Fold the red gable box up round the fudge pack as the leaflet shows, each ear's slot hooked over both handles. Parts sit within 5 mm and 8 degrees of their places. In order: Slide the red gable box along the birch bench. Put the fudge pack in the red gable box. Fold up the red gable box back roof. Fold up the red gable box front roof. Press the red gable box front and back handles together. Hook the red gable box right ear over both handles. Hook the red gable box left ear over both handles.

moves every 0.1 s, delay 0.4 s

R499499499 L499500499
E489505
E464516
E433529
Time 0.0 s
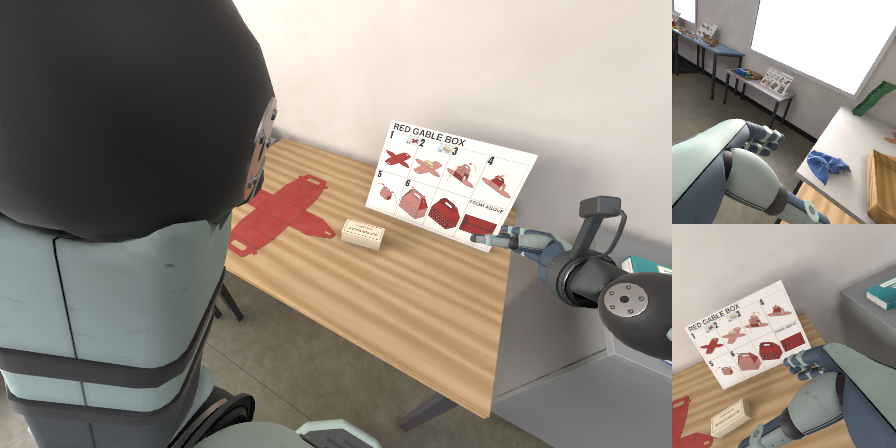C547 R561578316441543569581536546081t513490603i518589604m503590605r489590602e608531221 L416568349466541585591492541081t513510603i518411604m503411605r489410602e482509270 E526547

E411539
E409540
E430530
hold
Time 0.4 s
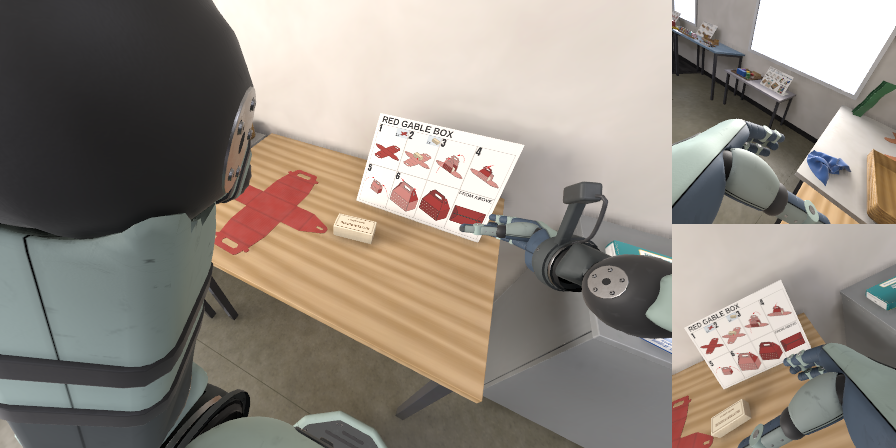C551 R546577326431543558572536559081t513490603i518589604m503590605r489590602e607529240 L398566334452541578583492555081t513510603i518411604m503411605r489410602e476507267 E517551

hold
hold
hold
hold
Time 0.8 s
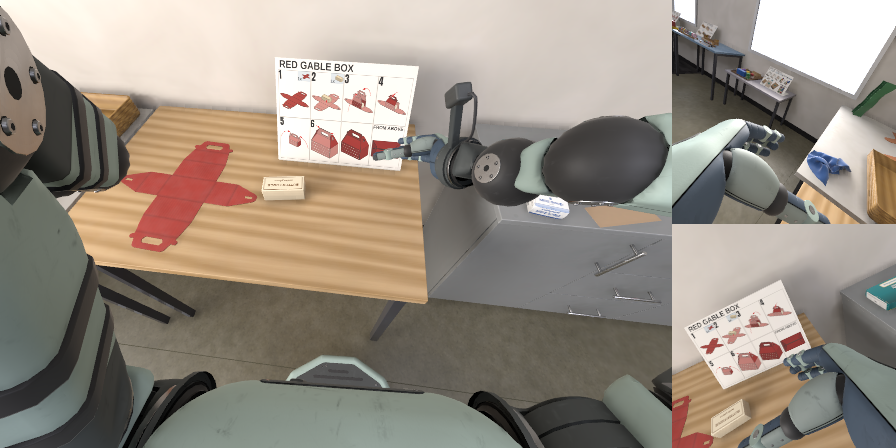C558 R517574337417543536553536577081t513490603i518589604m503590605r489590602e600527271 L373564303432541561564492576081t513510603i518411604m503411605r489410602e466505261 E501558

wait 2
R500497499 L500497499
R500491499e500492501 L500491499e500492501
R500486499e500486501 L500486499e499486502
R499487498e499487502 L499487498e499486503
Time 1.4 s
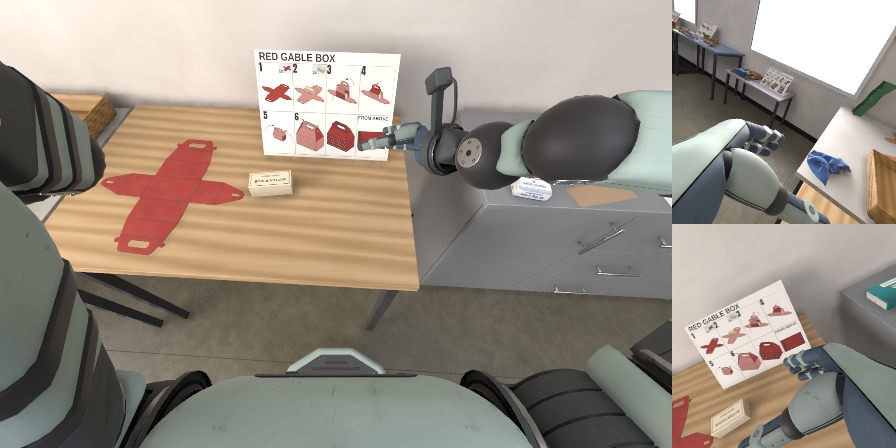C558 R516574337417543536552536577081t513490603i518589604m503590605r489590602e600527273 L372564302432541561563492577081t513510603i518411604m503411605r489410602e466505261 E500558

hold
hold
hold
hold
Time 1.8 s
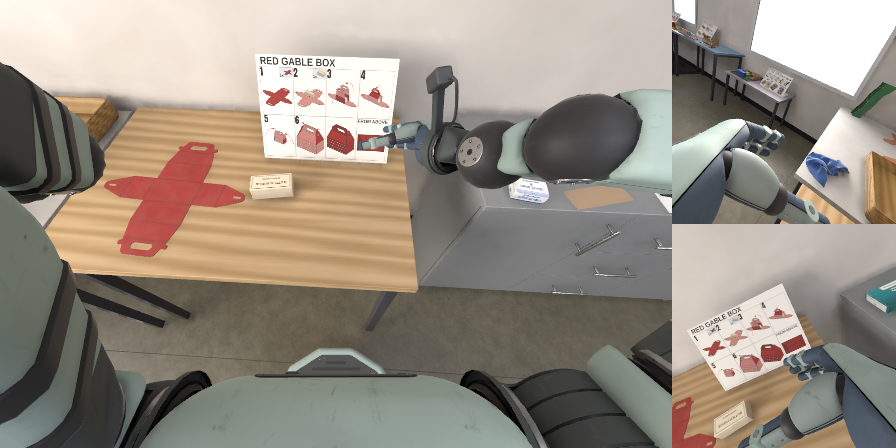C558 R516575337417543536552536578081t513490603i518589604m503590605r489590602e600527273 L372564302432541561563492577081t513510603i518411604m503411605r489410602e466505261 E500558

hold
hold
Le491497498
Le483493495
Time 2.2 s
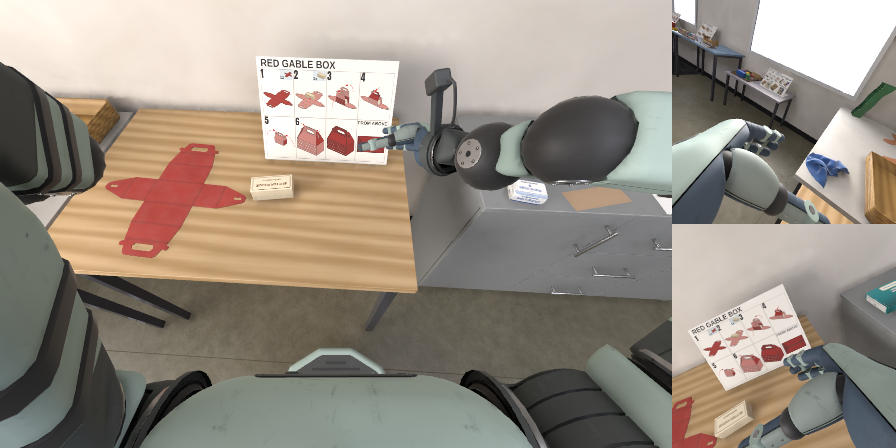C558 R516575337417543536552536578081t513490603i518589604m503590605r489590602e600527273 L372564302432541561563492577081t513510603i518411604m503411605r489410602e466505261 E500558

Le482494494
hold
R500499499
hold
hold
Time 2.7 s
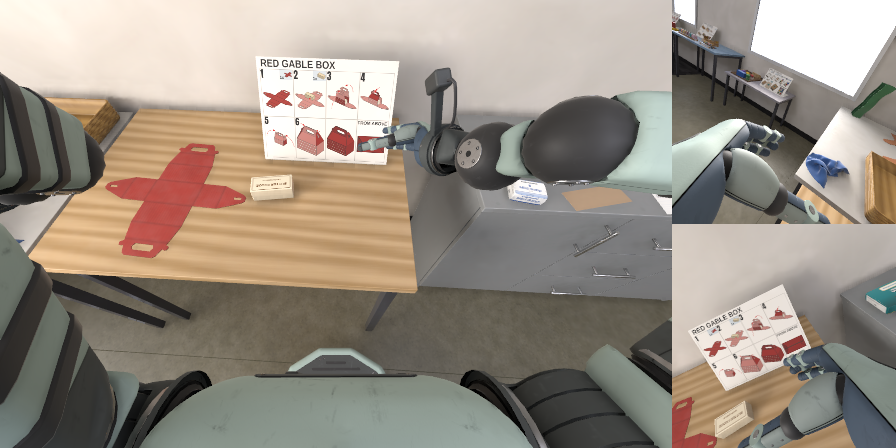C558 R516575337417543535552536578081t513490603i518589604m503590605r489590602e600527273 L372564302432541561563492577081t513510603i518411604m503411605r489410602e461503259 E500558

L500499499
hold
B500504499
B500512497
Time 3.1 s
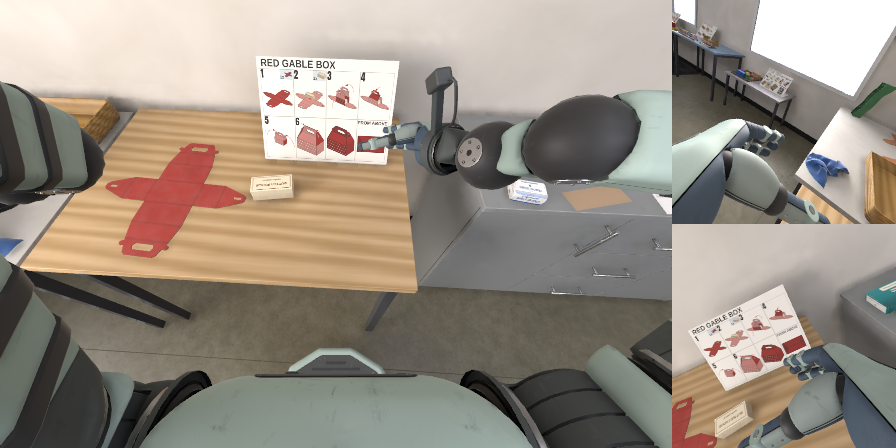C558 R516574337417543536552536577081t513490603i518589604m503590605r489590602e600527273 L372564302432541561563492577081t513510603i518411604m503411605r489410602e460503258 E500558

B500521494
B500530492
B501538490
B501545488
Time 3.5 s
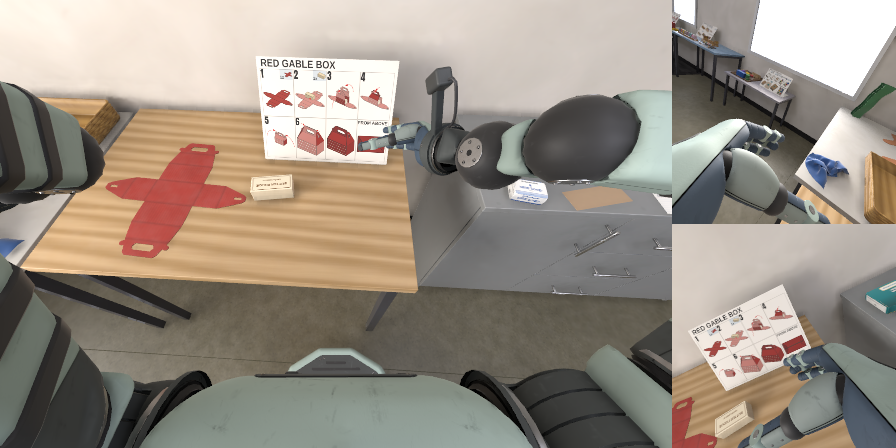C558 R516574337417543536552536578081t513490603i518589604m503590605r489590602e599527273 L372563302431540560563492577081t513510603i518411604m503411605r489410602e459502258 E500558

B501551487
B501557485
B501562484
B501565482
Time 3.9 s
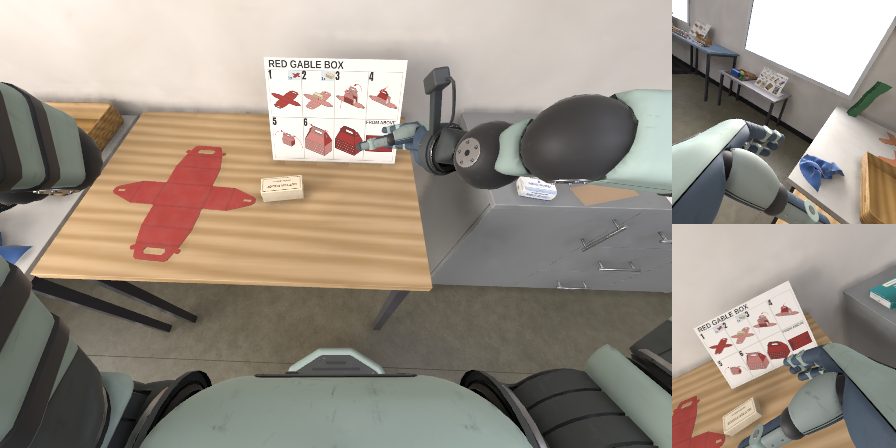C558 R516574337417543535552536578081t513490603i518589604m503590605r489590602e599527273 L371564302432541560563492577081t513510603i518411604m503411605r489410602e459502258 E500558

B501568482
B501570482
B501570482
B502569482
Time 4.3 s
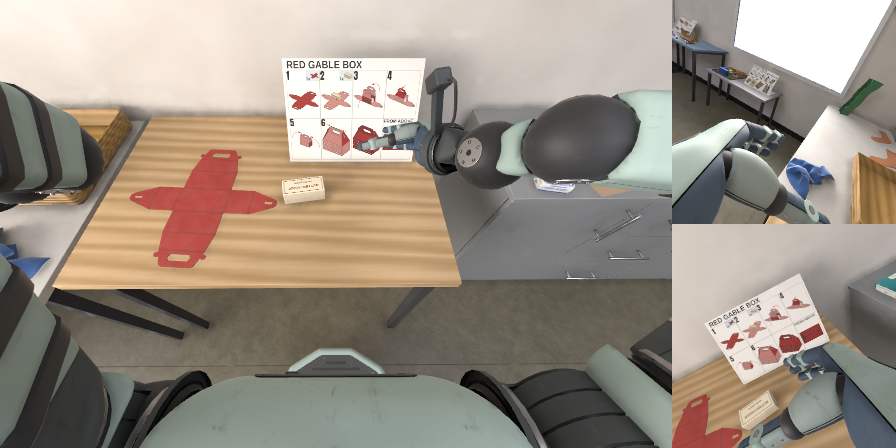C558 R516574337417543536552536578081t513490603i518589604m503590605r489590602e599527273 L372564302432541560563492577081t513510603i518411604m503411605r489410602e460503258 E500558

B502567482
B501564483
B501559484
B501554486
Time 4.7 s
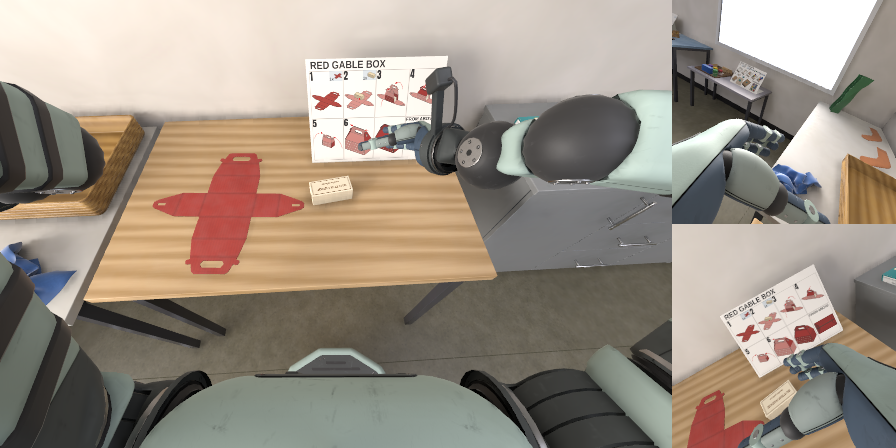C558 R516574337417543536552536578081t513490603i518589604m503590605r489590602e600527273 L372564302432541561563492577081t513510603i518411604m503411605r489410602e461503258 E500558

B501548487
B500541489
B500533491
B500525493
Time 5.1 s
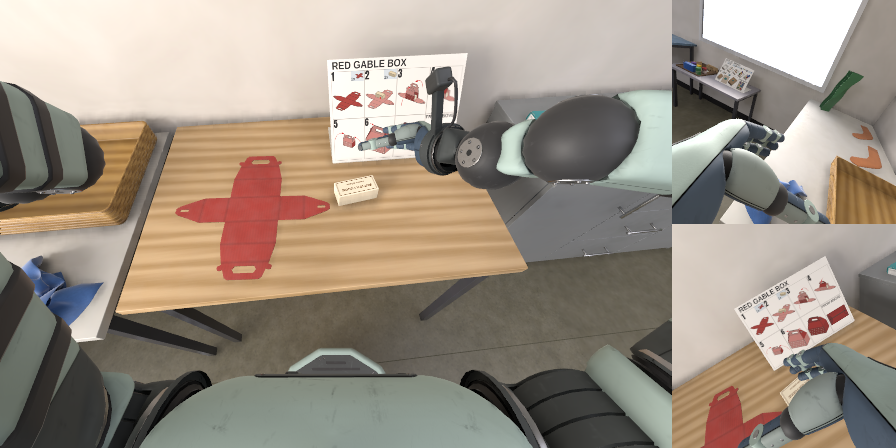C558 R516574337417543536552536577081t513490603i518589604m503590605r489590602e601527273 L372564302432541561563492577081t513510603i518411604m503411605r489410602e461503258 E500558

B500517495
hold
hold
hold
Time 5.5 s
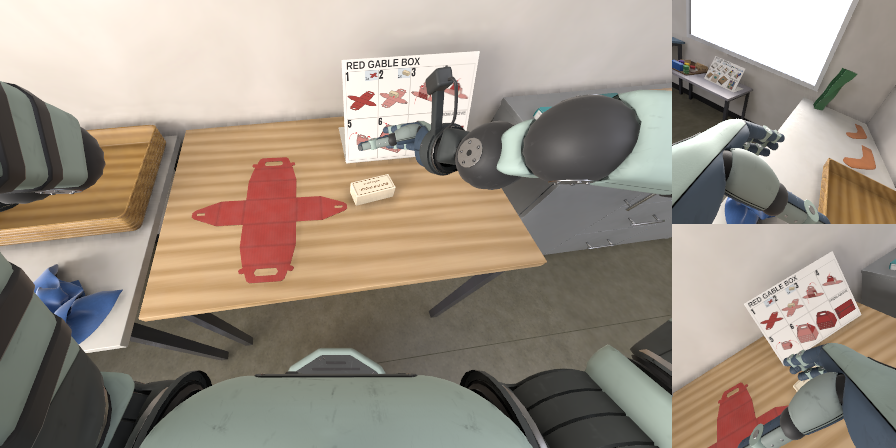C558 R516574337417543536552536577081t513490603i518589604m503590605r489590602e602527273 L372564302432541561563492577081t513510603i518411604m503411605r489410602e462503258 E500558

hold
hold
hold
hold
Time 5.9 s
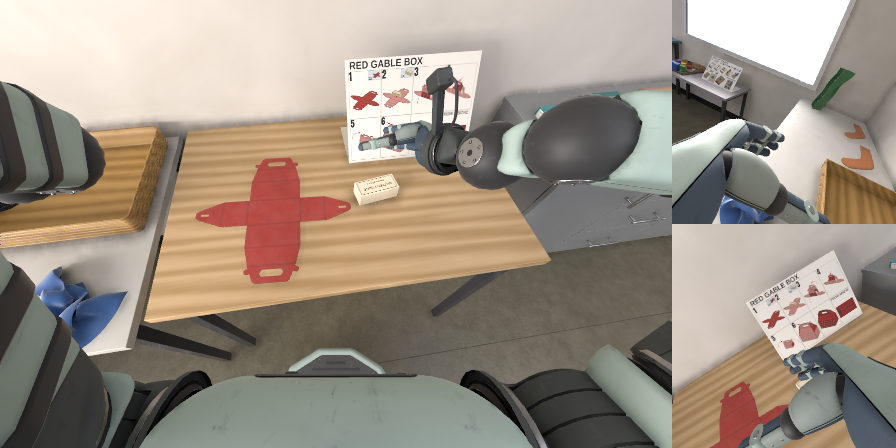C558 R516574337417543536552536577081t513490603i518589604m503590605r489590602e600527272 L372564302432541561563492577081t513510603i518411604m503411605r489410602e460503258 E500558

hold
hold
hold
Lt509494502i500496498m500498500
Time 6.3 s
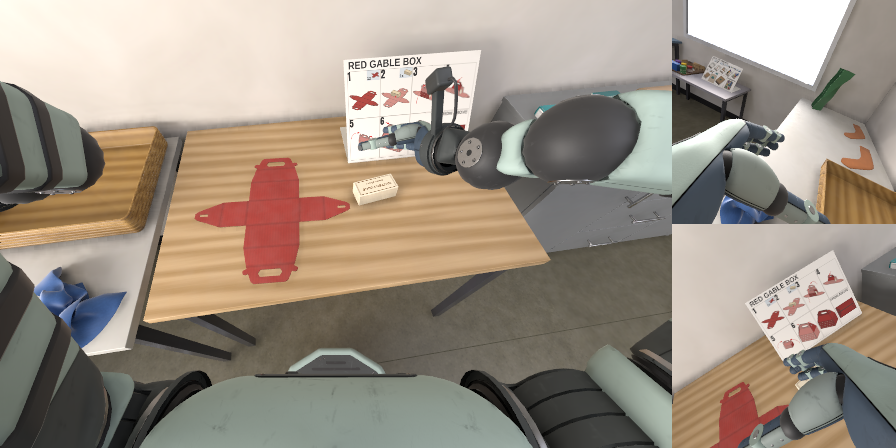C558 R516574337417543536552536578081t513490603i518589604m503590605r489590602e600527273 L372564302432541561563492577081t513510603i518411604m503411605r489410602e461502258 E500558

Lt536473499i502487494m500491498r500496499
Lt550447486i503476485m500478494r499488496
Lt538428469i504474481m500471487r497477487
Lt501427460i503480483m500476487r496475483
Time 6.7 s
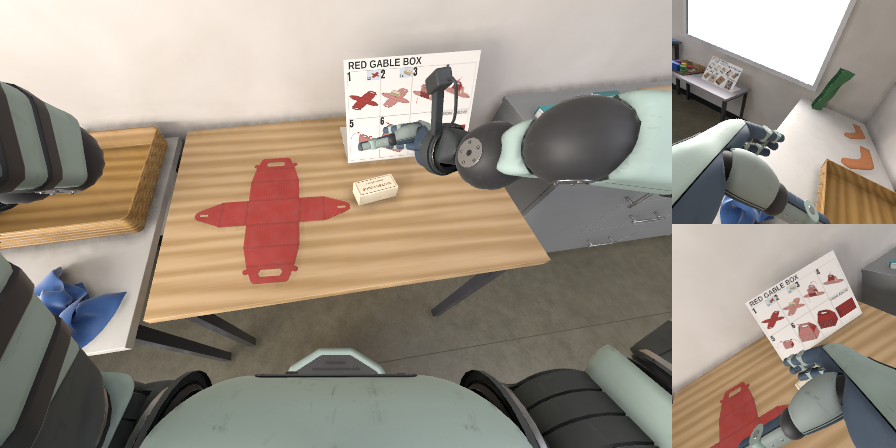C558 R516574337417543536552536578081t513490603i518589604m503590605r489590602e600527273 L372564302432541560563492577081t518507604i518410604m503409605r489410602e460502258 E500558

Lt486452472i502489489m500486490
Lt484476486m500493494r498491491
Lt490491494i501498497m500495495r499496496
R500500499t500501500i500499500m500499500r500499500 L500500499m500496496
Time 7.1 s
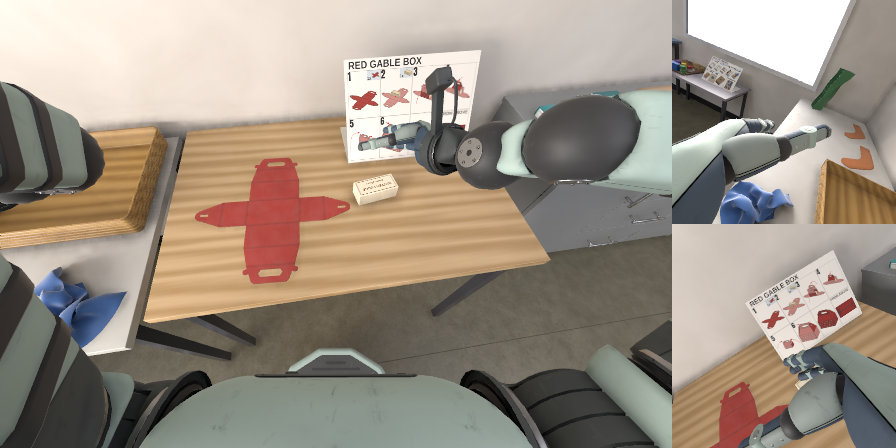C558 R516574337417543536552536578081t513490603i518589604m503590605r489590602e600527273 L372564302432541561563492577035t561428572i522383586m503379593r486384588e460502258 E500558

R503510507502495497500r500496500 L502507504496504499500r500499499
R507523516504488493500t500508502i500496501m500497500 L505516511490508497500
R511532523505484491500t500502501i500498501m500497500 L507522517487511496500
R512534524505483491500 L508523519487511495500
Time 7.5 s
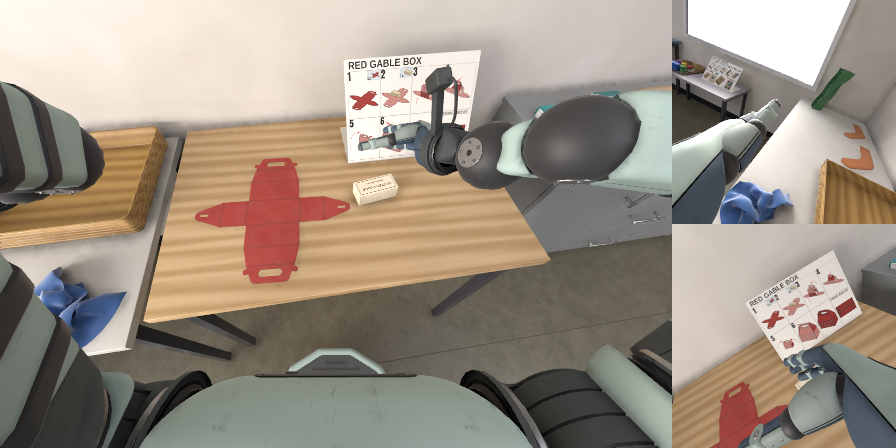C558 R516574337417543536552536578081t513490603i518589604m503589605r489590602e600527273 L372564302432541561563492577025t548414563i523380582m503373587r485378582e460503258 E500558

R511533523506483490500 L507522517487511495500
R510532522506483490500 L506522515487512495500
R510532521506483490500 L507522514487512496500
R510532522506484490500 L508523514487512496500
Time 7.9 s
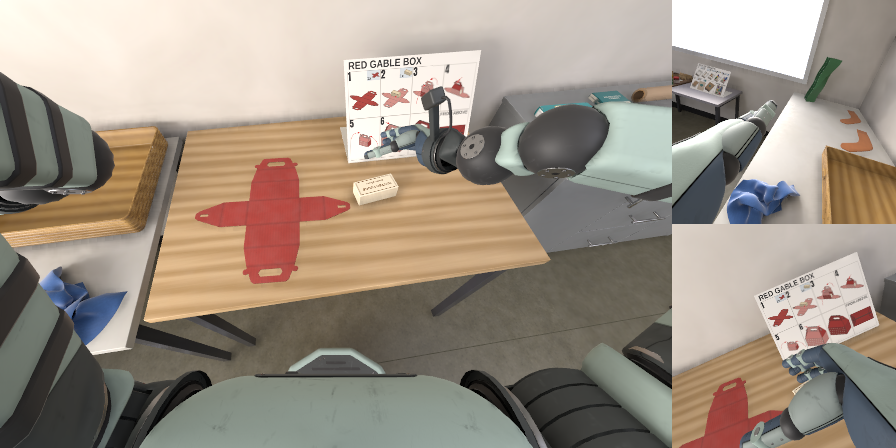C558 R519586345416550521538526589080t513493604i518586605m503586605r489586602e606539276 L375572308442554561573500568025t547413562i523380581m503372586r485378582e458503262 E500558

R510533522506484490500 L509522514487512496500
R509533523505483491500 L510522514488513496500
R509533522505483491500 L511522513488513496500
R509533522506484490500 L511523513488513496500
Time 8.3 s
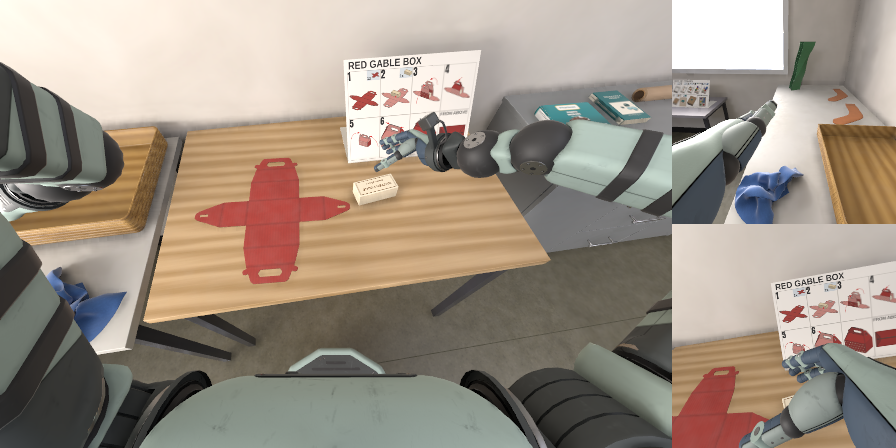C558 R524602355422562504516513598081t513493604i518586605m503586605r489586602e607548281 L379583316458571557585508552025t547413562i523380581m503372586r485378582e454505266 E500558

R509533522506485491500 L512523512487514496500
R509532522505487492500 L513523511487514496500
R509532521504489493500 L514523510488515496500
R508530520503490494500 L514523509489515496500
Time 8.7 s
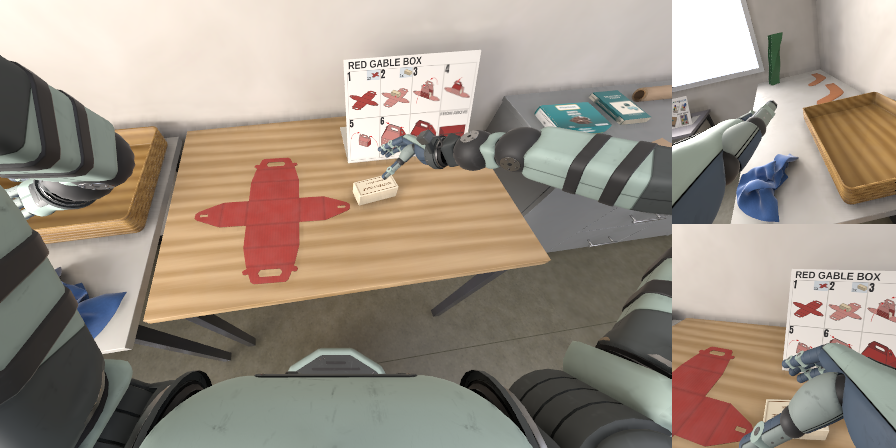C558 R528617364431572491493505600081t513493604i518586605m503586605r489586602e602553288 L384594321473582550594510534025t547413562i523380581m503372586r485378582e451506270 E500558

R507528518503491495500 L515523509489515496500
R507525516503493496500 L515522509489515496500
R506521513502494496500 L516522507489516496500
R504515510501496497500 L516522506490516496500
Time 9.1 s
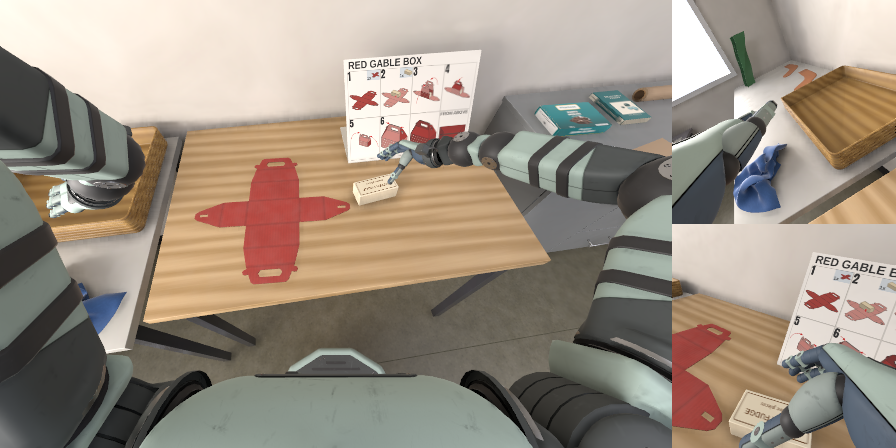C558 R532629372439578485478502598081t513493604i518586605m503586605r489586602e594560296 L389603325486591540599509514025t547413562i523380581m503372586r485378582e448509274 E500558

R502509505501497498500 L516521506491516496500
R501504502 L517520505491517496500
R501501500 L517519504491517496500
L517519503491517496500
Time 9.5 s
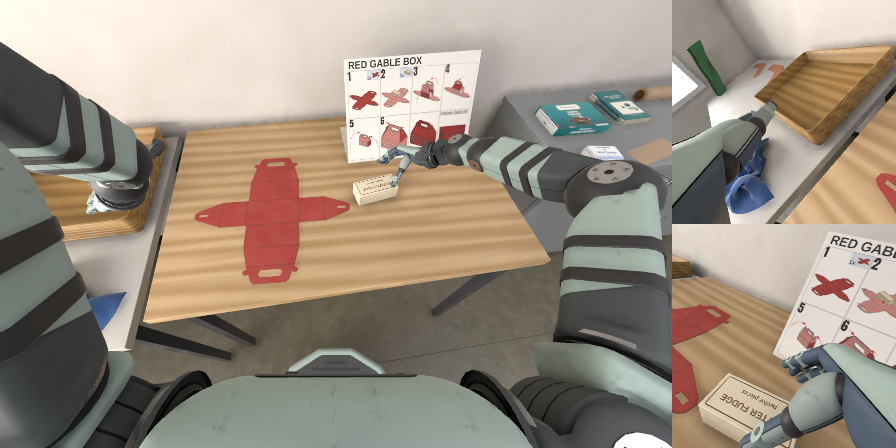C558 R535638378445581482469501595081t513493604i518586605m503586605r489586602e587567301 L397612328499596526599504491025t547413562i523380581m503372586r485378582e445511278 E500558

L518519503492517496500
L518518503493517496500
L518516502494518496500
L518515501494518496500
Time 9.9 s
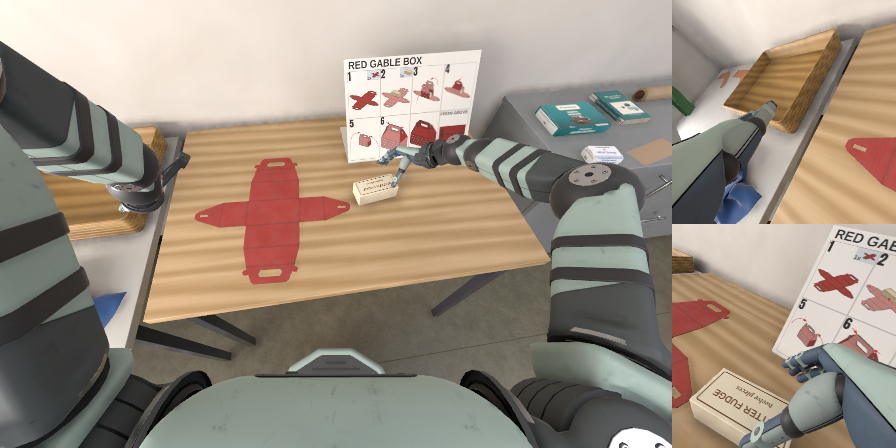C558 R535640379446582481468500595081t513493604i518586605m503586605r489586602e586569302 L405622331511599510593494464025t547413562i523380581m503372586r485378582e442514281 E500558

L518515501495518497500
L518514501496519497500
L518513501496519497500
L518511500497519496500
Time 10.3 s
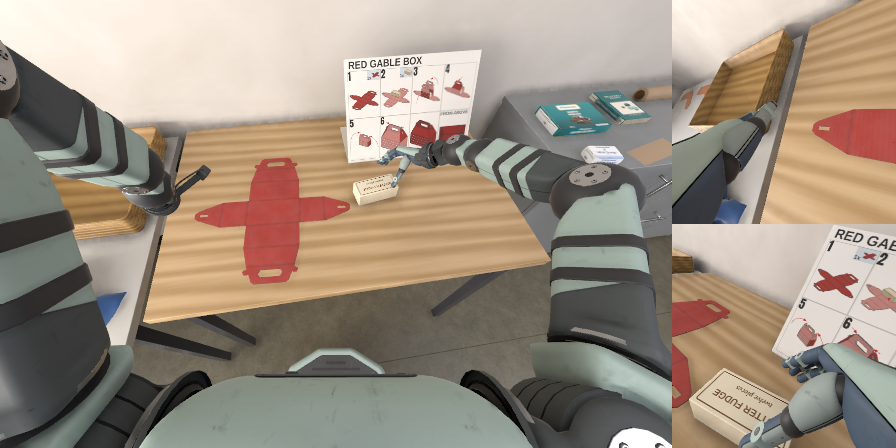C558 R535640379446582481468500595081t513493604i518586605m503586605r489586602e586569302 L412629331516599499582485445025t547413562i523380581m503372586r485378582e439517284 E500558

L518511500498519497500
L517510500498519497500
L517509500499519497500
L516508500500519497500
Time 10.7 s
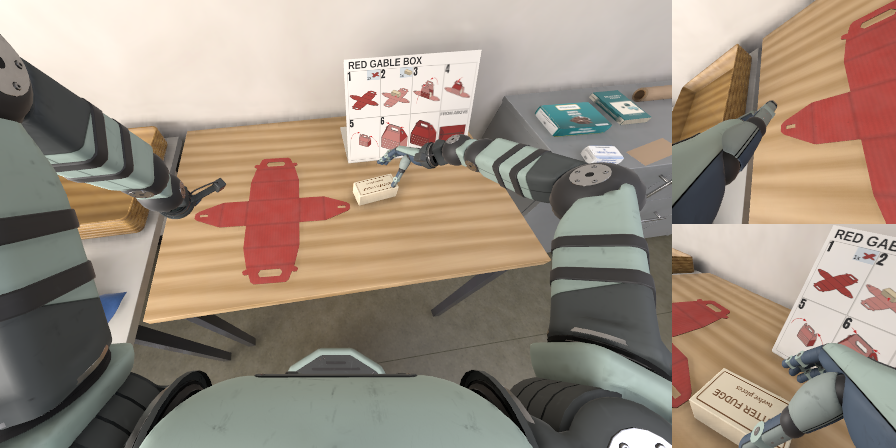C558 R535640379446582481468500595081t513493604i518586605m503586605r489586602e586569302 L420634332519597488563478426025t547413562i523380581m503372586r485378582e437519286 E500558

L516508500501519497500
L516507500502519498500
L515508500503519498500
L515509501504519498500
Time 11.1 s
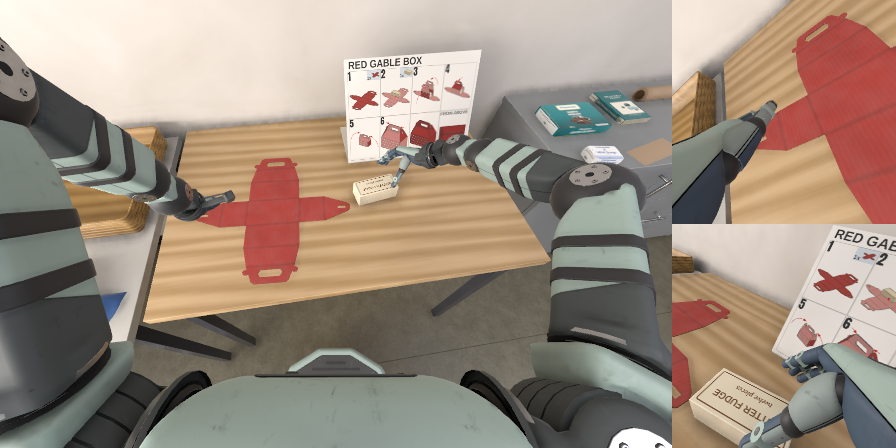C558 R535640379446582481468500595081t513493604i518586605m503586605r489586602e586569302 L427639332518596481539475412025t547413562i523380581m503372586r485378582e434522288 E500558

L514510502505518498500
L513510502506518499500
L512510502507518499500
L512510502508518500500
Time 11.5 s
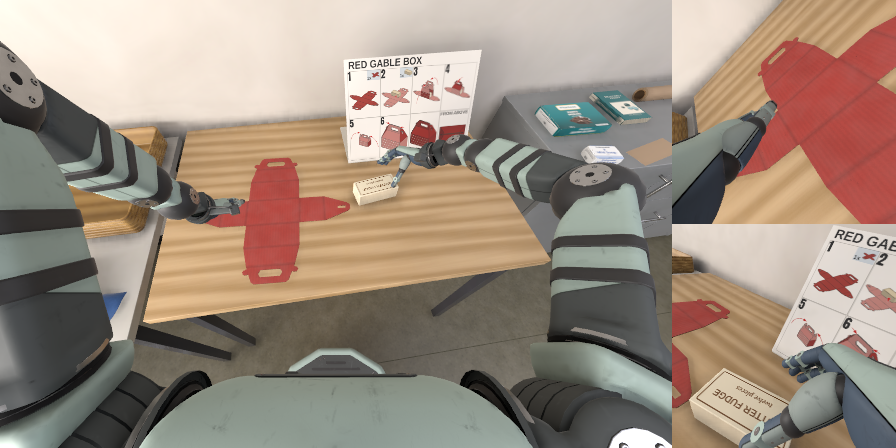C558 R535640379446582481468500595081t513493604i518586605m503586605r489586602e586569302 L433642333515597479512477403025t547413562i523380581m503372586r485378582e432526291 E500558

L510509503509517500500
L509509504510516501500
L508509504510516501500
L508510504511516502500
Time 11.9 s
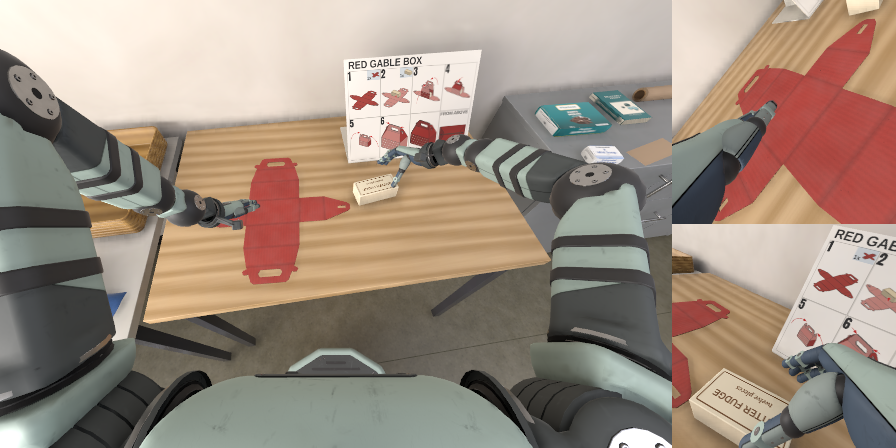C558 R535640379446582481468500595081t513493604i518586605m503586605r489586602e586569302 L439648335511598486483488402025t547413562i523380581m503372586r485378582e429531294 E500558

L506511505512515502500
L505511506512514503500
L503507504508509502500
L501502501504504501500
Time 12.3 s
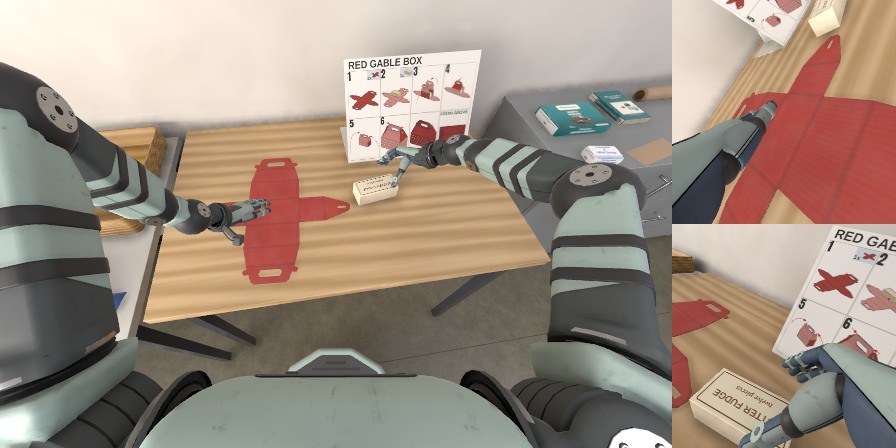C558 R535640379446582481468500595081t513493604i518586605m503586605r489586602e586569302 L442651337507600497463499407025t547413562i523380581m503372586r485378582e426537297 E500558

hold
hold
hold
hold
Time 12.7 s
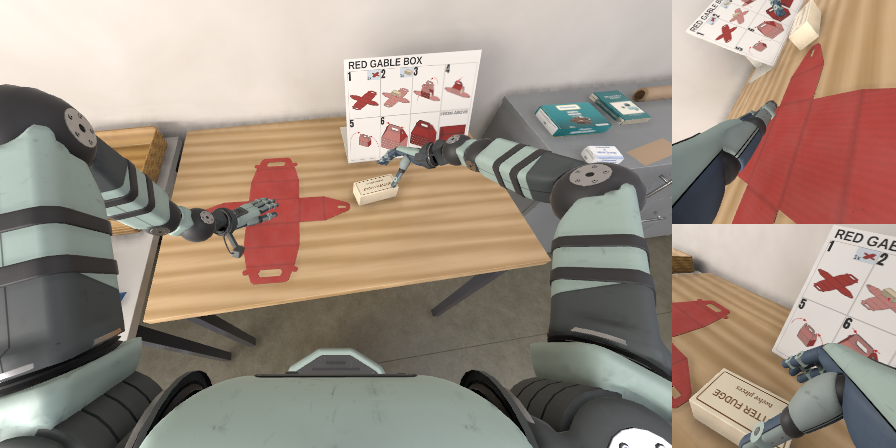C558 R535640379446582481468500595081t513493604i518586605m503586605r489586602e586569302 L443654339504600508451509414025t547413562i523380581m503372586r485378582e424543299 E500558

hold
R499499498 L501499498
hold
R500498498
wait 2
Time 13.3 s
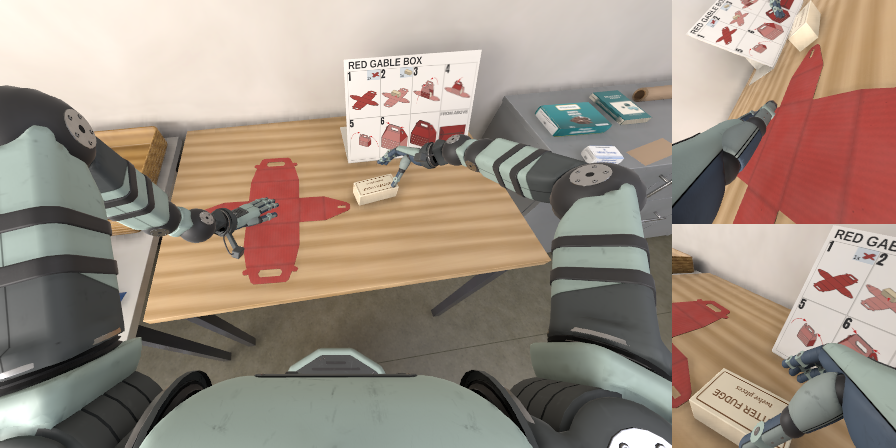C558 R535640379446582481468500595081t513493604i518586605m503586605r489586602e586569302 L443654339504600508451508413025t547413562i523380581m503372586r485378582e424543299 E500558

R497508497 L497509499
R494517495 L494519499
R492521494 L493524498
R492519495 L494522499
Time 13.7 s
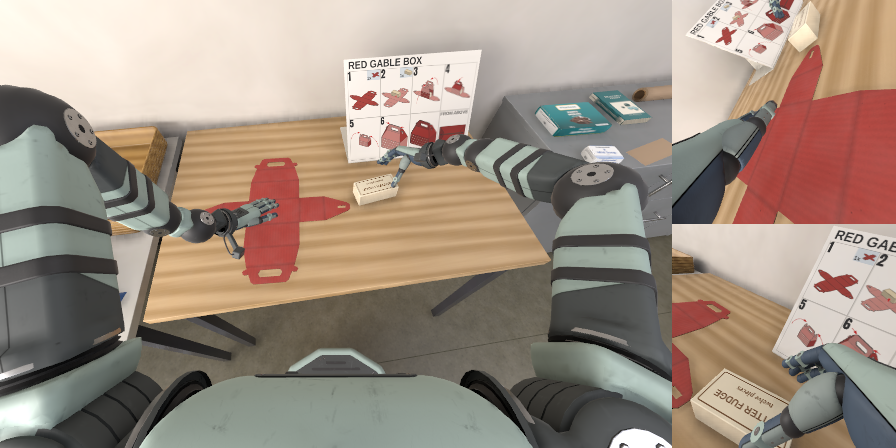C558 R535640379446582481468500595081t513493604i518586605m503586605r489586602e586568302 L443655339504600508451509413025t547413562i523380581m503372586r485378582e424543299 E500558

R493515496 L496518499
R495512496 L498514498
R497508497 L499512498
R498506498 L500510499
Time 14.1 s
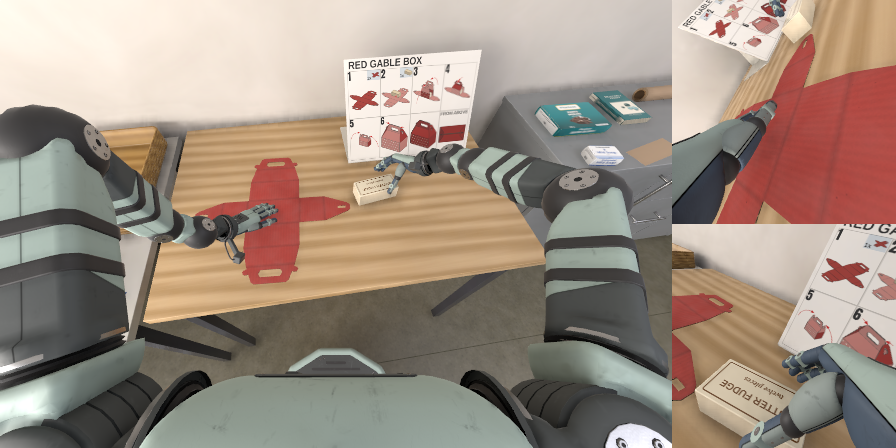C558 R532648377446582481468500595081t513493604i518586605m503586605r489586602e585573303 L441664339504600507451508413025t547413562i523380581m503372586r485378582e422551301 E500558

L500508499m501502502
R499501500 L500506499498501500500m501502503
Lm501504505
Li499502503m501505506
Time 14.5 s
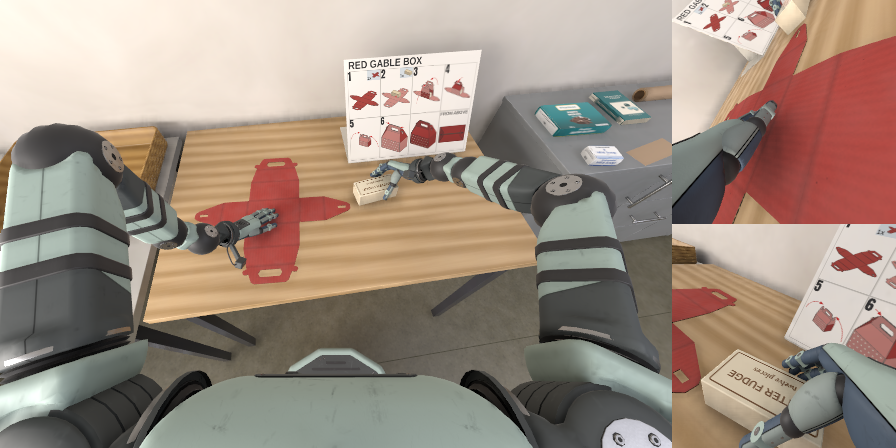C558 R531652377446582481468500595081t513493604i518586605m503586605r489586602e583576304 L441668339504599509451510414027t547413562i523379580m503369582r485377581e421556303 E500558

Lm501504506r500503503
Li499503503
Rt500504500i500498500m500496500r500497500 L502504494497500502500m501505507r500503504
Rt500505500i500497500m500495500r500495500 L506504486
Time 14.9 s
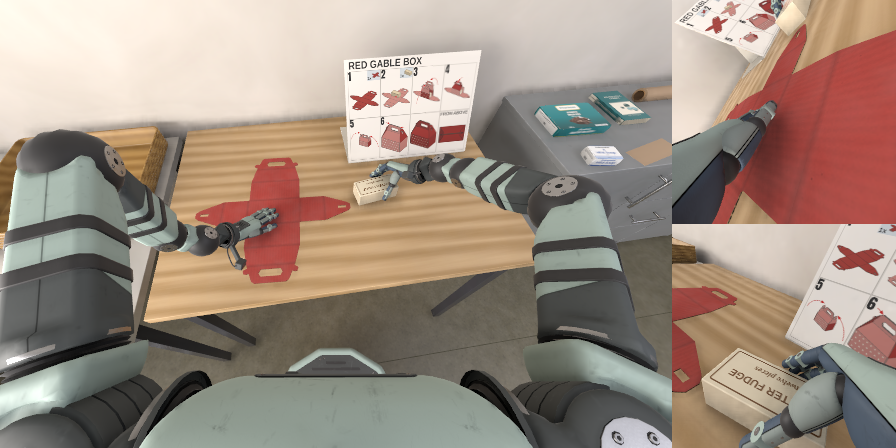C558 R531652377446582481468500595081t513493604i518586605m503586605r489586602e583576304 L441668340506599510450512414027t547413562i523378580m503368581r485377580e420557303 E500558

Rt500505500i500497500m500495500r500495500 L511504477i500503503r501504504
Rt500504500i500496500m500495500r500495500 L516504469m502506507
Rt500505500i500496500m500495500r500495500 L520504465m503506507r502504504
Rt500505500i500496500m500495500r500495500 L523504465i501502503
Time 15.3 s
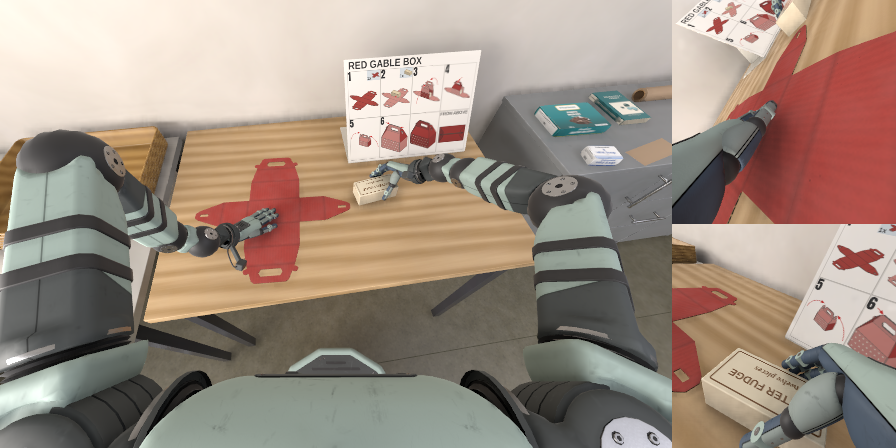C558 R531652377446582481468500595073t513497605i518583606m503582605r490582602e583576303 L442668337505599511451512414027t547413562i521379580m502368582r484377580e420557302 E500558

Rt500505500i500497500m500495500r500495500 L525504468i502502503m503506507r502504504
Rt500505500i500496500m500499500r500495500 L527504470i502503504m503507508
Rt500505500m500501500r500495500 L529505471m504508508r502504505
Rt500505500i500497500r500499500 L530505472m504509509r502502503
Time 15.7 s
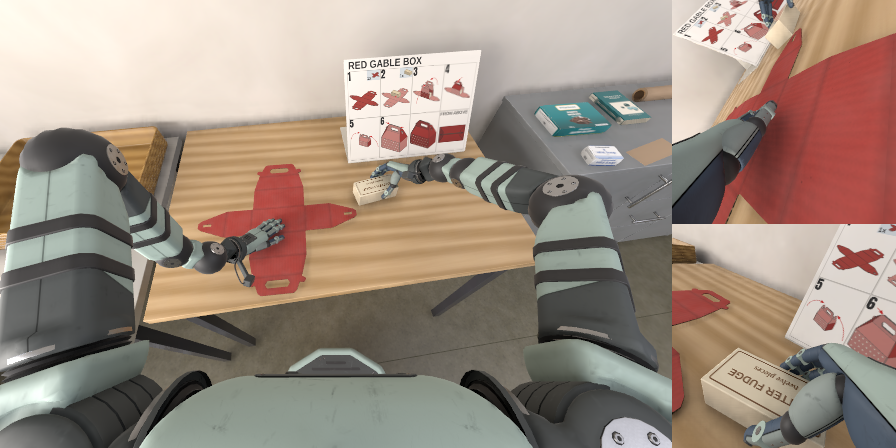C558 R531652377446582481468500595064t513502605i518578606m503577605r490577602e583576304 L450668327505599510451512413027t547413562i521379580m502368582r484378581e422557303 E500558

Rt500499500i500496500r500501500 L531505473m504510510r502503504
Rt499500500i500501500r500499500 L532505474m504509509
Rt500508500i500497500m500497500 L532505476r502504504
Rt501518499i500492500m500495500r500498500 L531505477m504509509
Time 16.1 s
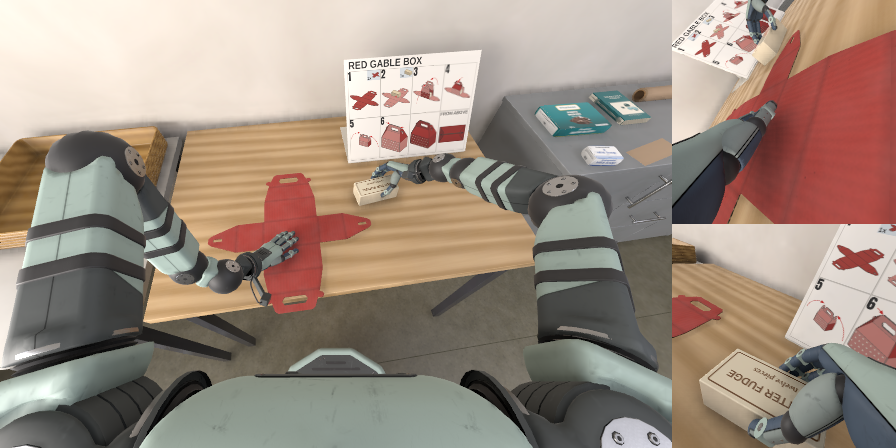C558 R531652377446582481468500595057t513506604i517575606m503577605r489574602e583576304 L461668317505599511452512413026t547413562i522379581m503369583r485378581e426560305 E500558

Rt502523497i500488500m500493500r500497500 L524502481m504509509r503503504
Rr500496500 L514496487m504510510r503504504
Rt501522496i500487499m500493499 L504486497m504510510r502503504
L499475506i501500500m503510509
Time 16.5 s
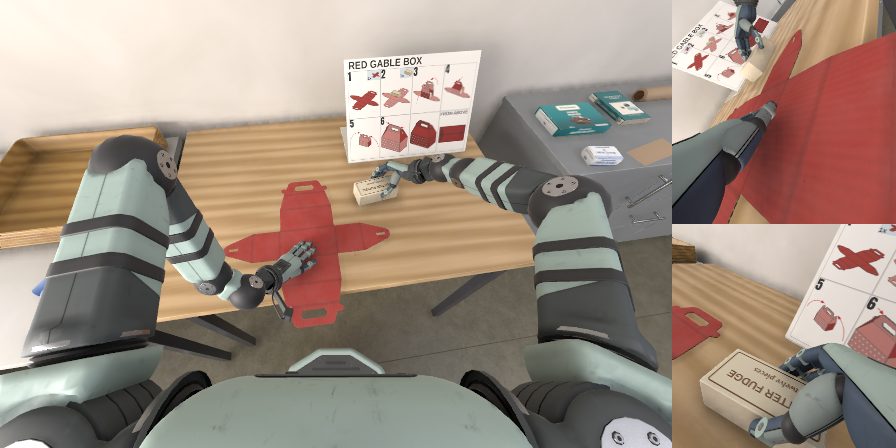C558 R531652377446582481468500595054t513508605i518574606m503575605r489574602e583576304 L476668309505599511452512413026t547413562i522380582m503370583r485379582e436563308 E500558

L497466515i500498498m501505505r499498498
L497463522i499498498m497496497r498497496
L498470519i499499498m497493494
L499485510m497493493
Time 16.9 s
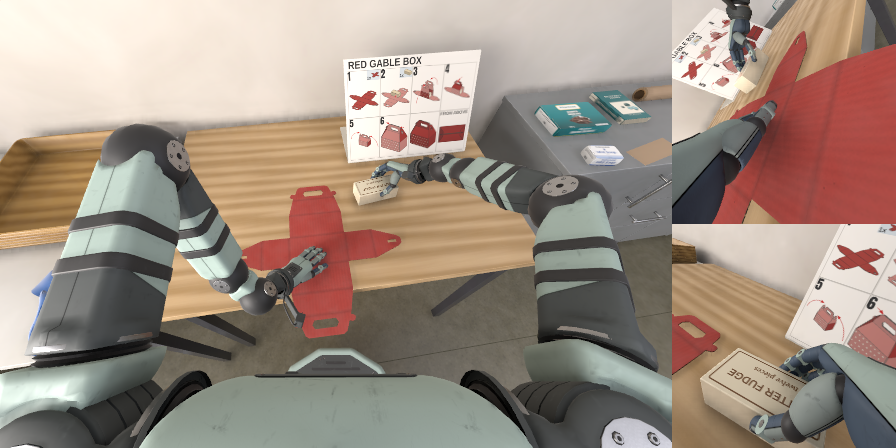C558 R530652377446582481468500595053t513508604i518574605m503574605r489574602e583576303 L478662309505600509451510414020t547413562i523382584m507379593r487381586e439554306 E500558

Lm499495495
L499500499
hold
Lt502501501i499501502m500500501
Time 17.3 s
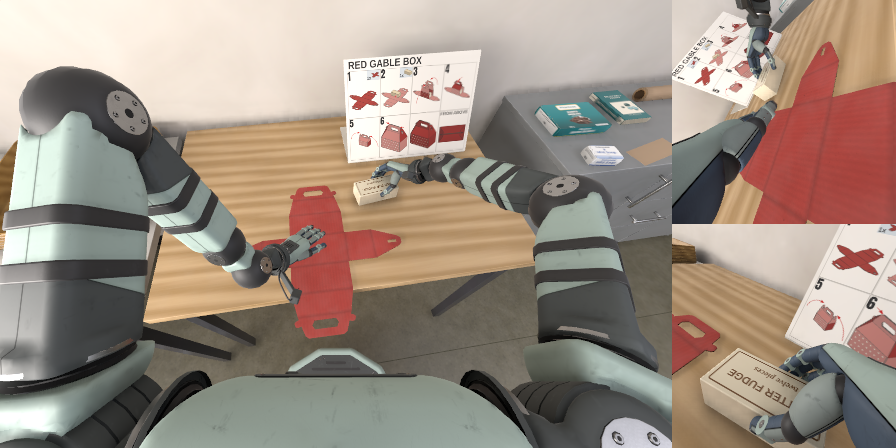C558 R530652377446582481468500595053t513508604i518574605m503574605r489574602e583576304 L477651316504600508450509414023t547413562i523380582m504374589r485379582e440538301 E500558

Lt515516510i496507509m499515511r500507507
Lt518540525i493519516m499559518r502538519
Lt500564537i492526519m501585491r505575505
Lt464577533i494519512m502571467r506576472
Lt454562519i497515507m504534463r504548458
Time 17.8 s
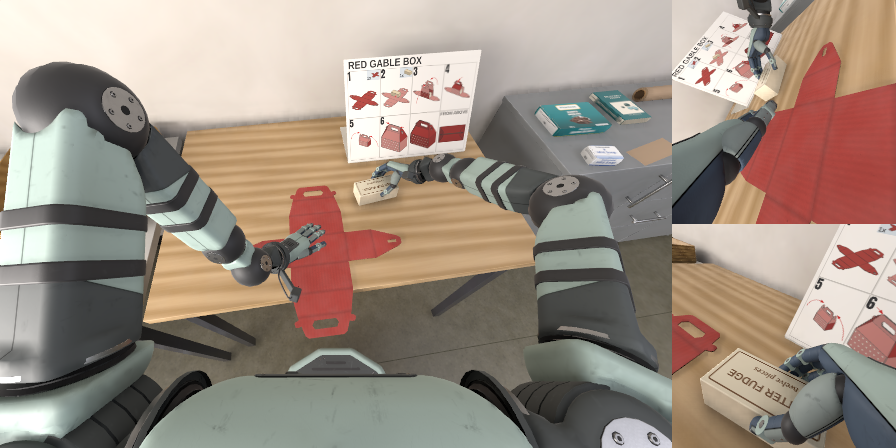C558 R531652377446582481468500595053t513508604i518573605m503574605r489574602e583576303 L477651316504600508450509414025t549414563i522380582m504372586r485379582e440538301 E500558

Lt464536504m502508482
Lt483517497m500502494
Lt490507498m500501495r500500495
Rt499522497r501496500 Lm500500496r500500496
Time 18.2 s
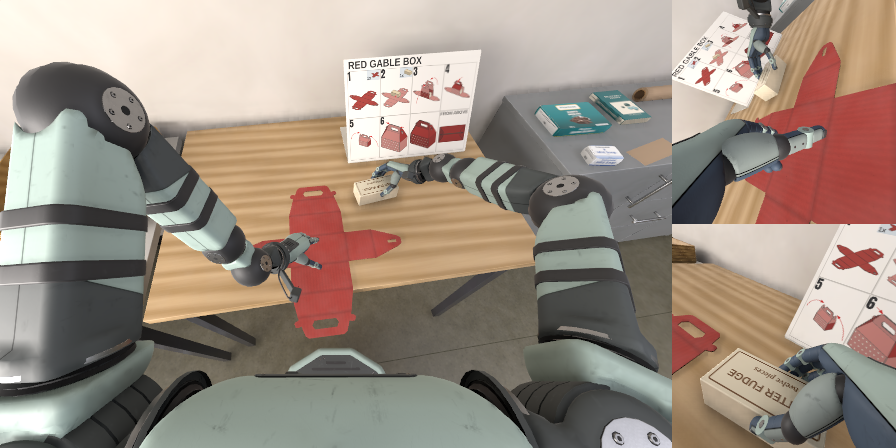C558 R530652377446582481468500595053t513508604i518573605m503574605r489574602e583576303 L477651316504600508450509414046t534494606i513408603m505462572r491464569e440538301 E500558

hold
Lr500500499
Li499500500
R499493497 L500499512499496500500t500497501i500504500
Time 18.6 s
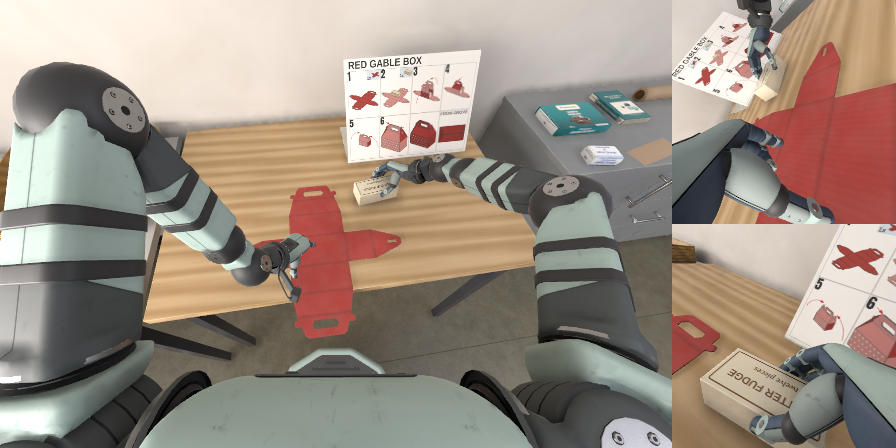C558 R530652377446582481468500595053t513508604i518573605m503574605r489574602e583576303 L477651316504600508450509414058t515510603i513415605m505464564r492466557e440538301 E500558

R499484494 L499497532498490500500t500493501i500507496
R498478491501501500500e512485494 L500495546498486500500t500491499i500509492
R497478487 L500495549498484501500t500490494i500509488
R491480481500501500500t502523497i499488500m500495500r500496500 L500496549498484501500t499489489i500509490
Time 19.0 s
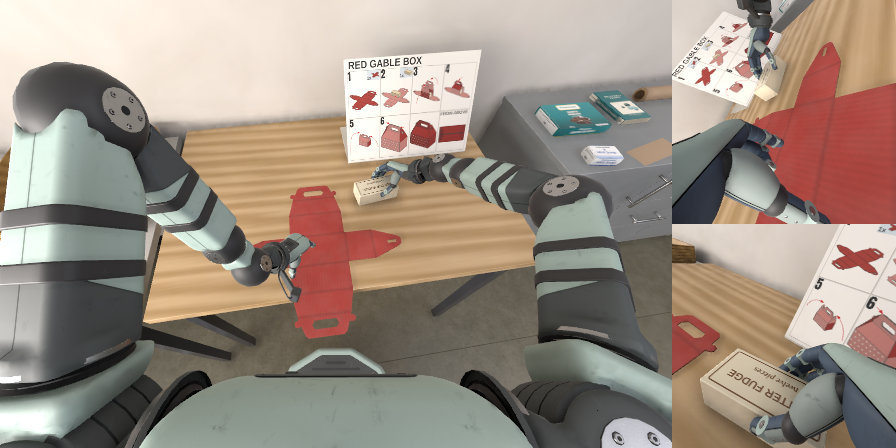C558 R530651376446582481468500595053t511508604i518573605m503574605r490574602e584575303 L477651320504600507454508412056t513509604i513418606m505463563r492466556e442538300 E500558

R486485475500502500500 L499496549498484501500t500489488i501509494
R482490469500503500500 L498496549498484500500t500490491i501509497
R479493465500504500500 L499496549498484500500t501490496
R476494463500504501500 L499497547499485501500t500492499i500503500
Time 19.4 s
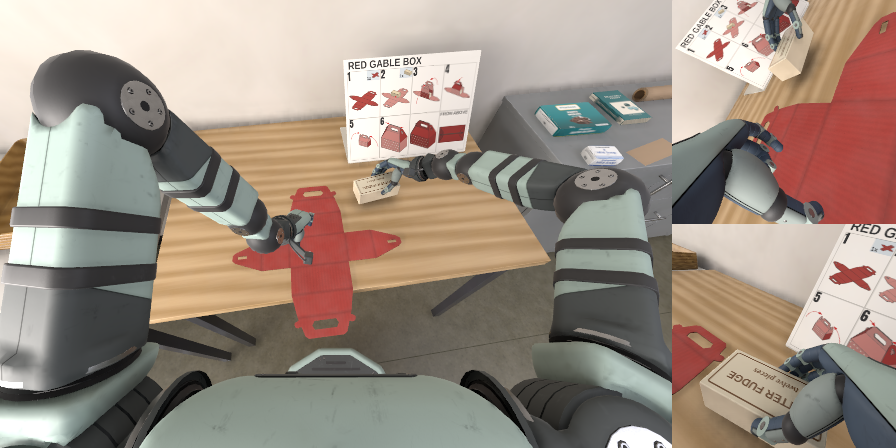C558 R528643370445582483470500595053t511508604i517573605m503574605r490574602e589568300 L476649341502600504475505403035t513495597i513431593m505463563r492466556e449536299 E500558

R475495461499504500500 L499498546499486501500t500498499i501505499m500500499r500500499
R473496462499504500500 L498501541499488500500t500502499i500501500r500499500
R470497463500504500500 L498505536499490500500t500499500i500501500r499500500
R467499464500503500500 L498508530499493500500r500500501
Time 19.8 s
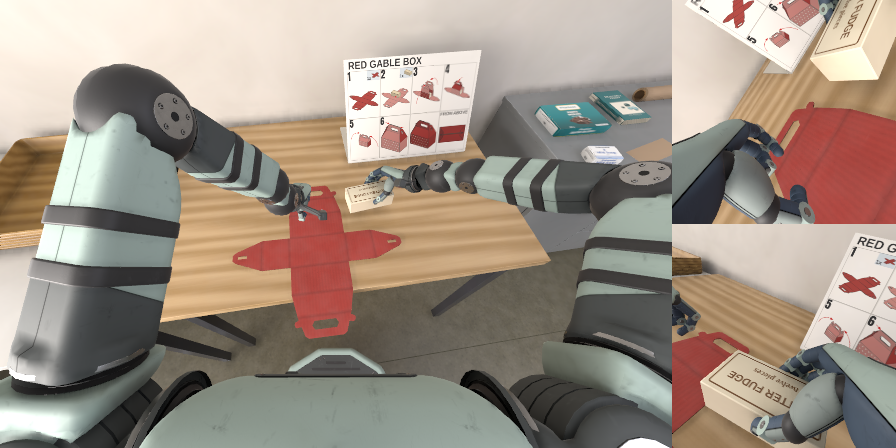C558 R521641358444582486475500597053t512508605i517574606m503574605r490574602e594562297 L476648359501600502494502400021t514485591i514438591m505463563r492466556e454540301 E500558

R465499467500503500500e487503509 L498509524500495500500
R466501471500503500500e482505512 L498509517500497500500i500502500
R468503474500503500500 L499507511500498500500t501495498i501506498m500500499r500500498
R472505478500503500500 L499504506t501499500i500499500m500500501r500500499
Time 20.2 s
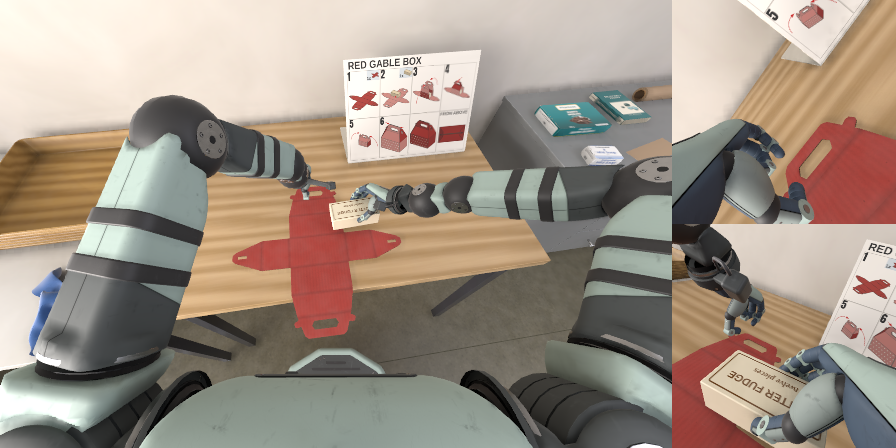C558 R509640343444582489480500598053t512508605i517574606m503574605r490574602e593560297 L475650375500600500509500400019t513483591i514440591m505463562r491466556e457551305 E500558

R476507483t503522496m501494499r500496500 L499502502i500498501m500500501
R481510488500501500500 L499501500501500500500r500500501
R485511491500501500500
R490509494
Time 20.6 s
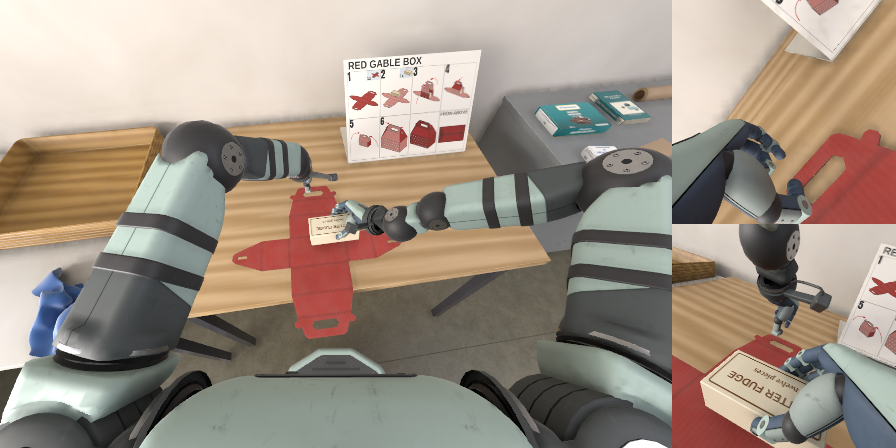C558 R495642331443582492485500599053t512508605i517574606m503574605r490574602e585562302 L475654381500600499512499401015t514480590i514442591m505463562r492466555e459558306 E500558

L500499499
hold
hold
Rt500522497i500487499
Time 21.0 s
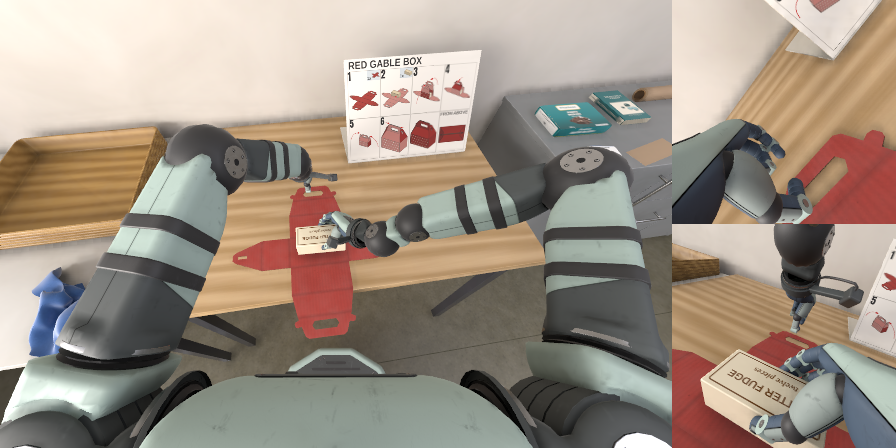C558 R490646328443582492486500599053t513509604i517574606m504574605r489574602e578565305 L475654381500600500513500401017t514481591i514440592m505463563r492466556e459558306 E500558

hold
hold
L499498498
hold
hold
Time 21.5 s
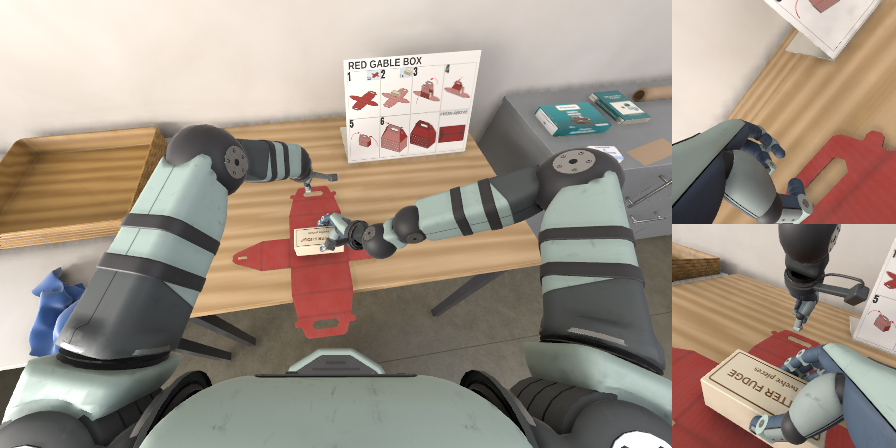C558 R490646328443582492486500599053t512508604i517573605m504574605r489574602e578565305 L475654381500600500512500401017t514481591i514440592m505463563r492466556e459558306 E500558

hold
R498504497 L499503499
R497508495 L500507499
R497510495 L500509499500499500500
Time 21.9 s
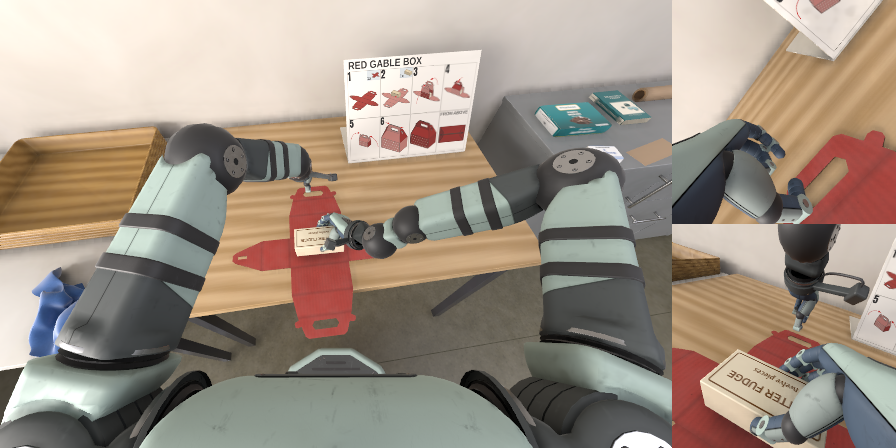C558 R490646328443582492486500599053t512508605i517573605m504574605r489574602e578565305 L475654381500600500512500401017t514481591i514440592m505463563r492466556e459558306 E500558

R498508496 L500509499
R498507497 L500509499
R499504498 L500507499
R500503498 L500507498
R500503499 L499507498
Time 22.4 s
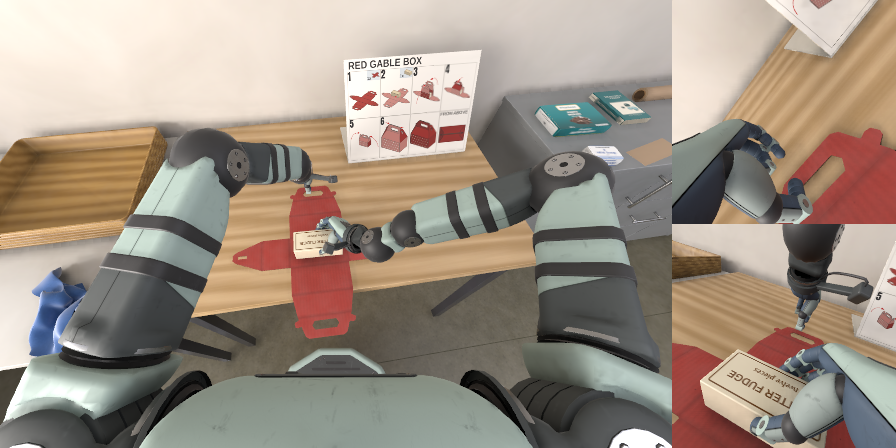C558 R489650327443582492486500599053t512508605i517573605m504574605r489574602e577568306 L475657381500600500513500401017t514481591i514440592m505463563r492466556e459561307 E500558

R500503499 L499508499
R500503499500500500500 L499508499
hold
hold
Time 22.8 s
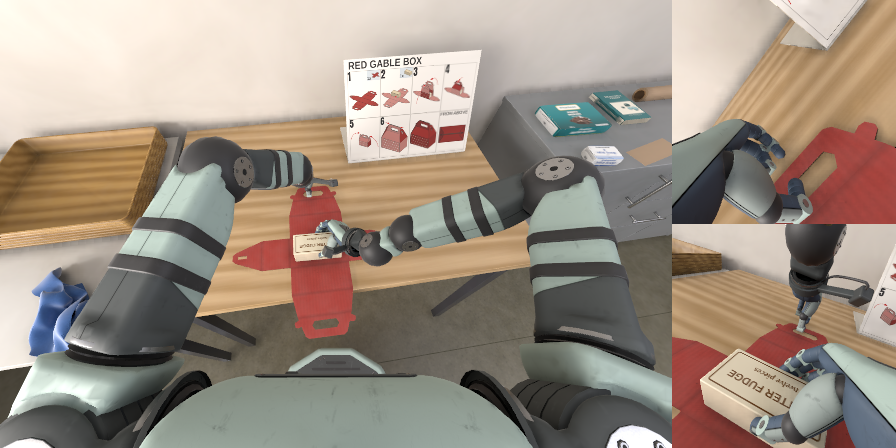C558 R488651326443582492486500599053t512508605i517573605m504574605r489574602e576570306 L475661381500600500513500401017t514481591i514440592m505463563r492466556e460564307 E500558

hold
Lt500496500i500503500
Lt500495500i500505500
hold
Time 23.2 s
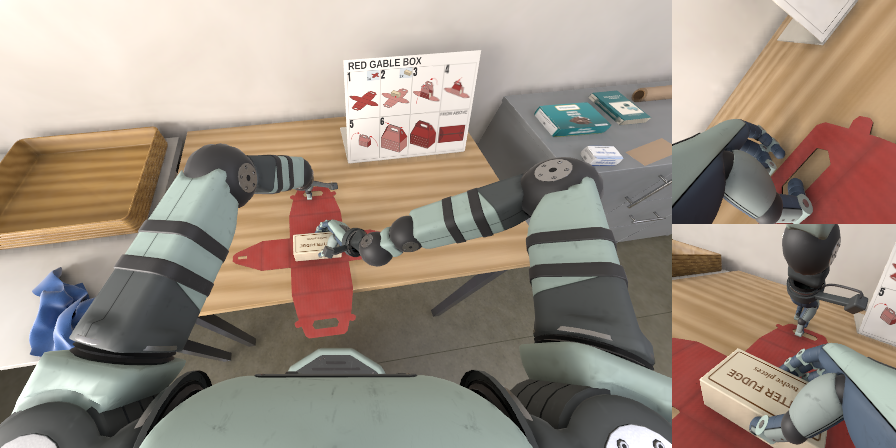C558 R488652327443582492486500599053t513508605i518573605m504574605r490573602e576570306 L475663382500600500513500401017t514481591i514441591m505463563r492466556e460566308 E500558

Lt500497500i500505501
Li500504501
Lt500498500i500505501
Lt500498500i500499500
Lt500497500
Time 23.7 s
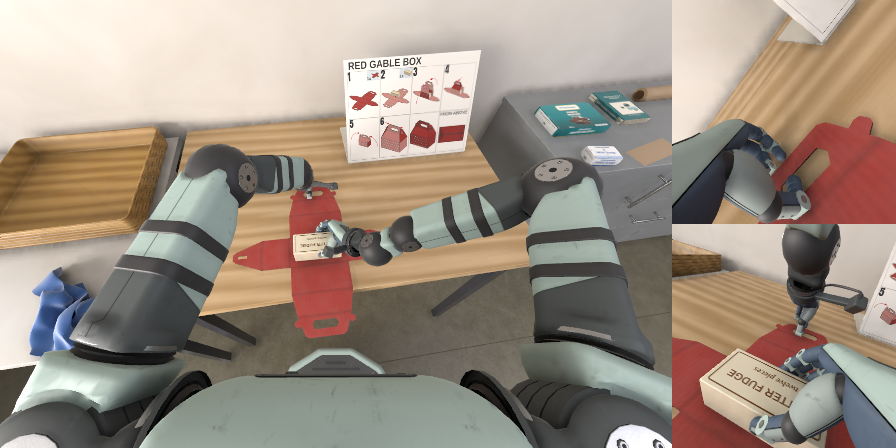C558 R488652327443582492486500599053t513508605i518573605m504574605r490573602e576570306 L475663382500600500513500401010t514477591i515445591m505463563r492466556e460566308 E500558

Lt500497500
Lt500497500
Lt500497500
Lt500499500
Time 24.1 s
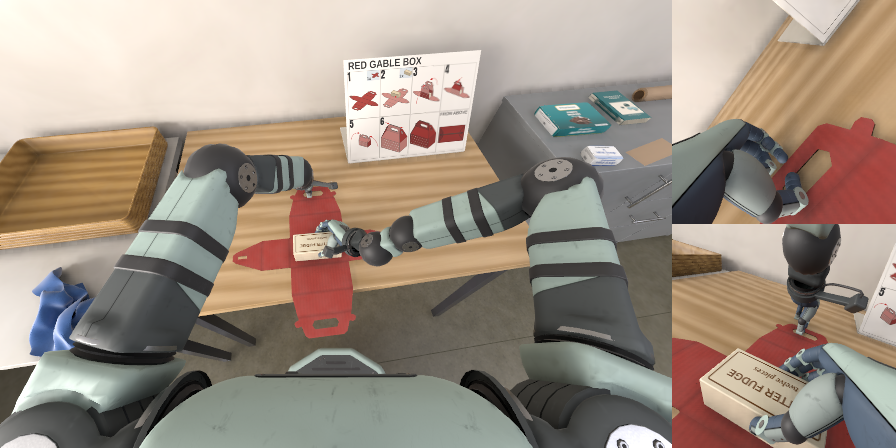C558 R488652327443582492486500599053t513508605i518573605m504573605r490573602e576570306 L475663382500600500513500401007t514474591i515447592m505463563r492466556e460566308 E500558

Lt500500499i500502499m500500499r500500499
Lt501498498i501504498m500500497r500500497
hold
Lm500500497
Lm500500497r500500498
Li500504499r500500498
Lm500500497r500500498
L500498499501500500500t500495498i500506498r500500498
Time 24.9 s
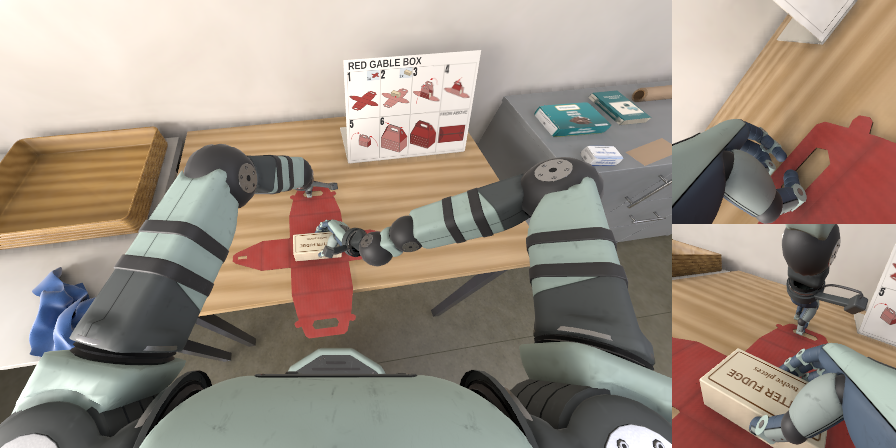C558 R488652327443582492486500599053t513508605i518573605m504573605r490573602e576570306 L475663381500600500513500401005t515472590i515446591m505463559r492466553e460566308 E500558

L499495499502500500500t500494497i501507498m500500498r500499498
L499491499504500501500t501493497i502508497m500499498
L499488498505500501500t501492496i502509496r500499498
L500485497508500501500t501491496m500499498
L500482496511500501500i501509496
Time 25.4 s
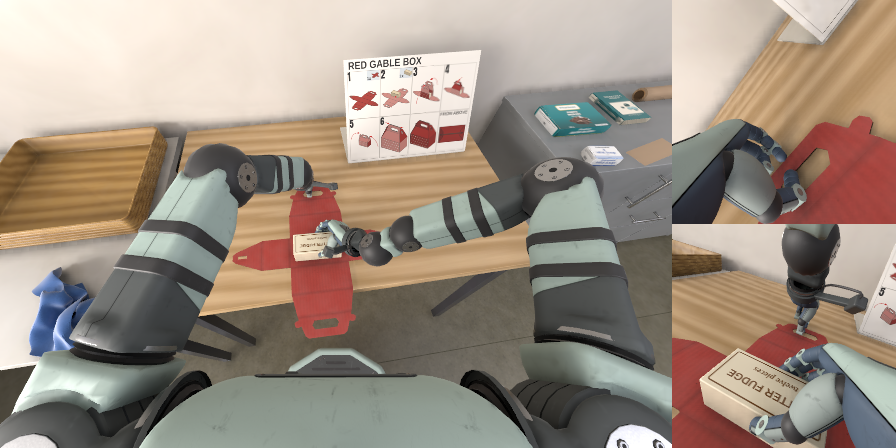C558 R488652327443582492486500599053t513508605i518573605m504573605r490573602e576570306 L475662381500600501513501401005t515472590i515446591m505463556r492466550e460566307 E500558

L501480494514500501500r500499499
L500478493516500502500
Rt499523497i500488500m499495500 L501476491518500502500
L501476489519500502500e503491497
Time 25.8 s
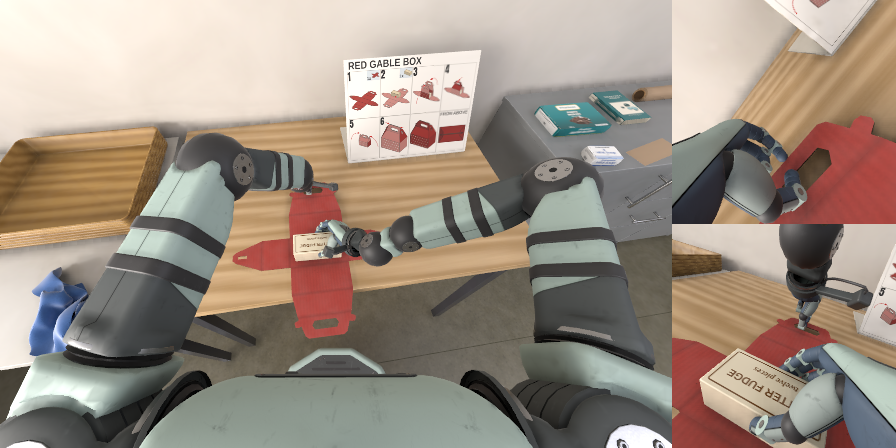C558 R488652327443582492486500599053t513508605i518573605m504573605r490573602e576570306 L475657381498599513513513402006t515473591i515447591m505462553r492465548e460560306 E500558

L500477488519499502500e498496499
L500478487519499502500e497502501
L500481488515500502500e500503501
L500488492509500501500e503502500
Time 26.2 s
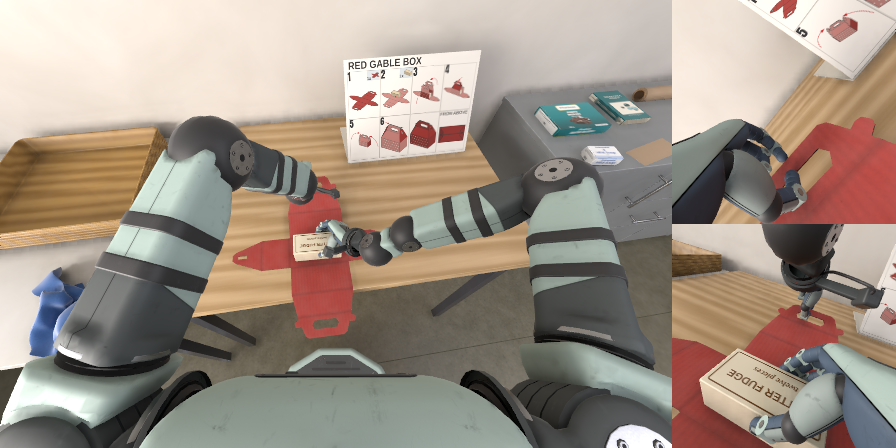C558 R488651327443582492486500599053t513508605i518573606m503574605r490573602e576570306 L475647379495593537512538408006t515473591i515447591m505462553r492464547e462553305 E500558

L499497498500500500500
L499506505490500499500t500490494
L498513509483500498500
L499516510481500498500
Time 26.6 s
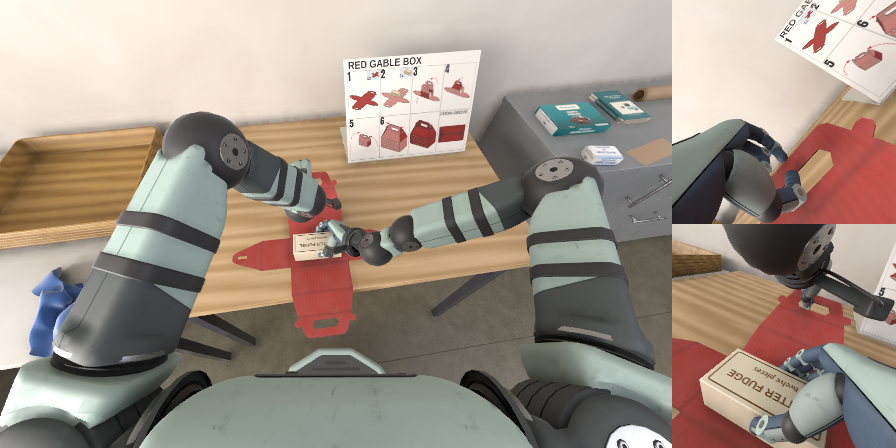C558 R488651327443582492486500599053t513508605i518573606m503574605r490573602e576570306 L476639375493583556511556418006t515473591i515447591m505462553r492464547e462553305 E500558

L499518509481501498500
L499520509481501498500
L499516507485500498500
L499508503492500499500
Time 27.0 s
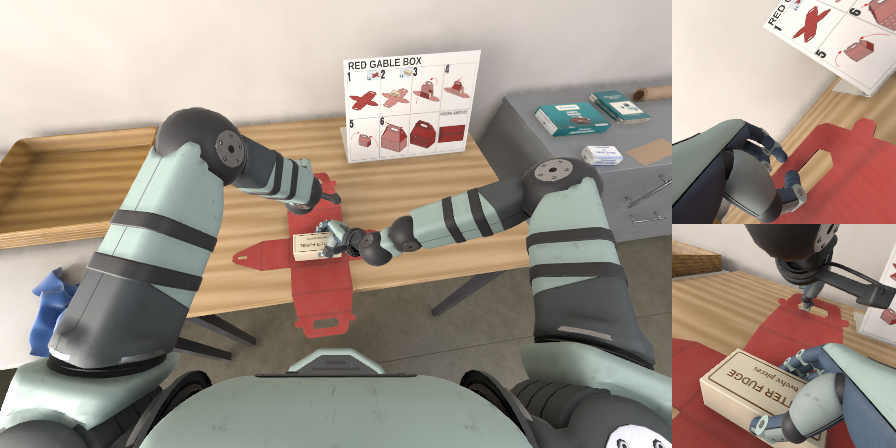C558 R488652327443582492486500599053t513508605i518573606m503574605r490573602e576570306 L475644378495592538513539409006t515473591i515447591m505462553r492464547e460552305 E500558

hold
hold
Rt499517498i500491500m500496500r500497500 Lt501492496i501506498
Rt500506500i500497500m500499500r500499500 Lt500497498i500502499
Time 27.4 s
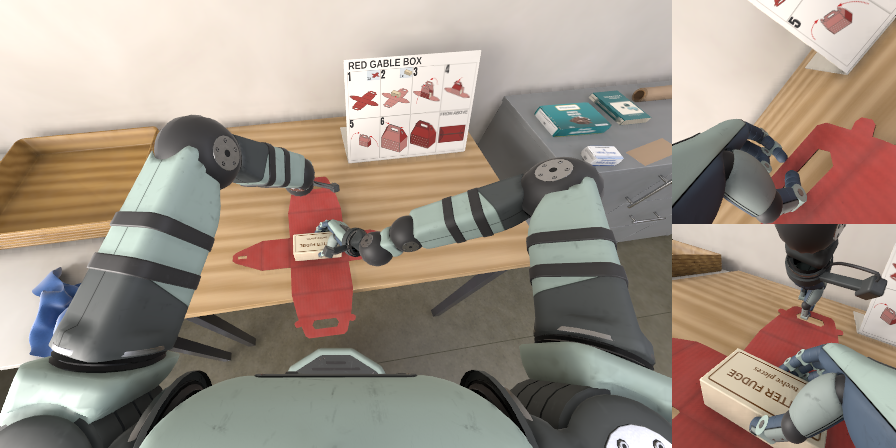C558 R488651327443582492486500599053t513508605i518573606m503574605r490573602e577570306 L475651380497598518513519403006t515473591i515447591m505462553r492464547e458555306 E500558

Rt500499500i500501500m500501500r500501500 Lt500501500i500499500
R500503498
Ri500501500m500501500r500501500 Lt500501500
Rt500499500i500501500m500501500r500501500 Lt500504500i500497500m500501503r500501502
Rt500497500i500503500m500503500r500503500 Lt499507500i499493500m500500505r500502505
Rt500491500i500507500m500506500r500506500 Lt499509500i499491500m500500505r500502505
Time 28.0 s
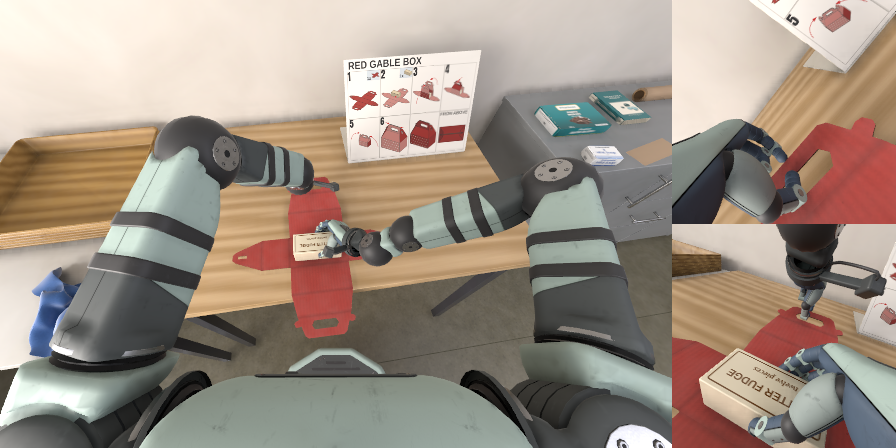C558 R489652327443582492487500599056t513506605i518575606m503575605r490574602e576570306 L475651380497598519513519403007t515474591i515447591m505462553r492464547e458555306 E500558

Rt500490500i500508500m500508500r500508500 Li499494500m500500505r500501505
Rm500505500 Lm500501504r500500504
Ri499501500 Lt500501499m500501503
hold
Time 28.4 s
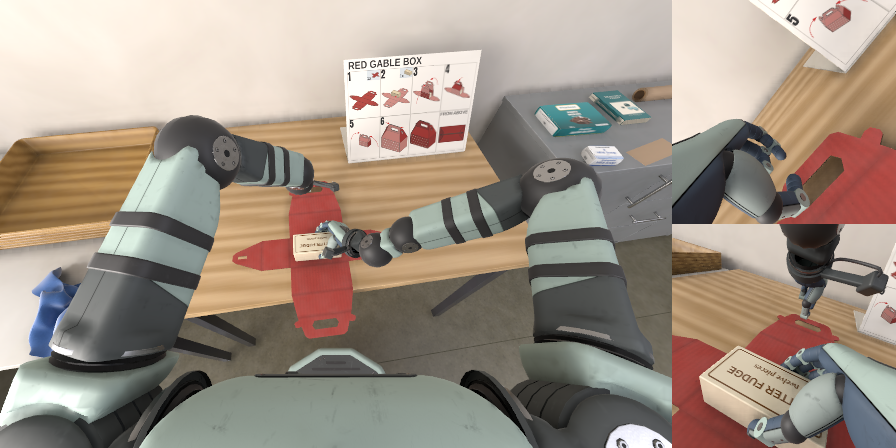C558 R489652326443582492486500599063t513503605i518579606m503578605r489578602e576571306 L475651380497598519513519403016t514480591i514440591m505462557r492466551e458555306 E500558

Lm500500501
R501498500 L500499499
R503495500 L500497499
R508488499 L499494500
R514483498501498499500 L499490501500500499500
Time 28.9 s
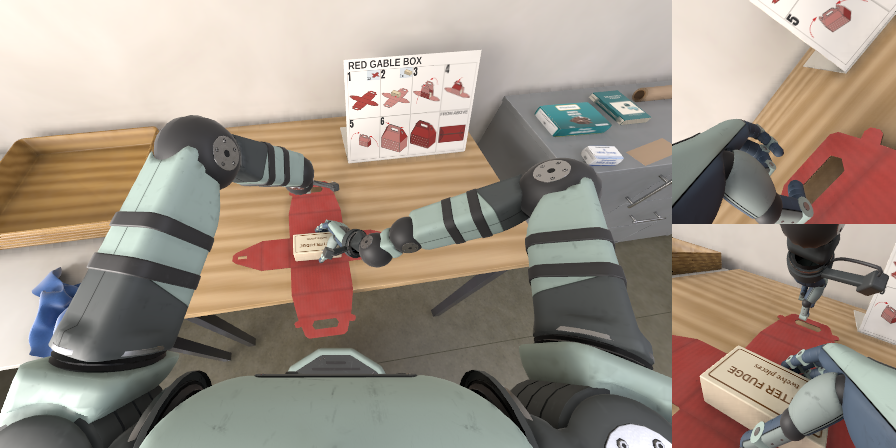C558 R489652326443582492486500599075t513495605i517583606m503583605r489583602e576571306 L475651380497598519513519403020t514483590i514438591m505463562r492466555e458555306 E500558

R521480496504494499500 L498489502498500499500
R526481494506490498500e533488483 L497490503495500498500
R529484490508487498500e536493479 L495493504492500498500
R529488487509484497500e537497476 L494495505491500497500
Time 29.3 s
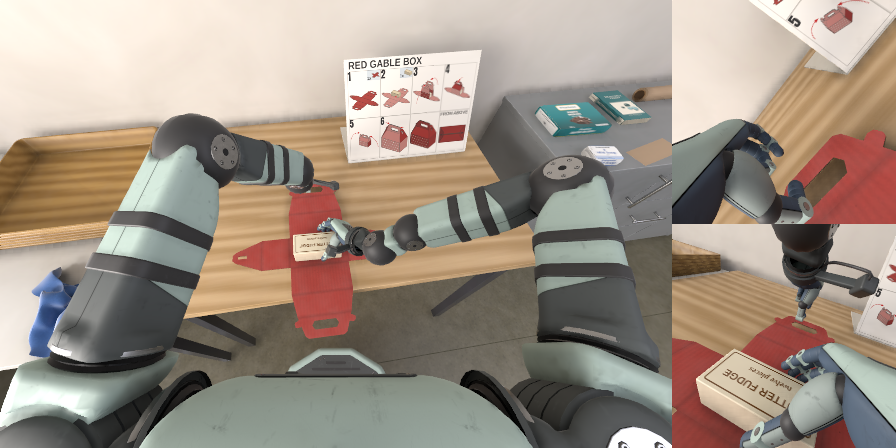C558 R493647326444582492484499599075t513495605i517583606m503583605r489584602e580567305 L475648381498598518513518403020t514483590i514438591m505463562r492466555e457554306 E500558

R526493485510483497500e532500477 L493496505490501497500
R523499483510483497500e527502479 L493497504490501497500
R520504480510483496500e523504481 L492498504490500497500
R519508479509482496500e520506482 L493498504490500496500
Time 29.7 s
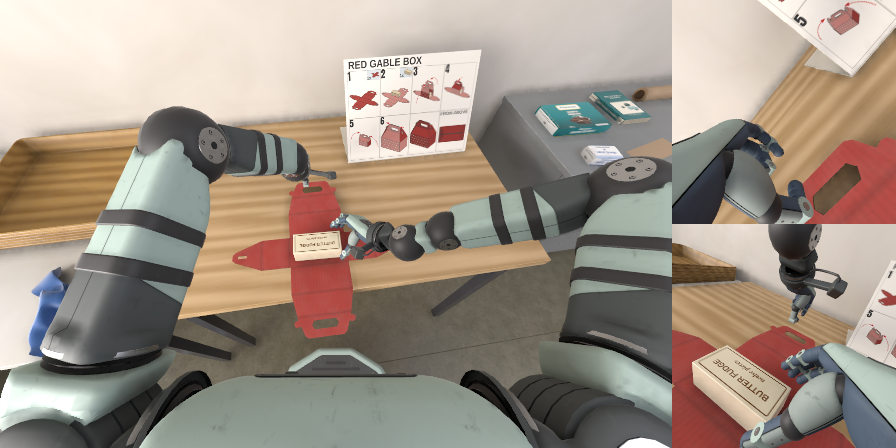C558 R503642323447585491468490594075t513495605i517583606m503583605r489584602e595563296 L473646382501600509514509401020t514483590i514438591m505463562r492466555e454552306 E500558

R518509478509482497500 L493498504491500497500
R518509479510483497500 L494498503492500497500
R518509478510483496500 L495498502493500498500
R517509478510483496500 L496498501496500499500
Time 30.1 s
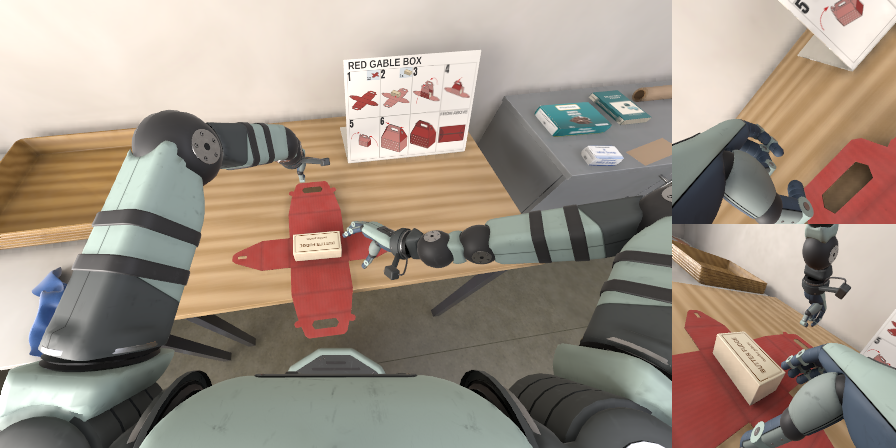C558 R513643316454588491445479581075t513495605i517583606m503583605r489584602e605564288 L471645384506600494513493401020t514483590i514438591m505463562r492466555e452554307 E500558

R517509478509483497500 L498500499498500499500
R518508478509483497500
R518508478510483496500 L498499499
R517509478510483496500
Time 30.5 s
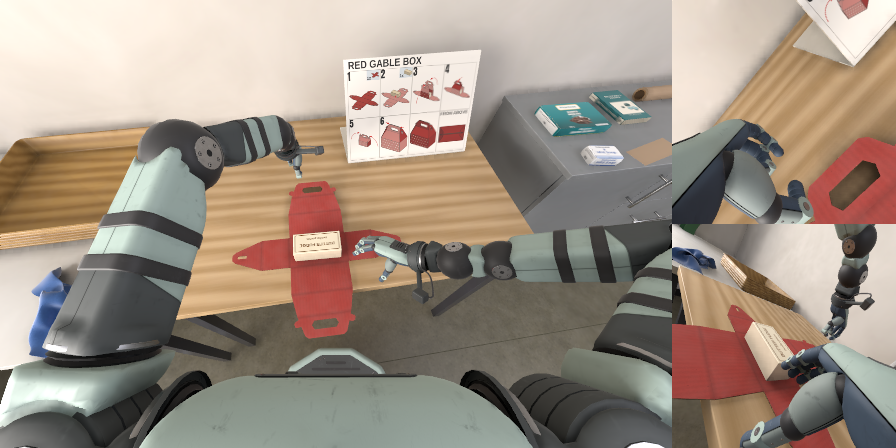C558 R521647307459591493426472561075t513495605i517583606m503583605r489584602e612566281 L469645385509598484513483402020t514483590i514438591m505463562r492466555e451558307 E500558

R517509478509483497500
R518509478509483497500
R518508478510483496500
R516508480509484496500e506498489
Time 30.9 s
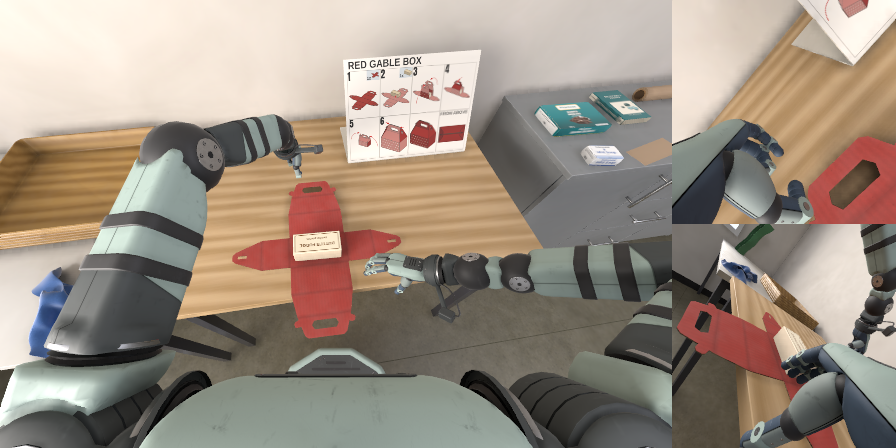C558 R530651298465594497412468534075t513495605i517583606m503583605r489584602e616566274 L469645385509598484513482402020t514483590i514438591m505463562r492466555e451558307 E500558

R510505487505489498500
R504502494502496499500
hold
hold
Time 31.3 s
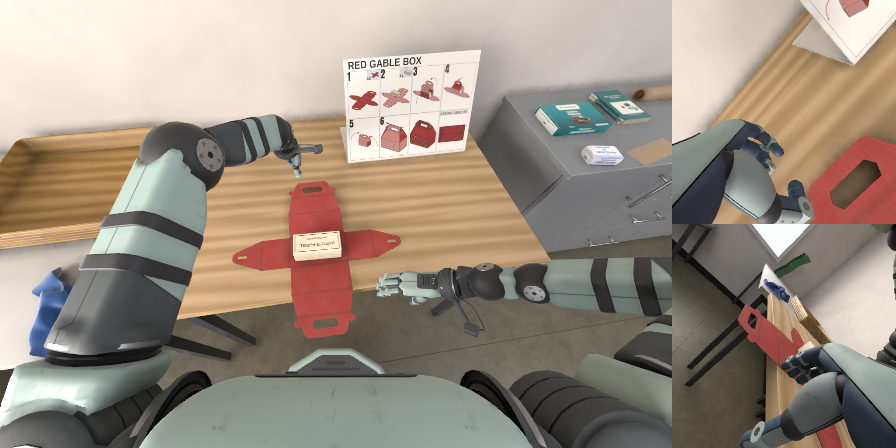C558 R536654290469595502406469511075t513495605i517583606m503583605r489584602e619565269 L469645385509598484513483402020t514483590i514438591m505463562r492466555e451558307 E500558

hold
Lt500502503i500497505m500500504
Lt500509511i501489512m499496519
Lt500519514i503480513m498478537
Lt501523509i505479507m498456537
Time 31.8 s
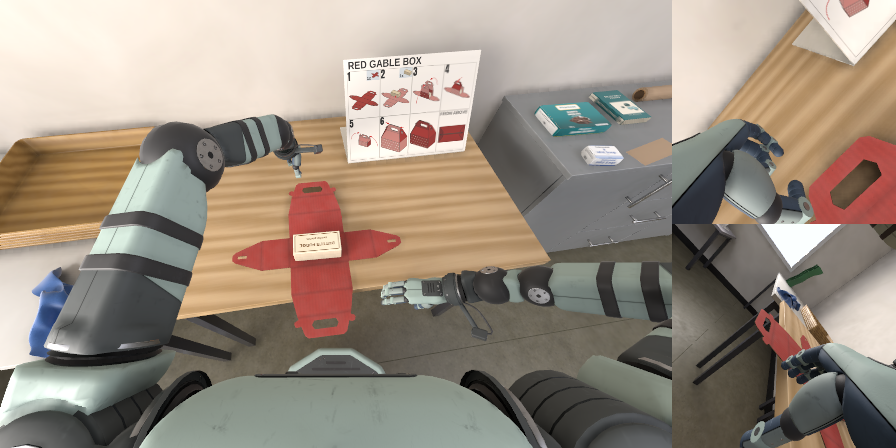C558 R538655289469595502405469507075t513495605i517583606m503583605r489584602e619566268 L469645385509598484513482402020t514483590i514438591m505463562r492466555e451558307 E500558

Lt500518503i505488502m500456523
Lt499509499m502468506
Lt498504499i502498500m502484500
hold
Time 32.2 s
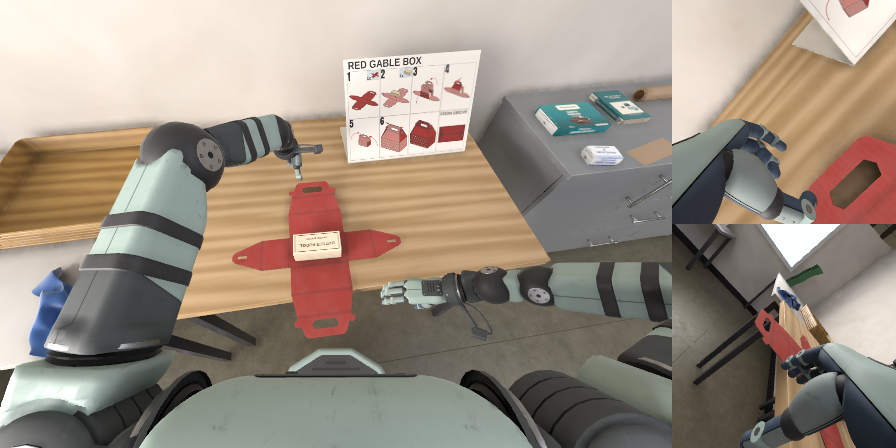C558 R538655289469595502405469507075t513495605i517583606m503583605r489584602e619566268 L469645385509598484513483402067t514504604i517415605m503434604r492466555e451558307 E500558

hold
Rt514509501i501505498m500503500 Li500499500
Rt538531496i502517493m500512499r499507499
Rt548554482i504527486m500527494r498519494
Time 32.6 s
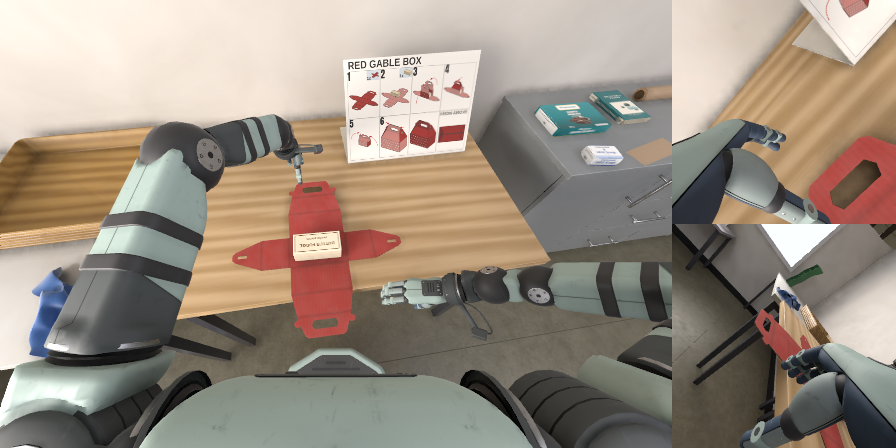C558 R538655289469595502405469507075t513495605i517583606m503583605r489584602e619566268 L469645385509598484513483402081t513510603i520412605m505411605r492466555e451558307 E500558

Rt532568466i504530479m500535486r497527489
Rt499565462m501529485r497526485
Rm501516489
Rt483521488i501504495m500507494r499508493
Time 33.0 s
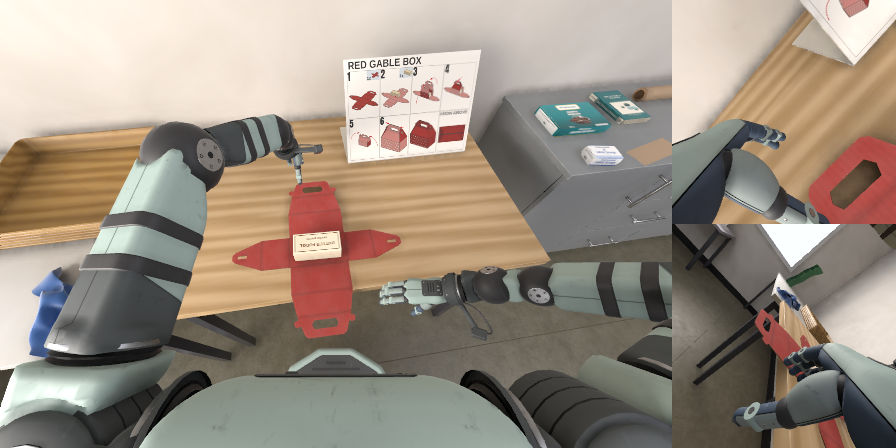C558 R538655289469595502405469507064t550521602i519599599m503596604r489592601e619566268 L469645385509598484513483402081t512510603i520411604m505411605r492466555e451558307 E500558

Rm500505495r499506494
Rt495503499
hold
hold
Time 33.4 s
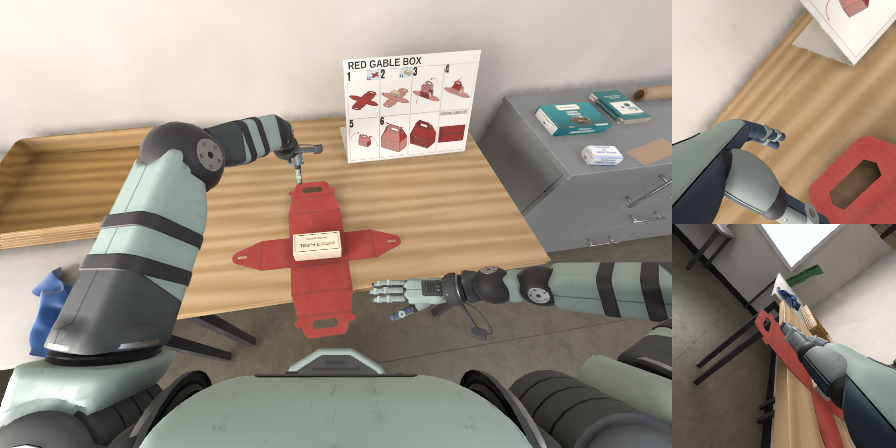C558 R538655289469595502405469507025t550585563i522619582m504626589r486618586e619566268 L469645385509598484513483402081t512510603i520411604m505411605r492466555e451558307 E500558

Li498503501m498504500
Lt500508497i498505501m498513501
Rt501500500 Lt499514494i499513503m498513501
Lt499514493i502513503m498509502
Li502513502m499510501
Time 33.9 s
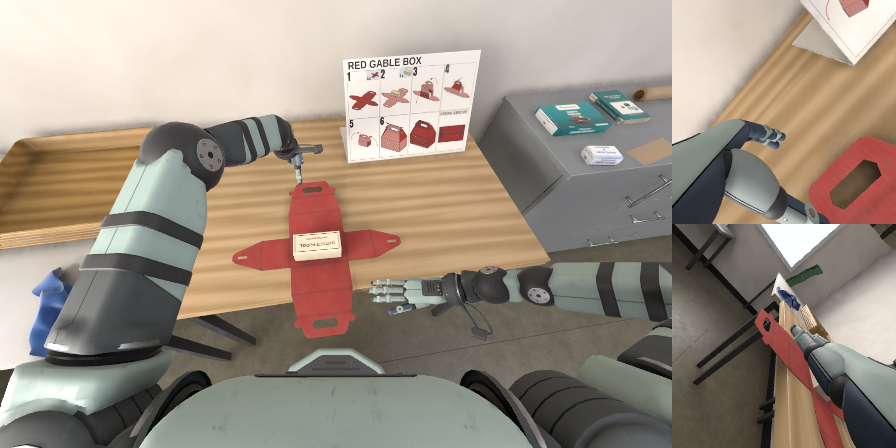C558 R538655289469595502405469507025t547587563i522620581m504629586r485621582e619566268 L469645385509598484513483402081t512510603i520411604m505411605r492466555e451558307 E500558

Li501513501m500511500
Rt499501500 Li499513500m500511499
Li499513499m500510499
Li499513498m500509499
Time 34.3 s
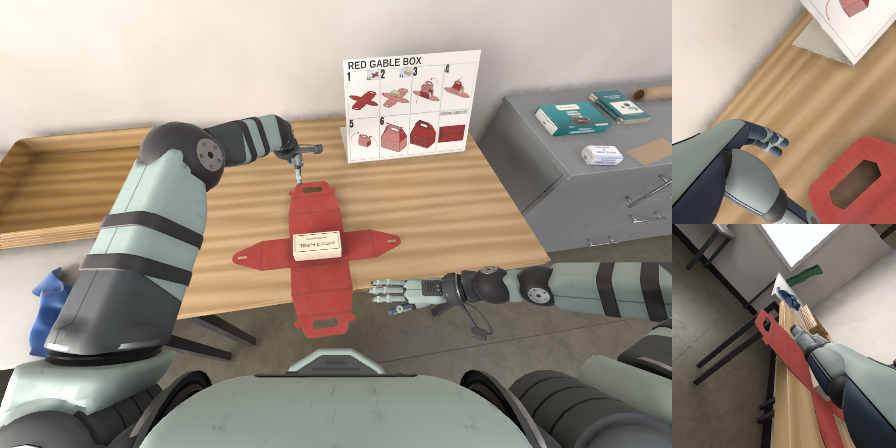C558 R538655289469595502405469507025t548587563i522620581m504629586r485621582e619566268 L469645385509598484513483402081t511524597i520426608m502425607r492466555e451558307 E500558

Li499513498m501509500
Li499512497m501509499
Li499511497m501509498
R499502499 L499500499i499508498m500510498
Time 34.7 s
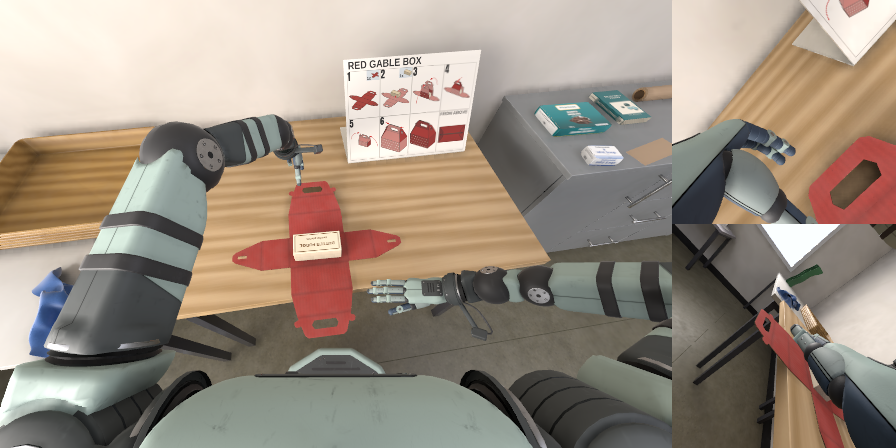C558 R538655289469595502405469507024t547587563i522620581m504629586r485621582e619566268 L469645385509598484513483402074t511526596i519441608m502437606r492466555e451558307 E500558

R498513497 L499506499i499504499m500509498
R498526494500499500500 L499513499m500508498
R498533493 L499517500
R497534493 L499516500500499500500
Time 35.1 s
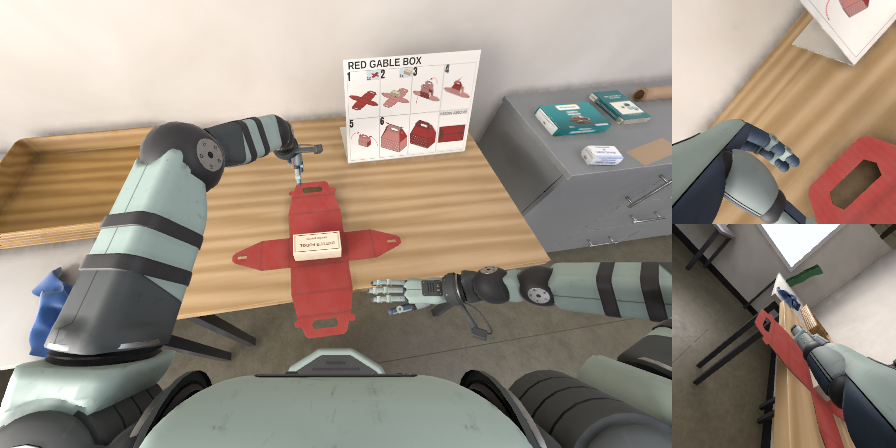C558 R538655289469595502405469507024t547587562i522620581m504629586r485621582e619566268 L469645385509598484513483402061t511526596i518455604m503449605r492466555e451558307 E500558

R496533493 L499516499
R493531493500499500500 L499514498
R485523494 L499511497
R475514495 L499508496
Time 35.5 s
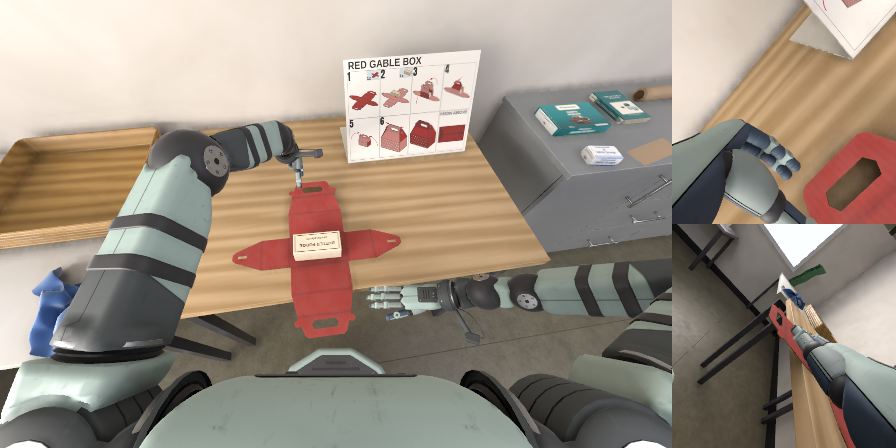C558 R537666287469595502405469506024t547587562i523620581m504629586r485621582e615573275 L469650386509598484513482402055t511526596i517458604m503458603r492466555e452564308 E500558

R467507496 L500504493
R464504495 L500501490
R464501495e482515515 L500498487
R468498496 L501497486
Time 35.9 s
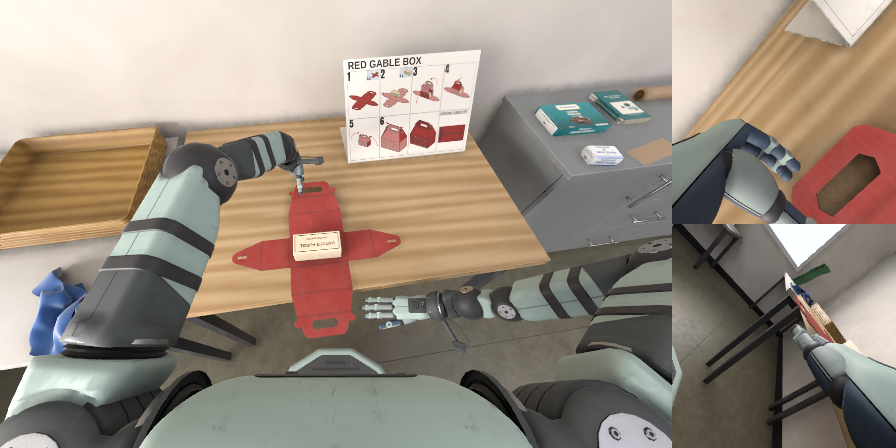C558 R532677285469595501405469505024t547587562i523620581m504629586r485621582e609583283 L469656385509598484514482403055t511526596i517458604m503458603r492466555e452568308 E500558

R478491496 L501489487
R489484497501500500500 L501482488500500499500
R496479497 L500475489500500498500i501501499
R498475498 L500471489499500498500i501502498
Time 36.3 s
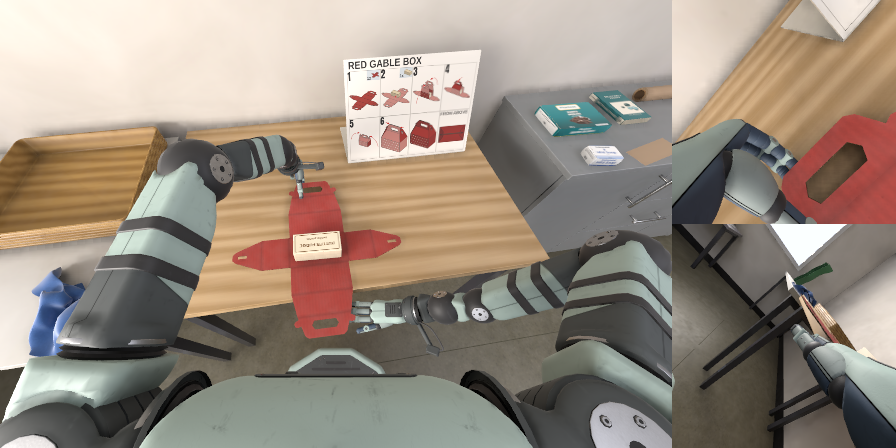C558 R517679283469595501405469505024t547587562i523620581m504629586r485621582e602589289 L470656381509598484514483402055t511526596i517458604m503458603r492466555e451563308 E500558

R497473501 L500469489497500498500i501503498
R496472504 L500469487496500498500i500502499
R496471507 L500470484496499497500i499501500
R495470510 L501471482495499497500i499500501
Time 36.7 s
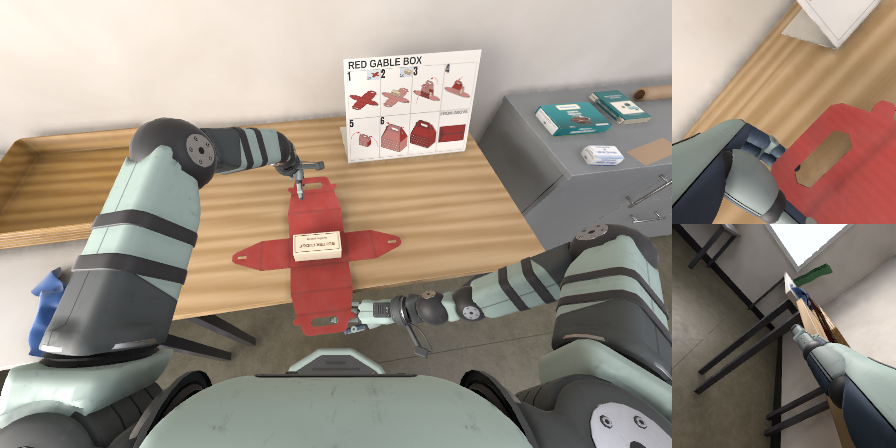C558 R514672282469595502405469505024t547587562i523620581m504629586r485621582e602584290 L470649377511598484513482402055t511526596i518458603m503458603r492466555e448552306 E500558

R494471513r500501499 L502472479495500498500i499500501
R494472516e499479500 L502473477495500498500i498500501
R493474519 L502476474495500497500i499500501
R493477521 L502478472495499497500i499500500
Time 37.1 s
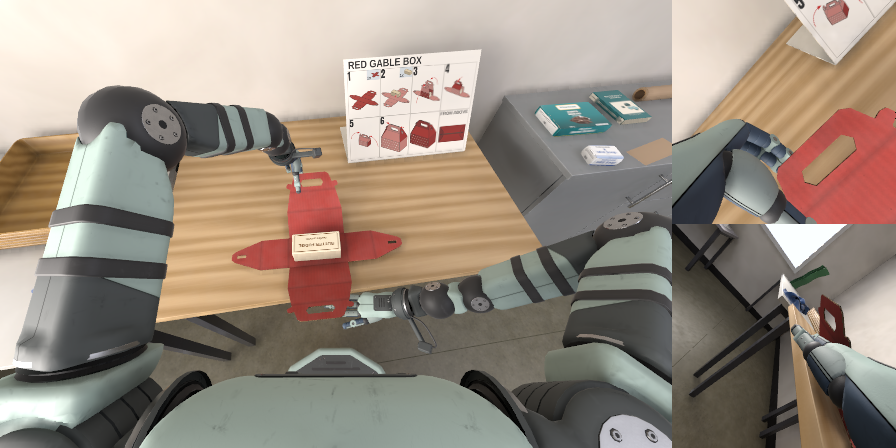C558 R513659285469595502405469505024t547587562i523620581m504629586r485621582e604575290 L471635371515596478514476404054t511526596i517459603m503458603r492466555e444541302 E500558

R493480522 L502481471496499498500i501499500
R494483523 L502483470497500498500m501500499e488485486
R494486524 L502486469498500498500i501501499e487487486
R495488524 L503489469m501501498e488487487
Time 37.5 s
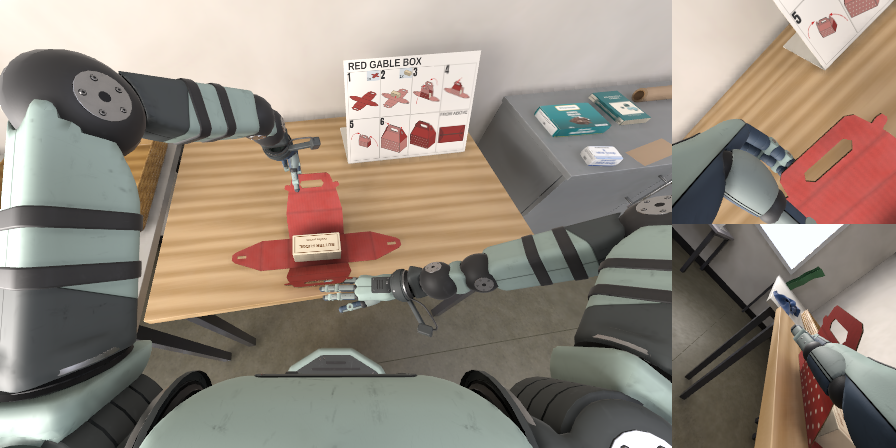C558 R510649293469595502405469505024t547587562i523620581m504629586r485622582e603567290 L472626361519594472513469406055t511526596i516458604m503458603r492466555e440532297 E500558

R496490524 L503491470500499499500e491487488
R497494523 L503494470500499498500m500501500e492489489
R497497519 L502497471m499500501
R497498515 L502498474502500499500
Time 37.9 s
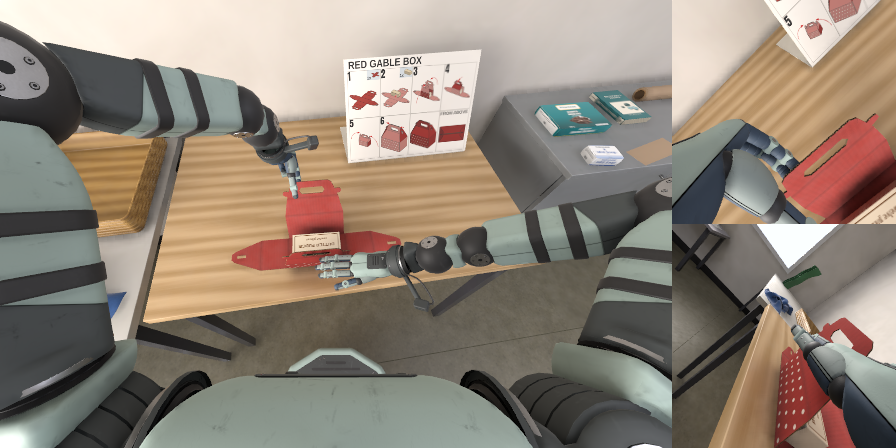C558 R508643303469595502405469505024t547587562i523620581m504629586r486622582e600560292 L474619348522593469513466407055t511526596i517458603m504458602r492466555e435524290 E500558

R498499510 L502499478505500499500m499500501
R499499506r499500500 L501500481508500500500m499500501
R499500502 L501501485512500501500
Rr498500500 L501501489515500502500m500501499
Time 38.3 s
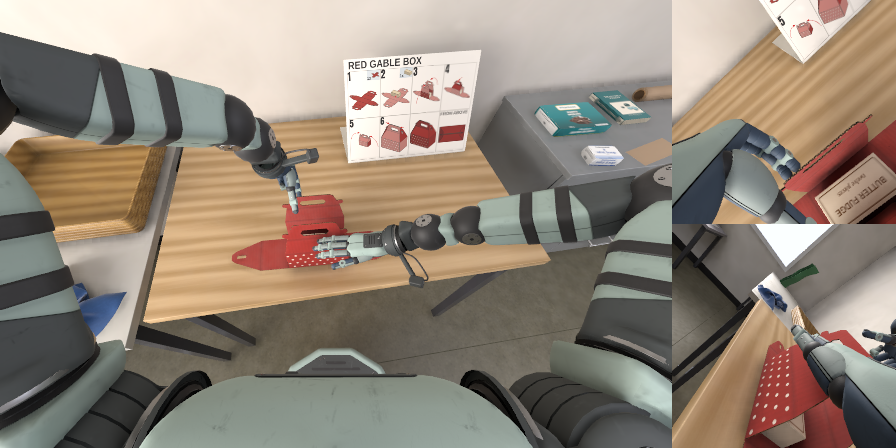C558 R507641311469595502405469505024t547587562i523620581m504629586r486622582e597559294 L475618338524592470513466407055t511526596i517459603m504458602r492466555e432519285 E500558

L501501491517500502500
L501501492517500501500m501502498
L500500495511500501500m501502498
Lm501501498
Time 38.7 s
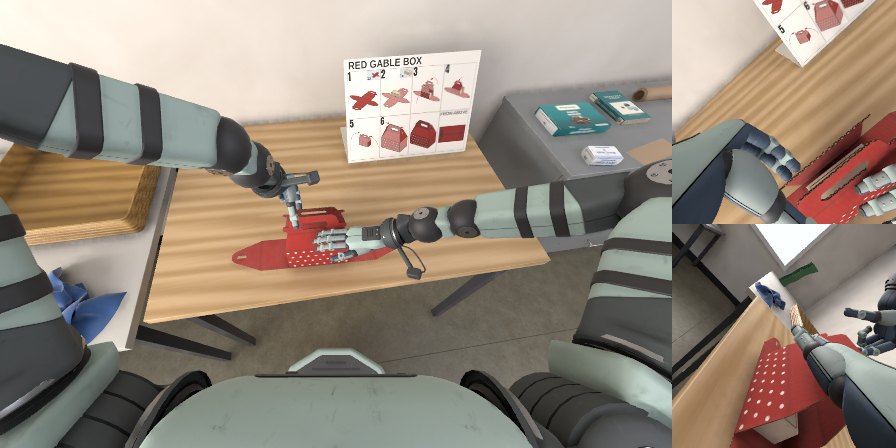C558 R506641314469595502405469505024t547587562i523620581m504629586r485622582e596559295 L476618332522596486513483402055t511526596i517459603m503458603r492466555e432516282 E500558

Lm501500499
Lm501499501
Lm500498502
R500499499 L500499498t501483508i503488502m501488504
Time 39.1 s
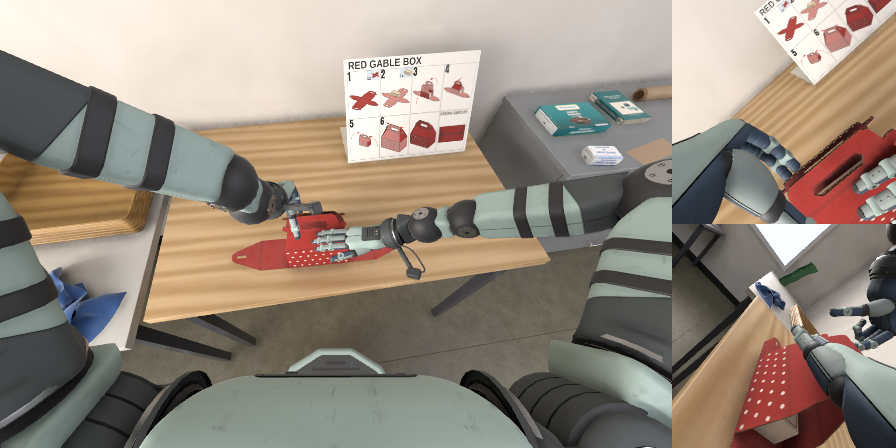C558 R506641314469595502405469505024t547587562i523620581m504629586r485622582e596559295 L476618330520598502513499401054t511526596i517459603m504459601r492466555e436515281 E500558

L500499497501500500500t501480509
R500498499 L499500496502500500500t501480507
R500496497500501501500r500501500 L499500495503500500500t501485503
R500492495500501502500 L499499495503500500500t500488500
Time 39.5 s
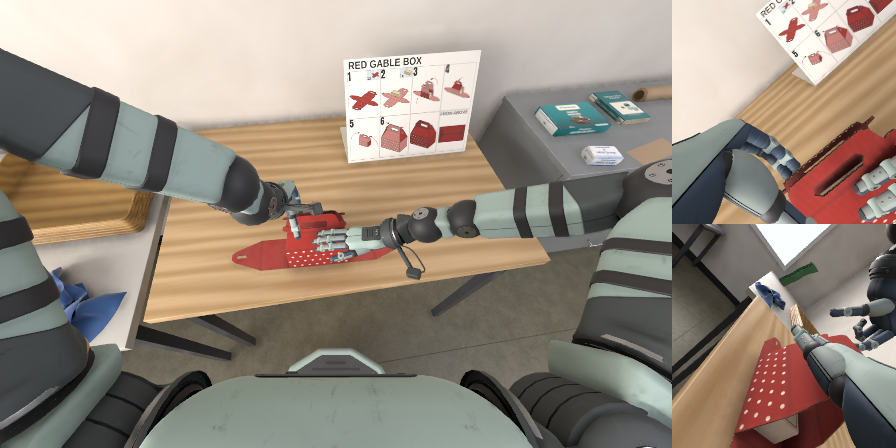C558 R506641314469595502405469505024t547587562i523620581m504629586r485622582e596559295 L476618330520598502514499401054t511523598i518456604m505455603r492466555e436515281 E500558

R501487492500502503500r500501499 L499499495t500489500
R501483490500503505500r500499500 L499499496502501500500t500490500
R501481492501504506500r500501499 L499499495502501500500t500490500
R500480496501506506500 L500499495503500500500t500489500
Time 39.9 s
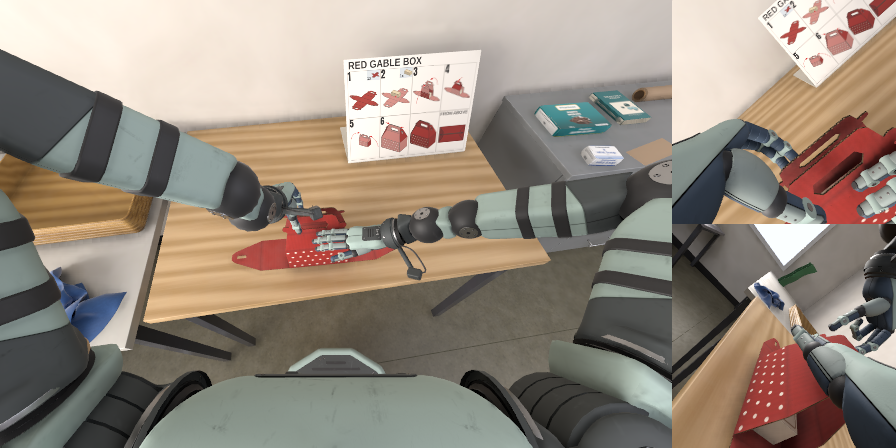C558 R506639312467595502406467506024t547587562i523620581m504629586r485622582e598559294 L476618329520598505513503401039t513498605i520447605m506446605r492466555e437514281 E500558

R499480501501508507500r500500499 L500500495t500488500
R497481505501510507500r500499501 L500500496502500500500t500488500
R494487510502512507500 L499500496502501501500t500494499i499503499m500503499
R491493513502513505500 L499499496t501485496i499508498m499508497r500500498
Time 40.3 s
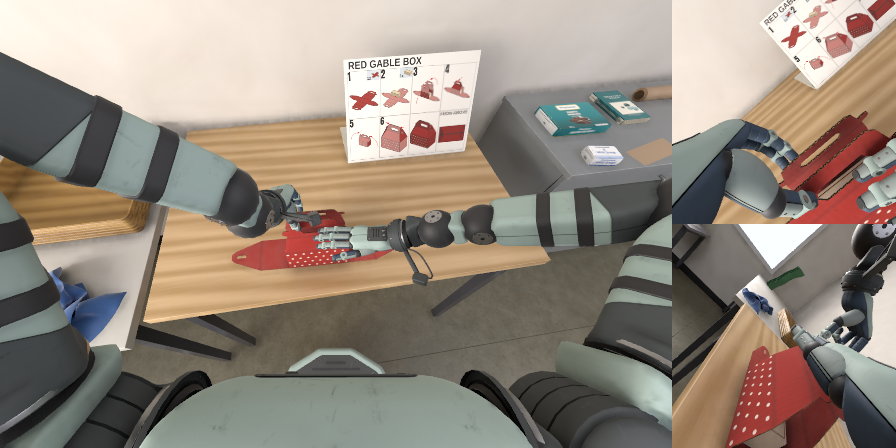C558 R507632310461592505409461511024t547587562i523620581m504629586r485623581e603558289 L476618328520598508513505401029t513488605i520447605m506446605r492466555e438514281 E500558

R488499514501514504500 L499499497501500500500t502478491i498513495m499512494
R487502514501513504500 Lt502483494i499509497m499509496r500500497
R490506511501509503500 Li499507499m500507499
R495508506501506501500 Lt500496499i500504500m500505500r500500498
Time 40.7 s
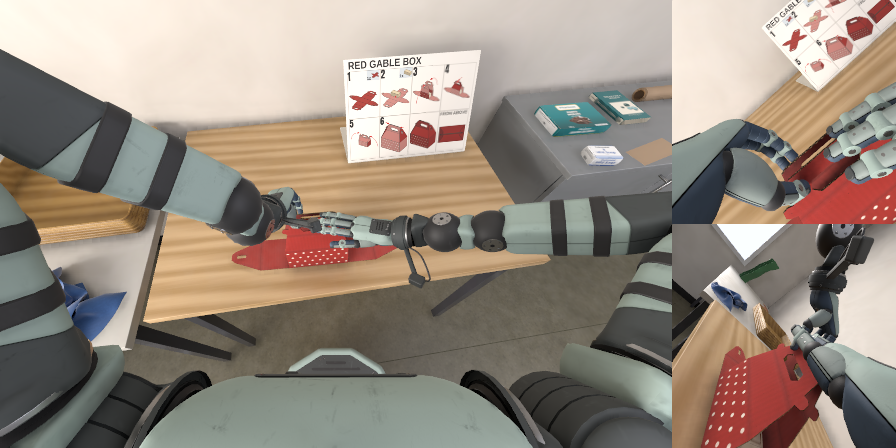C558 R504627315454588514416452525024t547587562i523620581m504629586r485622582e605560287 L476618326519598510512508401015t513477604i519449604m505449604r492466555e440513281 E500558

R498509502 L499500499t500499500i500503500m500503500r500500498
R499510500 Lt499501501i500501500m500501500r500500498
R499511499 L499501499t499503501i500499500m500500501r500500498
R499510499 Lt499504501i500498501m500499501r500499498
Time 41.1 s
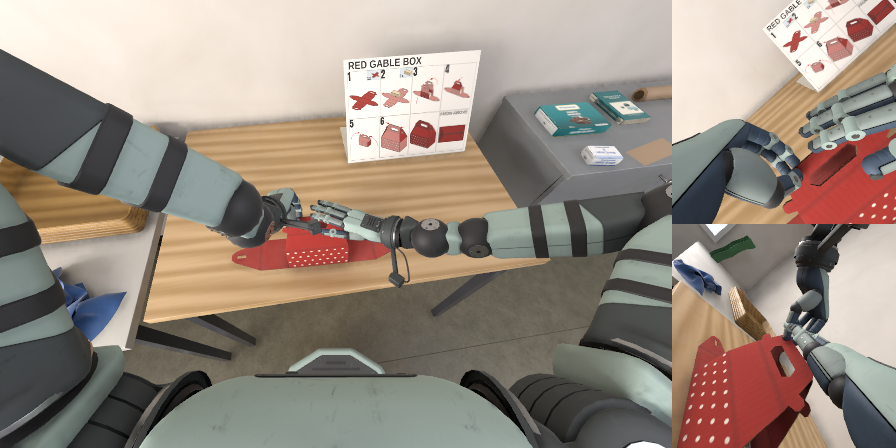C558 R501629320453586521422449536024t547587562i523620581m504629586r485622582e602564291 L476618326520597511512509401000t514468602i519456604m505455603r492466552e440513280 E500558

Ri499499501 Lt499504501m500499501
R500503499i499499501 Lt500502501i500501501m500501501r500500501
Li501494501m500493501r500502506
Rm500498503 Lt500501501i501493500m500491500
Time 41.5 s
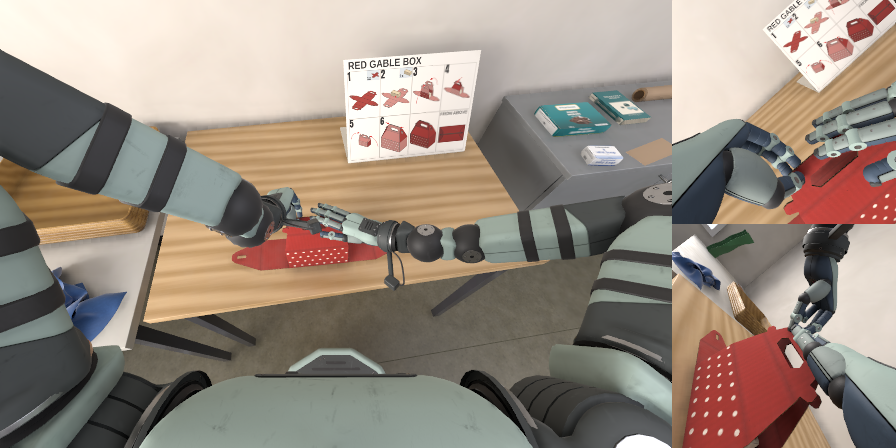C558 R500633320453586522422448536025t547587562i523621580m503630584r485622582e601567292 L476618326520597511512509401004t513472603i519455604m505454604r492466549e440513280 E500558

Li500493500m500490500r500500505
Ri499499502m501497504 Lm500497500
R500503498m501497504 Lt500503500i500496500m500498500
R500506498i499499502m502497504 Lt500506500i500494500m500496500
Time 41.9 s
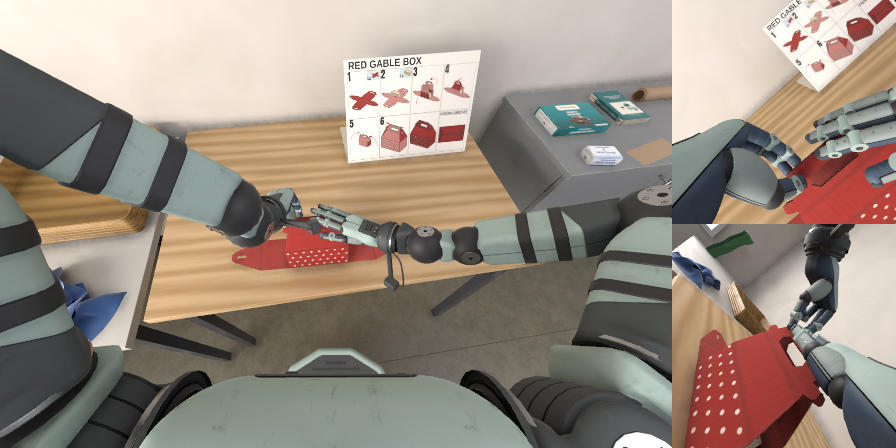C558 R500633320453585522423448536026t547587562i523621580m503631583r485622582e601568292 L476618326520597511512508401014t513474604i520449605m505447605r492467554e440513281 E500558

R500509498i499500501m502496504 L499500499t500509500i500491500m500493500
R500510498m502495506 L498502499t500511500i500490500m500490500
R500511498m502494508 L497504499t500511500i500489500m500489500
R500512499i498497503m502492510 L496506500499500500500t500512500i500489500m500489500
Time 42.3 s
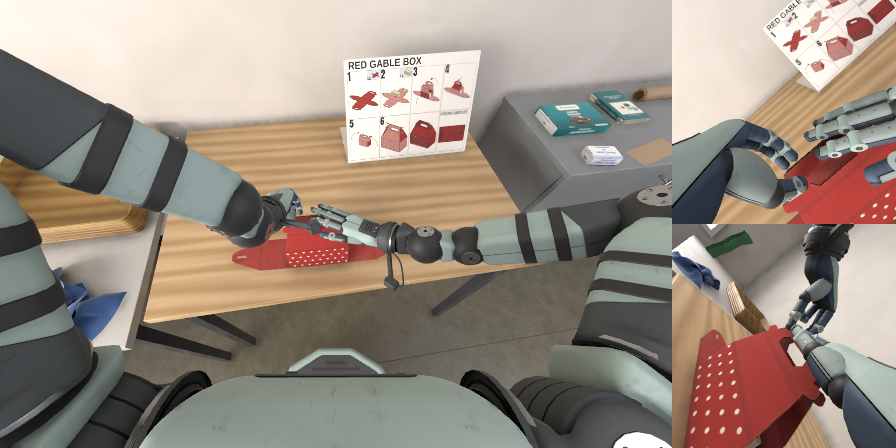C558 R500634320453585522423447536027t547587562i523621581m503633580r485622582e601568293 L476618326520597511512508401023t513478604i520443605m505442605r492466556e440513281 E500558

Ri498497504 L495508500498500500500t500512500i500489500m500489500
Ri497498503r501499501 L495509500t500512500i500489500m500489500
R500504499i497499501m501492509 L495508500499500499500i500492500m500492500
R500499499i497497503m501492508 L495508499498500499500t500505500m500495500
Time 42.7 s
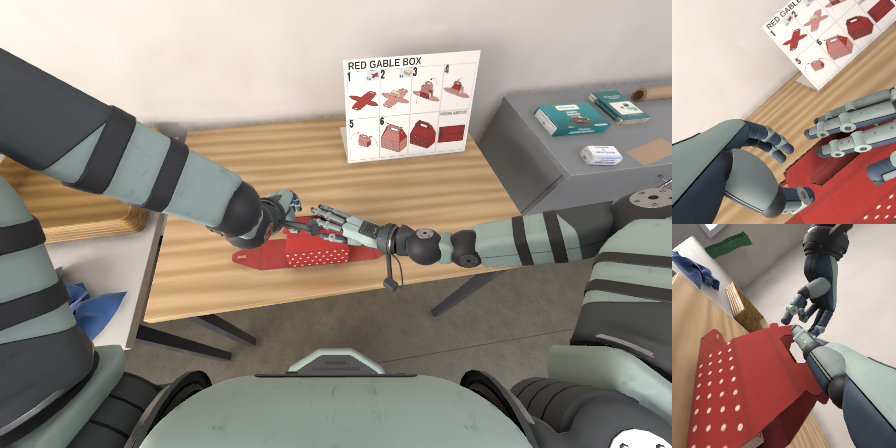C558 R500635321452585523423447536027t547587562i524621581m504633580r485623581e601570293 L475620326519598510512507401050t512492605i520429605m505429605r492466556e439515282 E500558

R500496498i497500499m502492508 L495508498
R500496498 L495508498499500500500
R500497499i497502496m502496504 L496506499499500500500
Ri497503496m502497503
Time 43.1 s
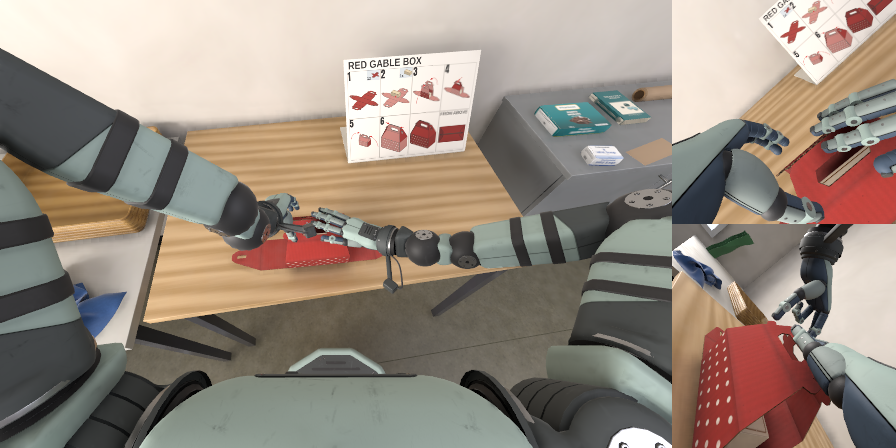C558 R500636320452585522423448536023t547587562i523619584m503628587r485622582e601570293 L473623326520598507512505401069t512502605i520420606m505420605r492466556e437517284 E500558

Ri497503495m502498502
Rm502499501
Ri498502495
Ri498502495m502499500 L499501499t500497500i500503500m500503500
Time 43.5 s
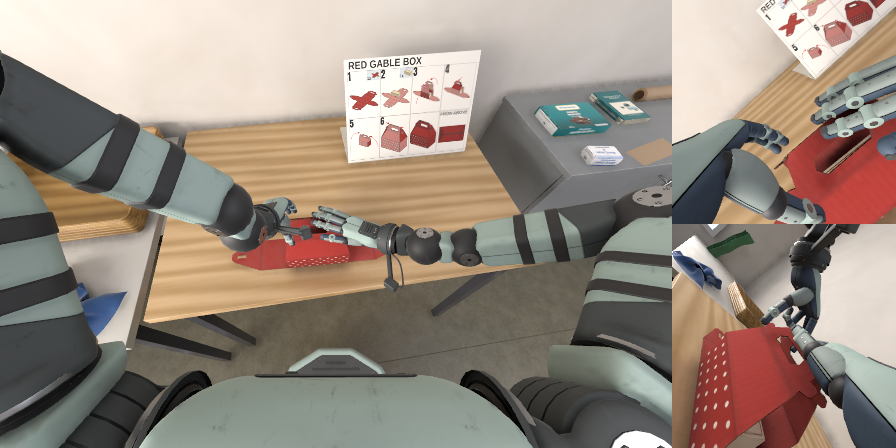C558 R500634320453586522423448536022t547587562i522618584m503625589r485622582e601568293 L472626326520598506512504401070t512502605i520420606m505419605r492466556e436519286 E500558

R499503498m502500500 L498504500t500495500i500504500m500505500
R499504498e500506500 L498507501i500504500m500505500
Ri499500499 L498508501t500496500i500504500m500505500
R500503499 L498506500500501500500t500496500i500504500m500505500
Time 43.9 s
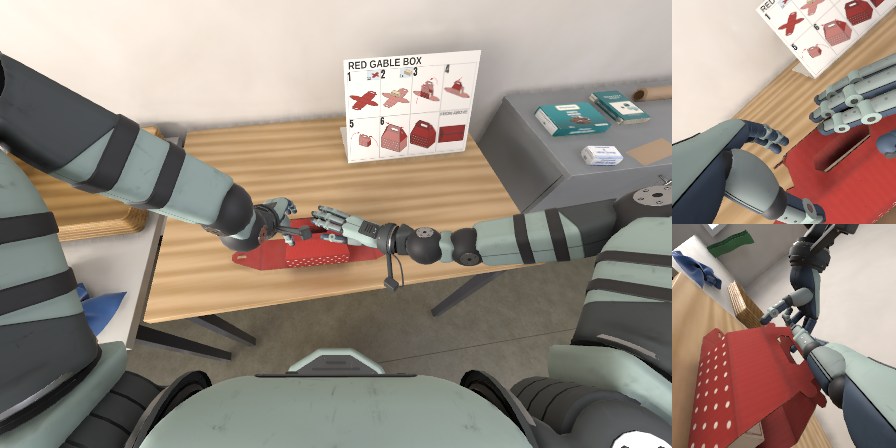C558 R500635320453586522422448536023t547587562i522621580m504626588r485622582e601568293 L472627326520598506512504401067t512501605i520421606m505421605r492466556e436519286 E500558

Ri500500501 Lt500501500i500504500m500505500
Rm501497504 Lt500501500i500504500m500505500
Ri500499502 Li500504500m501500500
Rm500497504 Li500504500m500499500
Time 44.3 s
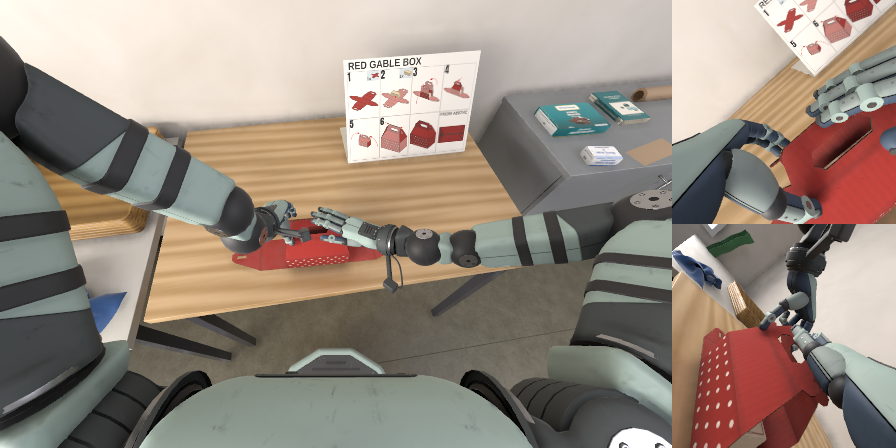C558 R500635320453585522423448536025t547587562i521621578m504629585r485622582e601570292 L471630326520598506511503401058t513497605i520426606m505426605r492466556e435522289 E500558

Ri500499502m500496505 Li500505500
Ri500499502 Lt500494501i500502500m500503500
Ri500499503 L500501499t500487500i500504499m500507499r500500498
Rm500495505 Lt500492500i500502499m500504499
Ri500498502 Li500503500m500503500r500500497
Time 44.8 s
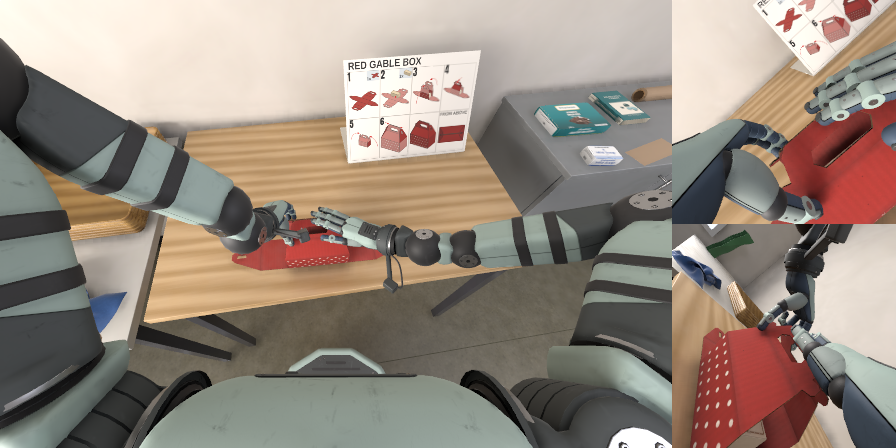C558 R500635320453585522423448536026t547587562i522621579m504630584r485622582e601570293 L471630326520598506511503401057t513498605i520430606m506428605r492466556e434522289 E500558

Ri500498503 L499500500t500495500i500505500m500505500
Rm500496505
Rm501496505 Lt500494500
Ri498497503 Lt500493500i499504500
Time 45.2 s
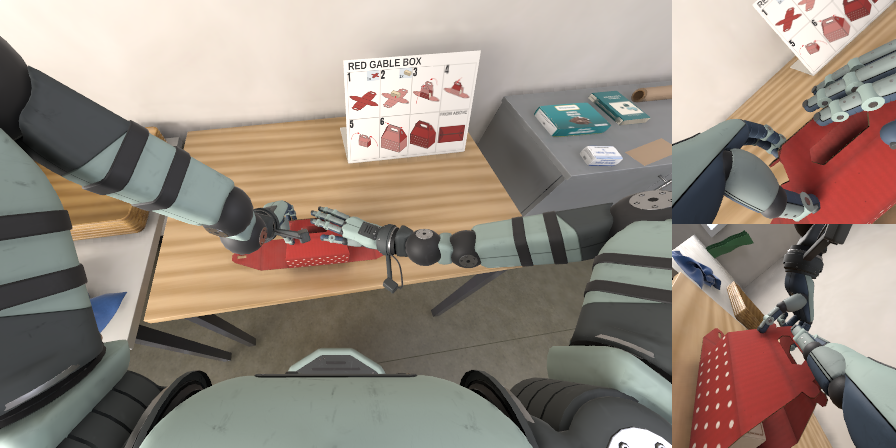C558 R500635320453585522423448536025t547587562i523621581m504629585r485622582e601570293 L471630326520598506511503401049t513493605i520432605m505431605r492466554e435522289 E500558

Ri498496504
Rm501494506 Li498507500m498508500
Ri498499500 Lt502481500i499506501m498507501
Rm501494506 Lt501482500
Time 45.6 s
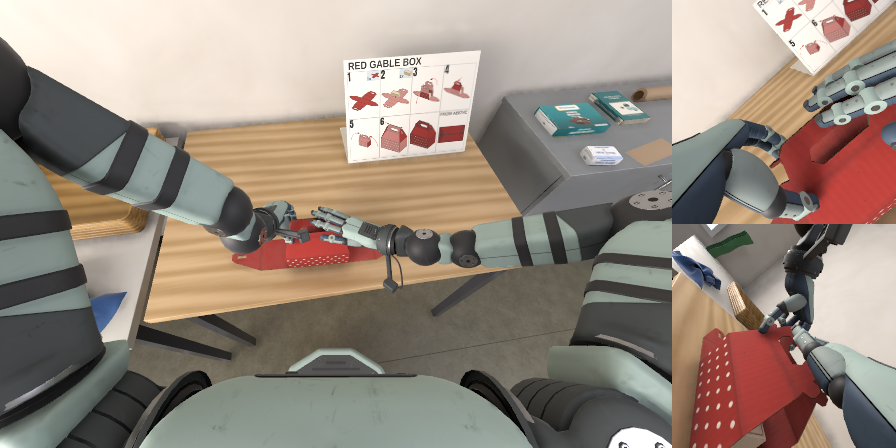C558 R500635320452585522423447536025t547587562i523621582m503630584r485622582e601570293 L471630327520598506511503401045t513492605i520435605m506434605r492466553e434522289 E500558

Ri498500500 Li500506500
Rm502494507 Lt500492500i500506501
Lt499496500m499503500
Li500507500
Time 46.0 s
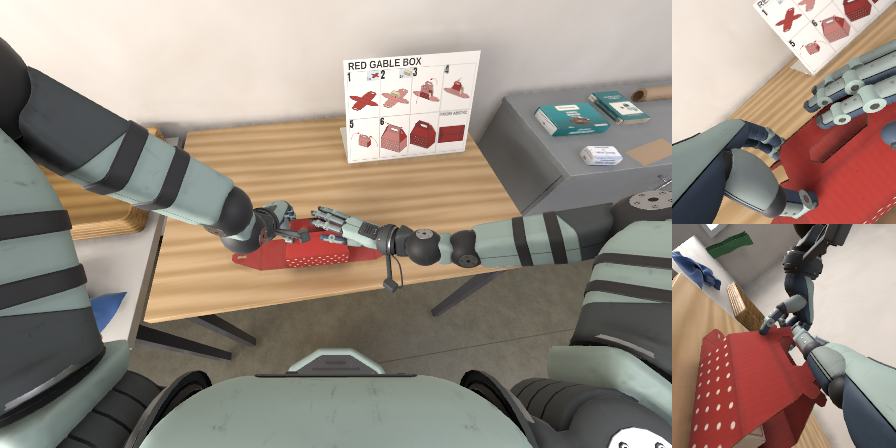C558 R500635320452585522423447536024t547587562i523619582m503629585r485622582e601570293 L471630327520598506511503401033t513484606i519439606m504438606r492466553e434522289 E500558

Ri499500500 Li499510498m500503500
Rm502492509
Ri498501499 Lm500503500
Li499506499
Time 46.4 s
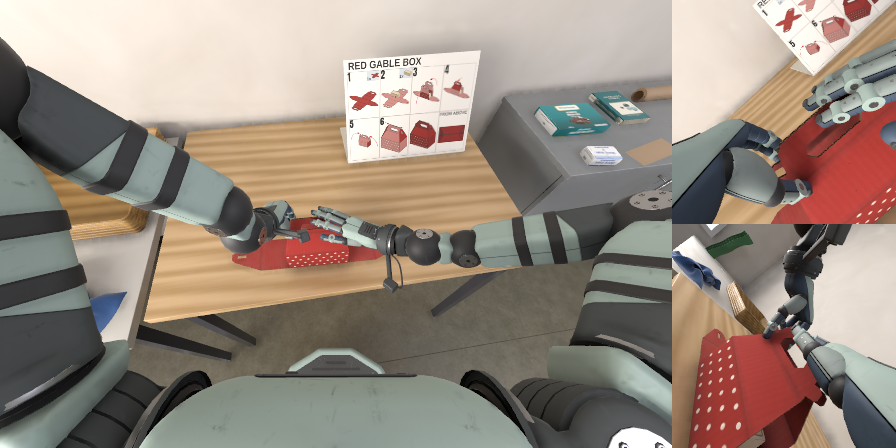C558 R500635320452585522423447536025t547587562i523620582m503630584r485622582e601570293 L471630327520598506511504401027t513481606i519442608m503440607r492466553e434522289 E500558

Rm501491509 Lt499495499i499505499m500501500
Ri498501499m501491510 Lm500502500
Li500504499m499503500
Lt500496500m499504500
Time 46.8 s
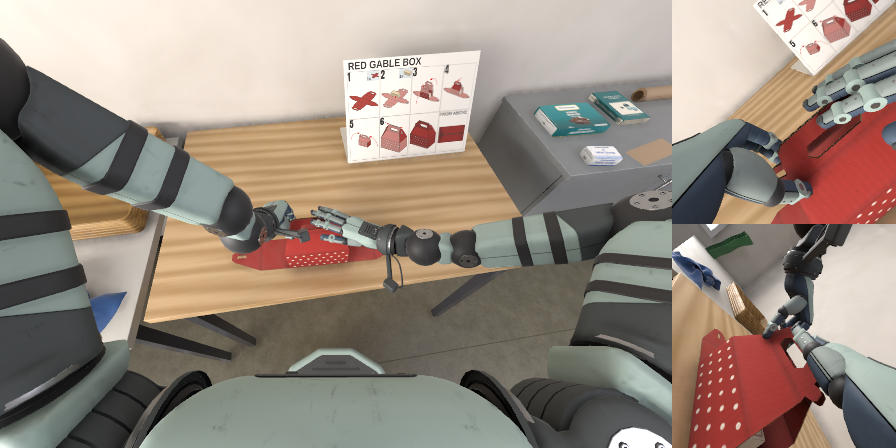C558 R500635320452585523423447536025t547587562i523620582m504630584r485622582e601570293 L471630327520598506511503401024t513481606i519446607m503443607r492466553e434522289 E500558

Ri498501499m501490510
Lt500493499i499499499m501500498
Ri498501498m501490510 Lt503476494i499512496m501512495
hold
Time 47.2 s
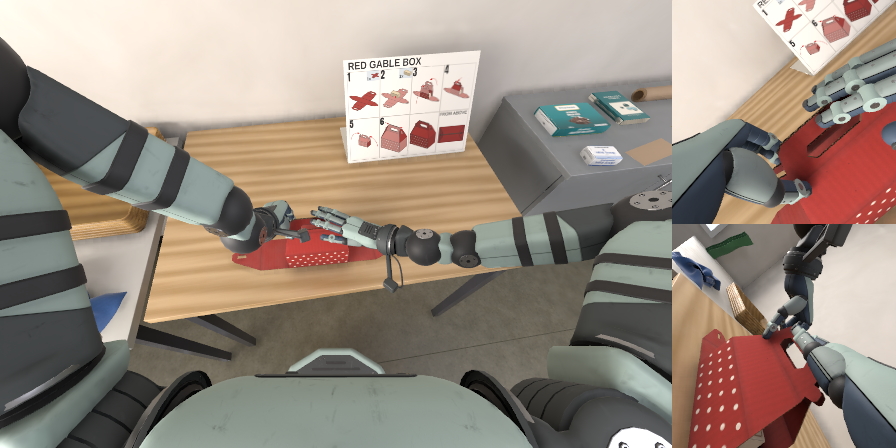C558 R500635320452585523423447536025t547587562i523620582m504630584r485622582e601570293 L471630327520598506511503401022t513480606i519446607m503444607r492466553e434522289 E500558

Ri497501499m502491509 Lt502483496i499512497
Ri497500500 Lt500492497i499508497m501505498
Ri497501500 Lt500493498i499506498m501503499
Ri497501499 Lm501502500
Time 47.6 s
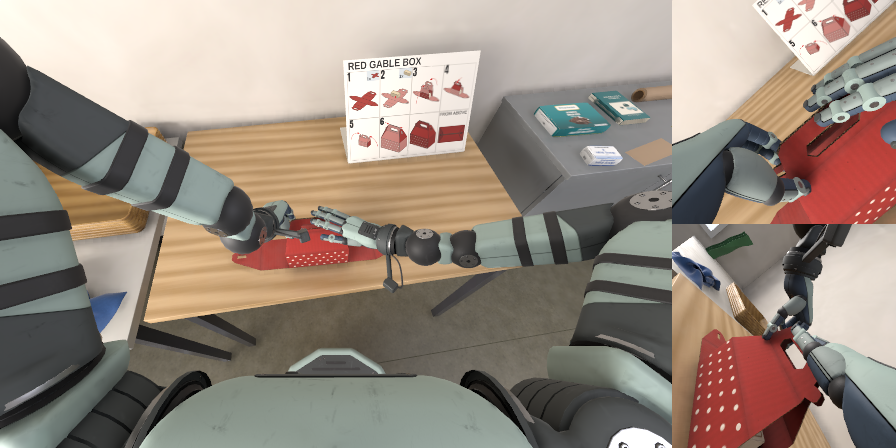C558 R500635320452585523423447536024t547587562i523620581m503629586r485622582e601570293 L471630327520598505511503401002t514467604i518453605m503451604r492466553e434522289 E500558

Rm502491509 Lt500492497m500501500
Ri497499501
Ri497501498m502491509
Ri498502497
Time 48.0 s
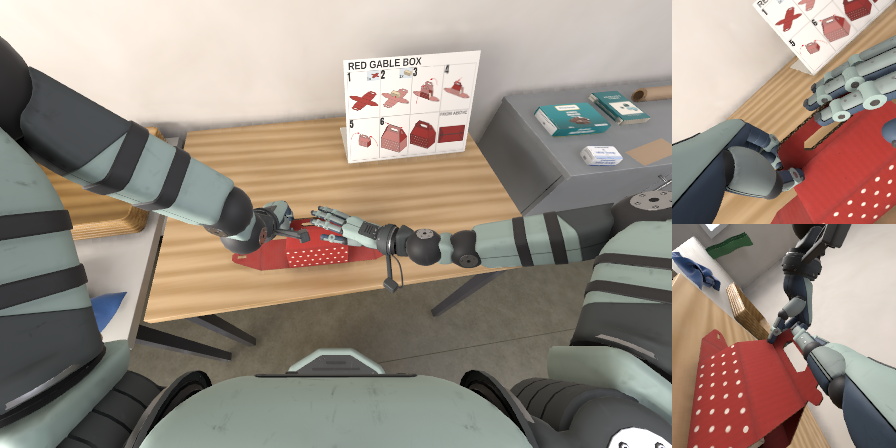C558 R500635320452585523423447536025t547587562i523621582m503628586r485622582e601570292 L471630327520598506511503401001t514467604i518454605m504453604r492466553e435522289 E500558

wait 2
R500506499i498502496m502492509 L500501499
R500507499i498502496 L500503499
R500508499i498502496m502492509 L500504499
R500509499i498502495 L499505499
R500509499i498502495 L499505499
R500509499i498502495m501489511 L499506499
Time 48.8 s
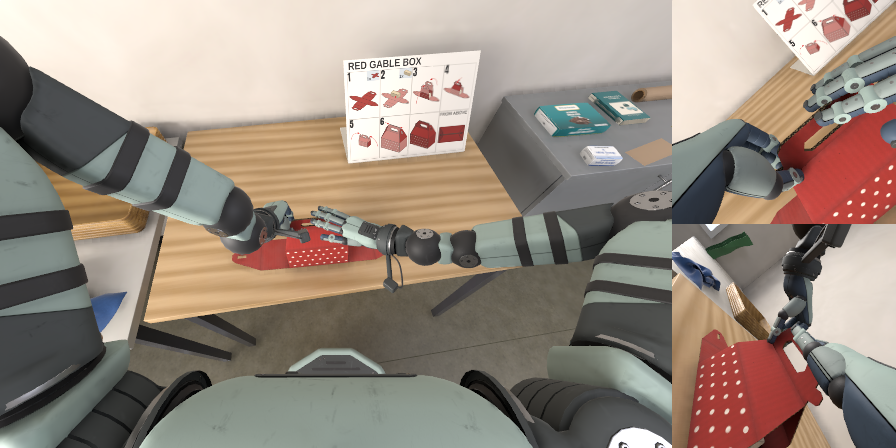C558 R500635320452585523423447536025t547587562i522620582m504630585r485622582e601571293 L471630327520598506511504401001t513467604i518454605m504452604r492466553e435523290 E500558

Ri498502494
Ri498503493
Ri498503492m501492508 Li500504498
hold
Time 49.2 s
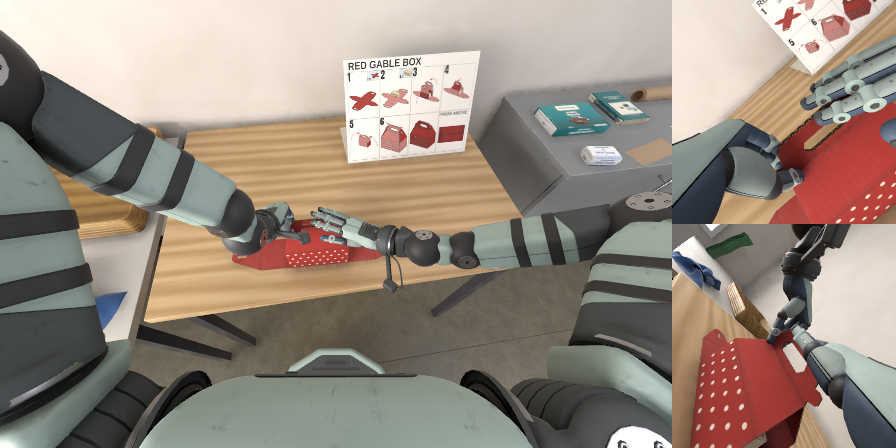C558 R500636320452585523423447536025t547587562i522620582m504630585r485622582e601571293 L471632327520598506511504401001t513467604i518455605m504452604r492466553e435524291 E500558

Ri499502497m501493507
R500504499i501499503m501494506
Ri502498505
R500503499m500495505
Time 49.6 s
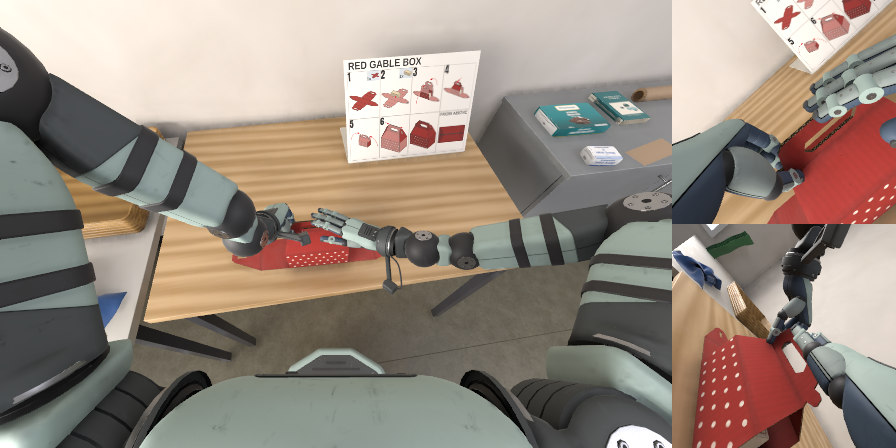C558 R500637320452585523423447536025t547587562i521622576m504627588r485622582e601572293 L471632327520598506511504401001t513468604i518455604m504452604r492466553e435524291 E500558

R502497499i501498504
R506491500499499498500m499496504 L499502499
R516489502499498498500i501498503
R528490503499496498500i500498503m499500499 L499503499
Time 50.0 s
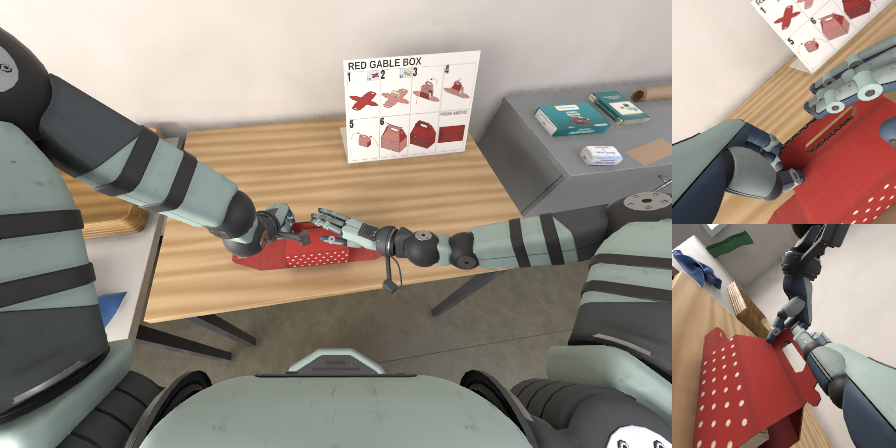C558 R500637320452585523423447536025t547587562i522623577m505627588r485622582e601571293 L471632327520598506511504401002t513468604i518455604m504452604r492466553e435524291 E500558

R540494505499494498500i500499501m499505495
R547498506499493497500m500506494
R550503504499494497500 L499504498
R550507500498496496500
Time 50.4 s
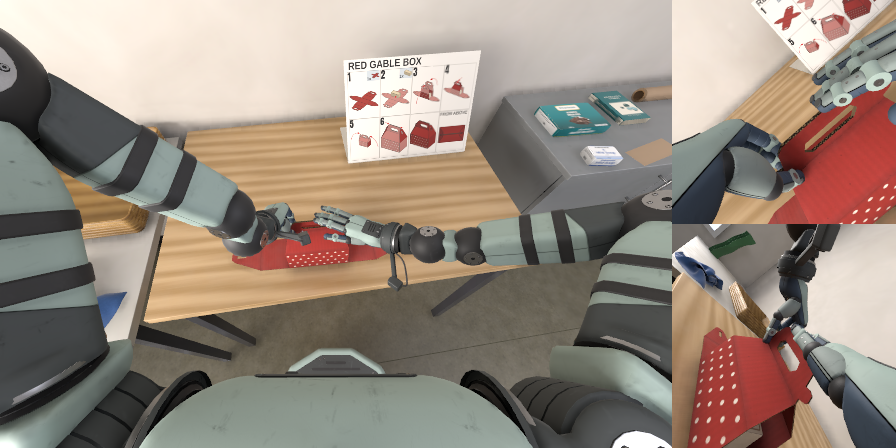C558 R505634321454586521421449535022t547587562i523621580m504623592r485622582e606566288 L471632327520598506511504401001t513468604i518455604m504452604r492466553e435524291 E500558

R548514493498499495500e519506468 L499504498499500499500
R544521488498501495500e517509470 L498504498499500498500
R541526483498503495500 L496504498500500497500
R539527482498504494500 L494504498500499496500
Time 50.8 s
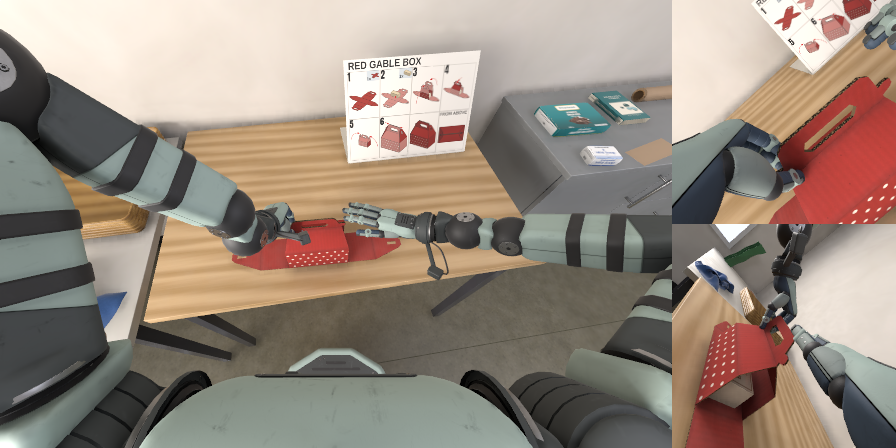C558 R527634323456588515416453528024t547587562i523620581m504629586r485622582e615563275 L471632327520598506511504401001t513468604i518455604m504452603r492466553e435524291 E500558

R537529481497505494500 L492504498500499495500
R533528482497505494500 L491503498500500495500
R524527483498506495500 L489503498500500494500
R515526486498507495500 L489504498499500494500
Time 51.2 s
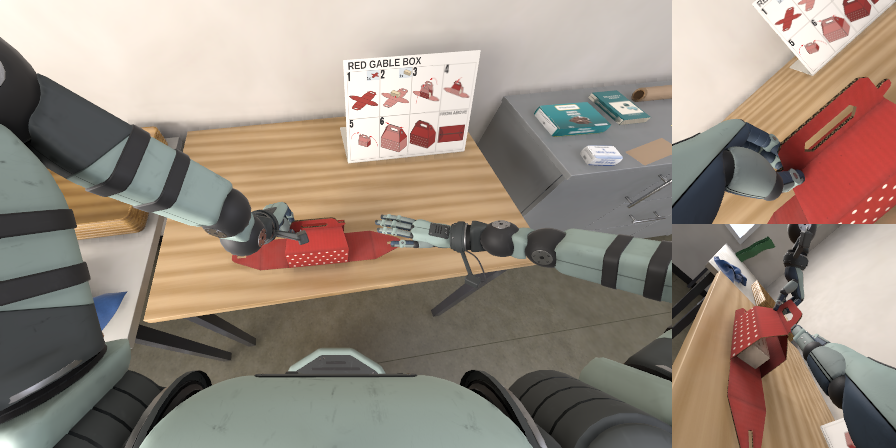C558 R543643318462591514414459531024t547587562i523620581m504629586r485622582e622567262 L471632327523597507511505401001t513468604i518455604m504453603r492466553e431525291 E500558

R507526488498508495500 L490503498500500494500
R503525490498508496500 L491503498500500494500
R501524491498508496500 L492503498500500495500
R501522491498507496500 L493504498499500497500
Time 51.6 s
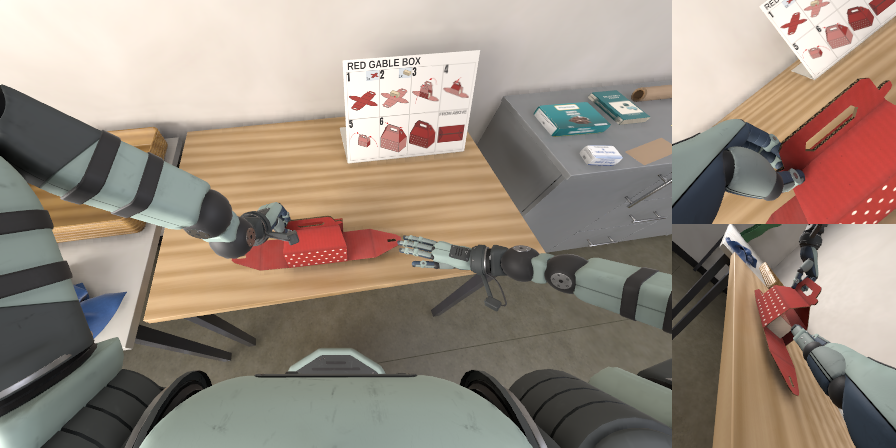C558 R556655311469594514415466540024t547587562i523620581m504629586r485622582e624571254 L468632327530595508512504401001t514468604i518455604m504452604r492466553e419528289 E500558

R500514494499505498500 L495504498499500498500
L497504498
hold
hold
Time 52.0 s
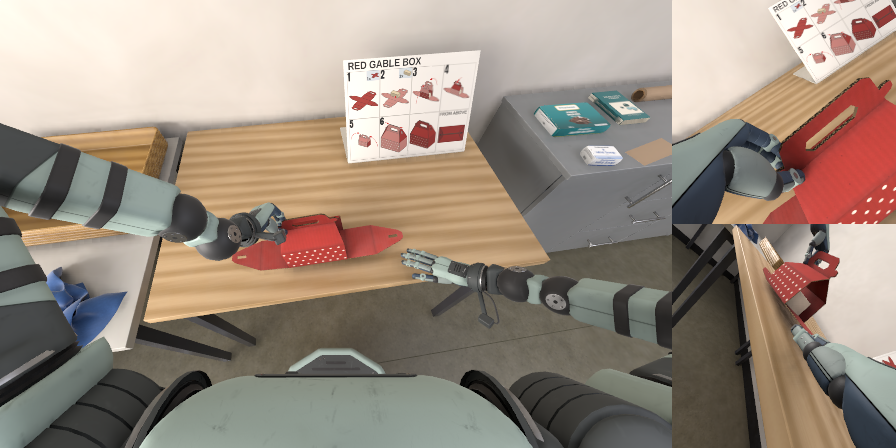C558 R559665307477596514418473550024t547587562i523620581m504629586r485622582e624573258 L466631327537592508512504401001t514468604i518455604m504452604r492466553e410532286 E500558

hold
hold
R498499500
hold
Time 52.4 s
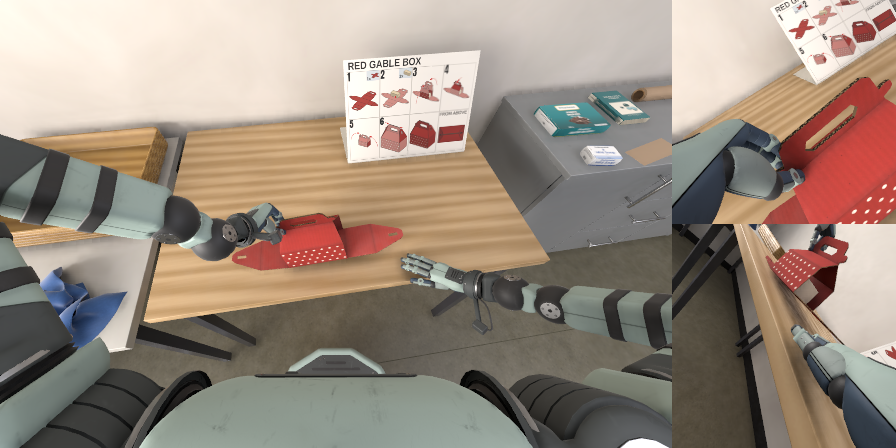C558 R559668306478597514419474553024t547587562i523620581m504629586r485622582e623574258 L466631327539592508512504401001t514468604i518455604m504452604r492466553e409532286 E500558

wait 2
R493501508500498500500 Lt500490497i501501500m501501500r500500502
R486502516500497500500 L498504497t501479491i500507497m501506497r500499500
R481501519 Lt503471484i499512494m500511494r500500498
R480501517500499500500 Lt502472485
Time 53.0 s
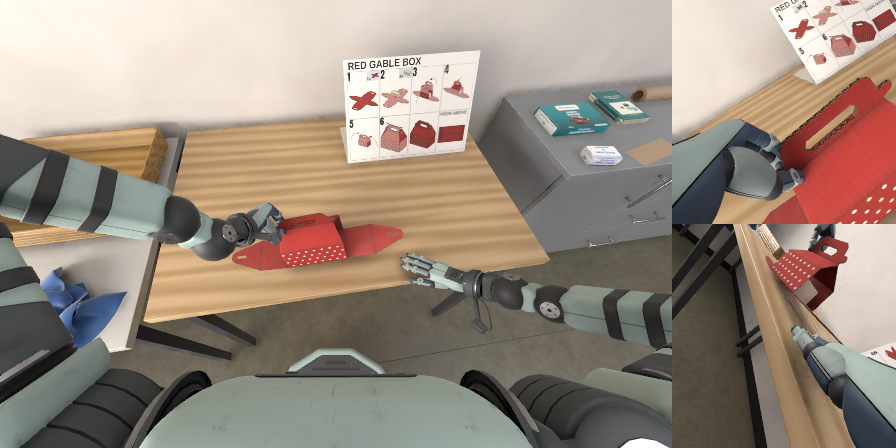C558 R558668306478597514419474553024t547587562i523620581m504629586r485622582e623574259 L466631327539592508512504401001t514468604i518455604m504452604r492466553e409532286 E500558

R479500514 Li497512494r500500498
R480499513 Lt503472485m500512495r500500498
R483497511 L501504498499500503500r500500498
R487496509 L503504498499500505500e521495509
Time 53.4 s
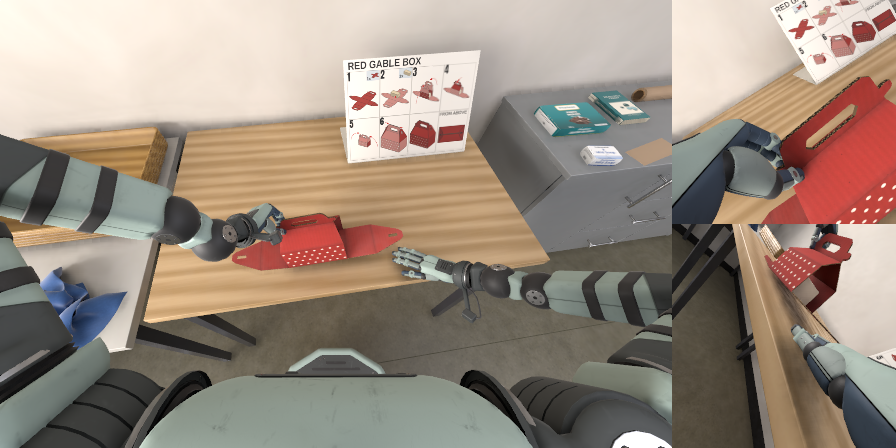C558 R552669313478597513418474550024t547587562i523620581m504629586r485622582e619574270 L466631326539592508512504401000t514466604i521455604m504452603r492466552e409532286 E500558

R493493505 L507505499498500507500i496512494r500499498e531492511
R498490503 L508506499498499508500e540490512
R500489501 L509506498498499509500e545490511
R501489501 L508505498498500509500
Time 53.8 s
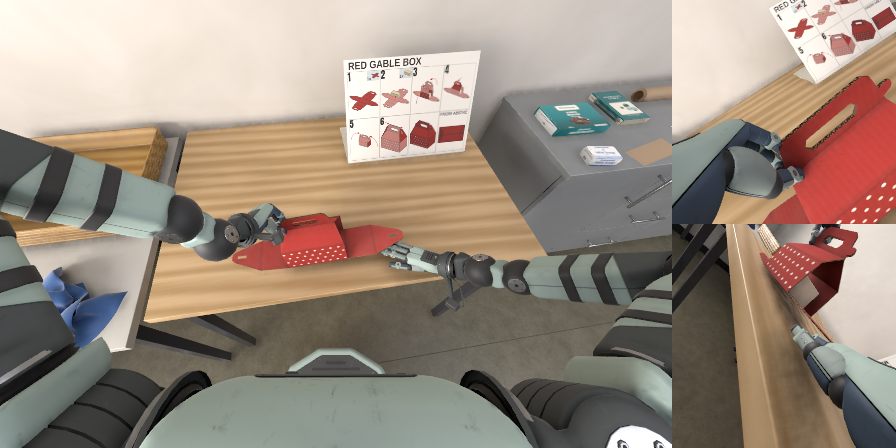C558 R545668318478597513418474550024t547587562i523620581m504629586r485622582e615574277 L467631326535593508511504401000t514466604i520455604m503452603r492466549e413530287 E500558

R499489500 L506505498497500507500r500499499
R497489500500499499500 L502505499497499504500
R496490500
R495489501500498500500 L500504499498500500500
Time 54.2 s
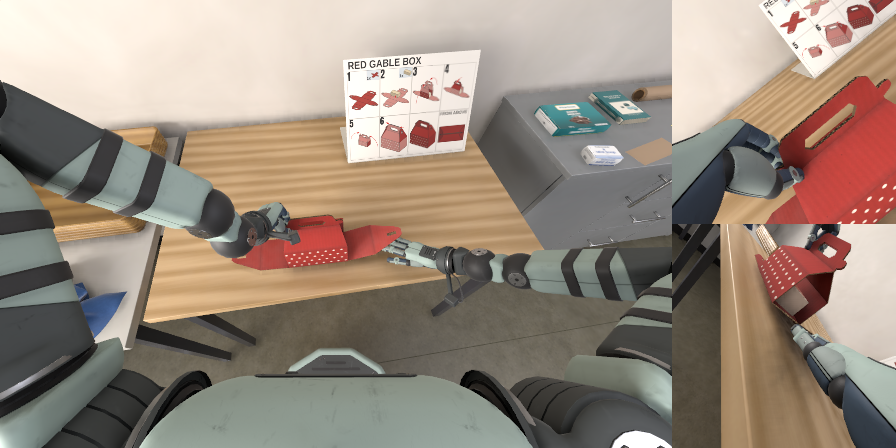C558 R545664319478597513418474550024t547587562i523620581m504629586r485622582e615571276 L470631327524597507511504401000t514466604i517455604m503452603r492465548e429525290 E500558

R494487501499497499500 L500504499497500500500
R492484503499495499500i499500500 L500504498497500499500
R490482504499494498500e497488504 L500504498497500499500
R488481504499493498500 L500504498497500499500
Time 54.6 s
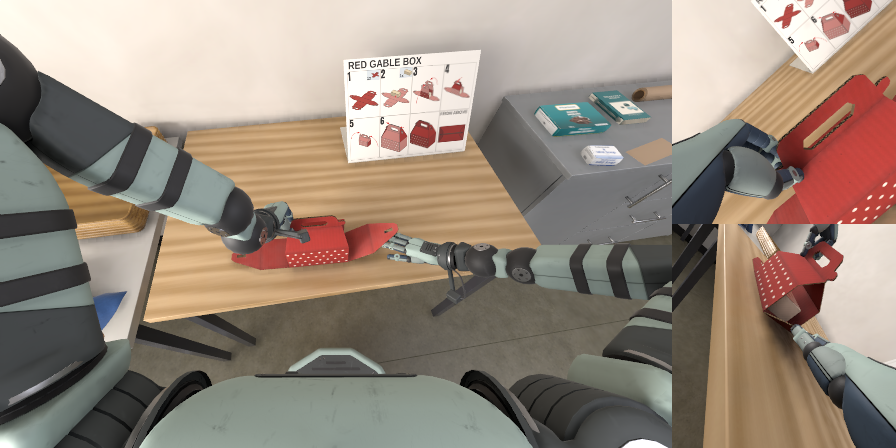C558 R544659319478597513417475549024t547587562i523620581m504629586r485622582e616569275 L471632327520598505511502401000t514466604i517455604m502452603r492464547e434524291 E500558

R485481504499493498500i500501500 L500504499497500499500t502473485
R483482504499492498500 L500504499497499499500
R482484504499493498500
R482487504499493498500i501500500 L500504498497500499500
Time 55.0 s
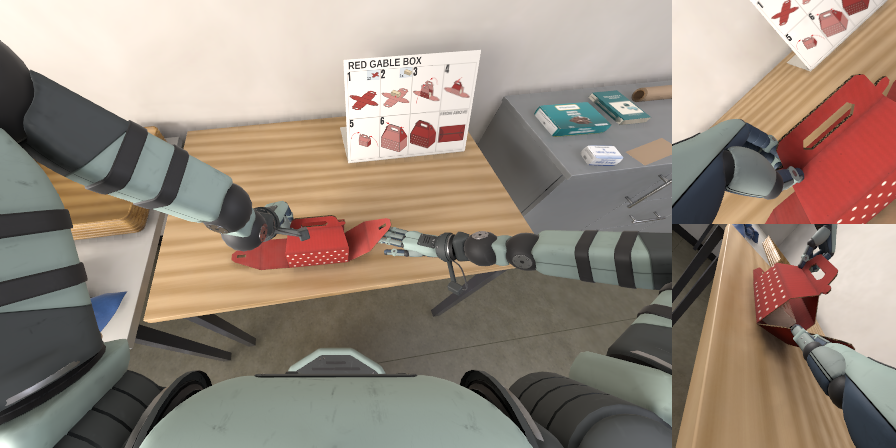C558 R540652321480597509412478541024t547587562i522620582m504629586r485622582e615564276 L471632327520598501511499401000t514466604i517455604m502452603r492464547e433524290 E500558

R483490503500494498500
R486492502500495499500
R491495501i500501498
R497498500500499500500
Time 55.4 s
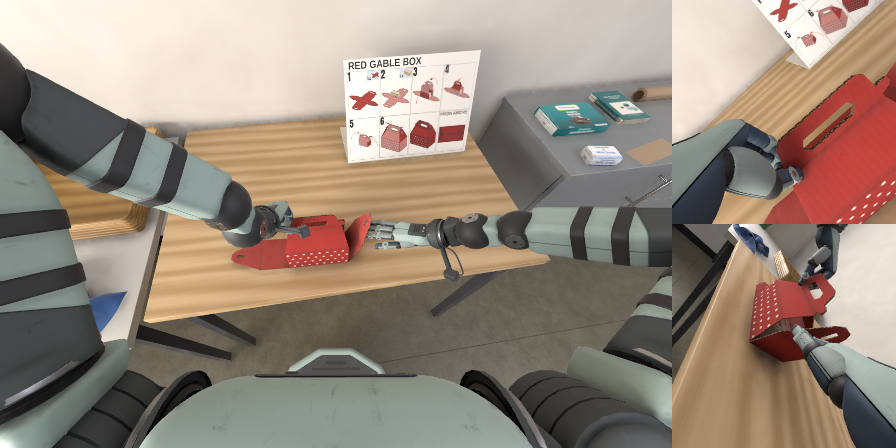C558 R533646323482598506407481532024t547587562i522620582m504629586r485622582e610559282 L471632327521598499511496401000t514466604i517455604m502452603r492464547e432524290 E500558

Ri500500499
hold
hold
hold
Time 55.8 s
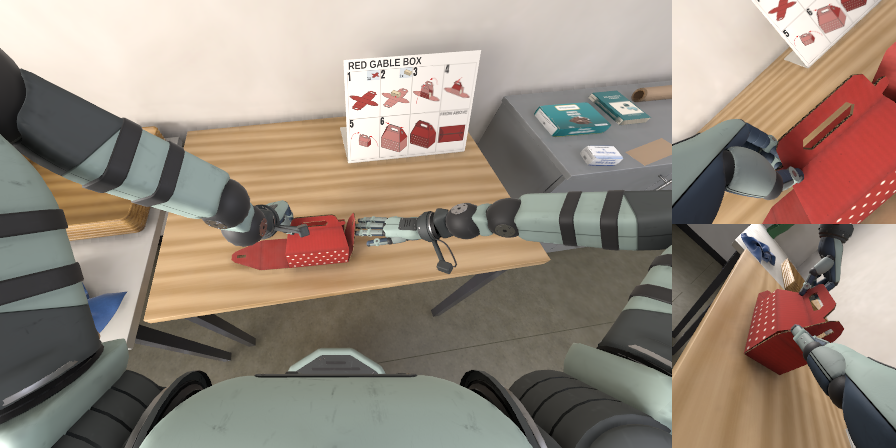C558 R530644323482598505406481529025t547587562i522621581m504629586r485622582e607557285 L471632327521598499511496401000t514466604i517455604m502452603r492464547e432524290 E500558

Lt501473486m502512495
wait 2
R498499499 L501504498500499500500
R497499499500499499500 L501504497502500500500t501473485m500510496
R496498499 L501504496502500500500
R495498499m500501499 L500504496502500499500
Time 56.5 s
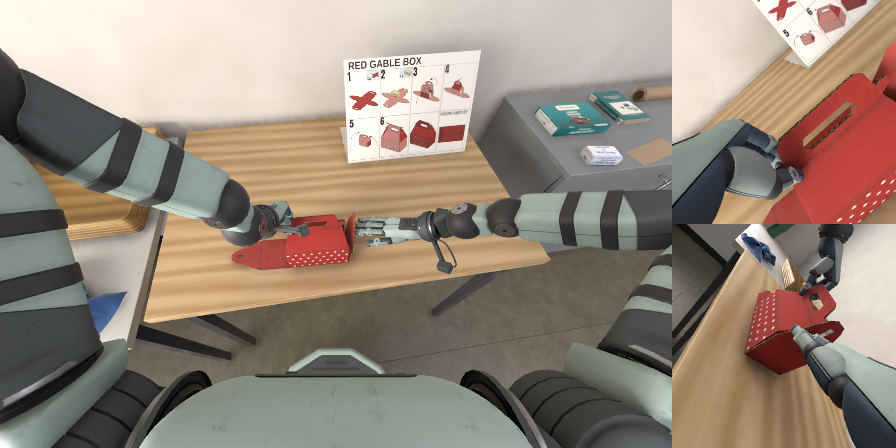C558 R530644323482598505406481529024t547587562i522620581m504629586r485622582e607557285 L471632327521598499511496401000t514466604i517455604m504453603r492464547e432524290 E500558

R495498499
R494499499 L500504497501500500500
R493499499m500501498
R493499498m500500499
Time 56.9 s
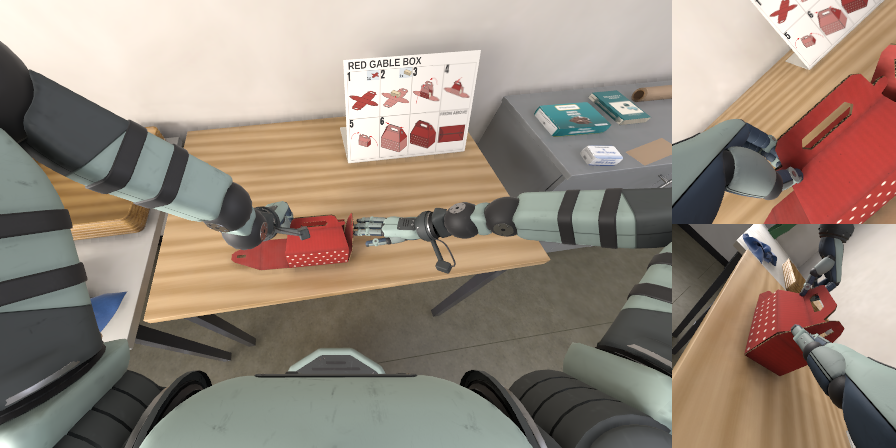C558 R529644323483598505406482528024t547587562i522620581m504629586r485622582e606556285 L471632327520598502511499401000t513466604i517455604m505453603r492464547e433524290 E500558

R494499499
R493499499
R493499499
R494499499m500501499
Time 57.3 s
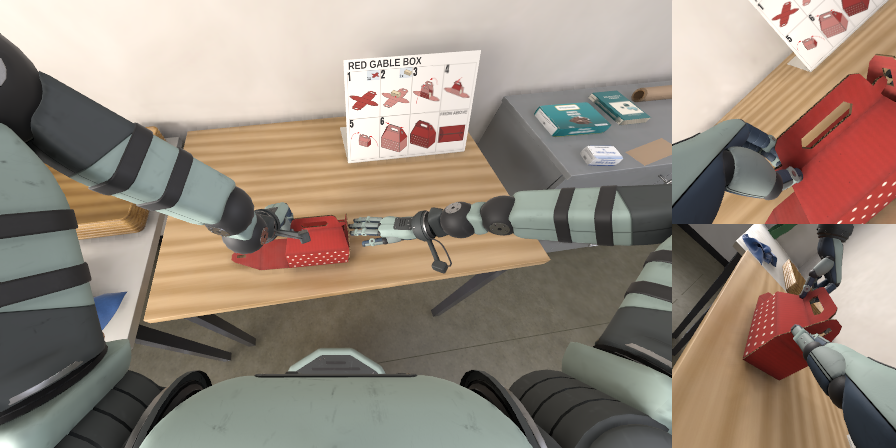C558 R526644322483598505406482528025t547587562i522620581m504629585r485622582e605556287 L471632327520598504511501401000t513466604i517455604m505453603r492464547e434524290 E500558

R495500499
hold
R498500499m502502498 Li500514493
R502500500
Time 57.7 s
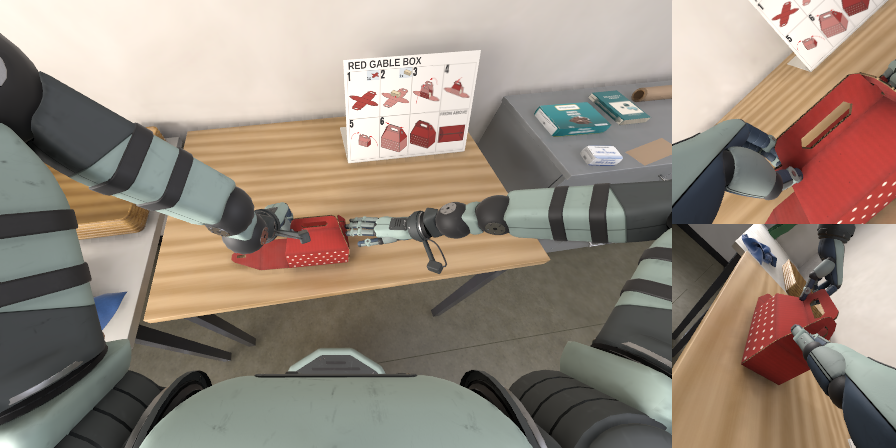C558 R524643322483598505406482528024t547587562i522620581m503627586r485622582e604556288 L471632327520598504511501401000t513466604i517455604m505453603r492464547e434524290 E500558

R506500500m503503498
R509500500
Rm500500501
R502499500m499500500
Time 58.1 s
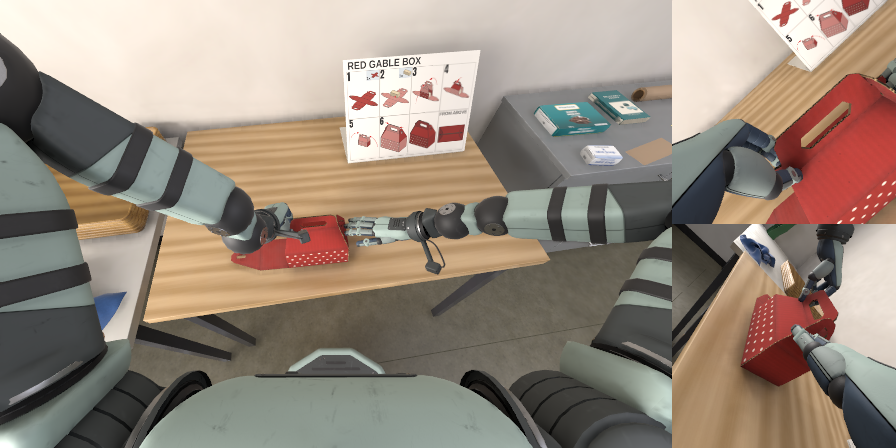C558 R524643322482598506406481529024t547587562i522620581m502627587r485622582e604556288 L471632327520598504511501401000t513465604i517455604m505453603r492464547e434524290 E500558

R500499500m499501499
hold
Ri500500501m500499501 Lt503474486m499509497
Rt509493504i500496505m500497503r500499501
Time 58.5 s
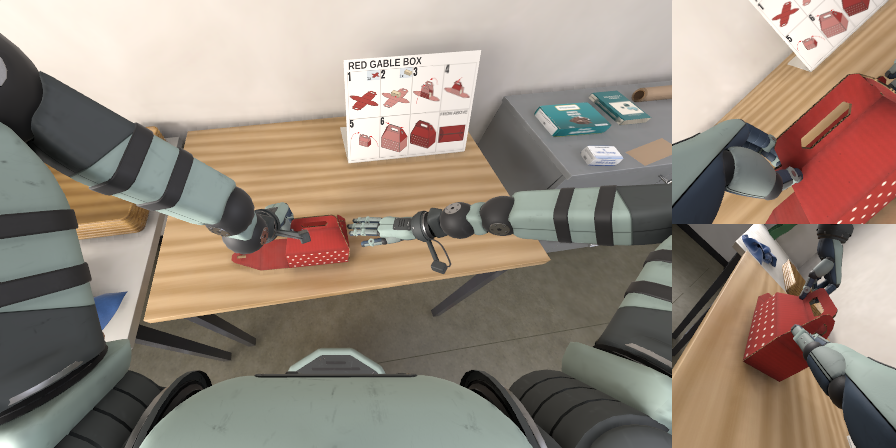C558 R527644322483598505406482528025t547587562i522620581m504630585r485622582e605556286 L471632327520598504511501401000t513465604i517455604m505453603r492464547e434524290 E500558

Rt519472517i499487513m501488510r500483513
Rt512447532i498479518m501475516r503439516
Rt483428537i498474517m501470516r506417487
Rt451427526m501473510r505436462
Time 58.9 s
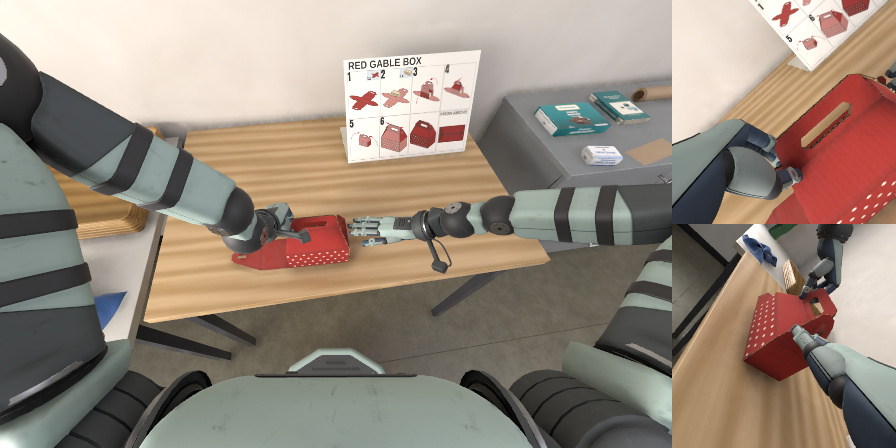C558 R527643322483598505406482528025t548586563i522620582m504629586r486621582e605555286 L471632327520598504511501401000t512465604i517455604m504453603r492464547e434524290 E500558

Rt457451511i499488505r504471461
Rt471474499m500492501r501495481
Rt489489497
R499498500499501500500t494501500i501500500m500497500r500500496 Lt503479491i500512495m500507498
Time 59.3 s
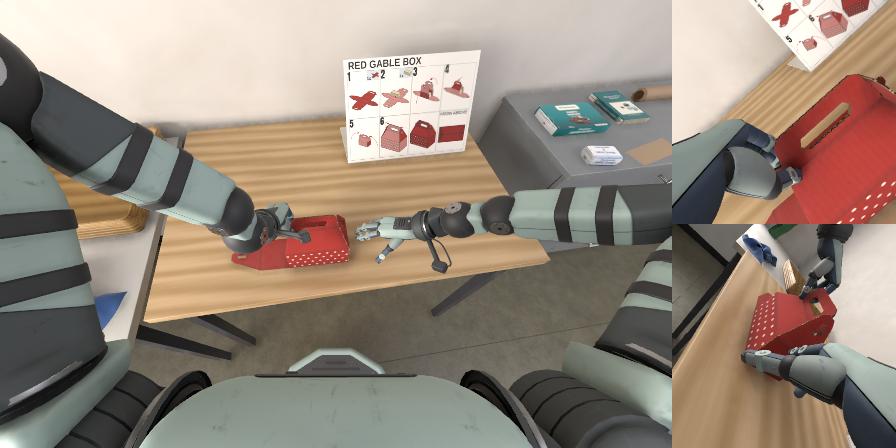C558 R527643322483598505406482528066t544516604i520591603m505597604r491539577e605555286 L471632327520598504511502401000t512465604i517455604m504453603r492464547e434524290 E500558

R499488501497506501500t497507501i500497500m500494500 Lt501493497i500504498m500502499
R498478502496511503500t498511501i500494500m500492500 L499504498t500501500i499500500m500499500
R498472502495514504500t499511500i500492499m500490500e510492486 Li499499500
R497471502495514504500t500510499m500489500 L498502498i500499500
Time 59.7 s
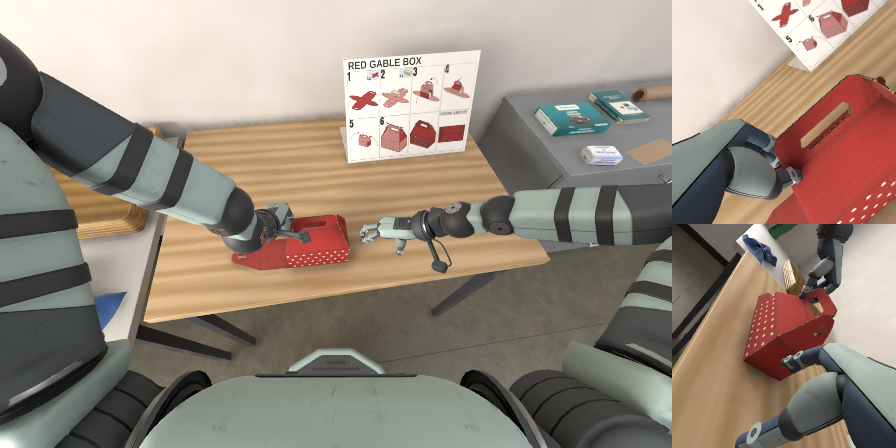C558 R527643322483598505406482529081t514491604i520585606m505589605r492534558e605555286 L471632327520598504511502401000t512466604i517454604m504453603r492464547e434524290 E500558

R496471502495514503500t500510500i500494499m500489500 L495497499t500501500i500499500m500498501
R495472503495515503500t500510500i500493500m500489500 L491492501t500503500i500497500m500496501
R490474503495515504500t500506500i500490500m500489500 L486486503501501500500t500510500i500492500m500491501r500501502
R484477503494515504500t500505500i500489500m500490500 L480484504502504500500t500515500i502488501m500488502r500502505
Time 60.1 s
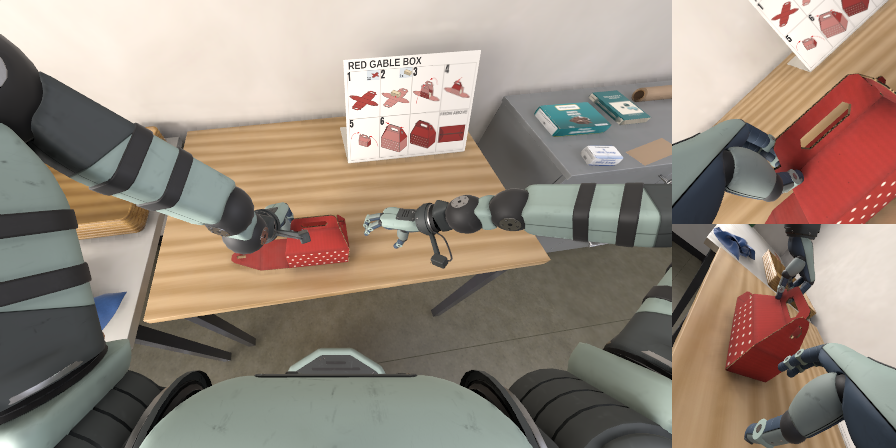C558 R526633323479598502413481546060t513504605i520576606m505578605r492534556e608552281 L471632326520598503511501401002t512467604i517453605m504452602r492464547e434524290 E500558

R477481504494515504500t500503500i500495500m500495500 L473488503504509501500t500517500i502487501m501486502r500502506
R472484506495515504500t500503500i500496500m500497500 L467494502506514502500t500510500i502491500m501491501r500501505
R470486505495514504500t499500500i500499500m501500500 L463500499507517502500t500503500i502496500r500500504
R471488504495513503500t500506499i500495499m500496499r500500499 L462504496507518503500m501500500
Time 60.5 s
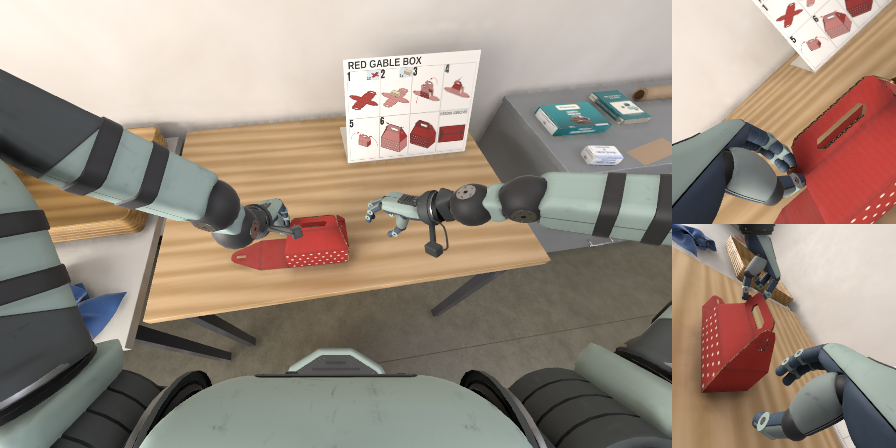C558 R522622325474597499427481565039t513513604i520565605m505564605r492534556e607546279 L466627327520598503509502400019t513476604i517445605m504444604r492465549e425521285 E500558

R472489503495513503500t500501500i500499500m500499500 L461508489507518503500m500502500
R474490503496513504500t500503500i500499500m500499500 L462509484508518503500
R476492502496512504500t500499500i500501500 L464513477508516503500
R478495501496511503500m500501500r500500501e473492513 L468516472507515503500
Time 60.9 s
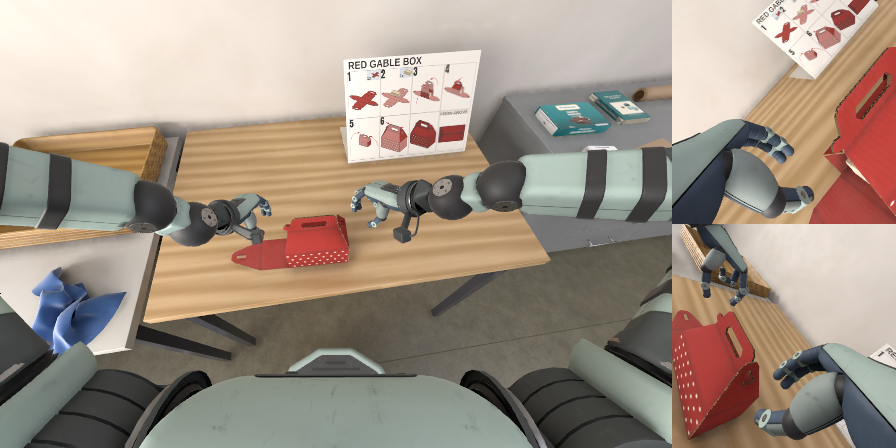C558 R510616327469595497444484582030t513517604i520560605m505560605r492534555e598540285 L450628327518598508483511402036t513485604i520437605m506435605r492466555e399530273 E500558

R481498500496511503500 L473520467505514503500e486512467
R483500499496511503500 L475522463505513503500e501491487
R484501499496511503500 L476524458504512503500e506486500
R484502498496511503500 L478525455505512502500e505493509
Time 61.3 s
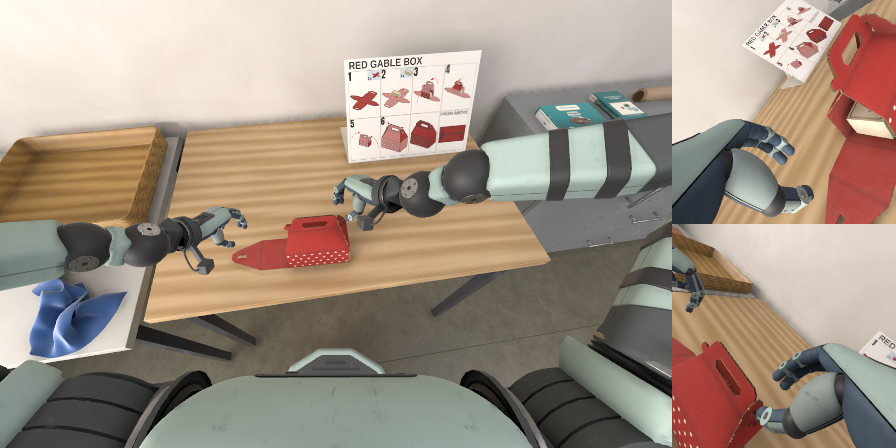C558 R501614329465593497458487590030t513518604i520561605m505560605r492534555e587534291 L438633319518598513463519409035t513485604i520437605m505437605r492466555e379546251 E500558

R482502497496511503500 L477527454505512502500e502503515
R481502497496512503500 L475528456505513503500e499512516
R484501497497509503500 L480521467504510502500e497514510
L490510483502505501500e498509504
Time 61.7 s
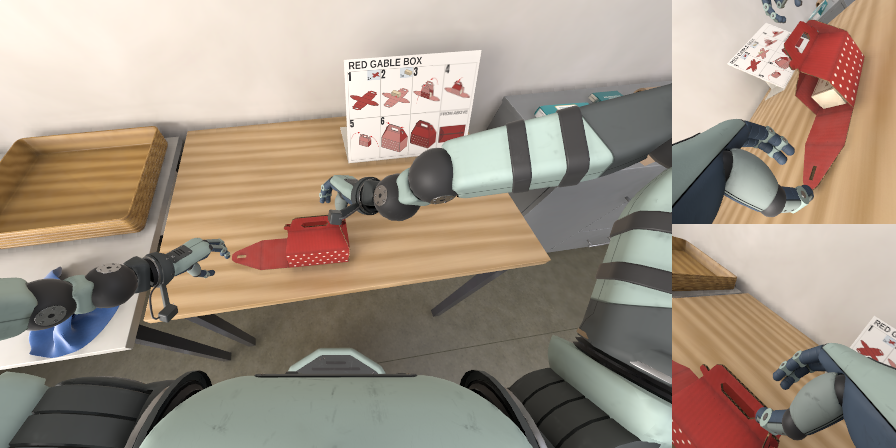C558 R493614329460592498474491596031t512517604i520561605m505561605r492534556e575531295 L428642302518597516447523419035t513485604i520437605m505437605r492466555e380542249 E500558

Le499503499
R504500499500501500500 L503499499
R502500499
hold
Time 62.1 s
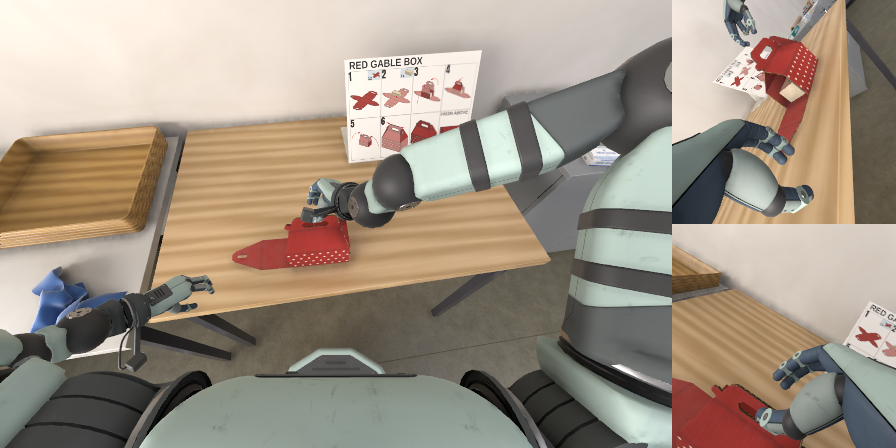C558 R487614328457590499486494599031t512517604i520561605m505561605r492534556e566530297 L421651289518597519436526428035t513485604i520437605m505437605r492466555e381547254 E500558

hold
Lt504498501i500497500m500499500
Lt523487499i501484499m500489502r500501506
Lt541469489i502465493m500468501r499495526
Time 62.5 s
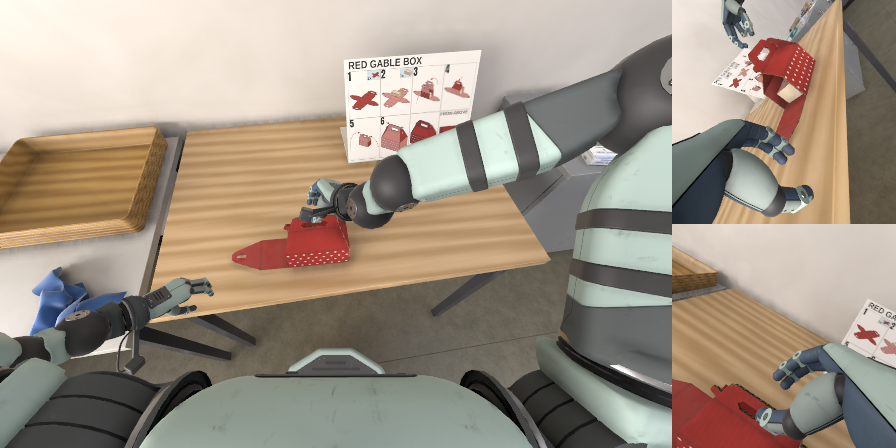C558 R487615328457590499486495599031t512517604i520561605m505561605r492534556e565530296 L420651289517597519436526428035t513485604i520437605m505437605r492466555e380546253 E500558

Lt540453474i502453481m499450492r496461544
Lt518446463i501461479m498453484r495417524
Lt496455467i500480486m498467481r495423503
Lt489473479i500492493m499484487
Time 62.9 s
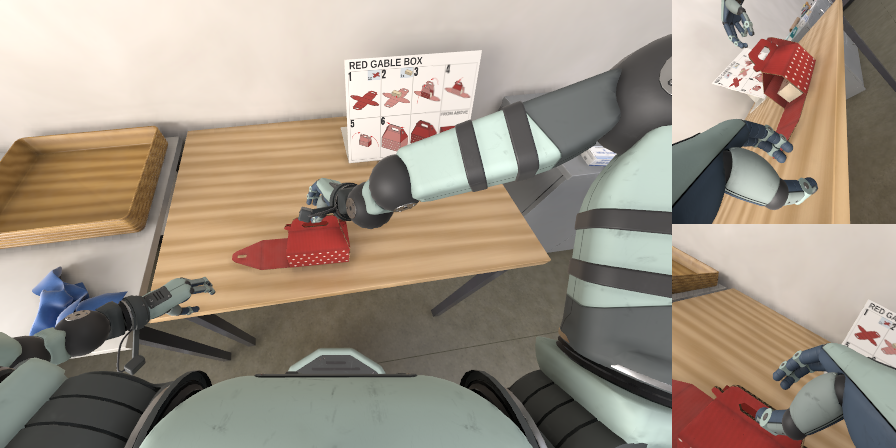C558 R487615328457590499486495599031t512517604i520561605m505561605r492534556e565530296 L420651289517597519436526428039t536474604i521420604m505424608r491467564e380546253 E500558

Lt491489492i500496495m500492492
Lt493496499r499492492
R501503499t500503500i500498500m500497500
R500509499t500505500i500496500m500496500
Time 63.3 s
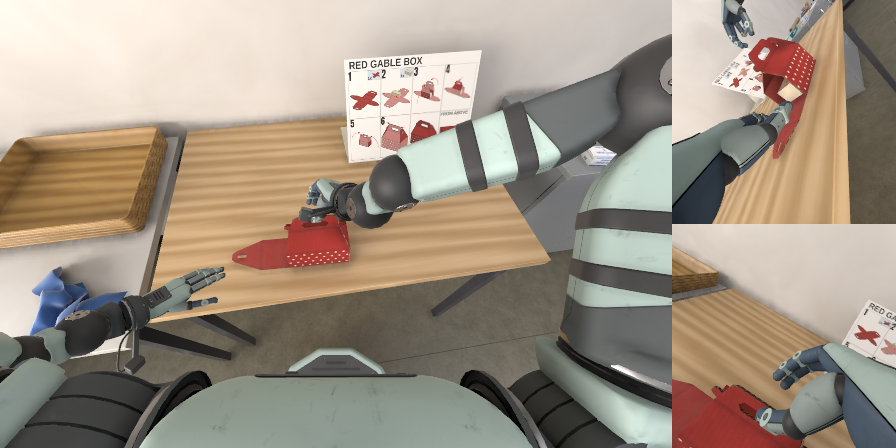C558 R487615328457590499486495599031t512517604i520561605m505561605r492534556e565530296 L420651289517597519436526428025t553417564i522383585m504375589r486386590e380546253 E500558

R499514499m500496500
R498515498500501500500t500504500i500496500m500496500
R498514498t500503500i500496500m500496500 L500501499
R499511498t500503500i500496500m500496500 L500503499
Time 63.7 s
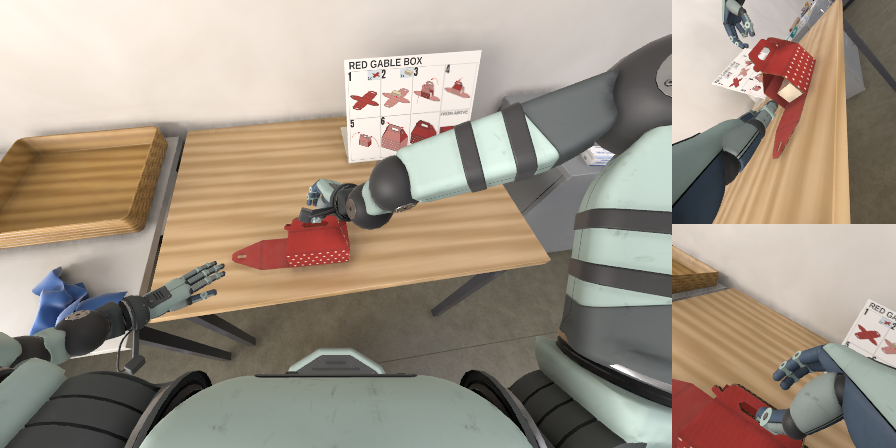C558 R487616328457590499486495599027t513519604i520559605m505559605r492534556e564531297 L420650289517597519436526428025t547413563i522380581m504371586r485379582e380546253 E500558

R500507499t500503500i500496500m500496500 L501507499
R500503499t500503500i500496500m500496500 L501511500
Rt500503500i500496500m500496500 L501514500500501500500
R501500499t500504500i500496500m500496500 L500514500
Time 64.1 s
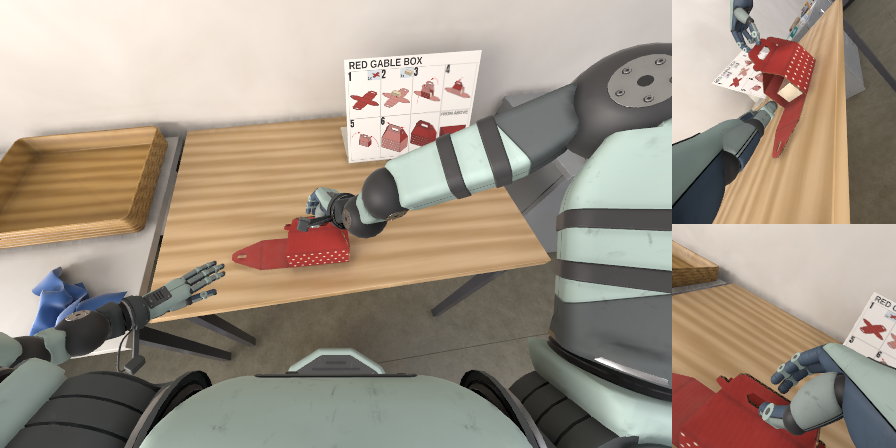C558 R486623327458591499487495599017t513524604i520554605m505554605r492534556e562534300 L420652289517597519436526428025t547413563i522380581m504371586r485378582e380547253 E500558

Rt500504500i500496500m500496500 L500514499
Rt500504500i500496500m500495500 L500515500
Rt500504500i500495500m500495500 L501515500
Rt500504500i500501500m500495500 L501514500
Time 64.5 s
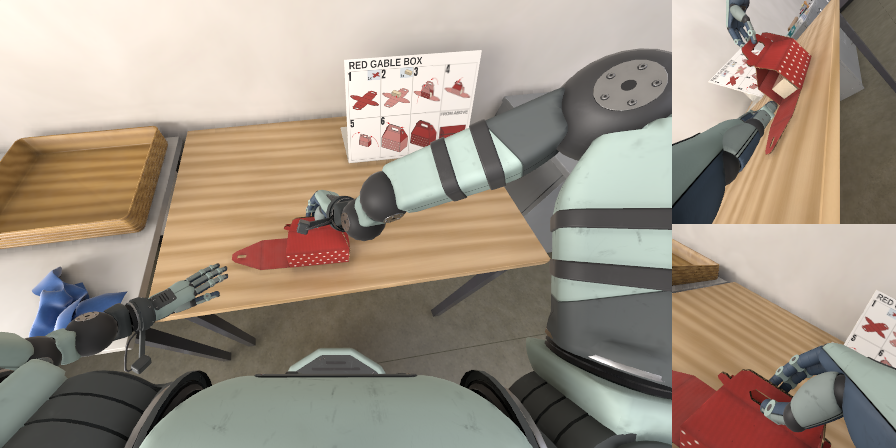C558 R486623328458591499487495599008t513528604i520549605m505549605r492534556e561535300 L420658289518597519435526429025t547413563i522380581m504371586r485378582e377553251 E500558

R502498499500500501500t500504500i500502500m500501500 L500513499
R504496499500500503500t500506498i499496499m500497498r500500499 L500513499501501501500
R506495499500500504500t502516493i498489496m499491494r500500498 L501510499
R508494499499500505500t503525487i497484493m498484491r500500497 L501505499500500500500
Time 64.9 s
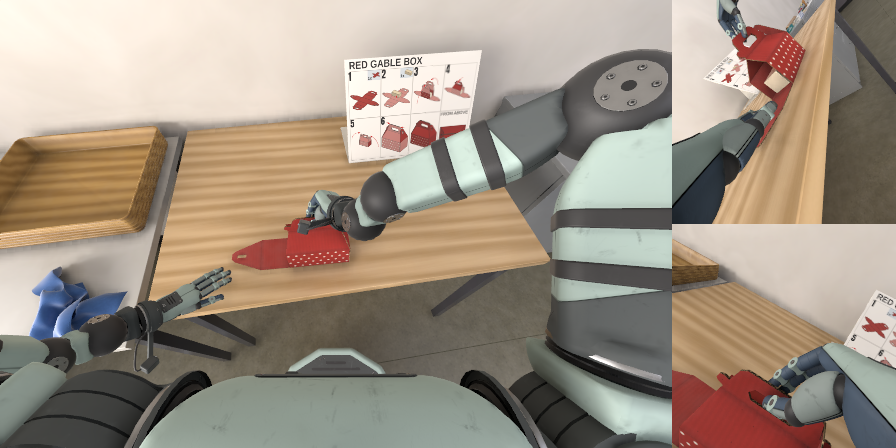C558 R486623328457590499487495599002t513531605i520547605m505545606r492534556e561535300 L420664289518597519435526429025t547413563i522380581m504371586r485378582e375560249 E500558

R508493500499500505500t504527485i497485493
R508493500500500505500m498485492r500500498 L501499499
R506494499500500504500i495488494r500500498
Ri497486494m497485491r500500498
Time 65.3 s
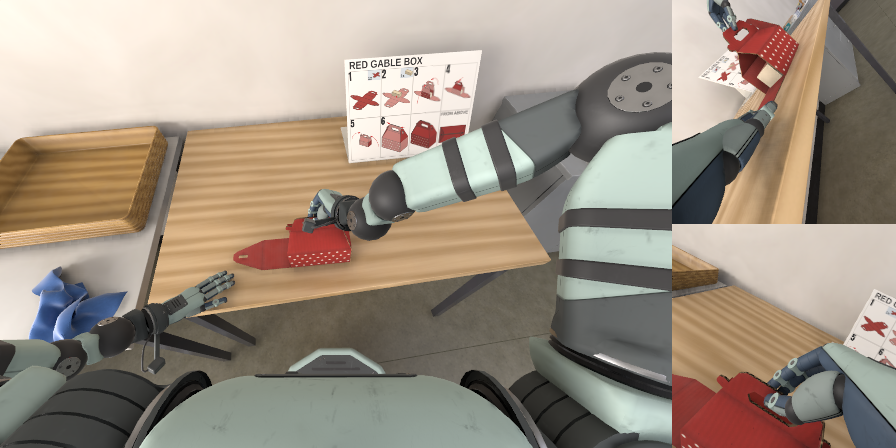C558 R488621328452588498488495599000t513533604i522544605m506544605r492534554e566536300 L420668289518597519434526429025t547413563i522380581m504371586r485378582e374565246 E500558

R501497499r500500498
hold
Ri500485493r500500498
hold
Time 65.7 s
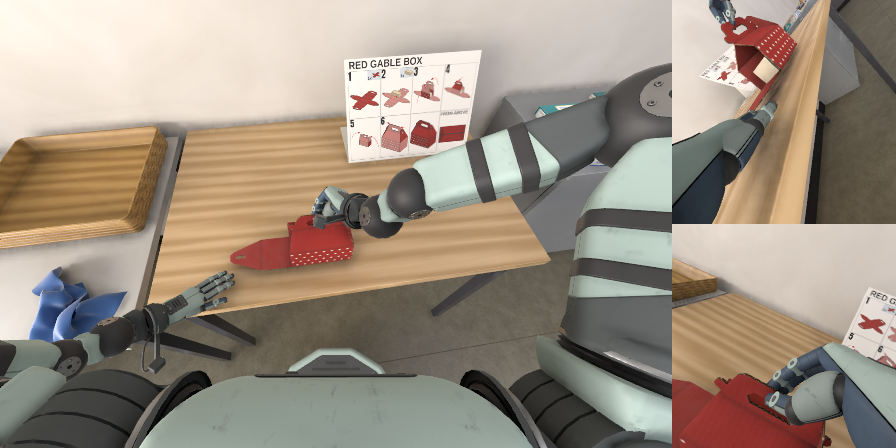C558 R489620328449586498488495599000t512534603i518545605m506544605r492534551e572537299 L420668289518597519434526429025t547413563i522380581m504371586r485378582e374565246 E500558

R502499499
R503499498i496487493m498487492r500501498 L502499499
Rt502528485i495489495
L502499499
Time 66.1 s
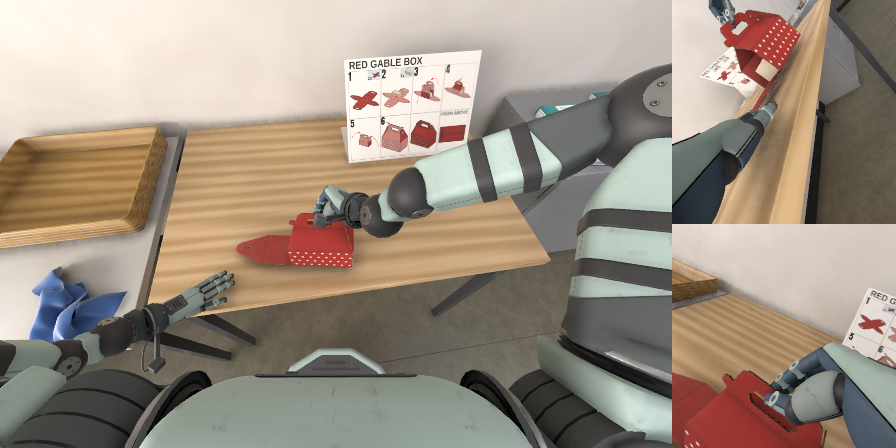C558 R489620328449586498488495599000t514533604i521544605m506543604r492534549e572537299 L420668289518597519434526429025t547413563i522380581m504371586r485378582e374565246 E500558

hold
Ri496488494r500501499
R501498499 L501499499
R501494499 L505500500
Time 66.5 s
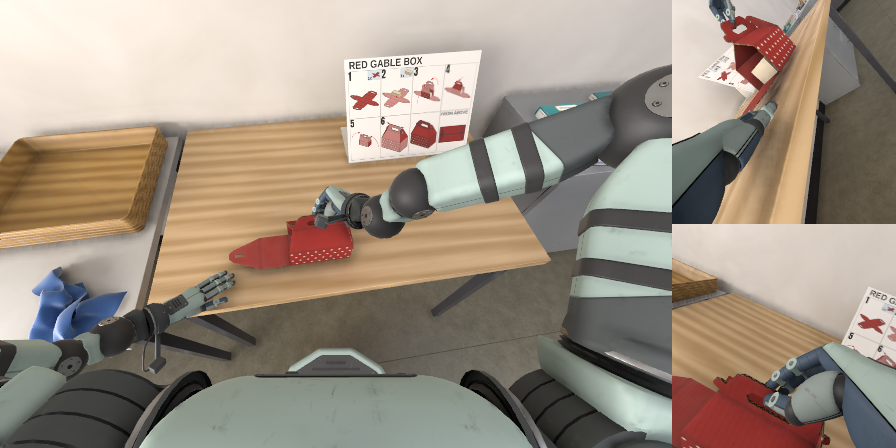C558 R490620328449586498488495599000t513533604i520544605m505543605r492535547e572537299 L420668289518597519434526429025t547413563i522380581m504371586r485378582e374565246 E500558

R501490499t504527486i500486493r500501500 L510500500
R501488499 L512500500
R501488499 L511500500
R501492499i496488494 L507500500
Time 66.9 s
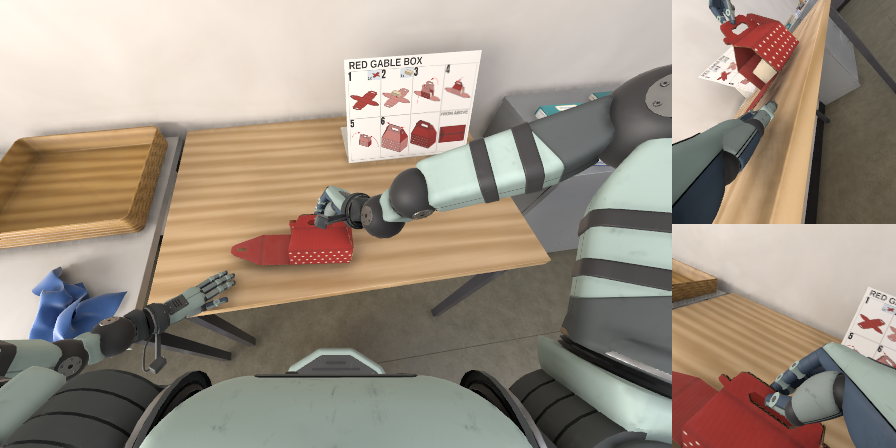C558 R490619328449586498488495599000t512533604i515544605m505543605r492536547e572536299 L421668289518597519434526429025t547413563i522380581m504371586r485378582e374566246 E500558

Ri495491495
hold
hold
Ri496488494 L507500505500498500500
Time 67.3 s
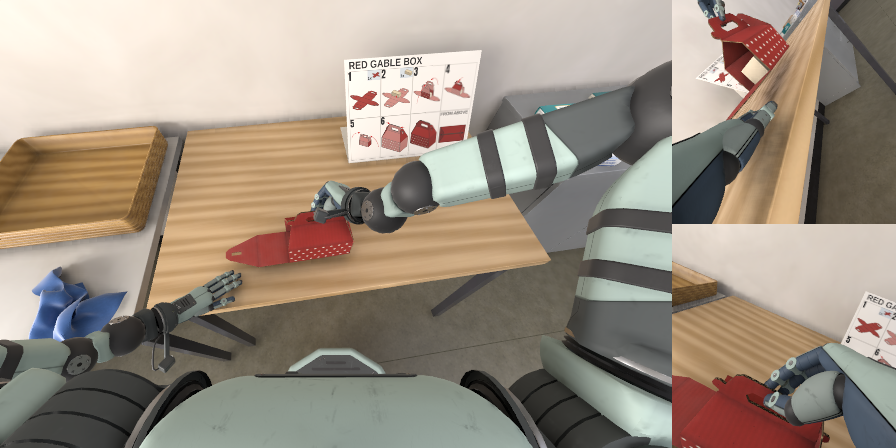C558 R489615328449586498488495599000t513532604i523542604m505544605r492536547e573533297 L425668290518597519434526429025t547413563i522380581m504371586r485378582e374568244 E500558

L514500511500497500500
L517500515500496500500
R501500498 L516499515501495500500
R499503498500500499500 L513497512501496500500
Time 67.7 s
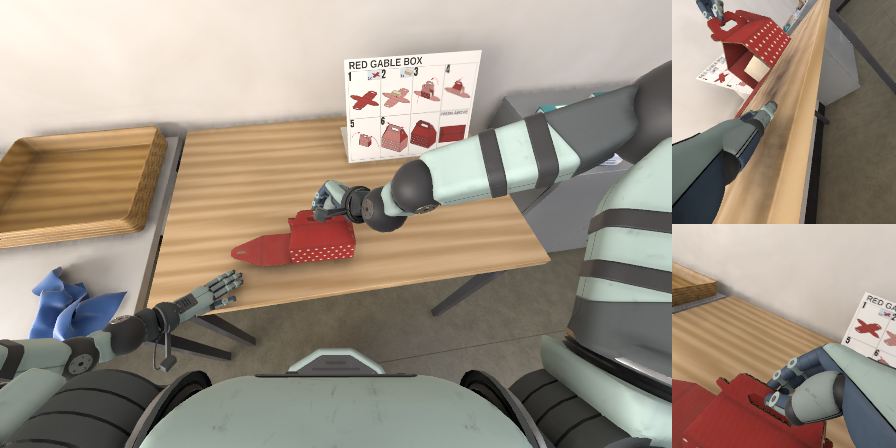C558 R489615328449586498488495599000t513533604i520544605m505544605r492536547e573533297 L427669292517597519436526428025t547413563i522380581m504371586r485378582e374569244 E500558

R497506498500500497500 L510495508500497500500
R495507499501500496500 L506493504
R495508499501500496500 L502490501
R496508498501500496500 L500489499
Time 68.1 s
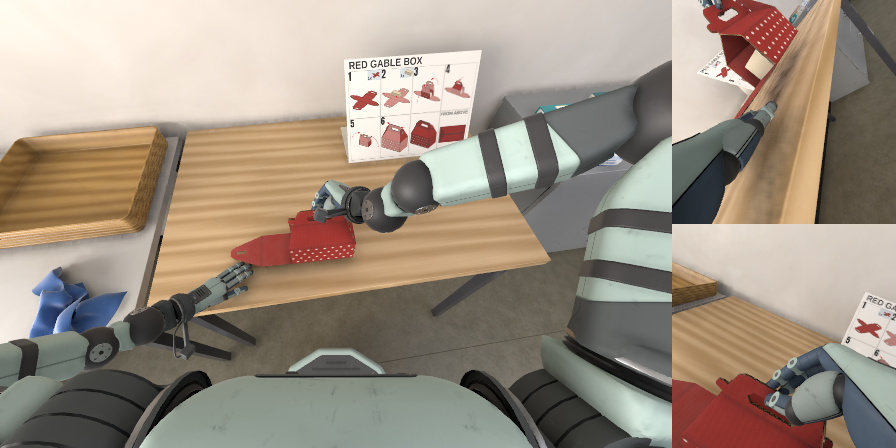C558 R489616328449586498488495599000t513533604i520544605m505544605r492536547e572534297 L432669297516597520439526425025t547413563i522380581m504371586r485378582e373577238 E500558

R496508498500500496500 L500489498
R498507498500500496500 L501489498
R499505498 L502489499
R500504498 L503489500500501500500i500499500
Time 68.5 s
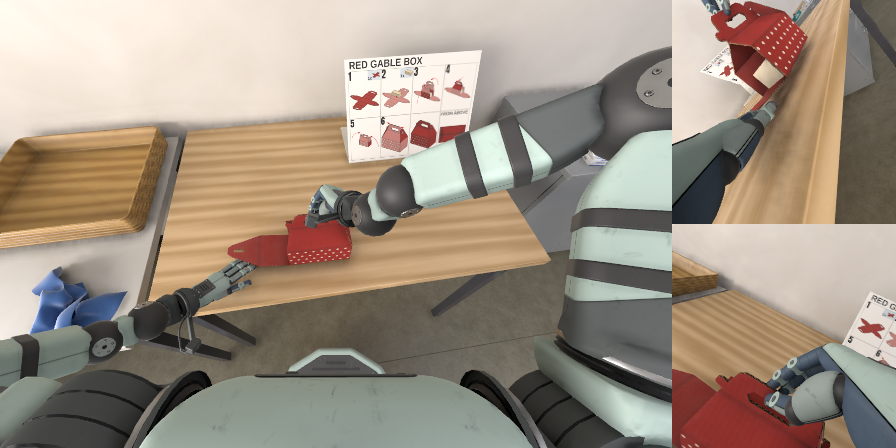C558 R487620327454589499487495599000t513533604i520544605m505544605r492536547e565533299 L433665298516597520440526424025t547413563i522380581m504371586r485378582e373574240 E500558

R501503499 L504489501500502501500i500501501
R501502499 L506486502499503501500i500500501e502486506
R502502499 L507484504499505501500i501500499
L509482506499506501500
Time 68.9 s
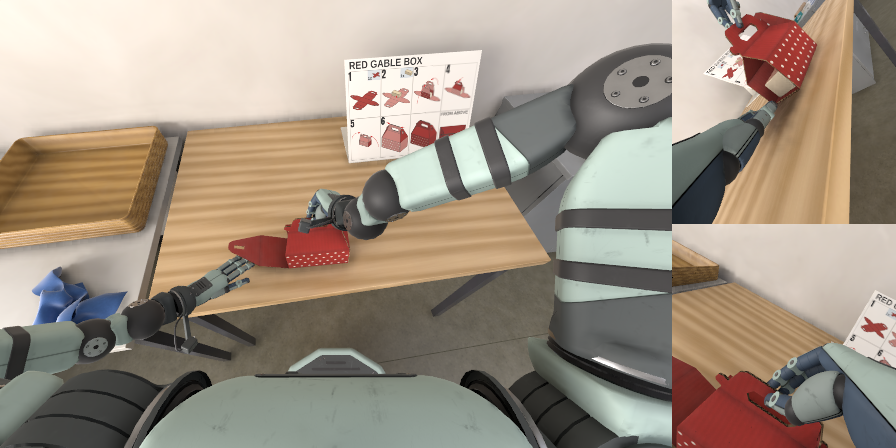C558 R486623327457590499487495599000t513533604i520544605m505544605r492536547e561534300 L434661299516597520440526424025t547413563i522380581m504371586r485378582e374568245 E500558

L510481507499507501500i500502502
L512481508498507502500i500498497
L514482508498508502500
L516484509498508502500i500495494
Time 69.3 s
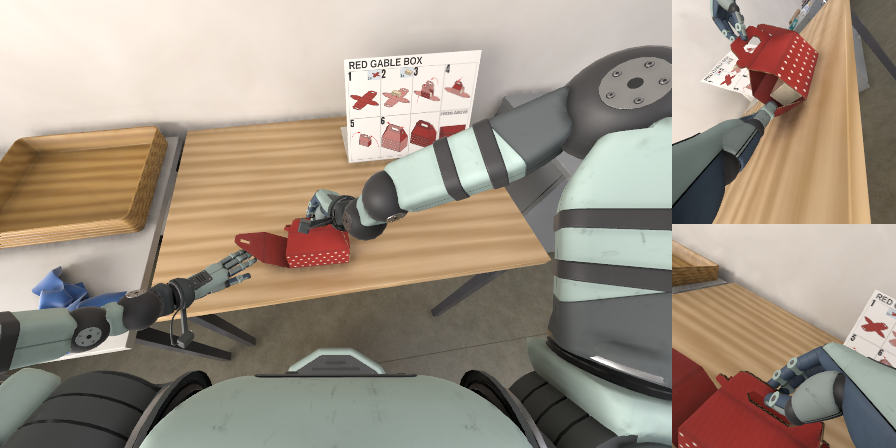C558 R486623328457590499487495599000t513533604i520544605m505543605r492536547e561534300 L436655301516597518435524428024t546413563i523381584m504371586r485378582e375561248 E500558

L516487508499507502500i500496494
L515490508499506501500i500496494
L513492506499505501500i500497495
L509495503i500497495
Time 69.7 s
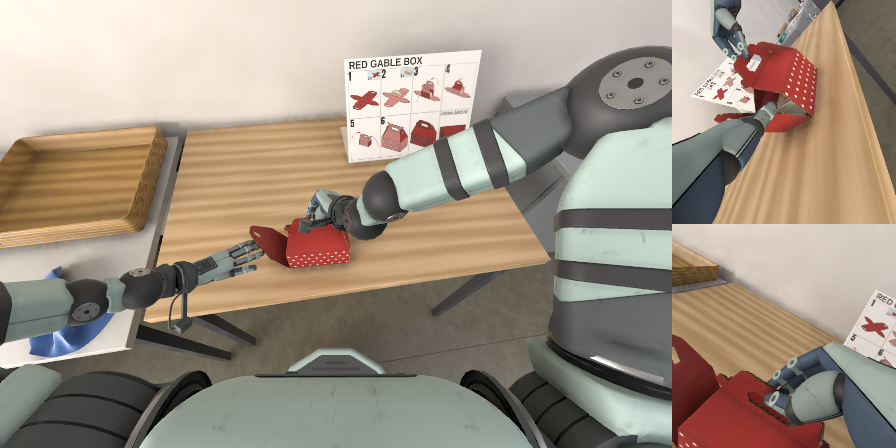C558 R486623328457590499487495599000t513533604i520544605m505543605r492536547e561534300 L442647305515598513426520436024t546413563i522381584m504371586r485378582e377555253 E500558

Li500498495
L501499500i500498495
Li500500497
Li501500500
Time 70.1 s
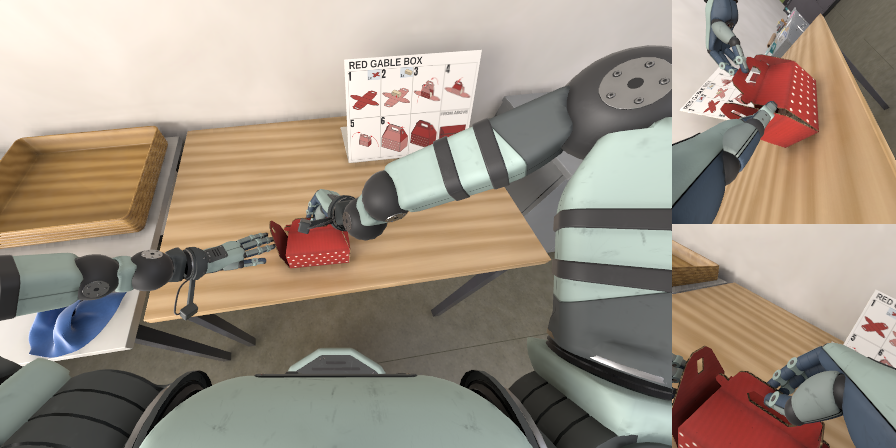C558 R486623327457590499487495599000t513533604i520544605m505543605r492536547e561534300 L446645307514598511422518440024t546413563i522380582m504371586r485378582e379552258 E500558

L501499500500501500500i501499501
L500499503500503500500i500500502
L500499506500506501500i500501501
L501498507500508501500i500501502e504497509
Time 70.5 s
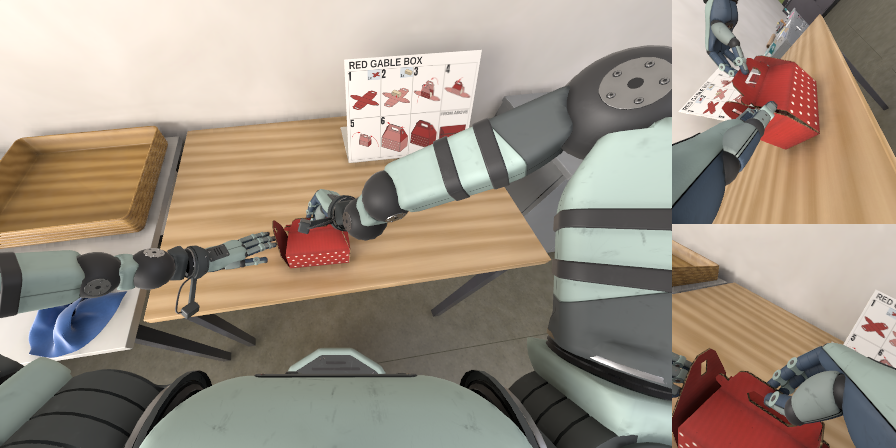C558 R486623328457590499487495599000t513533604i520544605m505543605r492536547e561534300 L446645307514598511422518440025t546413563i522379579m504371586r485378582e379552258 E500558

L503498507500507501500
L505498505500504500500
L507498503500502500500
L508498500i500499499
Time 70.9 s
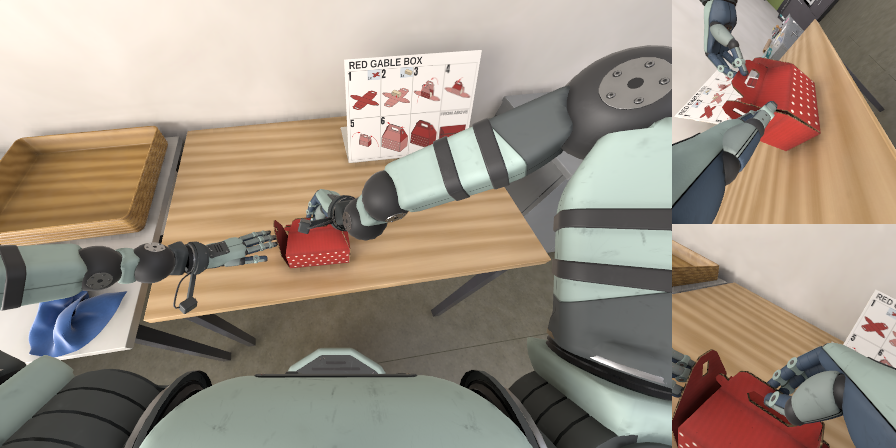C558 R486623327457590499487495599000t513533604i520544605m505543605r492536547e561534300 L446644310515598510417518447025t546413563i522379581m504371586r485378582e380551260 E500558

L508499500
L507499500
L507499500
L506499499
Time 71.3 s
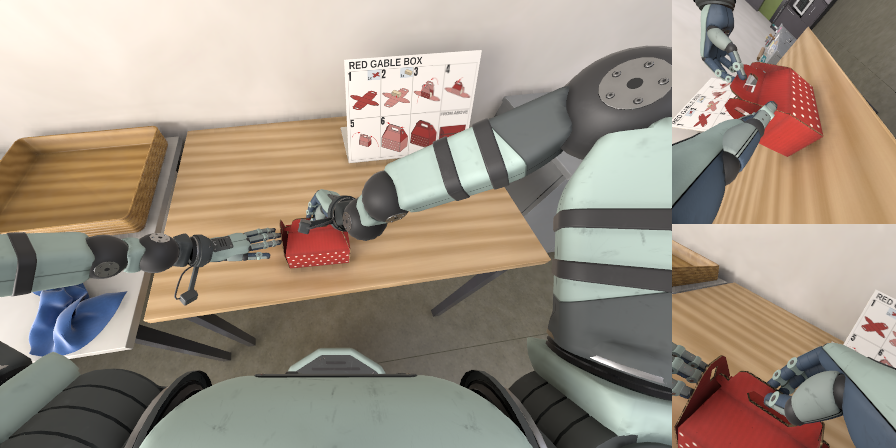C558 R486623327457590499487495599000t513533604i520544605m505543605r492536547e561534300 L448644311515598509416518449025t546413563i523379581m503371586r485378582e382551264 E500558

hold
L501499500m501498498
L498500500
L493500499
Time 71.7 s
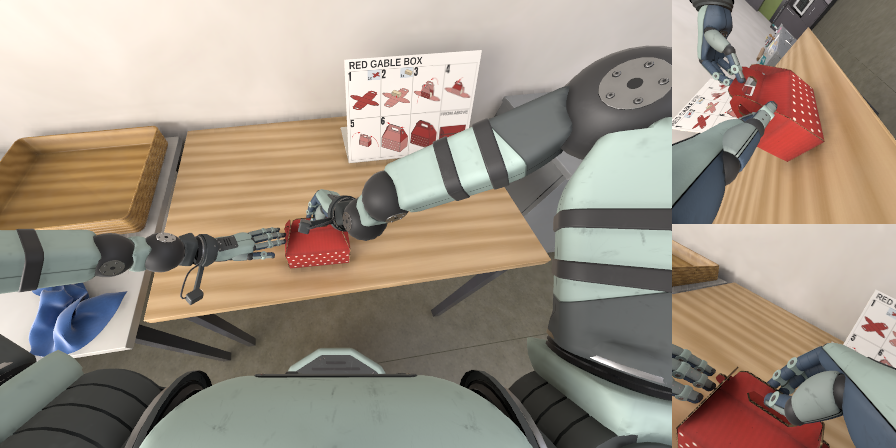C558 R486623328457590499487495599000t513533604i520544605m505543605r492536547e561534300 L450644311515598509416518449025t546413563i523378580m503372587r485378582e383551266 E500558

L490499498
R501502498 L493499498
Lm500501501
L500500499
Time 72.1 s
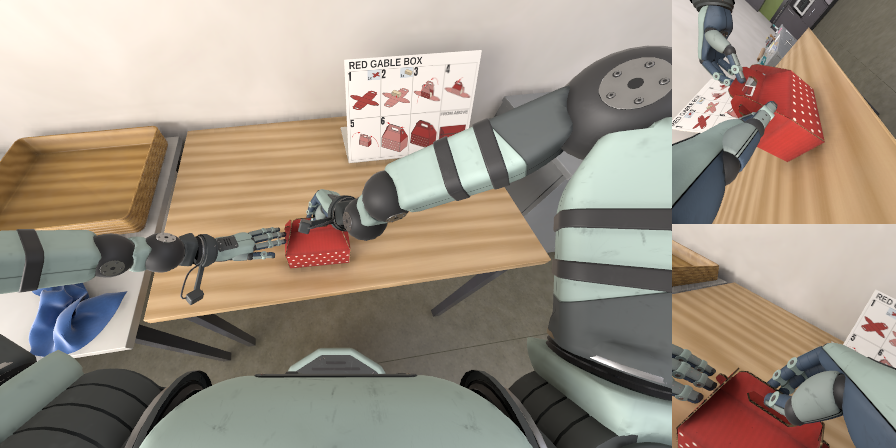C558 R486623327457590499487495599000t513533604i520544605m505543605r492536547e561534300 L449644311515598509416518449026t546413563i523378580m504371585r485378582e382551264 E500558

hold
hold
hold
Rt501514494i498493497m499493496 L497497497
Rt501500500i500499500m500499500 L494494495
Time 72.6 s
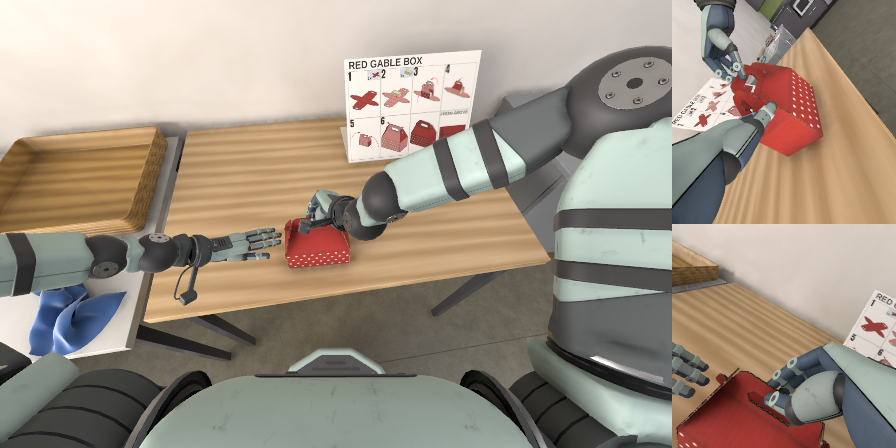C558 R486623327457590499487495599000t513533604i520544605m505543605r492536547e561534300 L447644311515598509416518449025t546413563i523378580m504372586r485378582e381551263 E500558

Rt500499500i500501500m500501500 L493493493
L493494493
R502498499t500500499i500501500m500501500 L493494494
R504493499t500499500 L493494494
R506486499t500495500i500505500m500505500 L493493493
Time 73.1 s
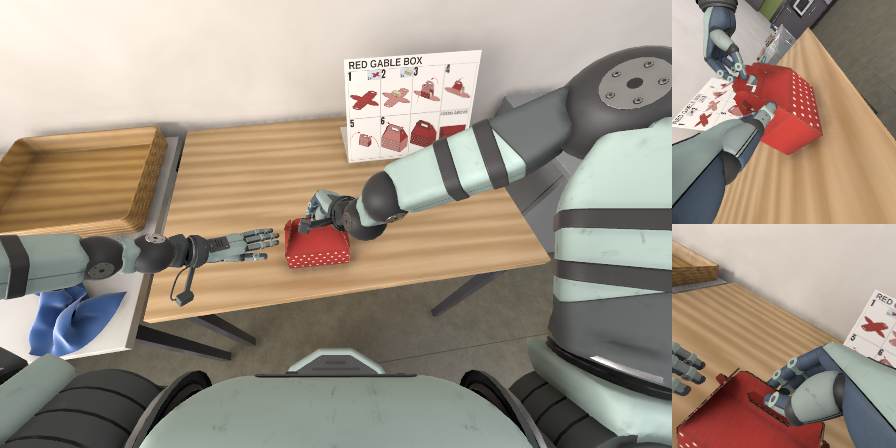C558 R486623327457590499487495599000t514532604i521545605m505544605r492536547e561534300 L445643310515598509416518449025t546413563i523378580m504372586r485378582e380550259 E500558

R509482499t499491501i500508500m500510500r500499504 L493493492
R515481499500500502500t499489501i499512500m500512500 L493494493
R520484499499500505500t499489500i499512500m500512500r500499504e535501492 L493494493
R528488500498500507500t500489500i499512500m500512500r500499504e548509491 L494494494e504488497
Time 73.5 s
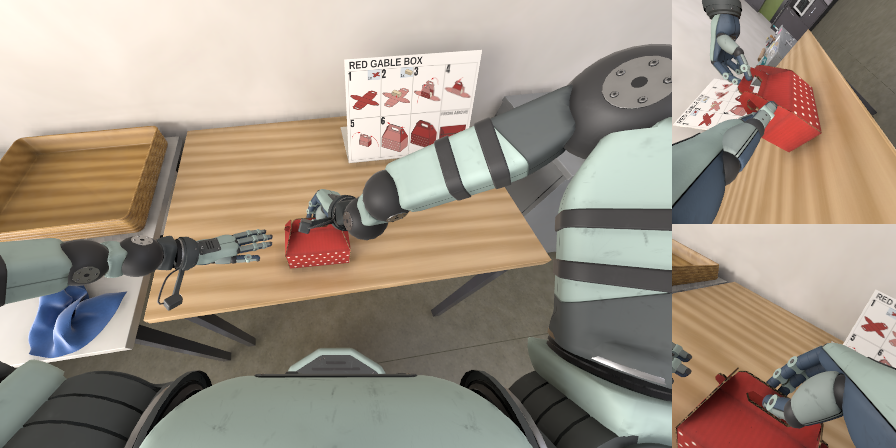C558 R487622327457590499487495599003t514530604i521547605m505546606r492536547e563532298 L442641307515598509416518449025t546413563i523378580m504372586r485378582e380548254 E500558

R533492500497500509500t500491500i500509500m500510500r500499504 L494494494e506486500
R536494500497499510500i500506500r500499504 L495496495e506488502
R537494499497499510500 L497497496e505491503
R537493499497500510500 L499498497e505493505
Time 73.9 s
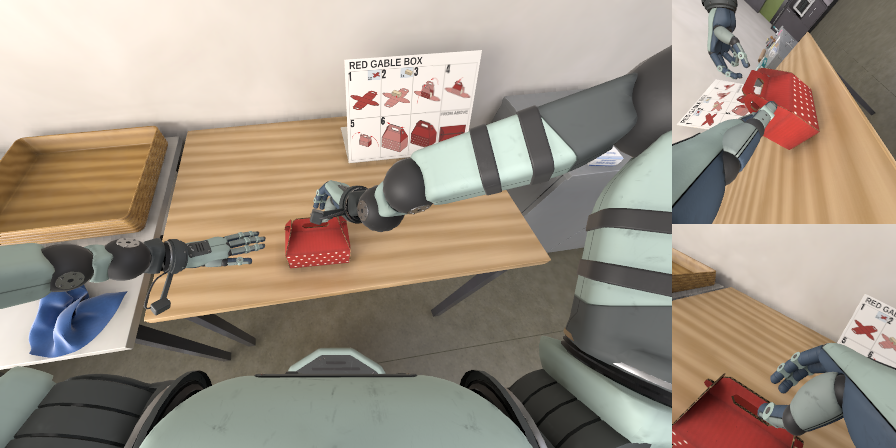C558 R495614328452588498488496599032t512517604i520562605m505562605r492535552e577532295 L439638305515598509416518449025t546413563i523378580m504372586r485378582e381544251 E500558

R533494499497500509500 Le505494506
R521496499498500506500
hold
hold
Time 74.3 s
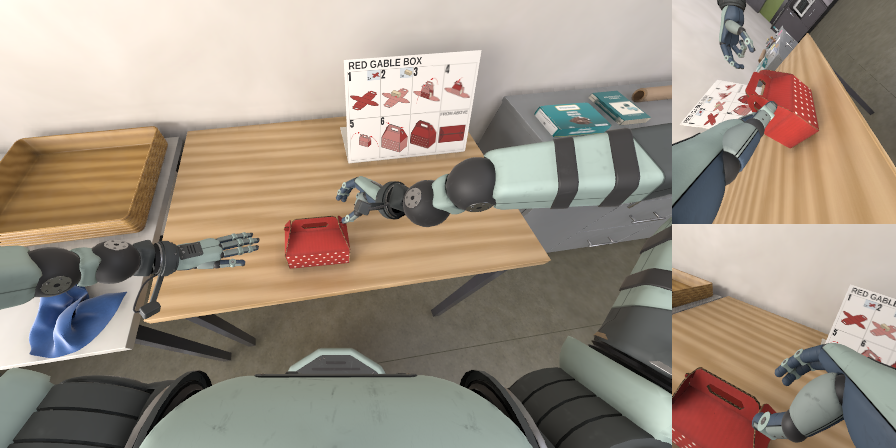C558 R507612328442581494487498599043t512511605i520567605m505568606r492534555e600541285 L436637304515598509416518449025t546413563i523378580m504372586r485378582e382539252 E500558

R499500499
hold
hold
hold
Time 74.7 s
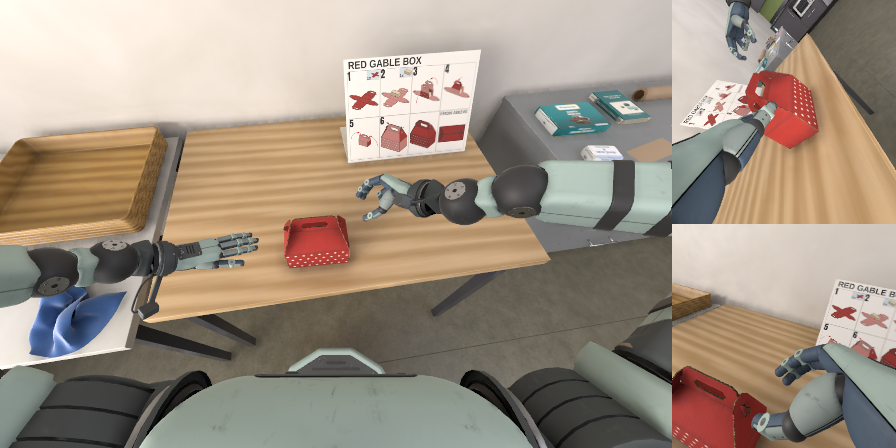C558 R514610328436576492488500599044t512511605i520567605m505568606r492534556e606545280 L436636304515598509416518449025t546413563i523378580m504372586r485378582e383538253 E500558

L500499499
hold
hold
hold
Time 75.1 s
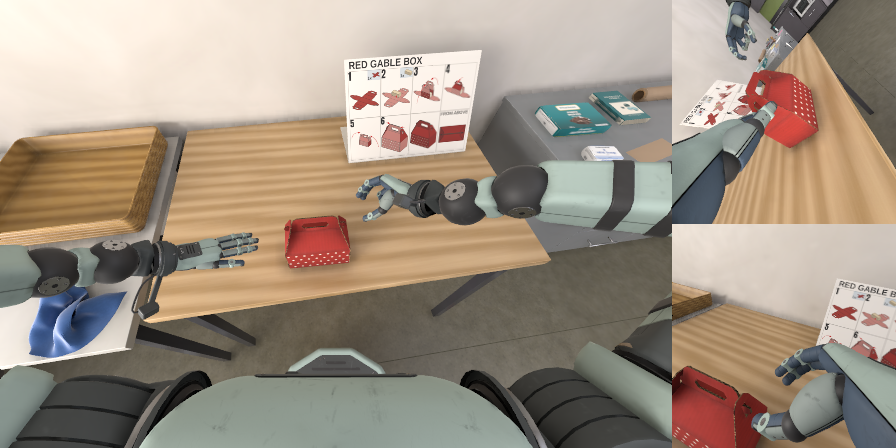C558 R514610328436577492488500599044t512511605i520567605m505568606r492534556e607545280 L436637304515598509416518449025t546413563i523378580m504372586r485378582e383538253 E500558

hold
hold
hold
hold
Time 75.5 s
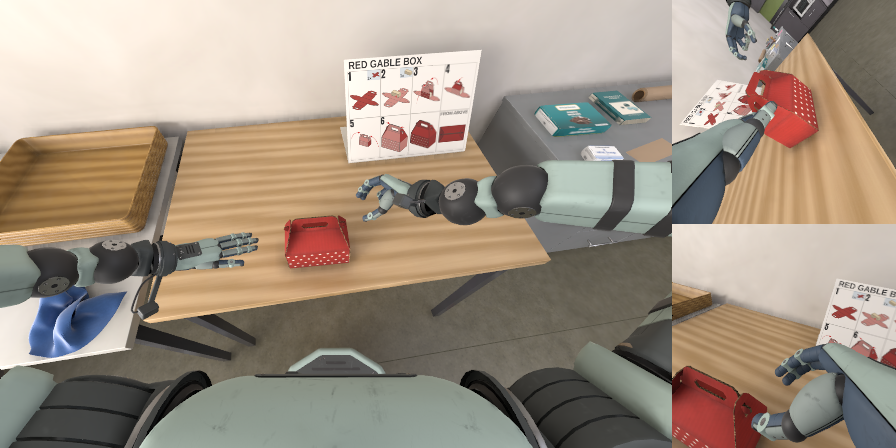C558 R514610328436577492488500599044t512511605i520567605m505568606r492534556e607545280 L436637304515598509416518449025t546413563i523378580m504372586r485378582e383538253 E500558

hold
hold
hold
hold
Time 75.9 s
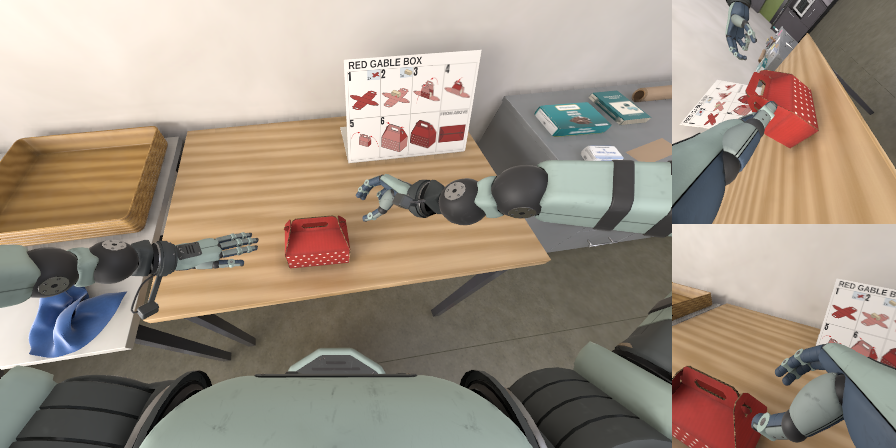C558 R514610328436577492488500599044t512511605i520567605m505568606r492534556e607545280 L436637304515598509416518449025t546413563i523378580m504372586r485378582e383538253 E500558

hold
hold
hold
hold
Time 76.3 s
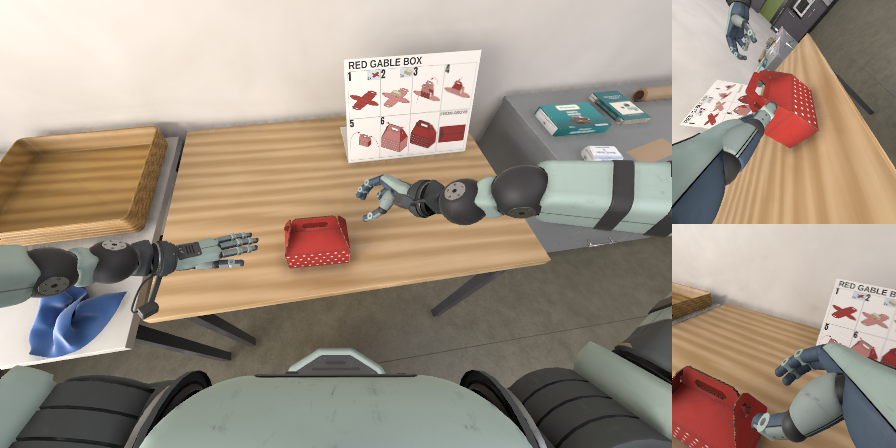C558 R514610328436577492488500599044t512511605i520567605m505568606r492534556e607545280 L436637304515598509416518449025t546413563i523378580m504372586r485378582e383538253 E500558

done
